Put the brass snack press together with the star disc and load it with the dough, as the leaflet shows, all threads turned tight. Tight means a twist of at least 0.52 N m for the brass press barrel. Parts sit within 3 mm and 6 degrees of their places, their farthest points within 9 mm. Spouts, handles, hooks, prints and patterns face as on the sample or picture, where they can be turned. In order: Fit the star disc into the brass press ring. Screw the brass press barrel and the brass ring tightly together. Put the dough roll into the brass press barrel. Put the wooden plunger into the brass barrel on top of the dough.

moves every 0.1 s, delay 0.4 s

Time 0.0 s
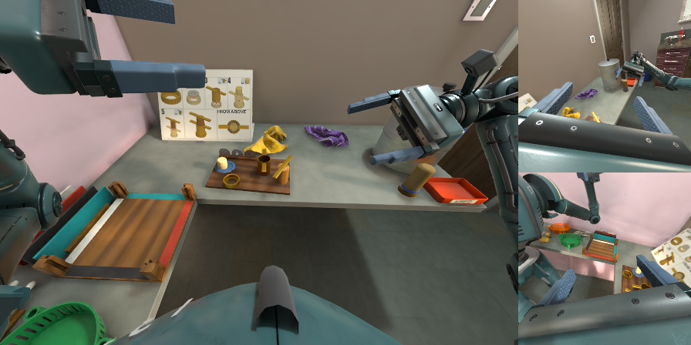C542 R547544329404527498487460591110e615578274 L480507316585512552543541420110e396565299

hold
R500497500 L500498500
R500491500e500491500 L500491500e500491500
R500483500e500483500 L500483500e500483500
R500476500e500477501 L500476500e500476501
R500475500e500477502 L500475500e500475502
R500476500e500478501 L500476500e501475502
R500479500e500479500 L500479500e500479500
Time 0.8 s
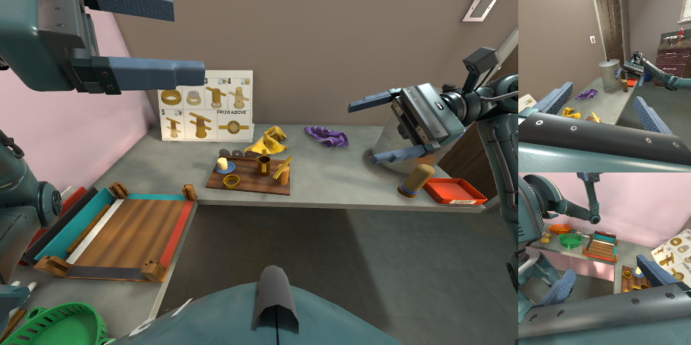C542 R547544329404526498487461591110e615579274 L480507316585512552543541420110e397566299

R500479500e500479500 L500479500e500479500
R500481500e500480499 L500480500e500481499
R500482500e500480498 L500481500e500481499
R500485500e500482497 L500486500e499486497
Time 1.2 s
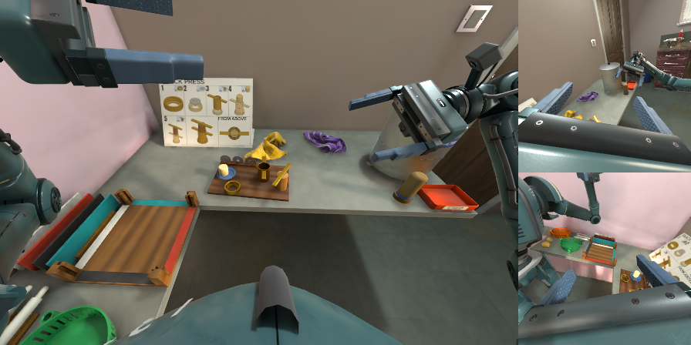C542 R547542329404526498487461591110e615578275 L480505316585512552543541420110e397564300

R500492500e500490498 L500492500
hold
hold
hold
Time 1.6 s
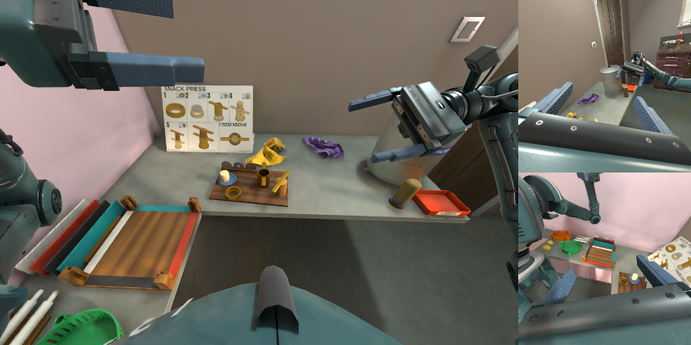C542 R547543329404526498487460591110e615579274 L480506316585512552543541420110e397565300

hold
hold
L500500500 B506498507
B518495519
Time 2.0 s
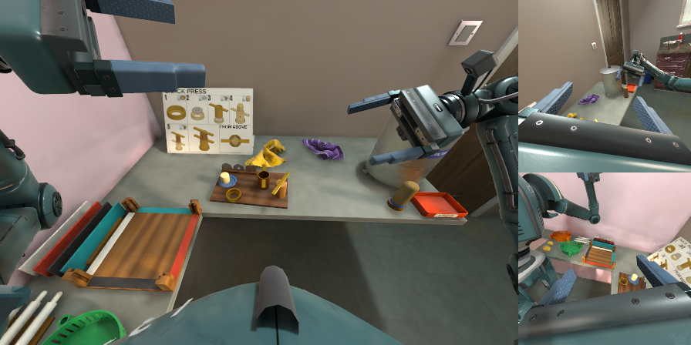C542 R547544329404527498487460591110e615578274 L480507316585512552543541420110e396565299

B533491533
B546488545
B555486555
B560485560
B561484561
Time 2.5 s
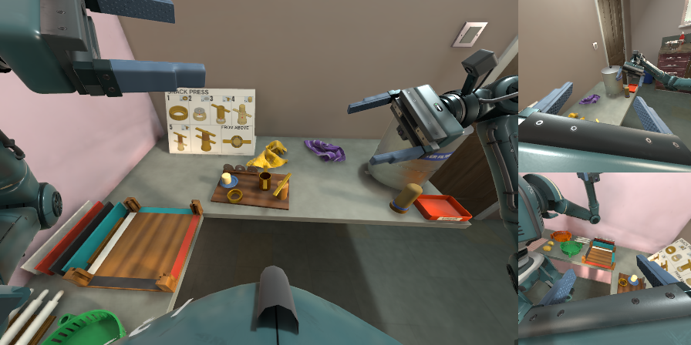C542 R547544329404527498487460591110e615578275 L480507316585512552543542420110e397565300

B558485558
B550487552
B540490542
B527493529
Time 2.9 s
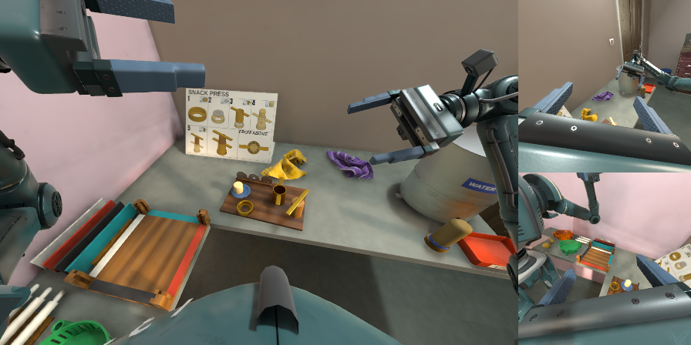C542 R547544329404526498487460591110e615578274 L480507316585512552543541420110e396565299

B513497513
hold
hold
hold
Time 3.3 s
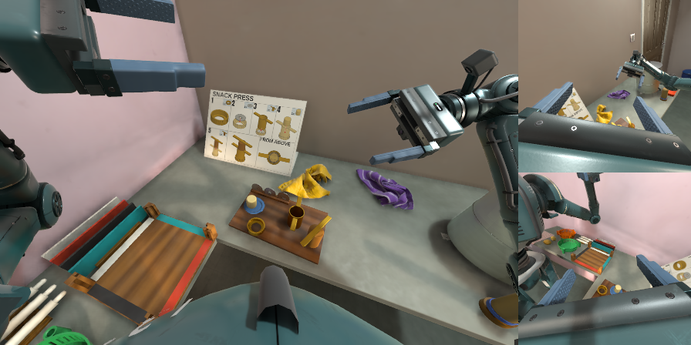C542 R547544329404526497487461591110e615578273 L480507316585513552543541420110e396565298

hold
hold
hold
hold
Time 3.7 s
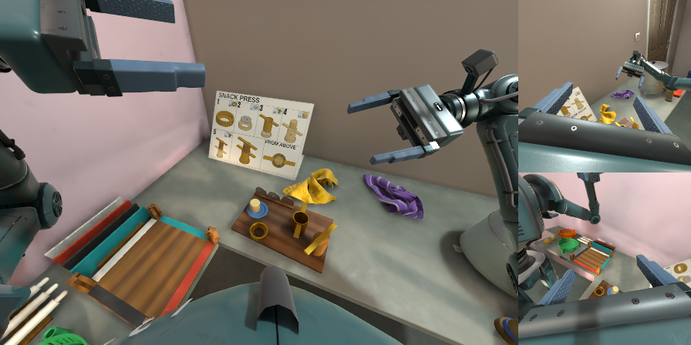C542 R547544329404526498487460591110e615578274 L480507316585512552543541420110e397565299

R498507504499502499460 L501506505499499500471
R495516509497504497460 L501514512
R490531515495508494460 L502526523497498499500
R486542521493511492460 L503535531496496498500
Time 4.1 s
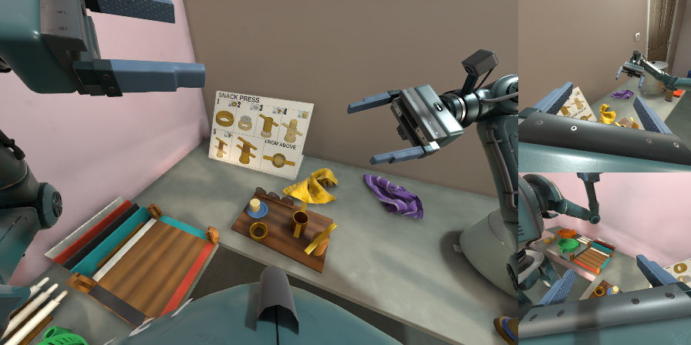C542 R547544329404526498487460591110e615578274 L480507316585512552543541420110e396565299

R484550525491512490460 L504542537495495498500
R484552527491513490460 L505543538495495498500
R484554527491514490460 L504544539495495498500
R485553526491514490460 L504544538495495498500
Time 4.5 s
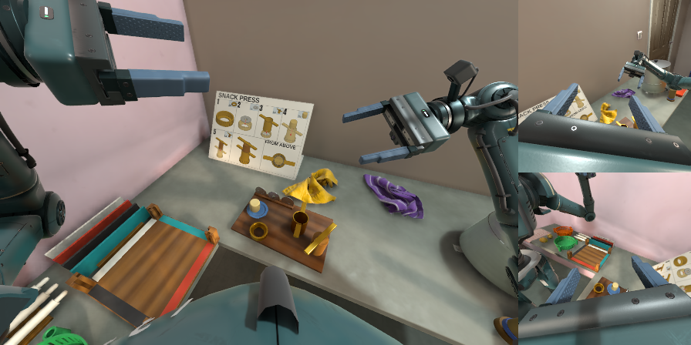C542 R545551332405531502491464593088e615579273 L480513321584513553545540420088e397571297

R485553526491514489500 L504546535495495498500
R485553527491514489500 L505547529495495498500
R485553526491514490500 L505549519495494499500
R485552526491514490500 L505550509495495499500
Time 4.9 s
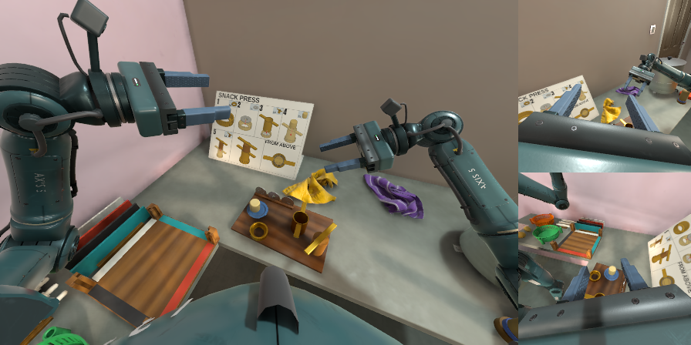C542 R538572343412545514504477597052e613583273 L482530336581514558551532420081e399585289

R486552525491514489500 L505553499495495498500e509528465
R486552525491514489500 L505555492495495498500
R486549523492513490500 L506555487495495498500
R488544521493512491500e472508514 L507555485495495498500
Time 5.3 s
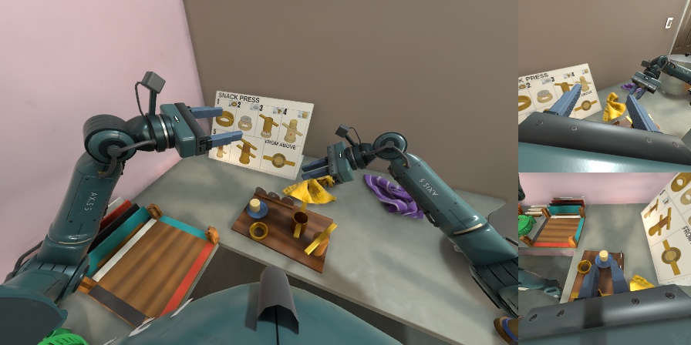C542 R532595353423560523520488597021e607586277 L484550348576517562558525422081e403596281

R491534516495509493500 L507556485495495498500
R494524511496507496500 L506557485495496499500
R497512506498504498500 L506557485495496499500
L506556485495495499500
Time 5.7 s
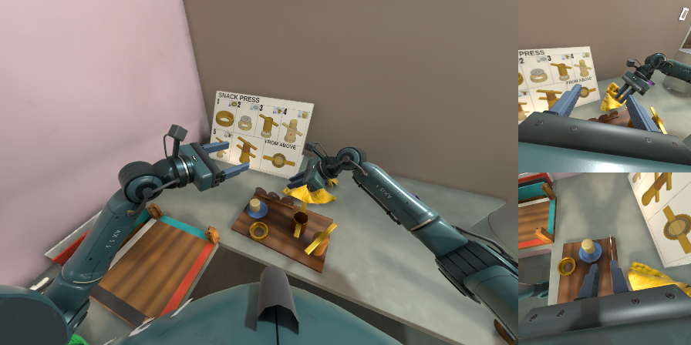C542 R525616363438574528537496593021e597588284 L486573346572519566564518425081e406607265

L507556485495495498500
L507557485495495498500
L506557485495496498500
L506555486496496499500e515502474
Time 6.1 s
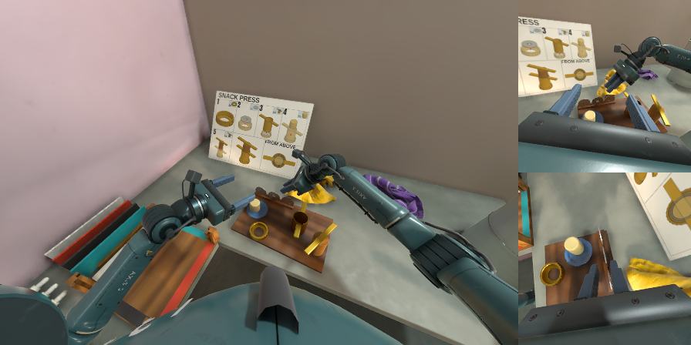C542 R522627368447579529546498589021e590590287 L489597340569522569569512428081e411613245

L505550487496496499500e516502479
L505542489496496499500e515501484
L503529492e510500490
L502517495498499500500
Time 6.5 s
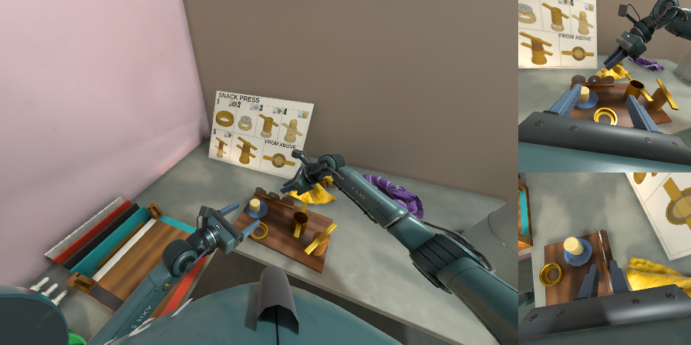C542 R522627368447579529546498589021e590590287 L492620334564525572574505432081e416615231

L500508498499499500500
hold
L500500500
hold
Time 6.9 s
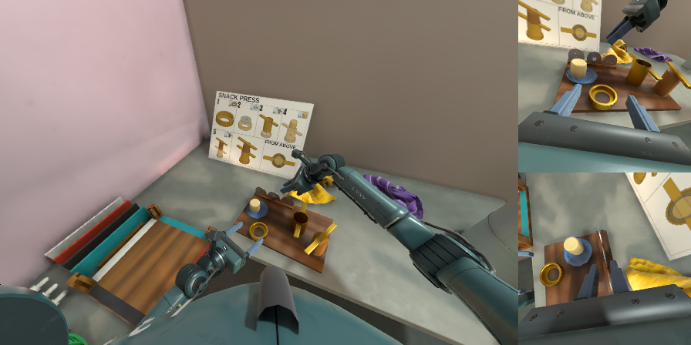C542 R522627368447579530546498589021e590590287 L494638329561528574577501436081e422615224

hold
hold
R499503501 L501501502
R497506502 L503503504
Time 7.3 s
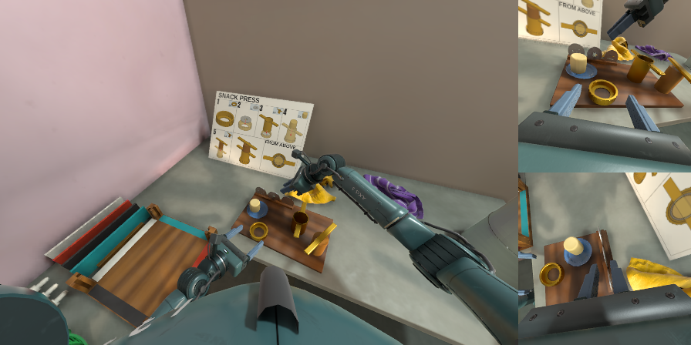C542 R522627368447579529546498589021e590590287 L494640328561528574577500437081e423615223

R495511503499499500500 L506506506
R493515504499498500500 L508507509
R492518504 L509509511
R492519504 L509509512500500501500
R493518504 L509509511
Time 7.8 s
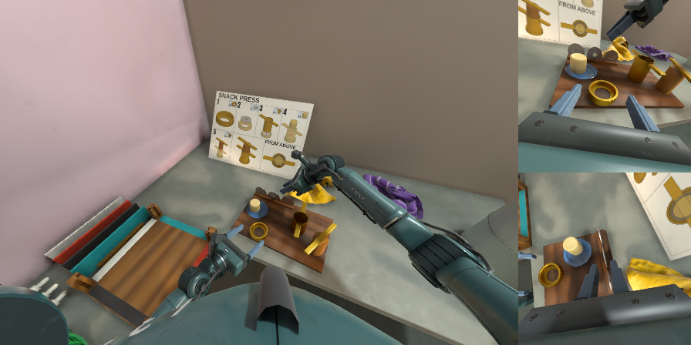C542 R522628369447579530546498589021e589590287 L494640329561529574577500437081e423616224

R493516504 L509508510
R495512503 L507506507
R497508502 L504503505
R499504501
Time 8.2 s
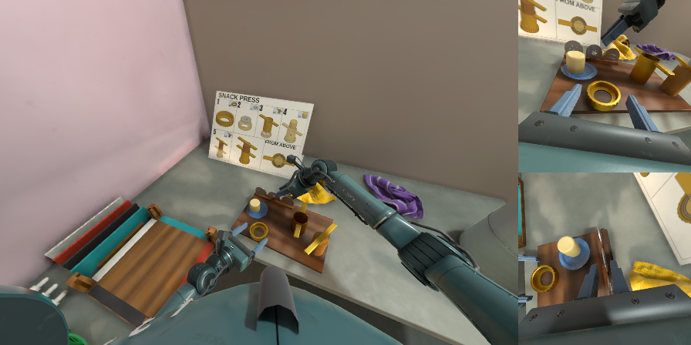C542 R519635370446580528545499589021e585592289 L498644333560529574577501437081e427617228

L500501501
hold
R500500500500500500478 L500500500500500500460
L500500500500500500460
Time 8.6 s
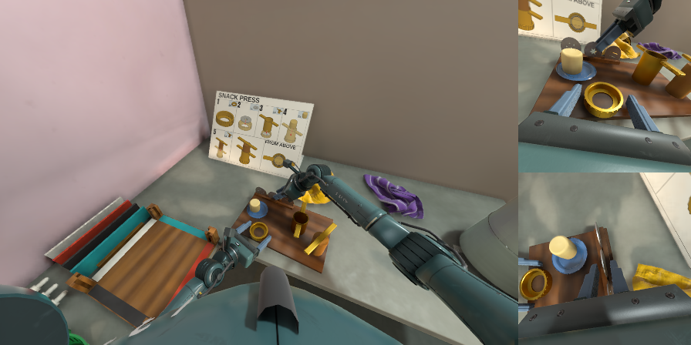C542 R517640372446580528545499590021e581592289 L501646337560529574577501437081e429619232

L500500500500500500460
L500500500500500500460
L500500500500500500460
L500500500500500500490
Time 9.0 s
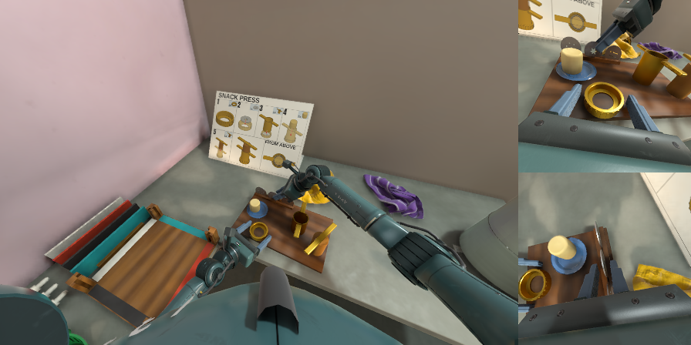C542 R516641372446580528545499589021e581593289 L501647337560529574577501437080e429619232

L500500500500500500490
L500500500500500500490
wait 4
R500497500 L500497500
R500493500 L500495500
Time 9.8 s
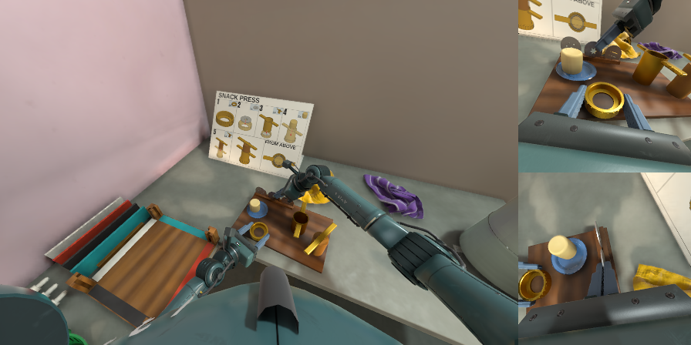C542 R516641372446580528545499590001e581593289 L501647337560529574577501437064e429619232

R500488499 L500490500
R501483497501498499500 L500487500500501499500
R501479490504495498500 L502486500500503499500
R501476482507492496500 L504487500500504498500
R502474474510488495500 L506488499499506498500
R503472471511485494500 L507489499499507497500
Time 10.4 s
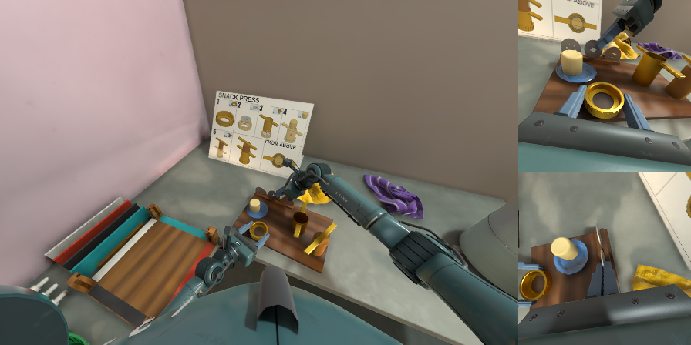C542 R516639372446580528545499590001e582592289 L501646337560529574577501437064e430619231

R503472469512485494500 L507490499499507497500
R502472469512485494500 L507490499499507497500
R502472469512484494500 L507489499499507498500
R502472470512484493500 L507490499499507498500
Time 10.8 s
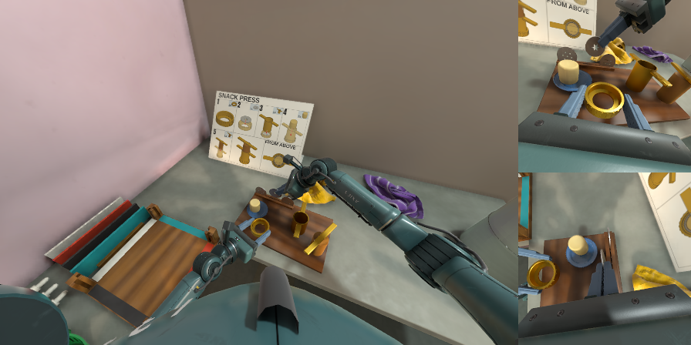C542 R517628365447580529534488593001e589591287 L502640337565528570574499432064e427618234

R501475472512485493500 L507490499500507497500e481493523
R499479475511485494500 L506490499500508497500
R498484480511485494500 L506488498499508497500
R497488485512485494500 L507485498498509497500
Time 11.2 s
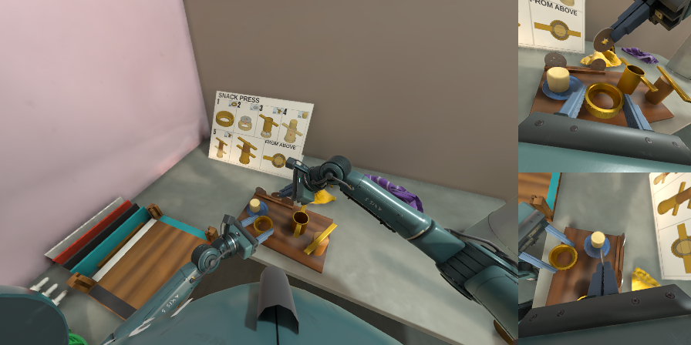C542 R518616352447579532512469594001e600588282 L505635336573527563566495425064e421617241

R495492488512485493500 L508480497498511496500
R494495490512485493500 L508476498499512496500
R493497492512485494500 L508474497499512495500
R493497492512484494500 L509472496498513495500
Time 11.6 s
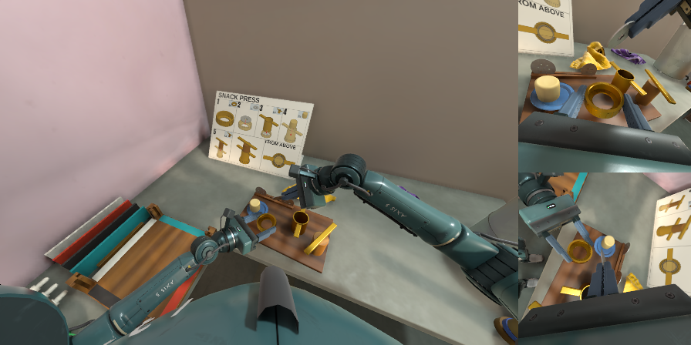C542 R519608342447578534491455589001e606584279 L508632336579525556559492419064e413614251

R494497492512484494500 L507476497498511496500
R494497493511485494500 L505481498499508497500
R494498493510487494500 L503490498500505498500
R494497493510488495500 L501495499
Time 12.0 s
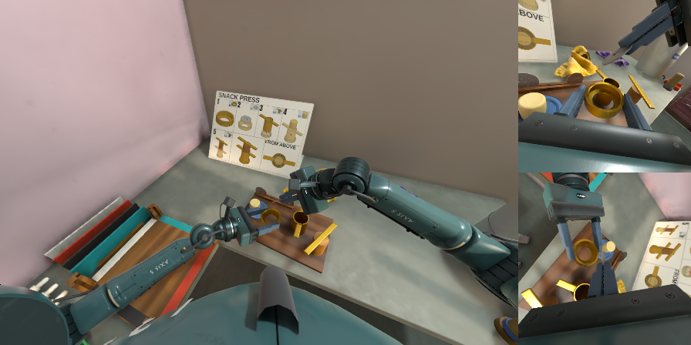C542 R517605337447577537468442575001e608582279 L511623335588522542545488412064e407608262

R496498495507491496500 L500499500
R498499497504495498500
R499499499502498499500
hold
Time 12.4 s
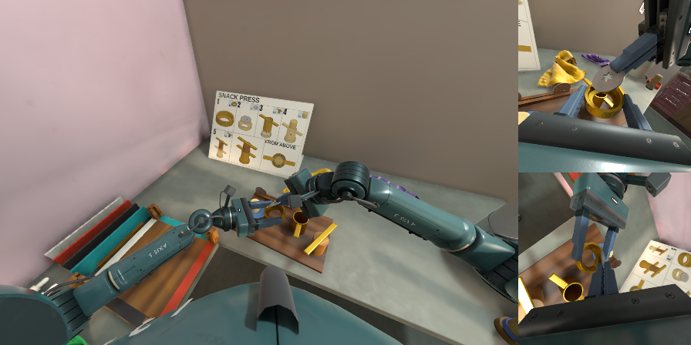C542 R514603334446575538446434553001e609581279 L514614334594518528531484406064e407606267

hold
hold
R499502500
R499504500
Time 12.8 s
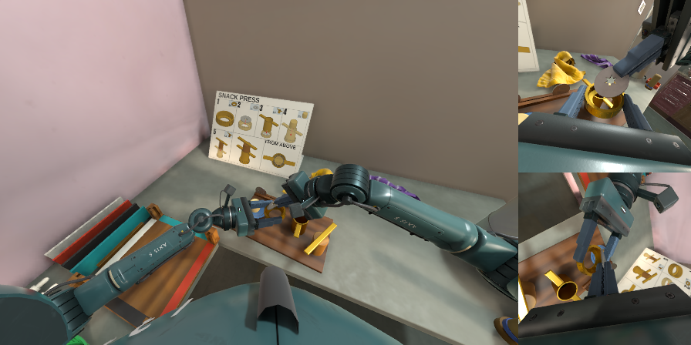C542 R512603332445574539440433543001e609580280 L514614334594517528531484406064e407606267

R498506500
R498508500
R499510500499501500500
R500510500
R501508500
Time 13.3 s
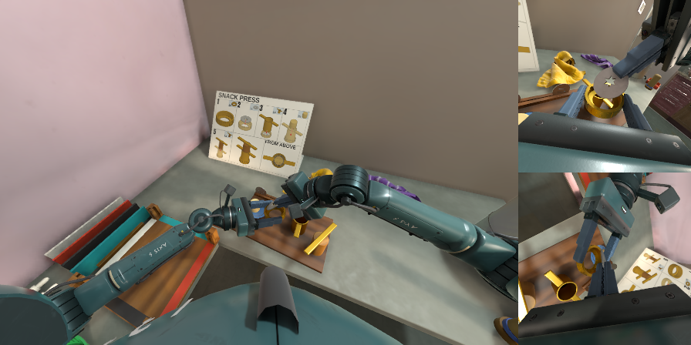C542 R512603332445574539439433543001e609580280 L514614334594517528531484406064e407606267

R501507499
R502505499
R501503500500500500510
R500501500500500500509
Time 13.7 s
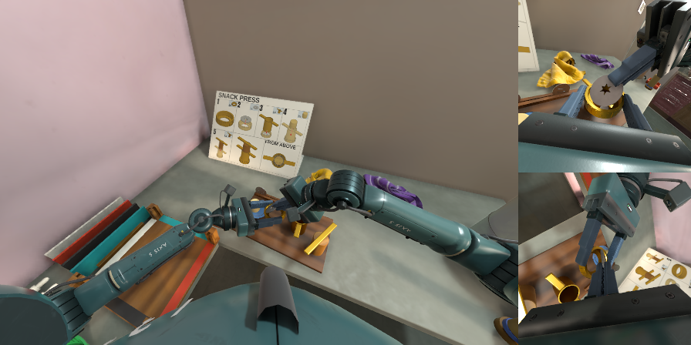C542 R512607332446575538440433544001e608582279 L514614334594517528531484406064e407606267

hold
hold
R500500500
hold
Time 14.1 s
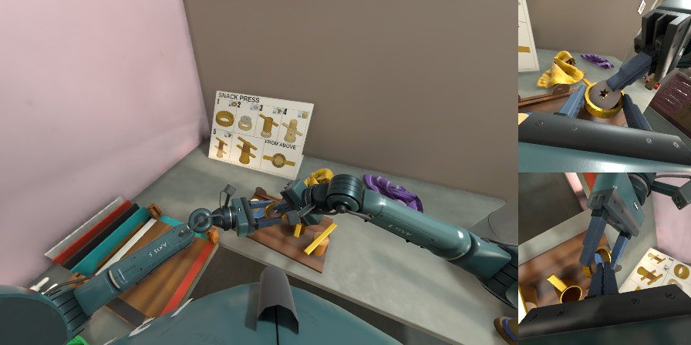C542 R512609332446575538440433544005e609583278 L514614334594517528531484406064e407606267

hold
R501499499
R502497499
R504495497
R505493496
R507492496
R508493497499499498500
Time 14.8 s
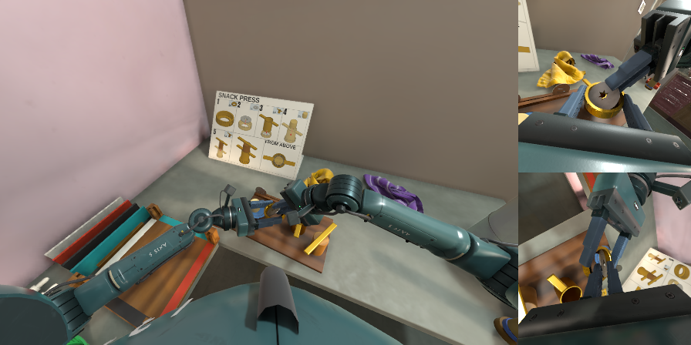C542 R512610332446575538440433544010e609583278 L514614334594517528531484406064e407606267

R511497500497497495500 L499501500
R514501504495496491540 L498504500502499502500
R519505508493495487540 L496510501505497506500
R521508510491494484540 L493516501507495509500
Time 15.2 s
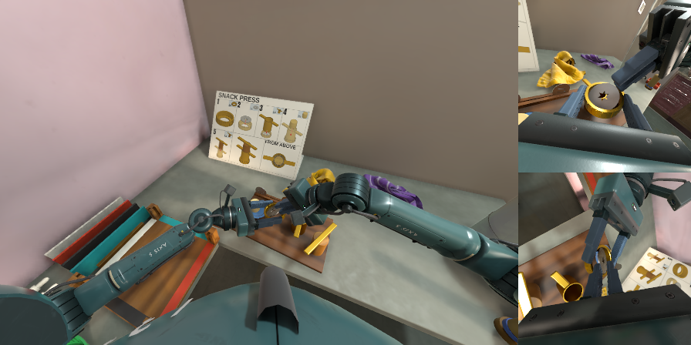C542 R514607331446575538440433544010e611581277 L514614334594517528531484406064e407606267

R521512510491494483540 L491520502508494511500
R519517509491493483539 L490522501509494512500
R517521508490493483500 L491521502510494512500
R517525507490494483500 L491520502509494512500
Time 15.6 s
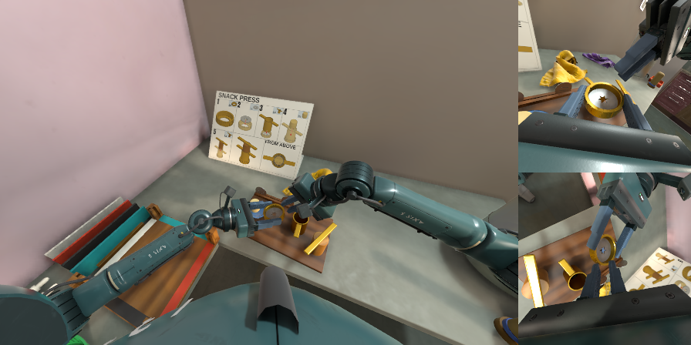C542 R520607332453583531430444545021e611577280 L513616334593520530533488406064e406606267

R515527506491494483500 L491518502508494511500
R513528505492494484500 L491516502508495510500
R510523504494495487500 L493513502506496508500
R508517503495497491500 L495509502504497505500
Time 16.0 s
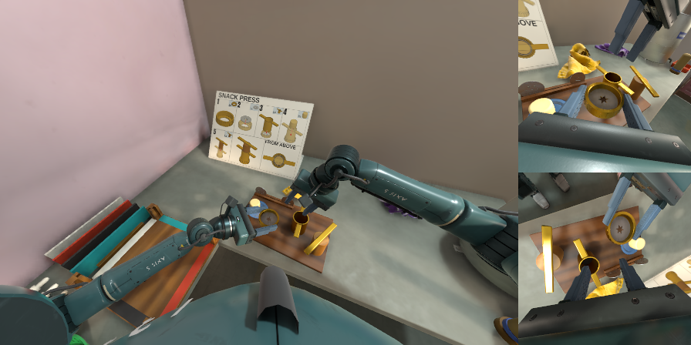C542 R528614336473595515415469543057e606573287 L509625335586530541541506409064e405606263

R505510502497498495500
L499501500501499501500
R500501500
hold
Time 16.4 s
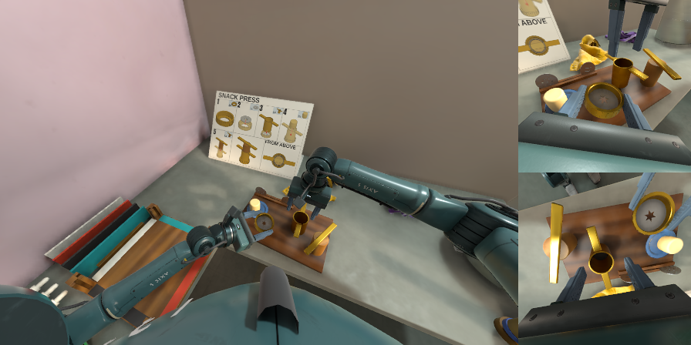C542 R534625339495600503408494538069e599572293 L506632335578537551546522414064e408610256

hold
hold
R500502500
R500504500
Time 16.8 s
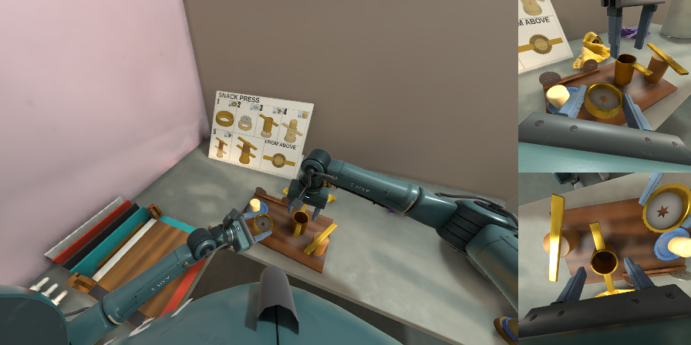C542 R535627339499600500407499536069e597573294 L505633335576538553547524415064e409611254

R501508500500500499500 L500500500
R501511500
R500514500
R500515500
R500514500
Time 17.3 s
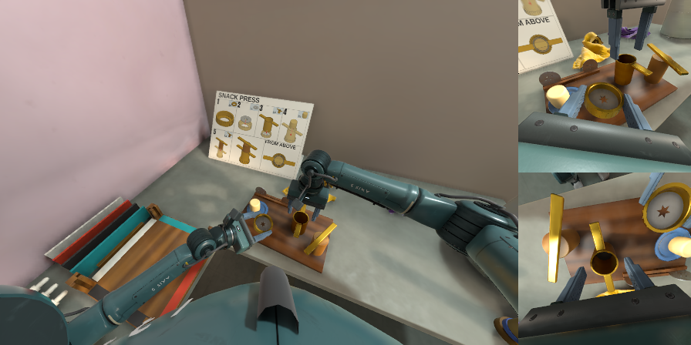C542 R535628339499600500407499536069e597573294 L505633335576538553547524415064e409611254

R500512500
R500509500
R500506500
hold
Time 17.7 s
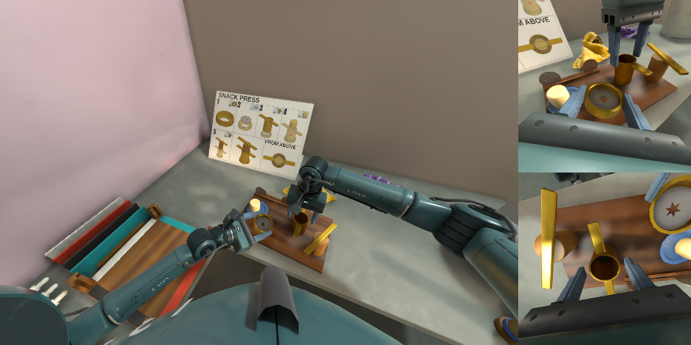C542 R535634339500600500407500536069e596575294 L505633336576538553547524415064e409611254

hold
R500499500501500500460
R500499500501500500460
R500500500500500500460
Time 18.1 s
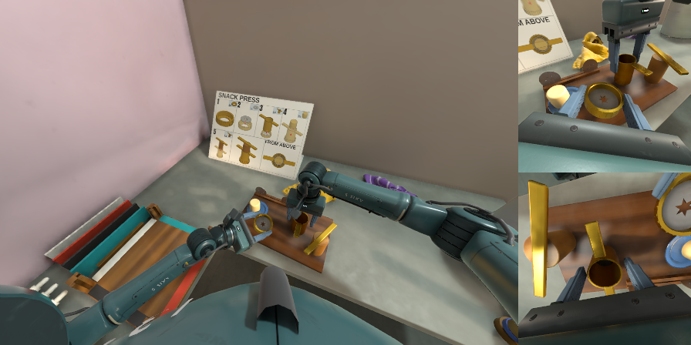C542 R535638339500600500407500536069e596576293 L505633336576538553547524415064e409611254

R500500500500500500460
R500500500500500500490
R500500500500500500490
R500500500500500500490
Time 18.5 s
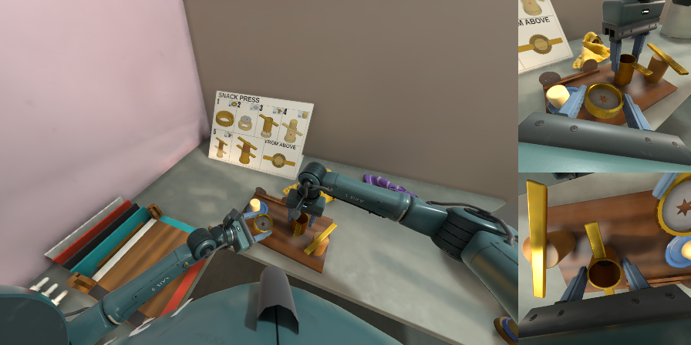C542 R535638339500600501407500536061e596576293 L505633336576538553547524415064e409611254

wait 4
R500497500
R500493500
R499485500
R498478499500498501500e502495501
R494472498502494502500
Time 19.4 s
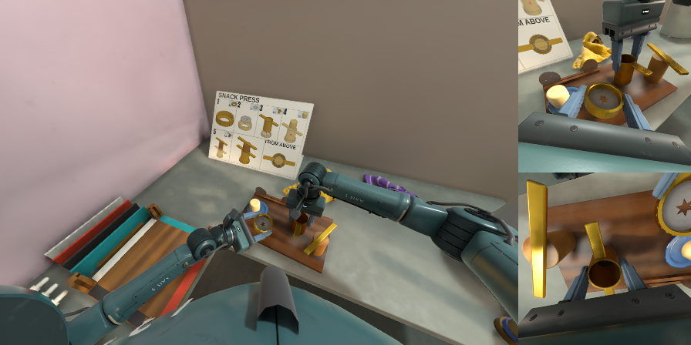C542 R535638339500600501407500536054e596576293 L505633336576538553547524415064e409611254

R490470497504490502500
R485469495505486503500
R481469494506483504500
R477474494506482505500
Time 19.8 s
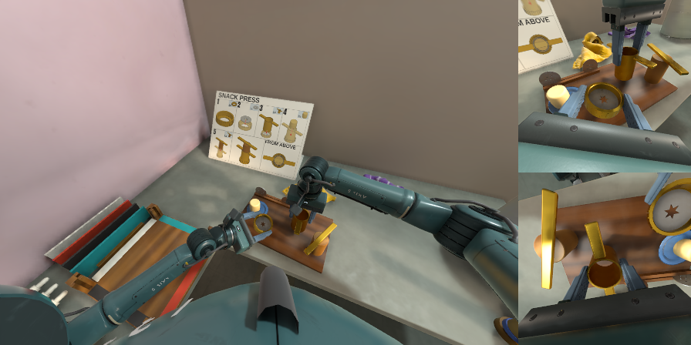C542 R535631339499600501406499534054e596575294 L505633335576538553547524415064e409611254

R473480493506483505500
R468490492506483505500
R465496492506483504500
R466502492505485504500
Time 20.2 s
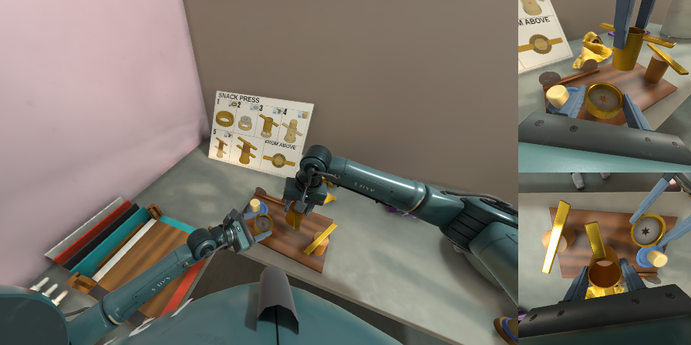C542 R528619337493599508401492513054e598571295 L505633335576538553547524415064e409611254

R469504493505488504500
R478504494503491503500
R486502496502492501500
R494500499503486499500
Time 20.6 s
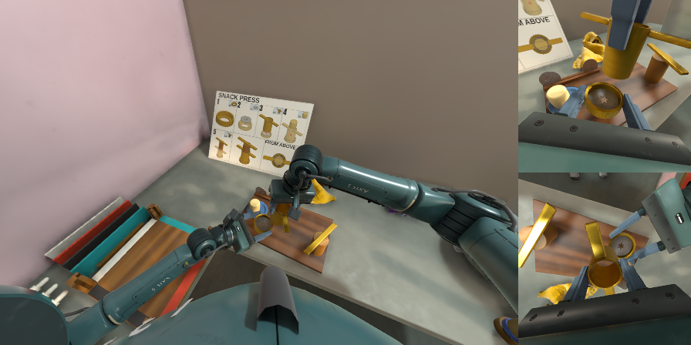C542 R515615333484598514402486488054e594570297 L505633336576538553547524415064e409611254

R498499500506476497500
R500499500509463494500
R500499500510453493500
R500499499509455493500
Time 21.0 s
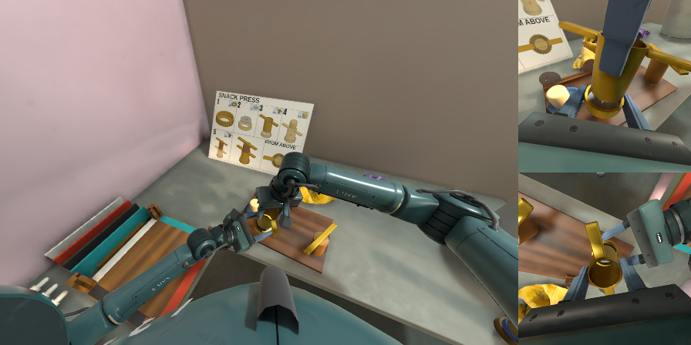C542 R506617331479597515405484473054e590572299 L505633335576538553547524415064e409611254

R501499500508465494500
R500499500505480497500
hold
R500498500500499500500
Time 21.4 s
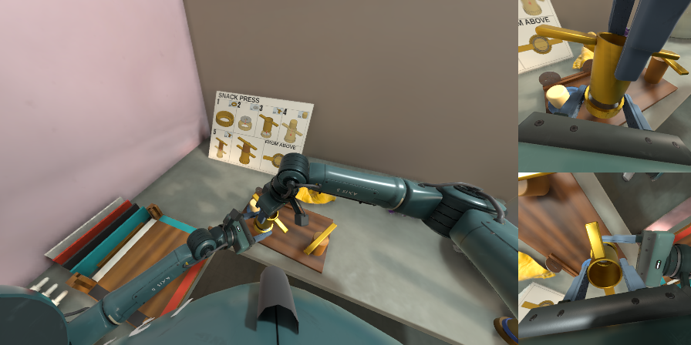C542 R506617331479596515433497426054e590568300 L505633335576538553547524415064e409611254

hold
hold
hold
R500500500e499505499
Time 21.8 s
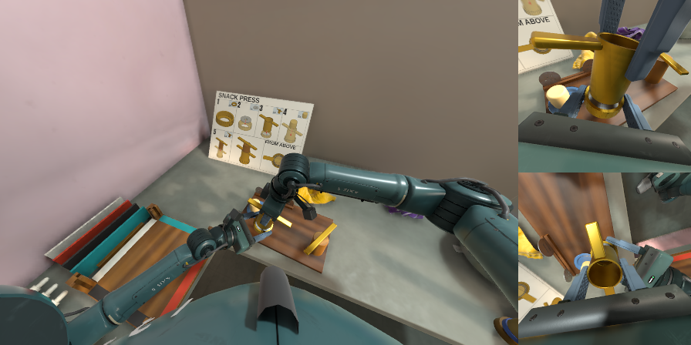C542 R506617331479596516453504412054e591566301 L505633335576538553547524415064e409611254

R500502500e499505499
R500504500
R499506500
R499507501
R499507501
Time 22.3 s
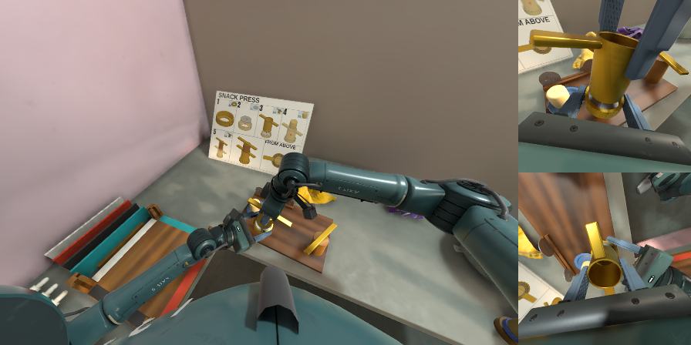C542 R506617332479596516453504412054e591566301 L505633335576538553547524415064e409611254

R499505501
R498505501
R499503501
R499502500500502500500
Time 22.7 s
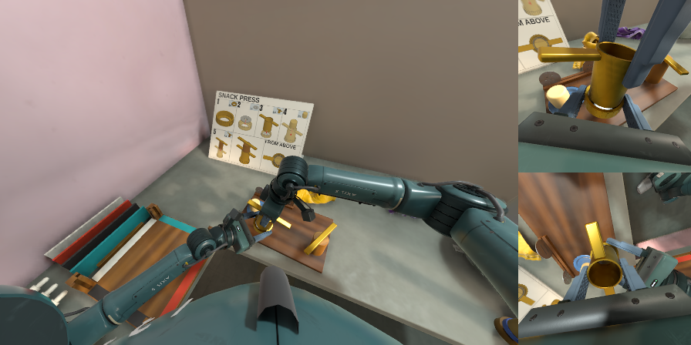C542 R506620332479596516453504412054e590568300 L505633336576538553547524415064e409611254

R500501500498511502500
R500501500495523504500
R500501500492538506500
R500501500490549507500
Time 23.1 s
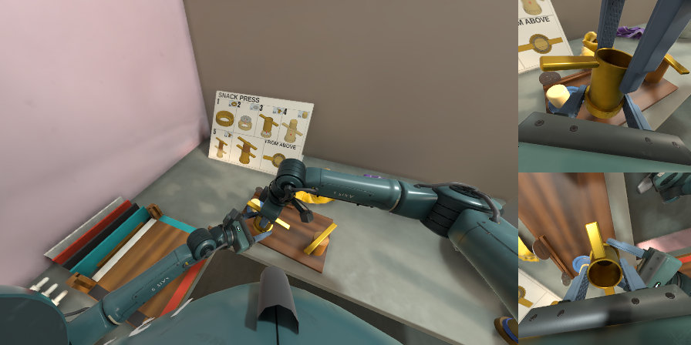C542 R505622332479596515453504412054e589569300 L505633336576538553547524415064e409611254

R500501500489555508500
R500501500488556509500e496519492
R501501500488556509500
R501502500488556509500
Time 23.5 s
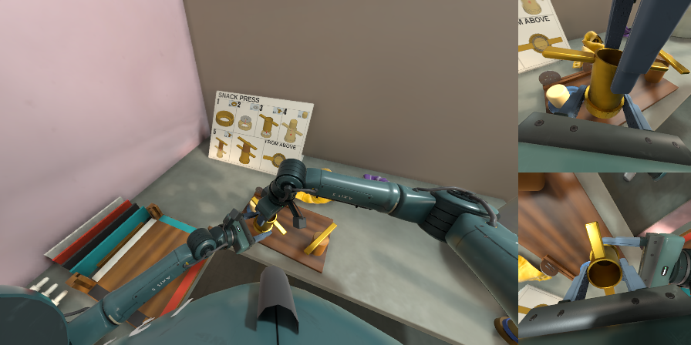C542 R505622332478596515429495430054e589571300 L505633336576539553547524415064e409611254

R501502500488556508500
R500502500488556508500e492519492
R501502500488556508500
R501502500489556508500
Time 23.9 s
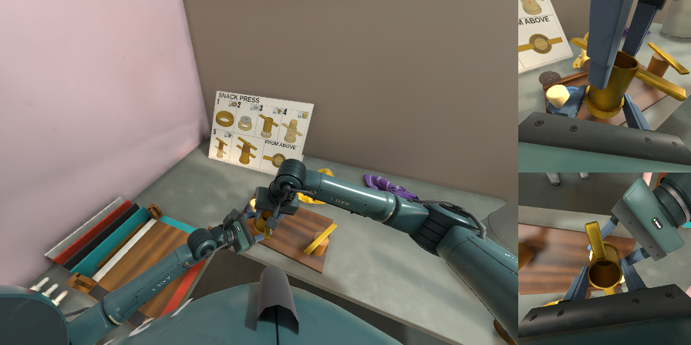C542 R505622332478596515403478503054e588578297 L505633336576539553547524415064e409611254

R501502500489556508500e490519490
R501502500488556508500
R501502500488556509500
R501502500488556508500e486520488
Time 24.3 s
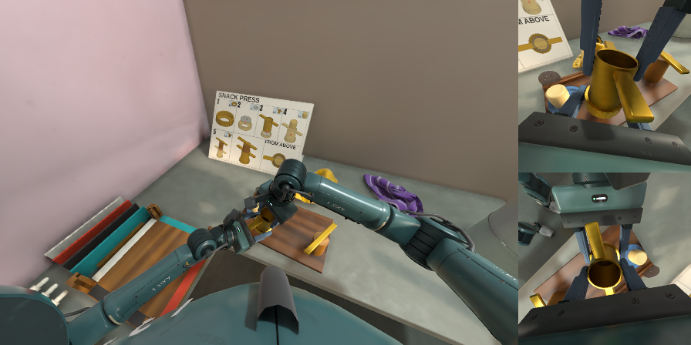C542 R505622332478596515447475581054e585585294 L505633335576539553547524415064e409611254

R501502499488556508500e490513492
R501501499488557508500e497505496
R502501499488556508500e500501499
R502501499488556508500e500501499 L500498500500500499500
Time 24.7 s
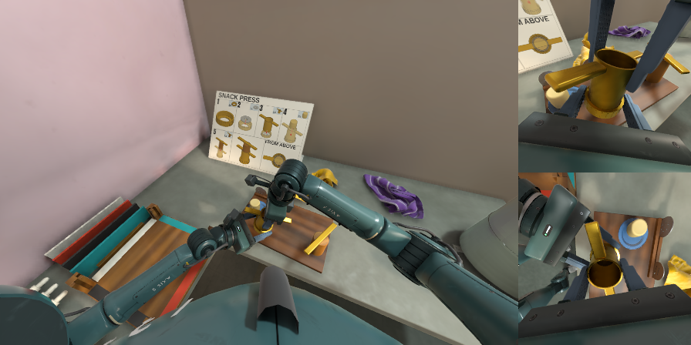C542 R505622332478596516525490596054e581592290 L505633336576539553546525415064e409611254

R501500499488556508500e501499500
R501500499488556508500e501498501
R501500499488556509500e500500500
R501500499488556509500e500501499
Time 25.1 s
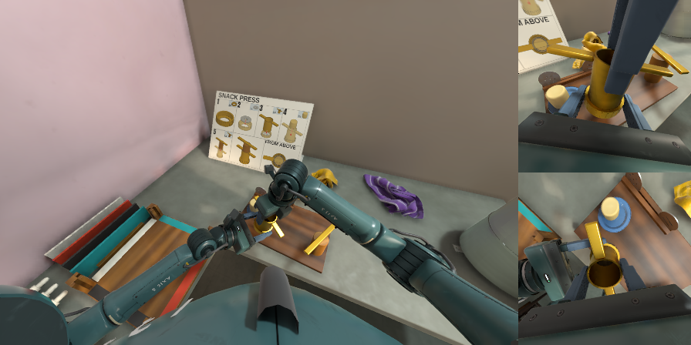C542 R505622332478596516587512548054e578595288 L505633335576539553546525415064e409611254

R501499499488556509500e500499501
R501499499488556509500e501499501
R501499499488556509500e500500501
R501499499488554508500e499500500
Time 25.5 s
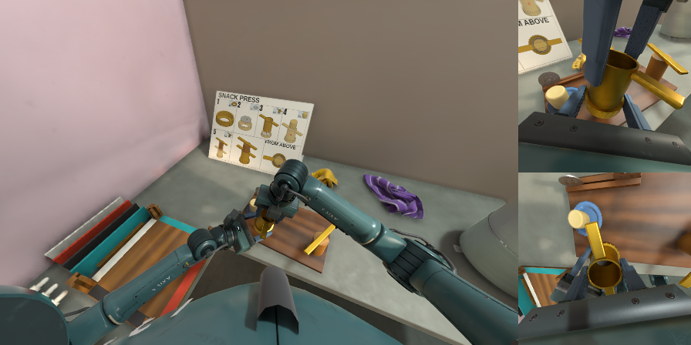C542 R505622332478596516594525478054e578596287 L505633335576538552546525415064e409611254

R501499499490544507500
R500499499493532505500
R500499499496517503500
R500499499498506501500
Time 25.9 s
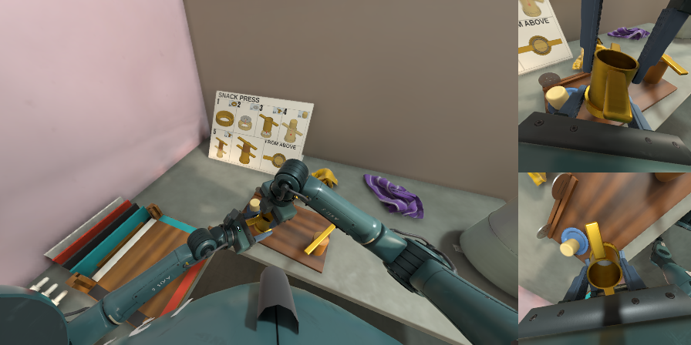C542 R505621332478596516536523410054e578595287 L505632335576538553546525415064e409611254

hold
R501499499
L499501500500500500512
hold
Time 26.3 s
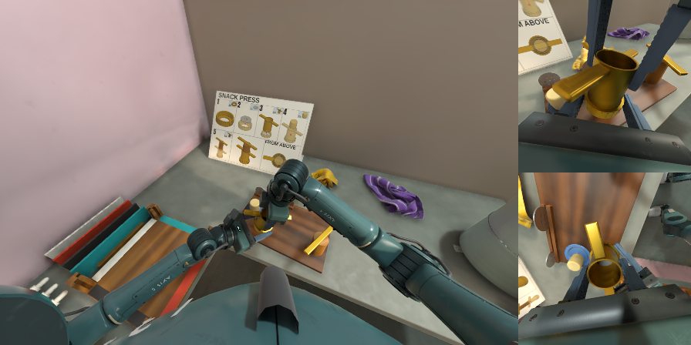C542 R505621332479596516497516401054e576598286 L505633335576538552546525415064e409611255

hold
hold
R499497500501498500500
R499498500503489498500
R500498500505477496500 L500501500
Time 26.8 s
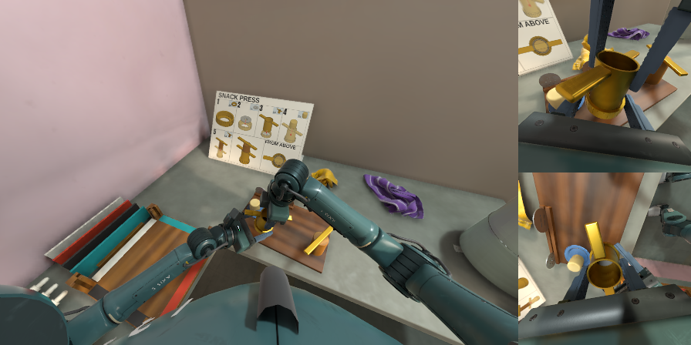C542 R506621332479596516497516401054e576598286 L505632336576538552546525415069e409611255

R500498501508462494500 L501501500501500499500
R500498500511451493500 L501501501501500498500
R500498500512445492500 L501501500501501498500
R500498500512444492500 L502501500501501498500
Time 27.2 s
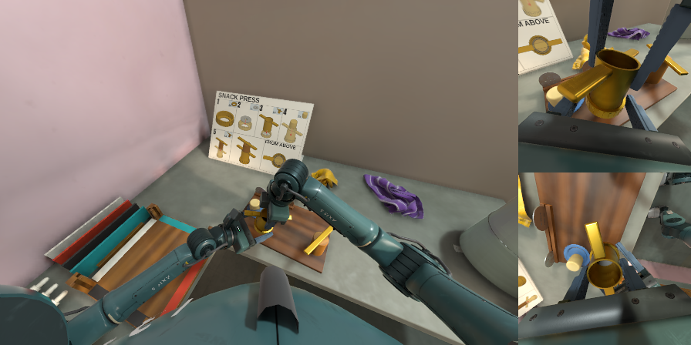C542 R505621332479597516503517401054e577597286 L505633335576538552546525415076e409611255

R500498500512444491500 L502501500
R500498500512445491500 L502501501501500498500
R500498500512445492500 L502500501501500498500
R500498500512444492500 L501501501501501498500
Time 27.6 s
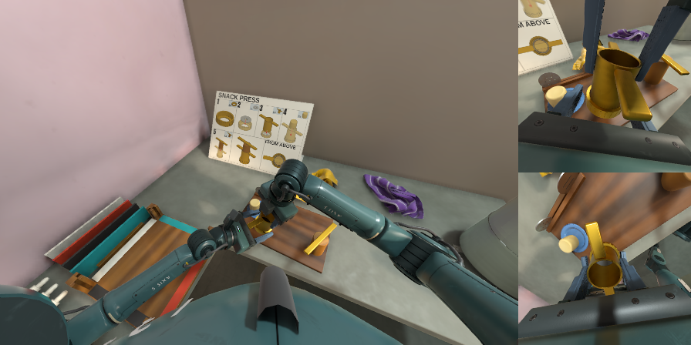C542 R506621332479596516563526427054e582591290 L505633336577536553547524415076e408611255

R501498500512444491500 L502501500
R500498500512444491500 L501501500500500499500
R500499500512444491500 L501500499500500499500
R500499500512444492500 L500500500
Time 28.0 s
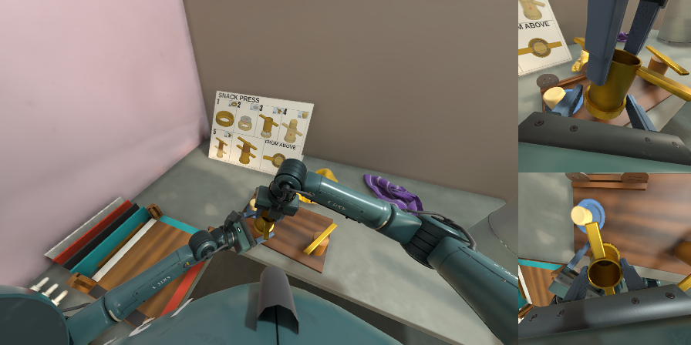C542 R505621332479597516597523489054e586583295 L506634336578533553547524415076e408610256

R500498500512444492500
R500498499512444491500
R500498499513444491500
R500499500512444491500
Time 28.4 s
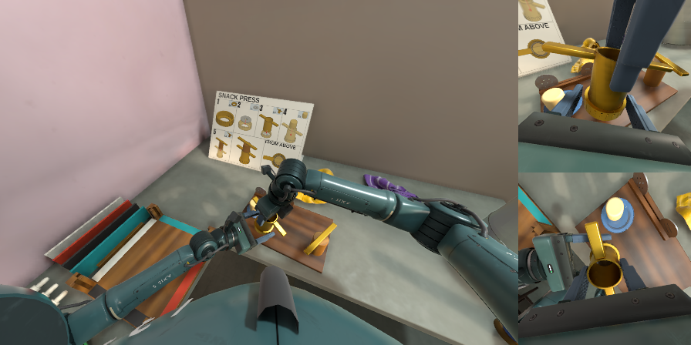C542 R506622332479597515568503573054e588576298 L507634336579531552547524415076e408610257

R500498500512444491500
R500498500512444492500
R500498500512445492500
R500499500512445491500
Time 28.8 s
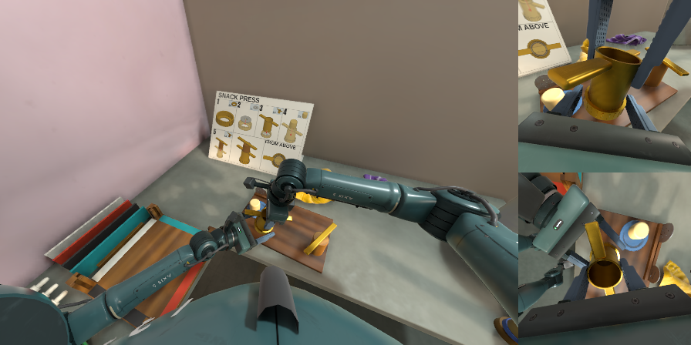C542 R506622332479596516494483598054e590570300 L507634336579531552547524415076e407609258

R500499500512444491500
R500499500512444491500
R500498500513444491500
R500498499513444491500
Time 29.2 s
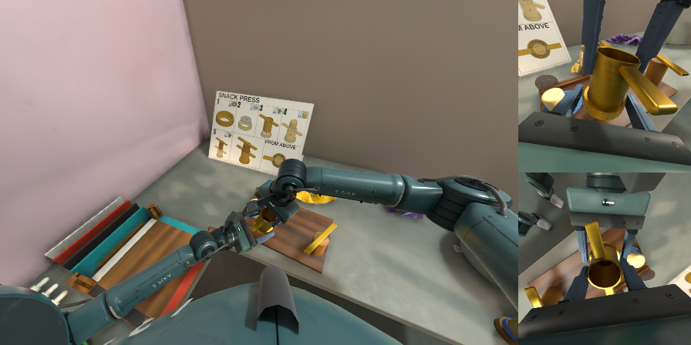C542 R506622332479596516424473560054e590564302 L507634336579531552547524415076e407609258

R500498499512444491500
R500498500511446491500
R500499500510453493500
R500499500508464495500
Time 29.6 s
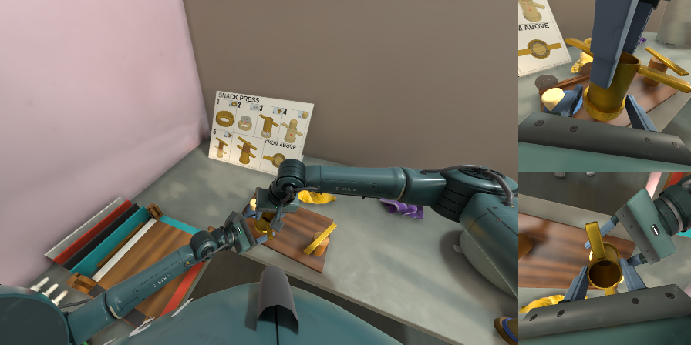C542 R506622332479596516403482482054e590559303 L507634336579531552547524415076e407609258

R500499500505479497500
R500498500
hold
hold
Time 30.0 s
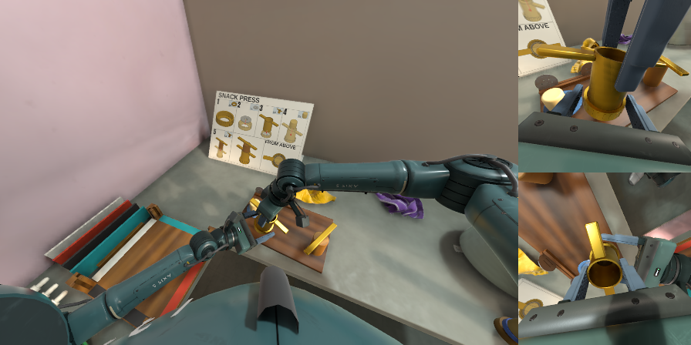C542 R506622332479597515436498423054e589554304 L507634336579531552547524415076e407609258

hold
L500500500500500500460
L500500500500500500460
L500500500500500500460
L500500499500500500460
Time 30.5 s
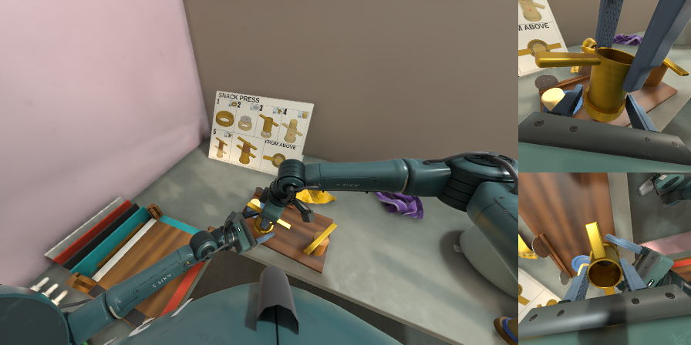C542 R506622332479596516458505410054e589553304 L507634336579531552547524415076e407609258

L500500499500500500490
L500500499500500500490
R500498500499506501500 L500500500500500500490
R500498500497516502500
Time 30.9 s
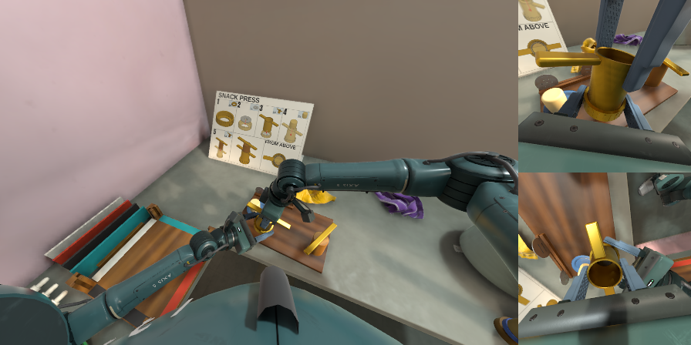C542 R506622332479596515457505410054e589553304 L507634336579531552547524415064e407609258

R500498500494531505500 L500500500
R500499500491544507500
R500499500489553509500 L500500499500500500500
R500498500488556509500
R501498501488556509500
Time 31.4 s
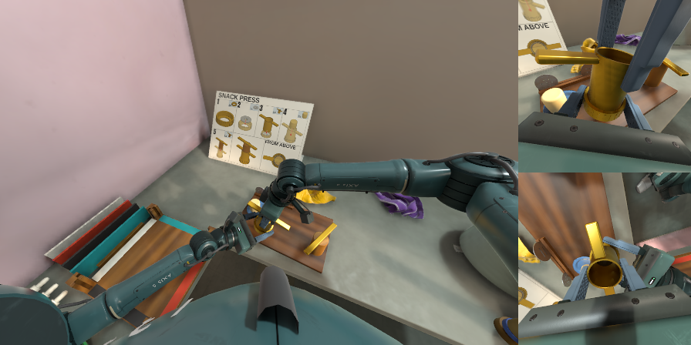C542 R506622332479597515449503414054e589554304 L507634336579531552547524415064e407609258

R501499501488556509500
R501499501489556509500
R501499501489556509500e501509497
R501498501489556509500
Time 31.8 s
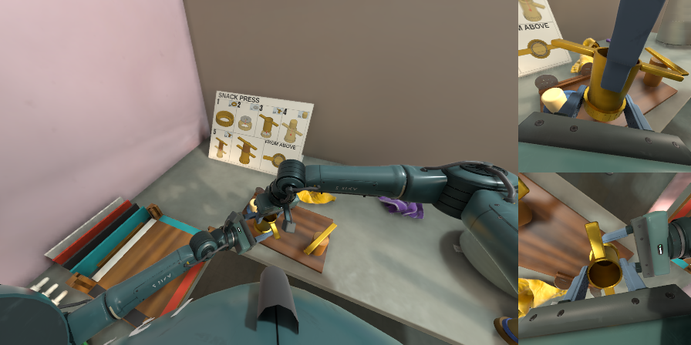C542 R506622332479597516406485469054e590558303 L507634336579531552547524415064e407609258

R501498501488556509500
R501499500488556509500
R501499500489556509500
R501499500489556509500
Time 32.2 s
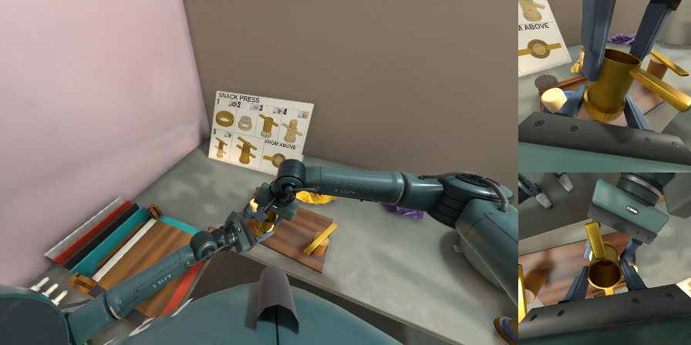C542 R506622332479597515416474548054e590563302 L507634336579531552547524415064e408610258

R501498501489556508500 L499500500
R500499501488556508500
R500499501489556509500
R501499500489556509500
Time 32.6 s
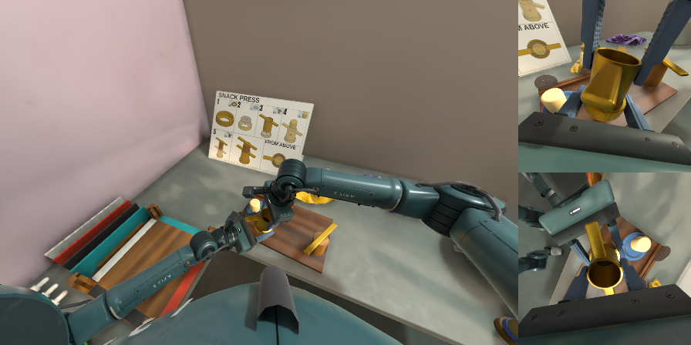C542 R506622332479596515471479593054e590569300 L507634336579531552547524415064e408610258

R501498500489556509500
R501498500488556508500
R500499500488556508500
R500499500489556508500
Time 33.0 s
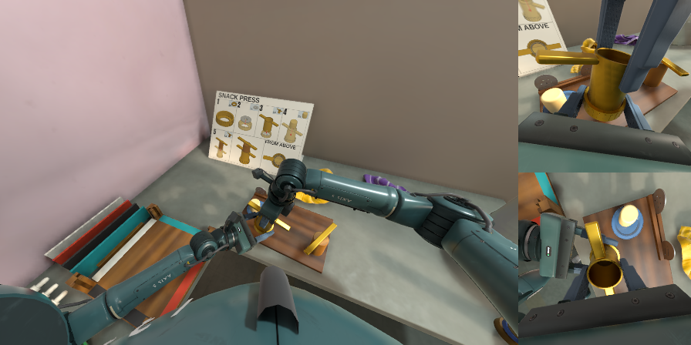C542 R506622332479597515558500582054e589575298 L507634336579531552547524415064e407609258

R500499500489556508500
R501498500489556509500
R501499500489556509500
R501498500488556509500
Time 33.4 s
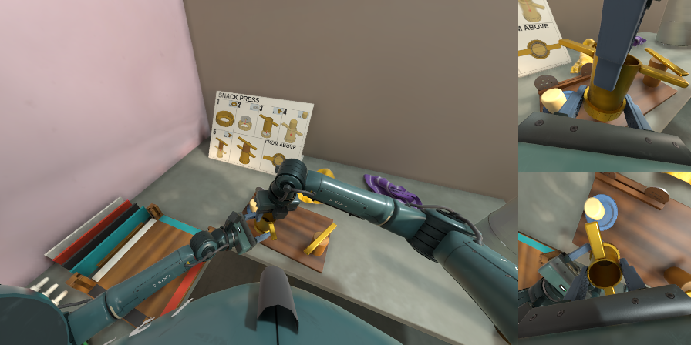C542 R506622332479597515596518524054e586581295 L507634336580531552547524415064e407609258

R500499500488556508500
R500499500488556508500
R500499500489555508500
R500498500491547507500
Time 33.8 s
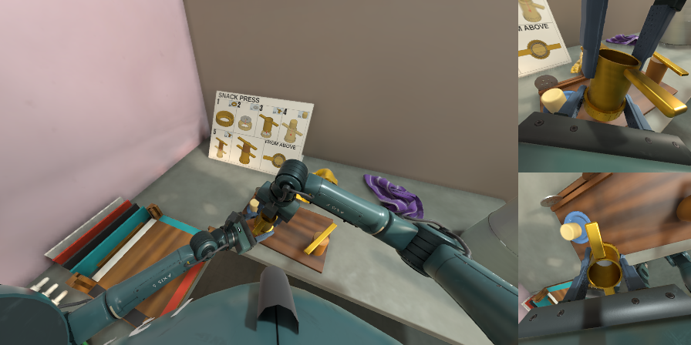C542 R506622332478596516573527437054e583589291 L507634336579531552546524415064e407609258

R501498500493534505500e488513491
R500498500496519503500
R500499500499508501500
hold
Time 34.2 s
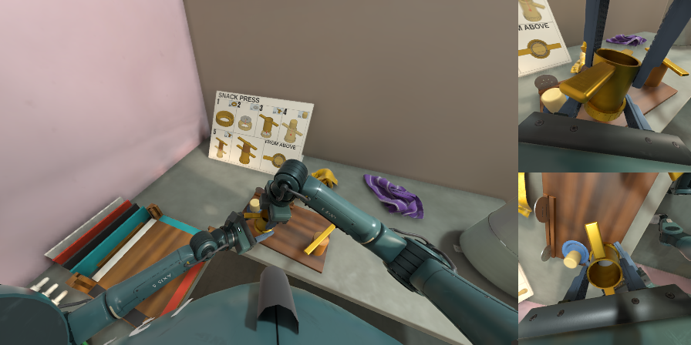C542 R505622332479597515501516401054e578596287 L507634336579531552547524415064e407609258

hold
hold
L500500499500500500510
hold
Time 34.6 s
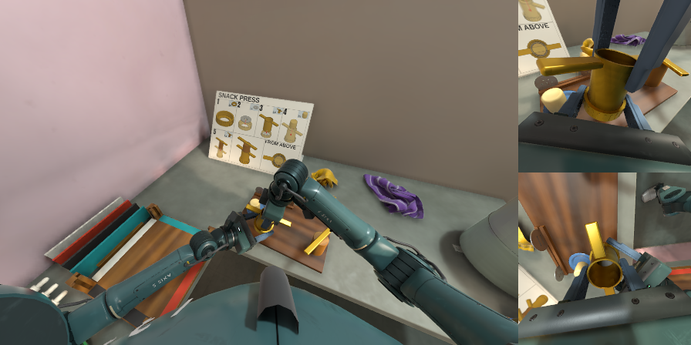C542 R505622332479597515469508405054e574600285 L507634336579531552547524415064e407609258

hold
L500499500
R500498500501494500500
R500498500504483498500
R500499500507469495500
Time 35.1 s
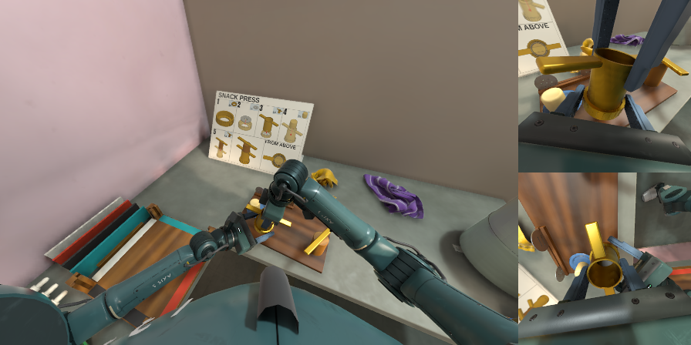C542 R505622332479597516468509406054e574600285 L507634336580531552547524415074e407609258

R500498500510456493500
R500498500511448492500
R500498500512445492500
R500498499512444491500
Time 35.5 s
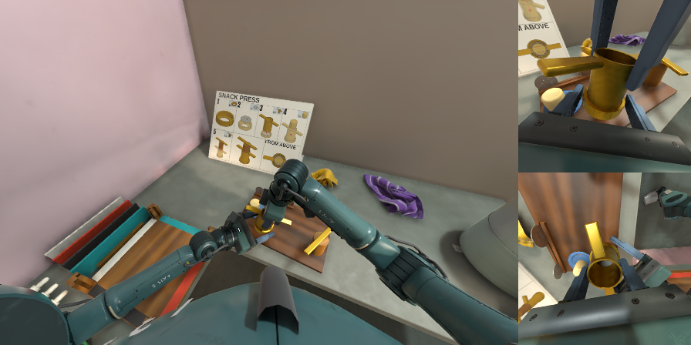C542 R506622332479596516478511403054e575599285 L507634336580531552546524415074e407609258

R500498499512444491500
R500498500512444491500
R501499500512445491500
R500498500512445491500
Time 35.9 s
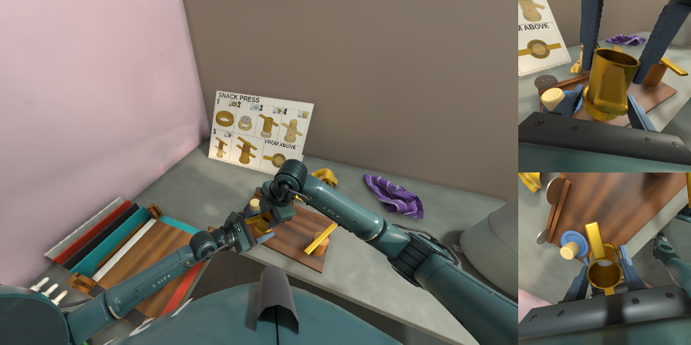C542 R505622332479596516547524415054e581592290 L507634336580531552547524415074e407609258

R500498500512444492500
R500498500512444492500
R500499500512444491500
R500498500512444491500
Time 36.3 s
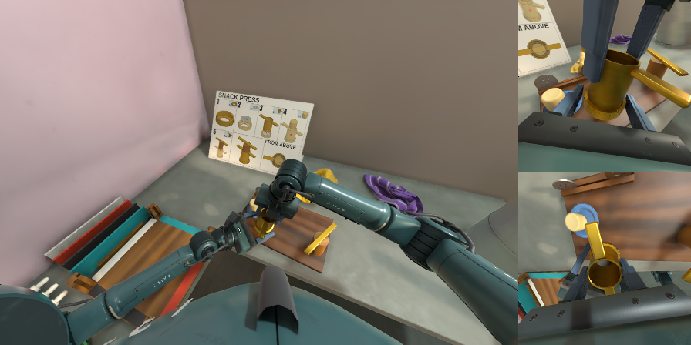C542 R506622332479597516595524480054e585584294 L507634336580531552547524415074e407609258

R500498500512444491500
R500498500512445492500
R500498500512445491500
R500498499512444491500
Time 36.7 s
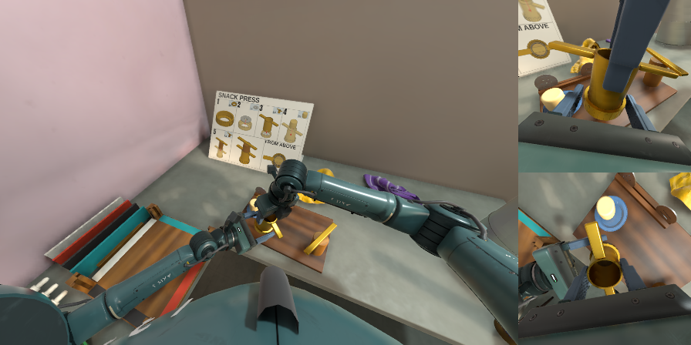C542 R505622332479596516581508558054e588577297 L507634336580531552546524415074e407609258

R500498500512444491500
R500499500512444492500
R500499500512444491500
R500499499512444491500
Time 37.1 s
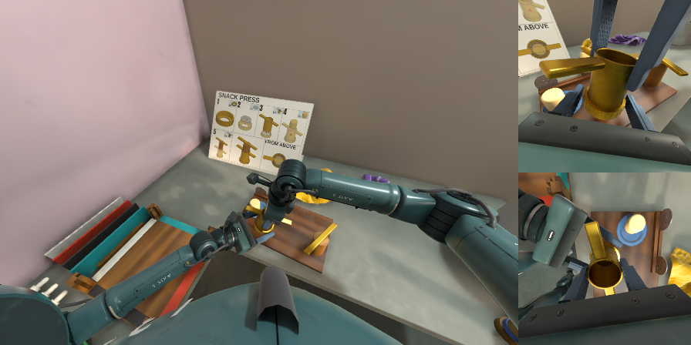C542 R506622332479597516515487598054e589571300 L507634336580531552546524415074e407609258

R500498500512444491500
R500498500512444491500
R500498500512444491500
R500499500512444491500
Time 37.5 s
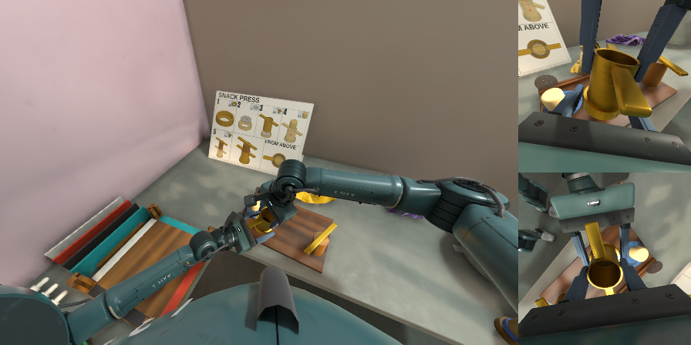C542 R506622332479597516438474574054e590565301 L507634336580531552546524415074e407609258

R500498500512444492500
R500498499512445492500
R500498500513445492500
R500499499511452492500
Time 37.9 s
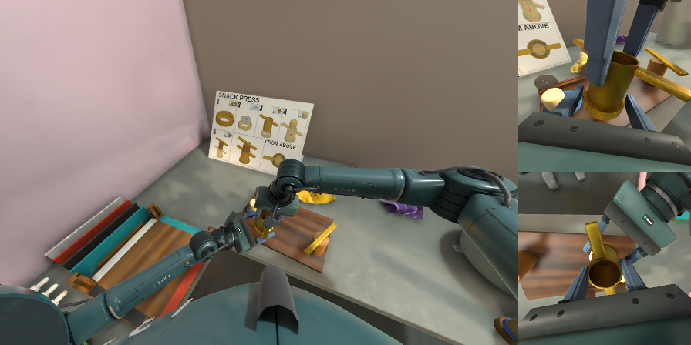C542 R506622332479597516402479502054e590559303 L507634336580531552546524415074e407609258

R500499500508466494500
R500499500504481497500
R500498500502492499500
hold
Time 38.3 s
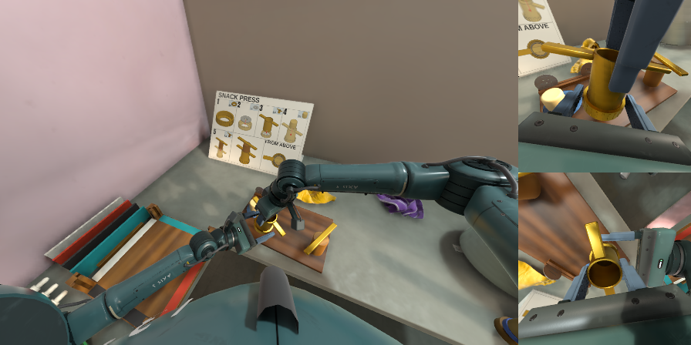C542 R506622332478596516430496429054e590555304 L507634336580531552546524415074e407609258

hold
L500500500500500500460
L500500500500500500460
L500500500500500500460
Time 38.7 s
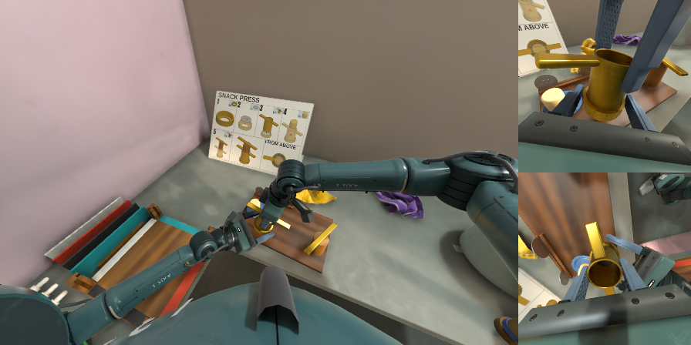C542 R506622332479596516458506409054e589553304 L507634336580531552546524415074e407609258

L500500500500500500460
L500500500500500500490
L500500500500500500490
R500499500499506501500 L500500499500500500490
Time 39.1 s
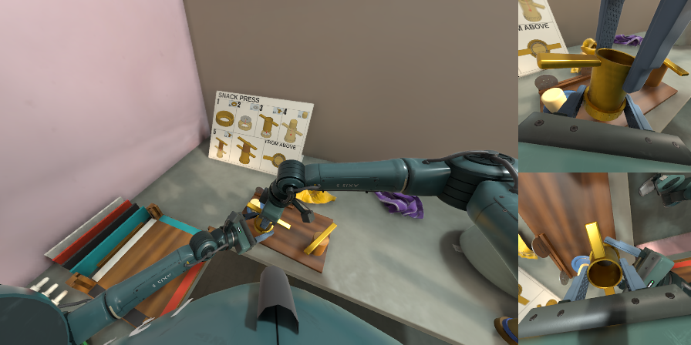C542 R506622332479597516458506409054e589553304 L507634336579531552547524415065e407609258

R500498500496517503500
R500498500493531505500
R500498501491544507500
R500499500489553509500
R500499501489556509500
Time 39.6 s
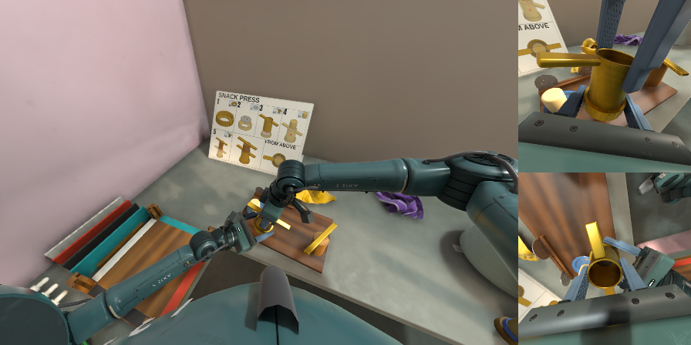C542 R506622332479597516455505411054e589553304 L507634336580531552547524415065e407609258

R500499501488556509500e501508498
R500498501488556509500
R500498501489556509500
R501499500489556509500
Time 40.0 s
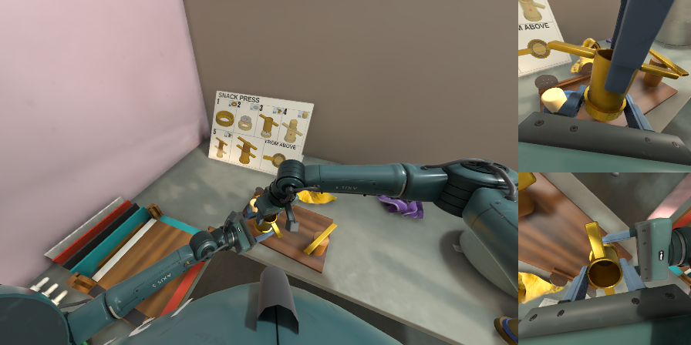C542 R506622332479597515410487459054e590557304 L507634336579531552547524415065e407609258

R501499501488556509500
R501499501488556509500
R501499501488556509500
R501499500489556508500
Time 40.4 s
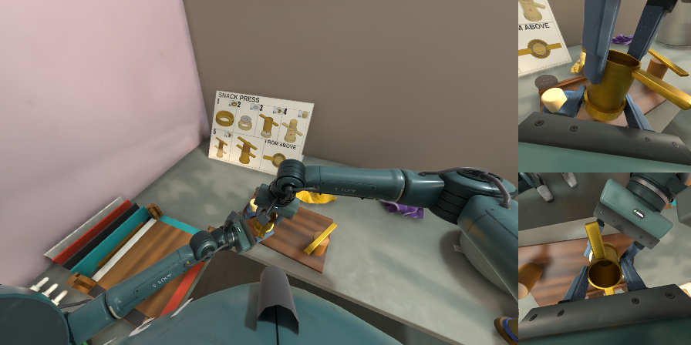C542 R506622332479597516411474539054e590561303 L507634336579531552547524415065e407609258

R501498500488556508500
R500499501488556508500
R500499501488556509500 L499500500
R501499500489556509500
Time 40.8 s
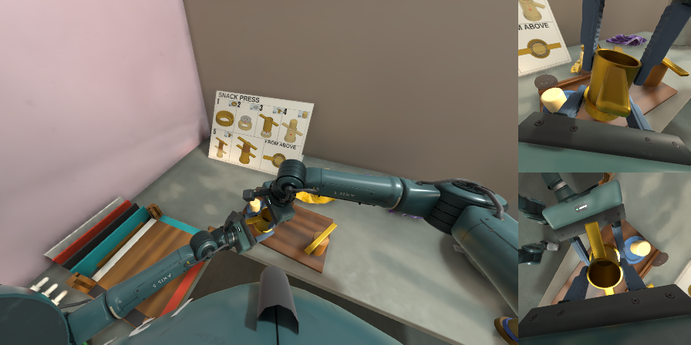C542 R506622332478596515471479593054e590566301 L507634336579531552547524415065e408610258

R501498500489556508500
R500499500488556508500
R500499500488556509500
R500499500488556509500
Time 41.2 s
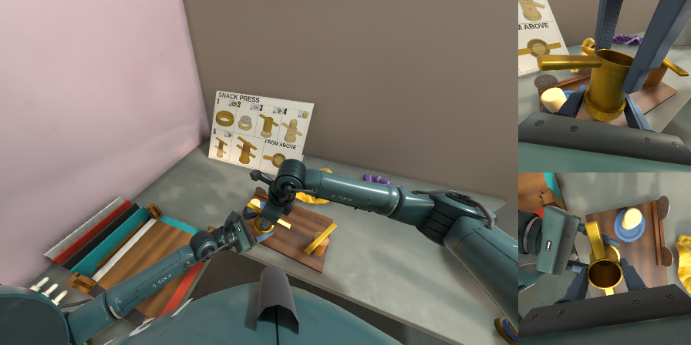C542 R505622332478596515550497587054e589572299 L507634336579531552547524415065e407609258

R501499500488556508500
R500499500488556508500
R500499500488556508500
R500499500489556509500e489520489
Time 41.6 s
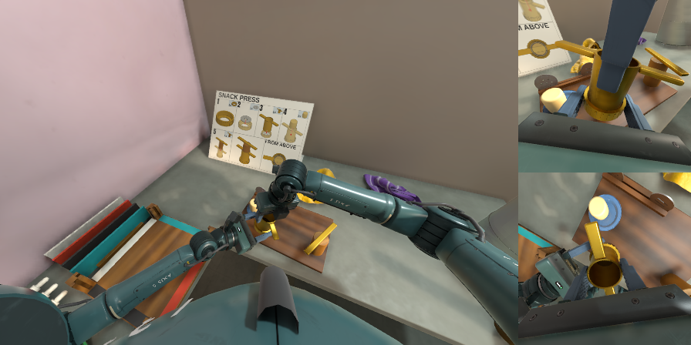C542 R505622332478596516596518523054e587579296 L507634336579531552547524415065e407609258

R500499500489555509500
R500499500488555508500
R500499500488556508500
R500499500488556509500
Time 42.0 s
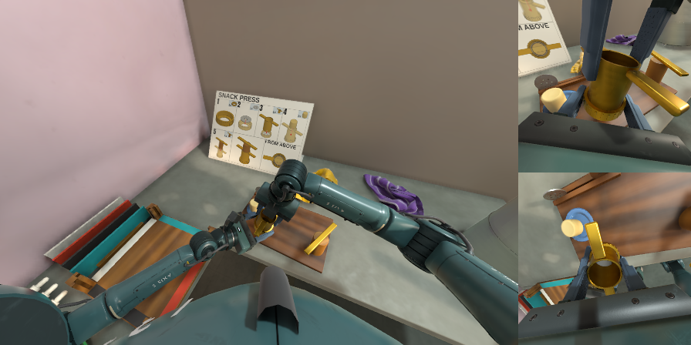C542 R505622332479596515579526445054e584586293 L507634336580531552547524415065e407609258

R500499500490547508500
R500499500493533505500
R500498500496519503500
R500499500499508501500
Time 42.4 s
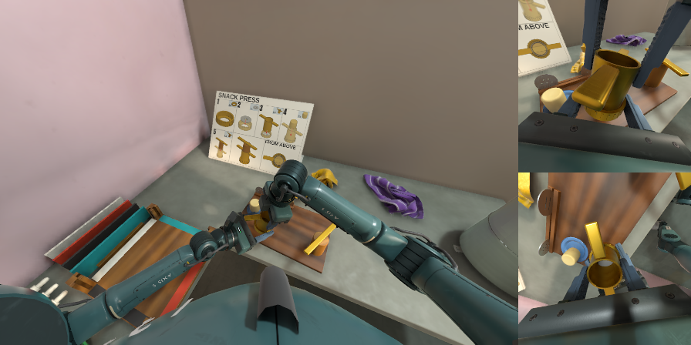C542 R505622332479596516511518402054e579594288 L507634336580531552547524415065e407609258

R500498500500502500500
hold
hold
L500500499501500500510
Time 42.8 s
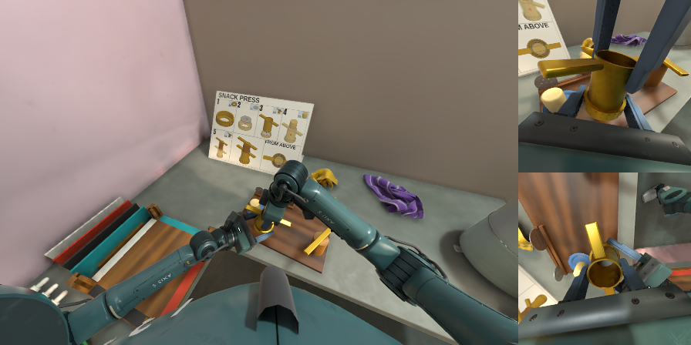C542 R505622332478596515468508405054e575599285 L507634336579531552547524415065e407609258

L500500499501500500509
R500499500
hold
R500499500502494499500
R500498499504483498500
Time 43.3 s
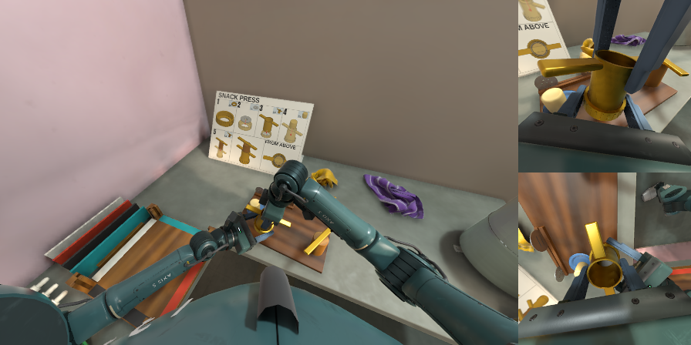C542 R505622332479596516468508406054e575599285 L507634336580531552547524415069e407609258

R500498499507469496500
R500498500509456493500
R500499500511448491500
R500498500512445491500
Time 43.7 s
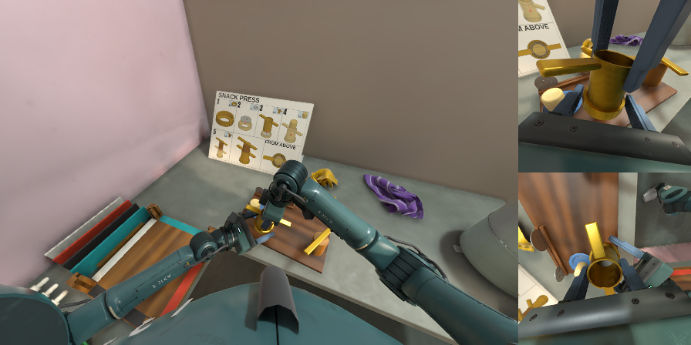C542 R505622332479597516469508405054e575599285 L507634336580531552547524415074e407609258

R501498500512444492500
R501498500512444492500
R500499500512444491500
R500498500512444491500
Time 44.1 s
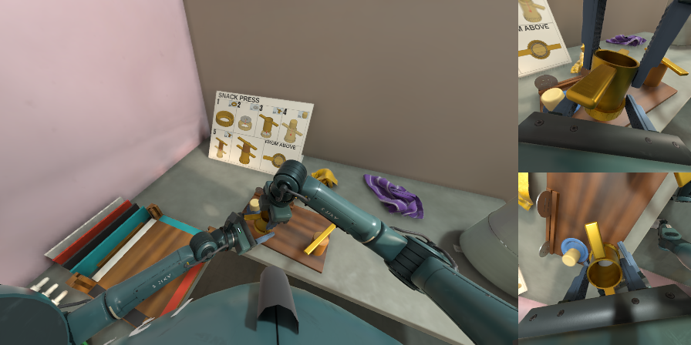C542 R505622332479597516528521406054e580593289 L507634336580531552547524415074e407609258

R500498500512445491500
R500498500512445492500
R500499499512444492500
R500498500512444491500
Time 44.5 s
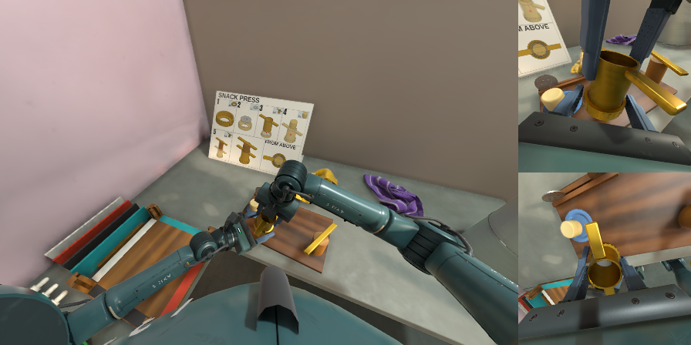C542 R505623332479597516588526461054e585586293 L507634336580531552547524415074e407609258

R500498500512444491500
R500498500512444491500
R500499500512444492500
R500498500512444492500
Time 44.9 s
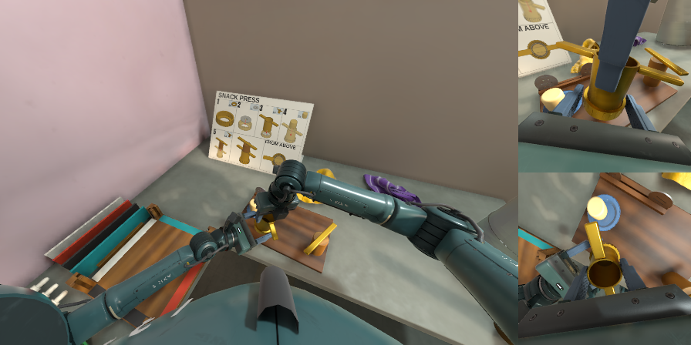C542 R505622332479596515591514540054e587579296 L507634336580531552547524415074e407609258

R500498499512444491500
R500498499513444491500
R500499500512445492500
R500499500512445491500
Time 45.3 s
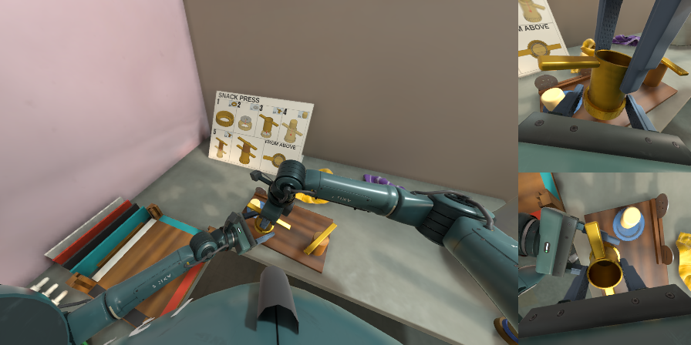C542 R506623332479597516543495590054e589572299 L507634336580531552547524415074e407609258

R500498500510453492500
R499498500507466495500
R500498500504481497500
R501499500502492499500
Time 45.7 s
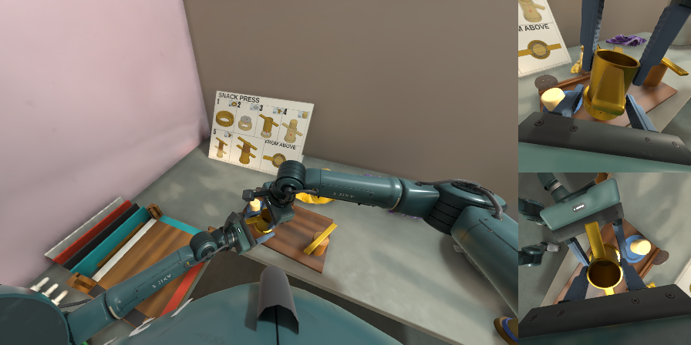C542 R506623332479596516455476586054e590566301 L507634336580531552547524415074e407609258

hold
hold
L500500500500500500460
L500500500500500500460
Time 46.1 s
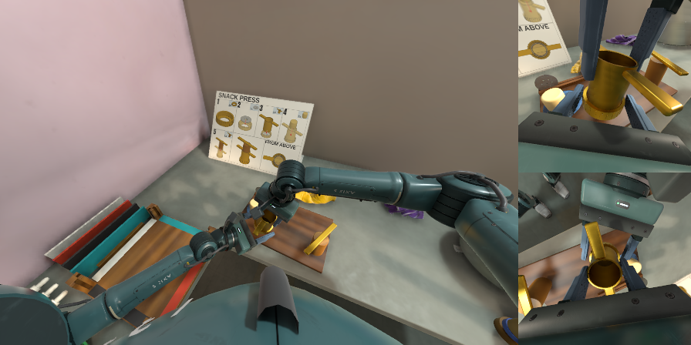C542 R506623332479597515417474550054e590563302 L507634336580531552547524415074e407609258

L500500500500500500460
L500499500500500500490
R499498500499506501500 L500499500500500500490
R500498500497517503500 L500500500500500500490
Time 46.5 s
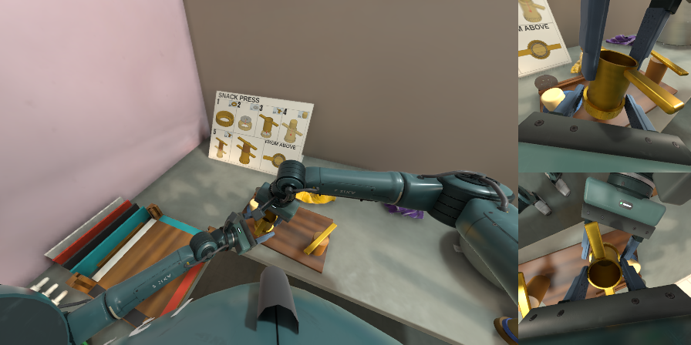C542 R506623332479596516416474548054e590562302 L507634336580531552547524415072e407609258

R500499500494531505500 L500500499
R500499500491544507500
R500499500489553509500
R500499500489556509500
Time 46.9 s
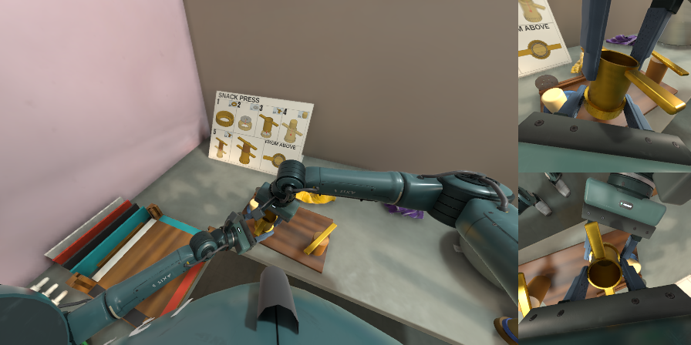C542 R506623332479597515418474551054e590563302 L507634336580531552547524415064e407609258

R500499500489556509500
R500499500489555509500
R500499500488555510500 L500500500
R500499500488556510500
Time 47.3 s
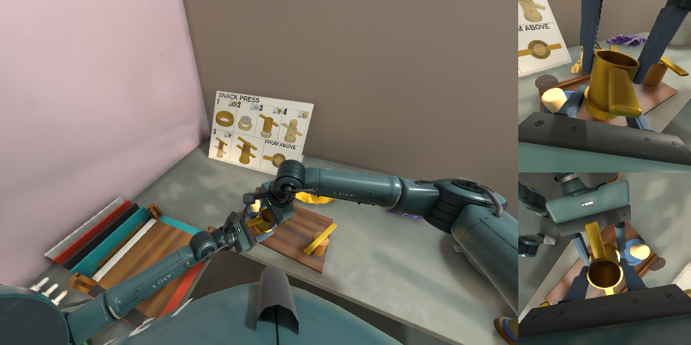C542 R506623332479597515452476585054e590567301 L507634336579531552547524415064e407609258

R500499500488556509500
R500499499488556509500
R500499499488555509500
R500499500489554509500
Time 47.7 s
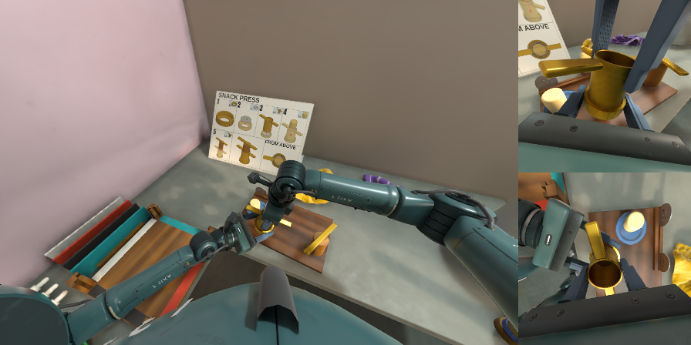C542 R506623332479596516540494591054e589573299 L507634336579531552547524415064e407609258

R500499500490545507500
R499499499493530505500
R500500499497515503500
R499500499
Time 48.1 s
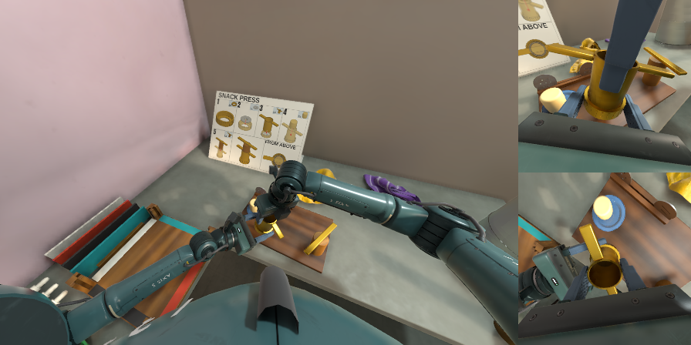C542 R506622332479596516593515535053e587580296 L507634336580531551546524414064e407609259

R500500499499503501500
hold
hold
R499500500498509502500
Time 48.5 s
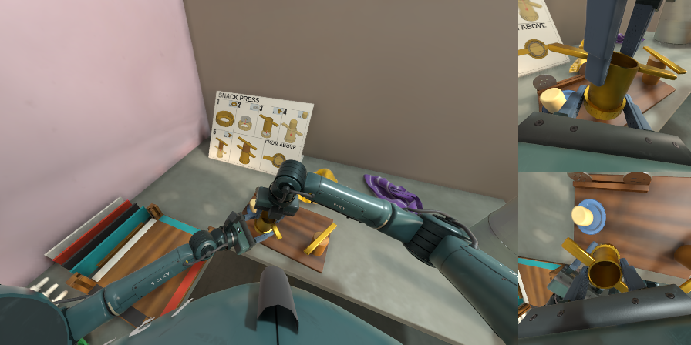C542 R506622332479596516597523491054e586583294 L507634336580532551545524414064e406608259

R499500500496517503500
R499500500494527505500
R500500500493533506500
R499500500494530506500
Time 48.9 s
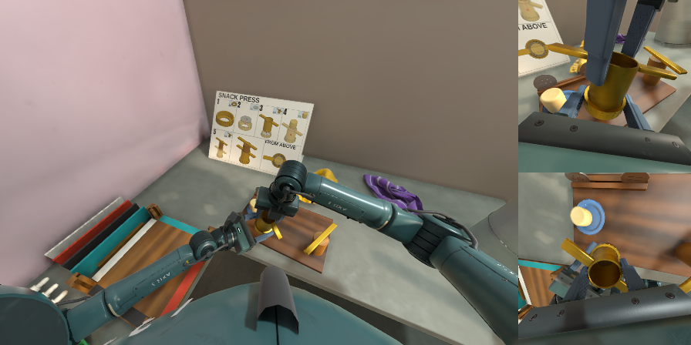C542 R506622332479596516597523489054e586583294 L507634336580531551545524414064e406609259

R500500501495523504500
R500500501497514502500
hold
R500499501500503501500
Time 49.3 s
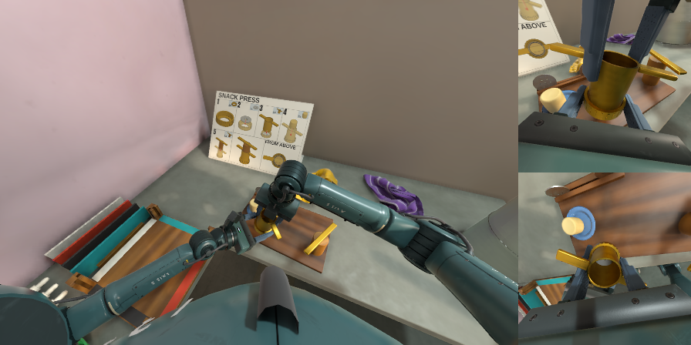C542 R505622332479596516585526454054e584586293 L507634336581532550544524414065e406608260

hold
R500499500500503501500
R500500500499509502500
R500500500497516503500
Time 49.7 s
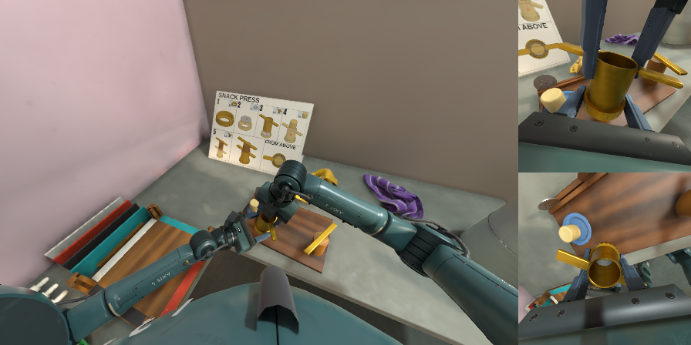C542 R505622332479596516576526441054e583588292 L507634336580531551545524414065e406609259

R500499500496519503500
R499499500496518503500
R499498501498513502500
hold
R500499501
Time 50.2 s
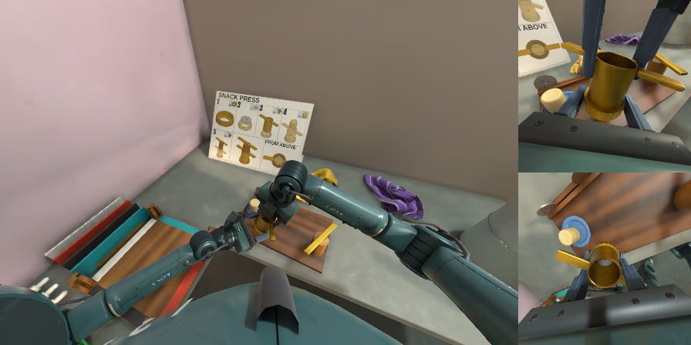C542 R506622332478596516569527432054e583589291 L507634336580531552546524415065e407609259

hold
L499500501501497500522
hold
hold
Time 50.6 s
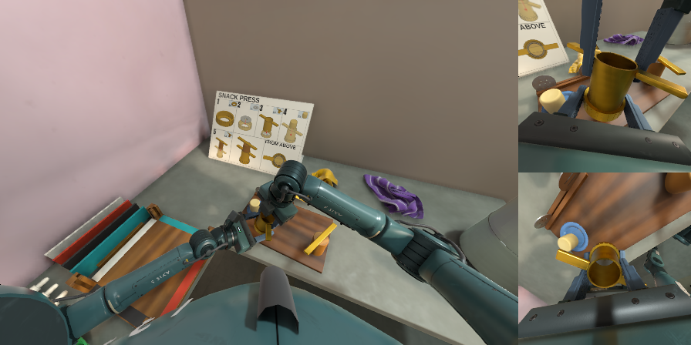C542 R505622332479597516558525423054e582590291 L507634336581531550544524413065e406608260

hold
hold
hold
hold
hold
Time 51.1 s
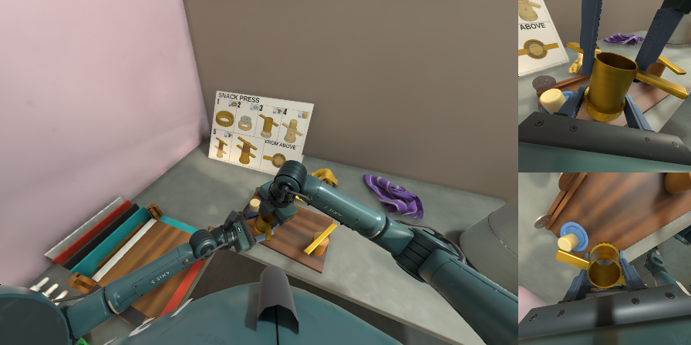C542 R505622332479596516558525423054e582591291 L507634336581532550544524414065e406608260

R500498500500498500500 L499500500
R500498500502489499500 L495499498
R500499500505476497500 L490497494
R500499499509462494500 L482493488
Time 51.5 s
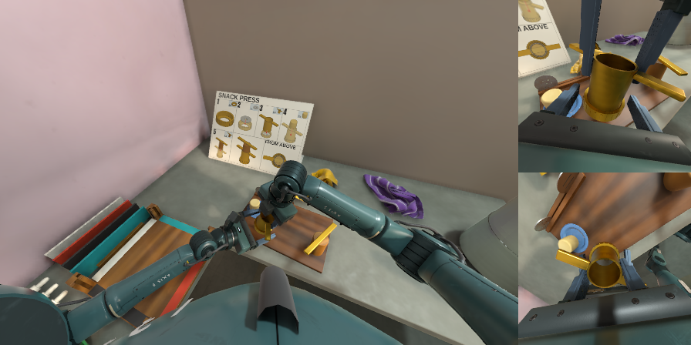C542 R505623332479596516555525421054e582591290 L507634336580531552546524415087e407609258

R500498500511451492500 L475488483
R500498500512445491500 L470482481
R500498500512444491500 L469477480
R500498500512445491500 L470473480
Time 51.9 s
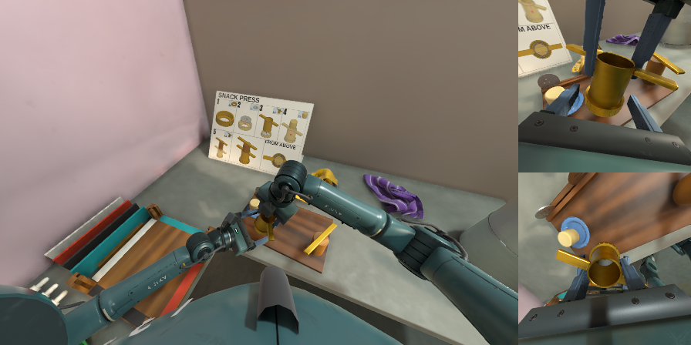C542 R505623332478596515568526432054e583589291 L505633335579531552546525415087e405609257

R500498500512445492500 L471472480e466468487
R500498500511449493500 L475474483
R501499500510457493500 L480479487
R502499500506472495500 L488486492
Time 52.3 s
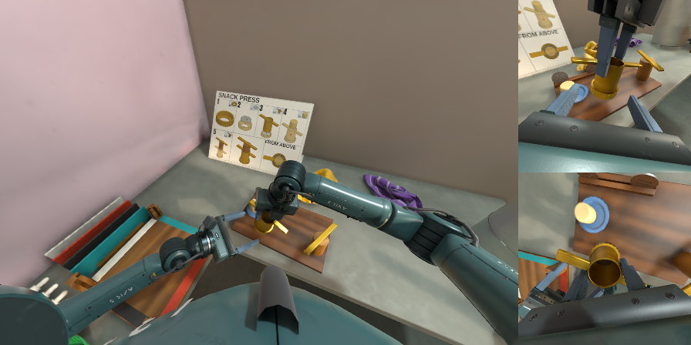C542 R505623332479597516597519511054e586582295 L492625326579531552547525415087e393601249

R503500500502486497500 L493493495
R506503502499491497500
R510507504498490495500
R514509505497487493500 L500500500
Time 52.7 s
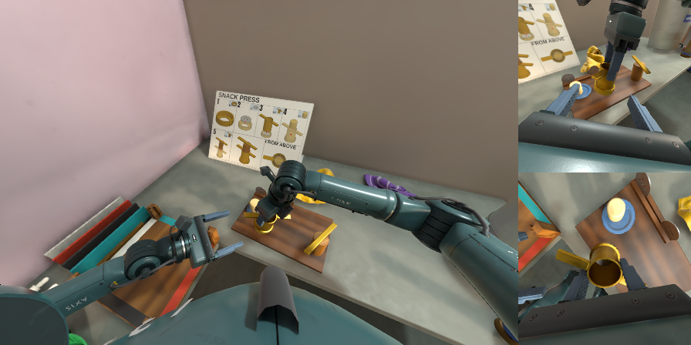C542 R506623332479596516570503572054e588576298 L482615320579531552546525415087e381589244

R515509505497486492500
R516509505497486492500
R515509506496486493500
R515510505496486493500
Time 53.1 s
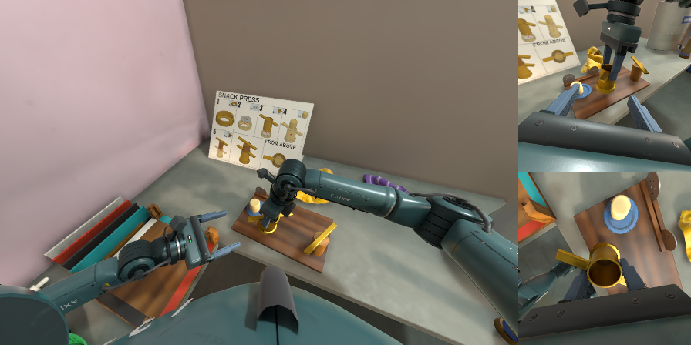C542 R509625333483598512558501582054e588574298 L481614319579531552546525415087e379586244

R514510505497488493500
R510510503498491495500
R505509502499495497500
R502507501500498499500
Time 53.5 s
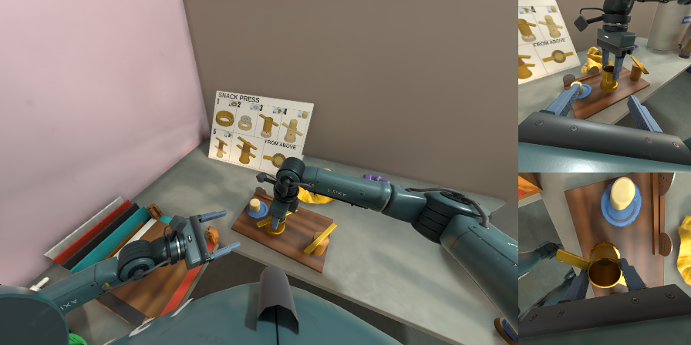C542 R515630336493600503539500592054e587572300 L481614319579531552546525415087e379586244

R501506500
R500503500
R500502500500500500515
R500501500
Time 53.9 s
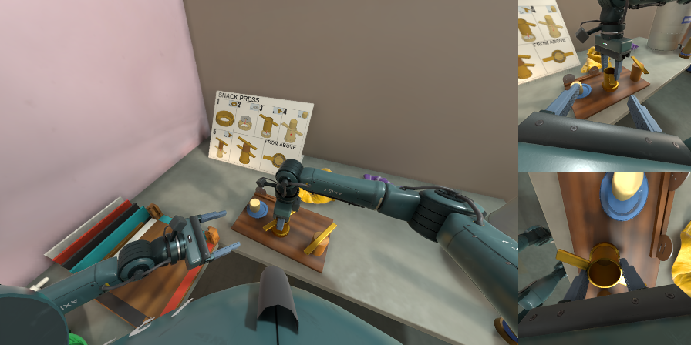C542 R519634337499600501529500596054e586572301 L481614319579531552546525415087e379586244

hold
hold
hold
hold
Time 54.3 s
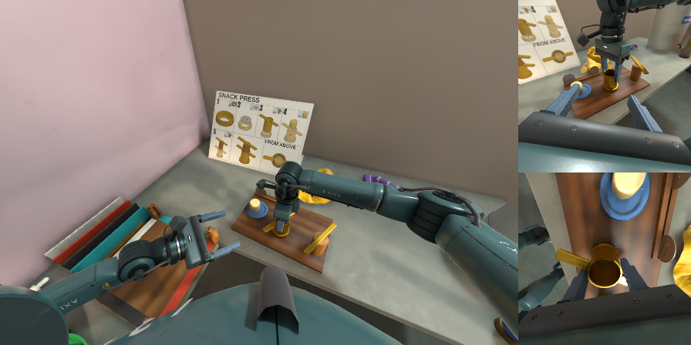C542 R519636337499600501529499596056e585573300 L481614319579531552546525415087e379586244

R500496500 L500500501499500500465
R500492500 L500501502
R501484499 L502504509497499502500
R503480497501501501493 L505509518494497504500
R510480490503504504500 L510514531490495507500
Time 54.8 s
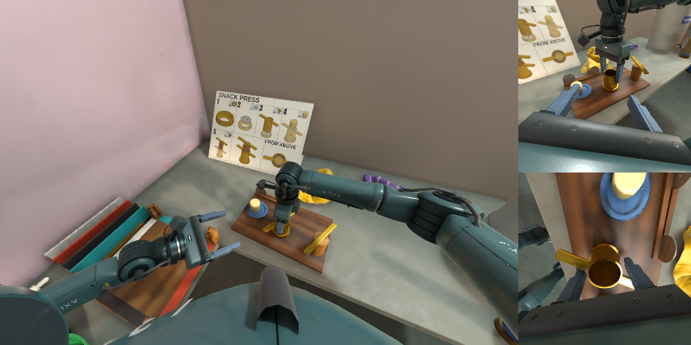C542 R519636337499600501529500596069e586573300 L481614319579531552546525415087e379586244

R518483483505507508500 L512519540486494509500
R526487476507510511500 L513520544485493510500
R530490473508511513500 L513520544485493510500
R531492472509512514500 L512520542485493510500
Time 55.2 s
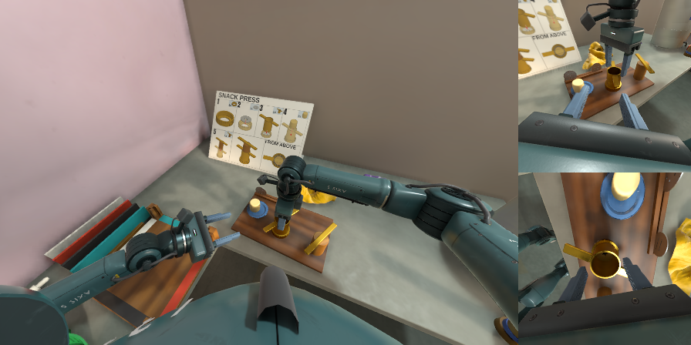C542 R520630337498600501529499596064e587570301 L482615323578535552547522415056e383590246

R531494473509512514500 L511519540486494509500
R529499476509512513500 L509516535488495508500
R526503480509511513500 L507513528490495507500
R524508484509511513500 L505509518493497505500
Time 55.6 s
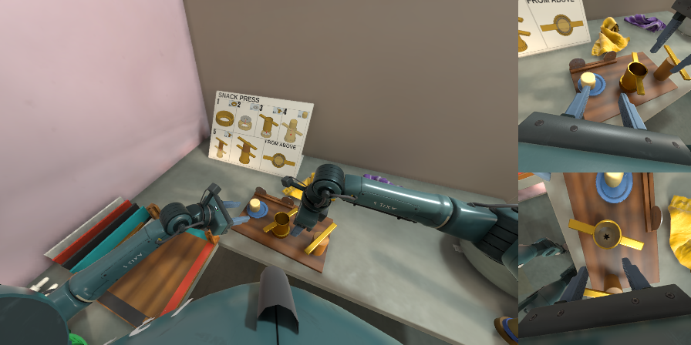C542 R531624326482597514543495590062e606570289 L488625343566558549554509416052e398603260

R523511488509512514500 L503505510497498503500
R522513490509512514500 L501502504499499501500
R521513491509511513500
R518512492508509511500
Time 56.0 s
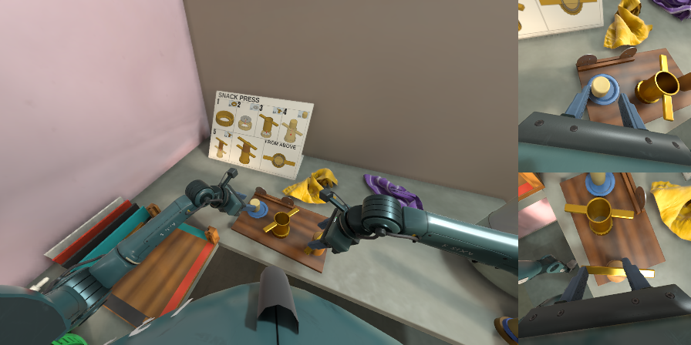C542 R542624317467589531559494580062e624568266 L491631356555572542560501420052e412605276

R514509494506507509500
R508505496504505506500
R504503498502503503500
hold
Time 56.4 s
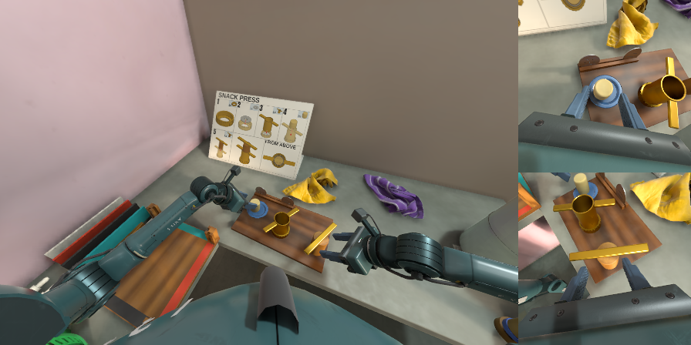C542 R551629313458577547573498569062e632562247 L492632358554574541560501420052e415605279

hold
hold
R500500500 L501501501
L502503502
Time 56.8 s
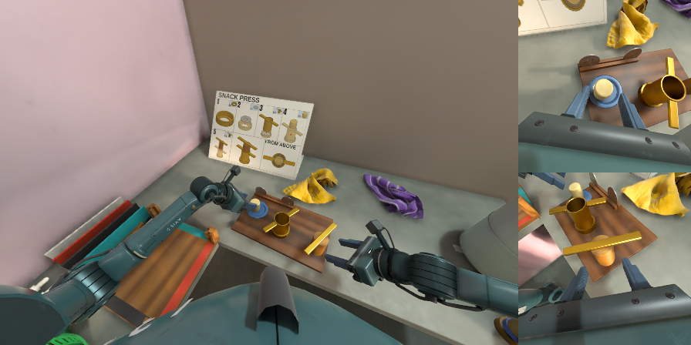C542 R555631311455571554577500564062e634559240 L492632358554573541560501420052e415605279

L504505504
L506508505499500501500
L507509506
L508510506
L507511506
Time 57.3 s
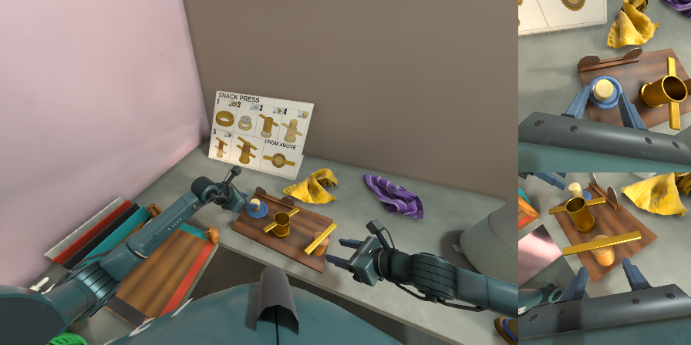C542 R555631311455571554577500564062e634559240 L492633358554574541560501420052e415605279

L507509505
L505507504
L503504503
hold
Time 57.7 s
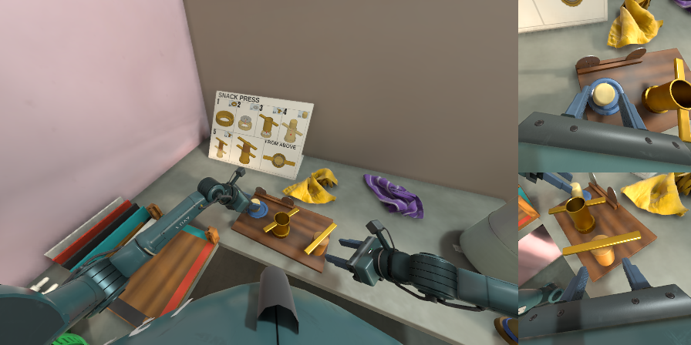C542 R555631311455571554577500564062e634559240 L495637361553574541560501420052e418605281

hold
L500500500500500500497
L500500500500500500496
hold
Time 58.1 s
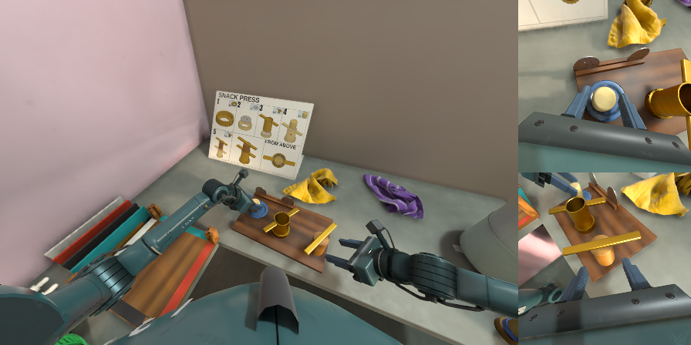C542 R555631311455571554577500564062e634559240 L497639362553574541560501420052e421605282

L500500500500500500497
hold
L500500500500500500497
hold
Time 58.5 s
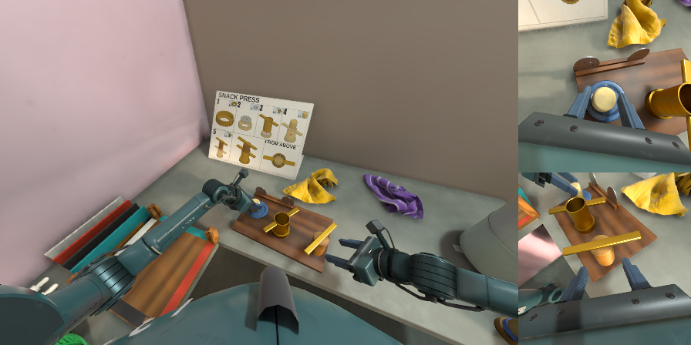C542 R555631311455571554577500564062e634559240 L497639362553574541560501420048e421605282

L500500500500500500497
hold
hold
hold
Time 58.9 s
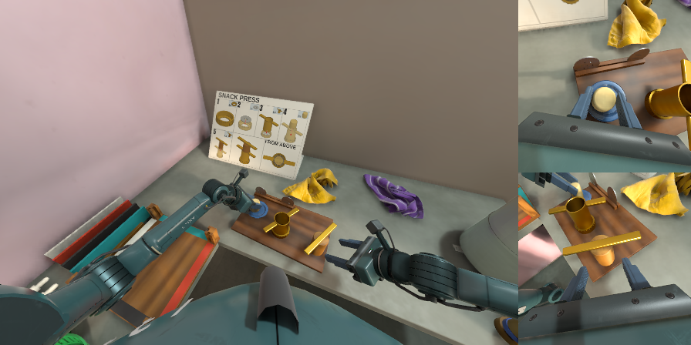C542 R555631311455571554577500564062e634559240 L497639362553574541560501420042e421605282

hold
L500500499500500500497
L500500499500500500496
L500500500
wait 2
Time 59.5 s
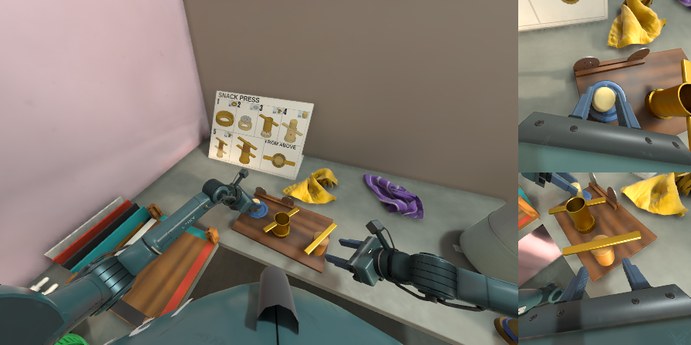C542 R555631311455571554577500564062e634559240 L497639362553574541560501420039e421605282

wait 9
L500495500
L500490500
L500481500
L501475498
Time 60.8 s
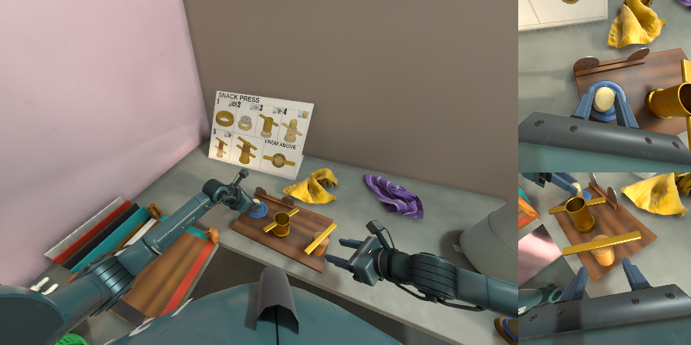C542 R555631311455571554577500564062e634559240 L497639362553574541560501420036e421605282

L503473496500501500500
L506474493500502500500
L510478489500503500500
L514482484500503500500
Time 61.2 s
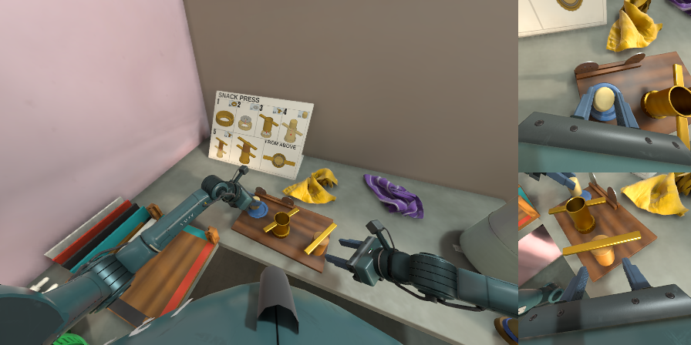C542 R555631311455571554577500564062e634559240 L497634362553574541560501420036e421605283

L518485481500504500500
L520487479500505500500
L523490477499505500500
L525492475499505500500
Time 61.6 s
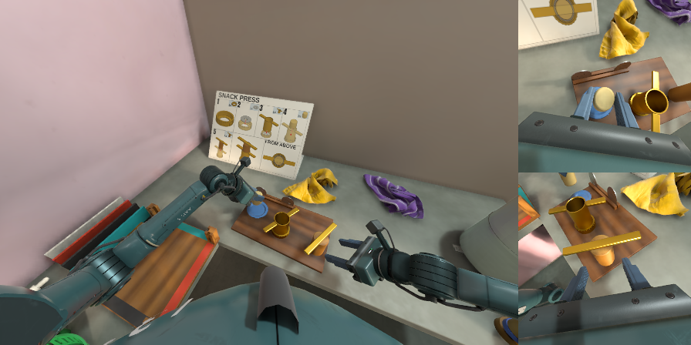C542 R555631311455571554577500564062e634559240 L501624359554574539558501418036e420603285

L526493475500505500500
L527494476500505500500
L523496480500504500500
L517497485500503499500
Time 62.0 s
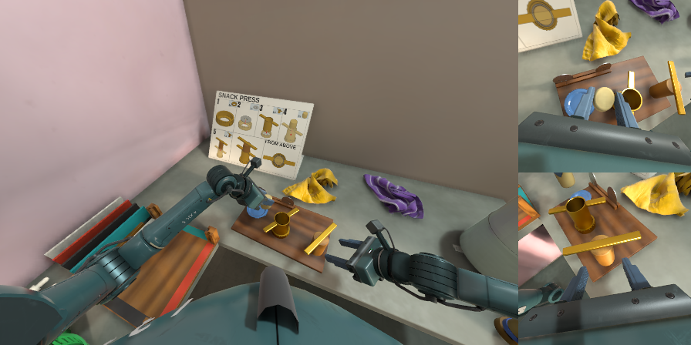C542 R555631311455571554577500564062e634559240 L509619350557575535553500415036e423603286

L509499491
L505500495500501500500
hold
hold
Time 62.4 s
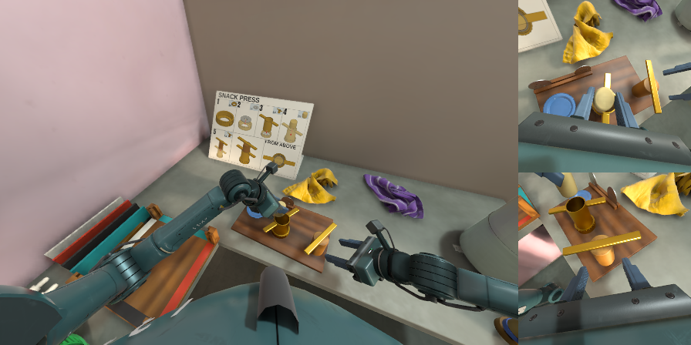C542 R555631311455571554577500564062e634559240 L519617341559575532547501412036e428605286

hold
R499501502 L500501501
R497503504 L500503501
R494506507501500501500 L500505500
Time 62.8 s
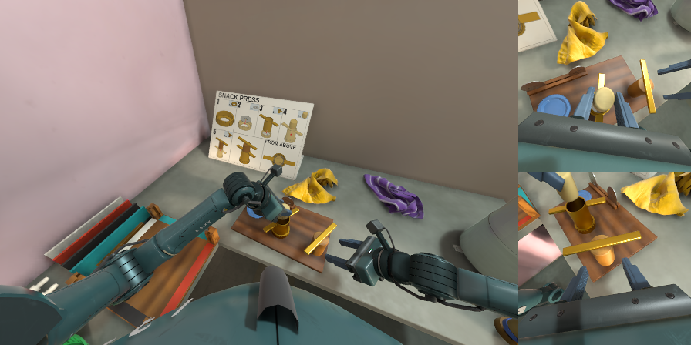C542 R555631311455571554577500564062e634559240 L521617339559574531546500411036e429605286

R492508510 L500508500
R491510512 L500511500
R490510513 L500513500
R490511513 L500514500
R490510512 L500513500
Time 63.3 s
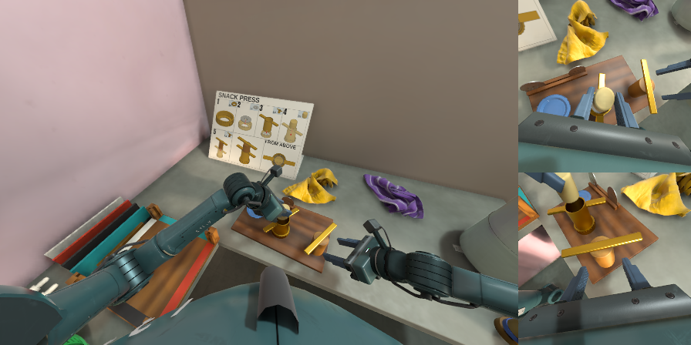C542 R553632313455571554577500564062e633562242 L522618339559574531546500411036e429605286

R492508509 L500512500
R495505506 L500510500
L500507500
hold
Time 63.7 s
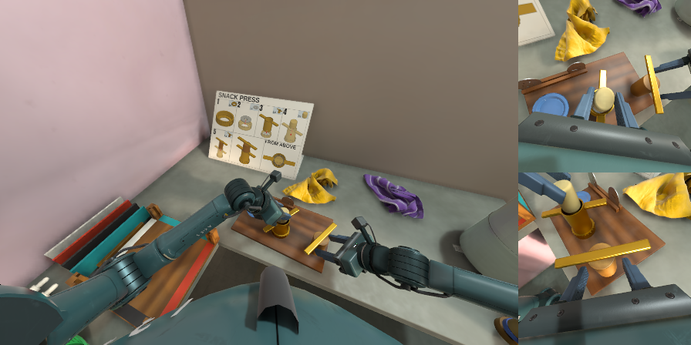C542 R550636317454571554577500564062e631569246 L521622339559574531546500411036e429606284

R500500500 L500501500
R500500500500500500460 L500500500500500500516
R500500500500500500460
R500500500500500500460
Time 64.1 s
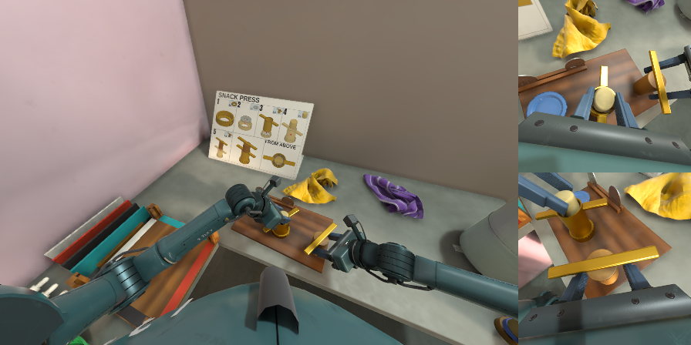C542 R547639321454571554577500564062e629572249 L522627339559574531546500411036e429607283

R500500500500500500460
R500500500500500500490
R500500500500500500490
R500500500500500500490
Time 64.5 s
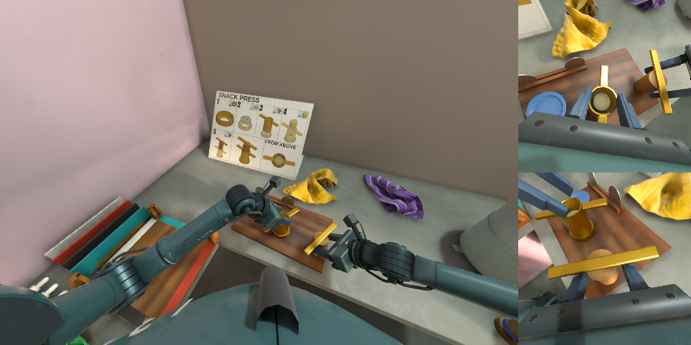C542 R547639321454571554577500564053e629572249 L521627339559574531546500411048e429607282

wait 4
R500496500 L499497499
R500492500e502493502 L497494499
R499484501 L493488497
R498478502 L489482495
R495475506 L483477491e488498498
R493476511500501501500 L478475487
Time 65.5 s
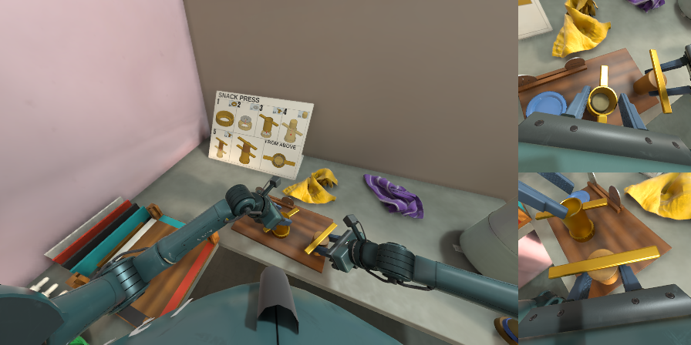C542 R547639321455571554577500564046e629572249 L521627339559574531546500411052e428607282

R488479517 L472473484
R485481521500501500500 L470472483
R483482523500502500500 L473476484
R482483523501502500500 L478481487
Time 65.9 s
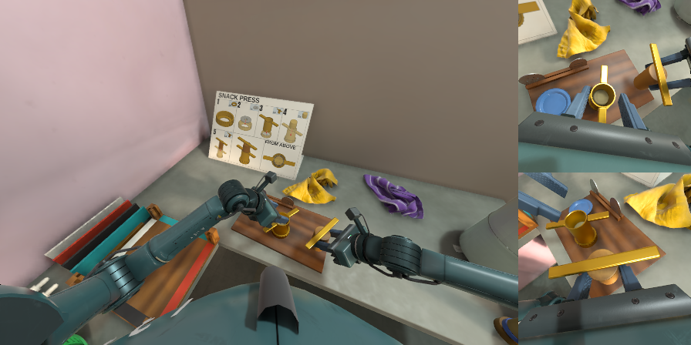C542 R546631322455571554577500564046e630569250 L517620337559574531546501411052e425606282

R479485520501502500500 L486487492
R475488516500502500500e484510527 L492493496
R472491511500502500500e481511527
R469493507500502500500e479514524
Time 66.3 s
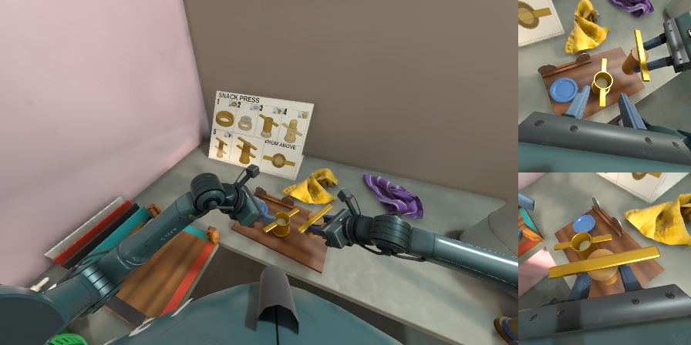C542 R540623330455571555578501563046e627571258 L506609330559574531546501411052e415604280

R470495503501502500500e478515520
R473497501501502500500 L500500499
R481499500
R489499500
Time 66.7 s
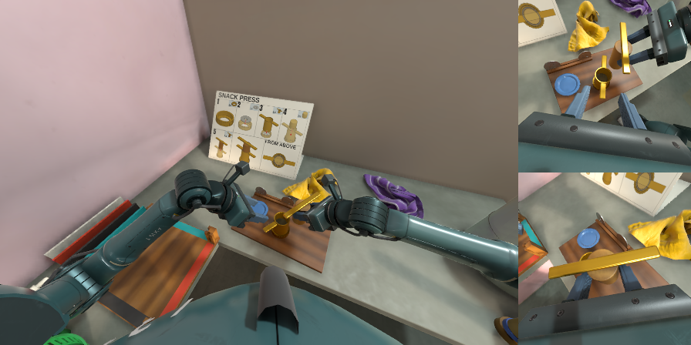C542 R530618337457571556580500560046e620575269 L501605328559574531546500411052e412602280

R496499500
hold
hold
R500500500
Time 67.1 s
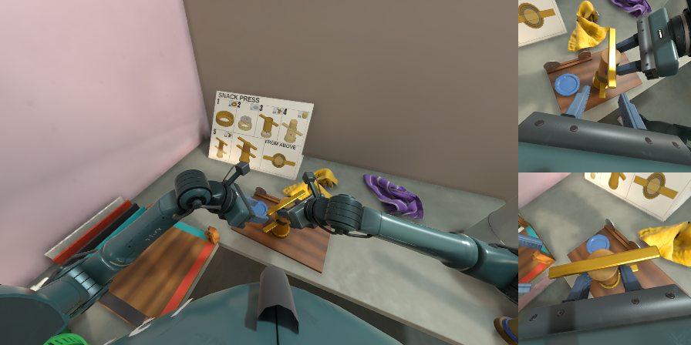C542 R519616338459570558581500558046e612581276 L501605327559574531546500411052e412602280

R500501500
R500504500
R499506500
R500508500
R500509500
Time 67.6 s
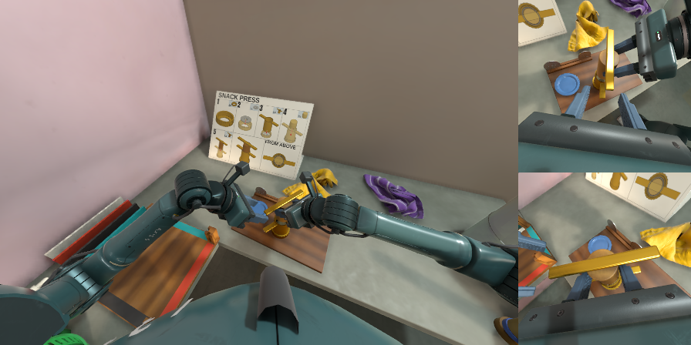C542 R518616338459570558581500558046e611581277 L501605327559574531546500411052e411602280

R500512500
R500513500
R500513500
R500511500
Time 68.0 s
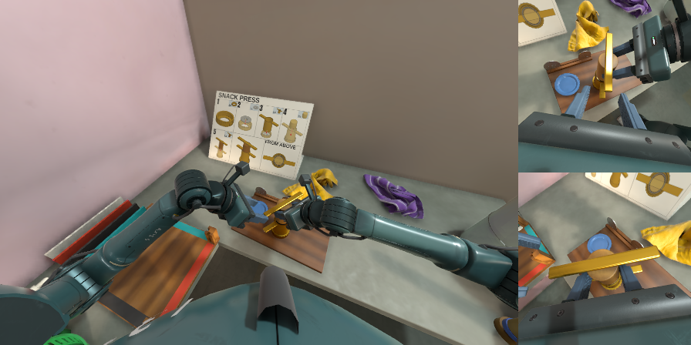C542 R518619338459570558581500559046e610583276 L501605327559574531546500411052e411602280

R500508500500501500500
R500505500
R500503500
hold
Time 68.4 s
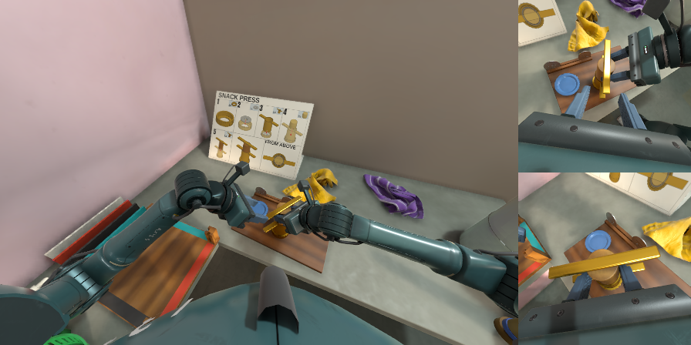C542 R518625338458570558581500559046e610585275 L501605327559574531546500411052e411602280

R500501500
R500501500500500500516
hold
hold
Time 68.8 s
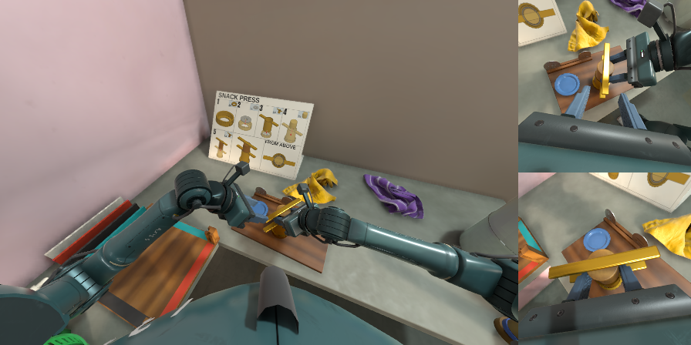C542 R518627338459570558582500558046e609586274 L501605327559574531546500411052e411602280

hold
hold
hold
R502497496
R505493493
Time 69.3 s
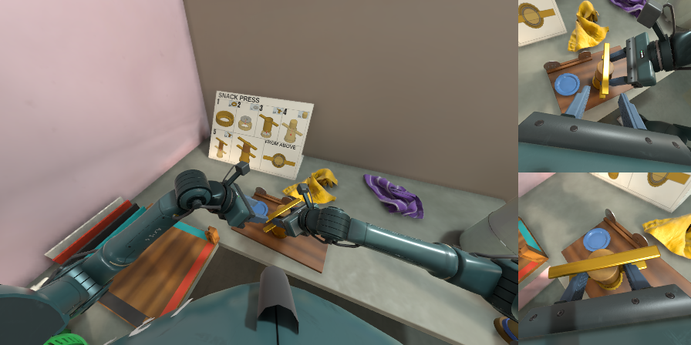C542 R518627338459570558582500558062e609586274 L501605327559574531546500411052e411602280

R510487487
R513481482e517486491
R514476479
R513472480
R512469482
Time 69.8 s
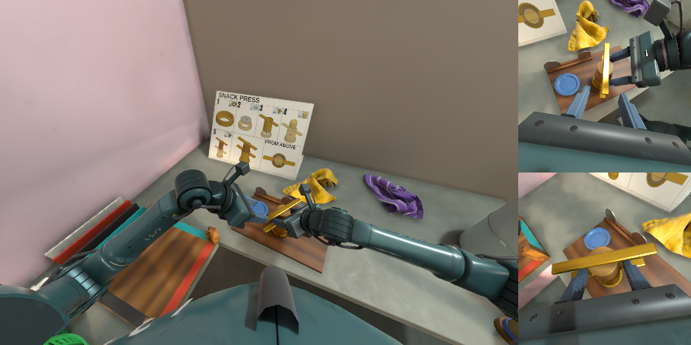C542 R519625336459570558582500558062e610586273 L501605327559574531546500411052e411602280

R511467484
R509471487
R506478491
R503487495
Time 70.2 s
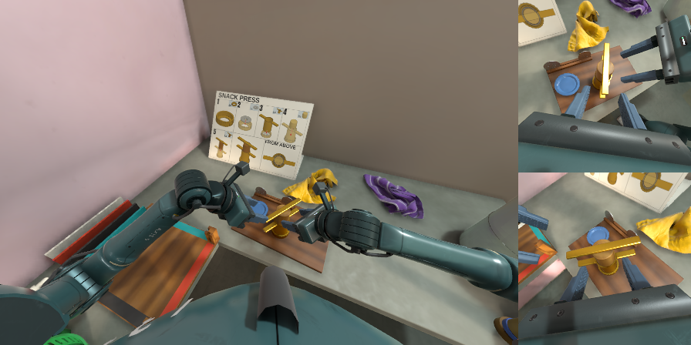C542 R525615328459570558582500558062e617580269 L501605327559574531546500411052e411602280

R501494498
hold
hold
hold
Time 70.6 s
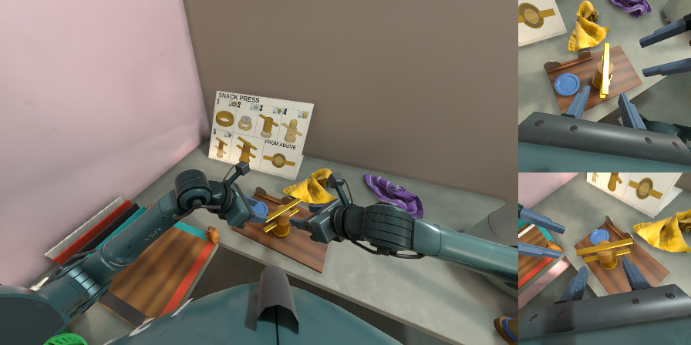C542 R528604323459570558582500558062e622573266 L501605328559574531546500411052e411602280

R500500500
hold
hold
hold
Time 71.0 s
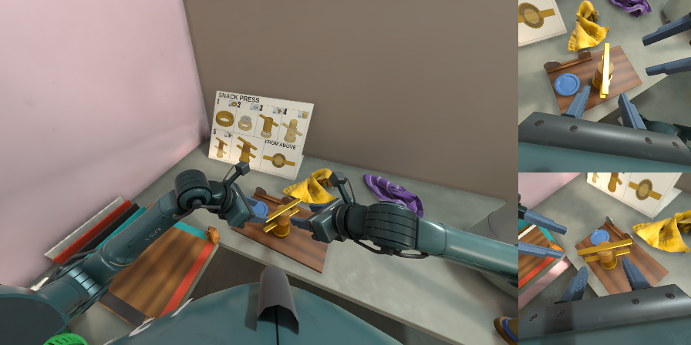C542 R529603323459570558582500558062e622573266 L501605327559574531546500411052e411602280

hold
hold
hold
hold
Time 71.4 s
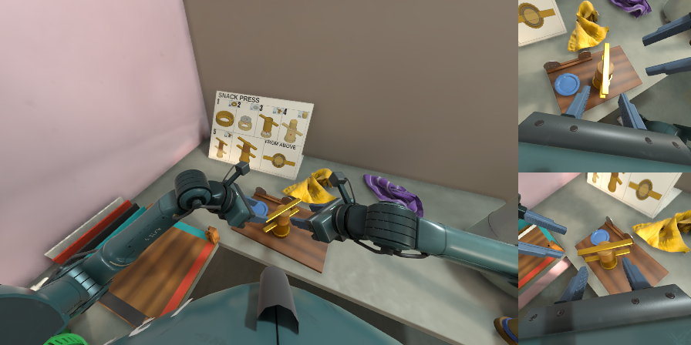C542 R529603323459570558582500558062e622573266 L501605327559574531546500411052e411602280

done
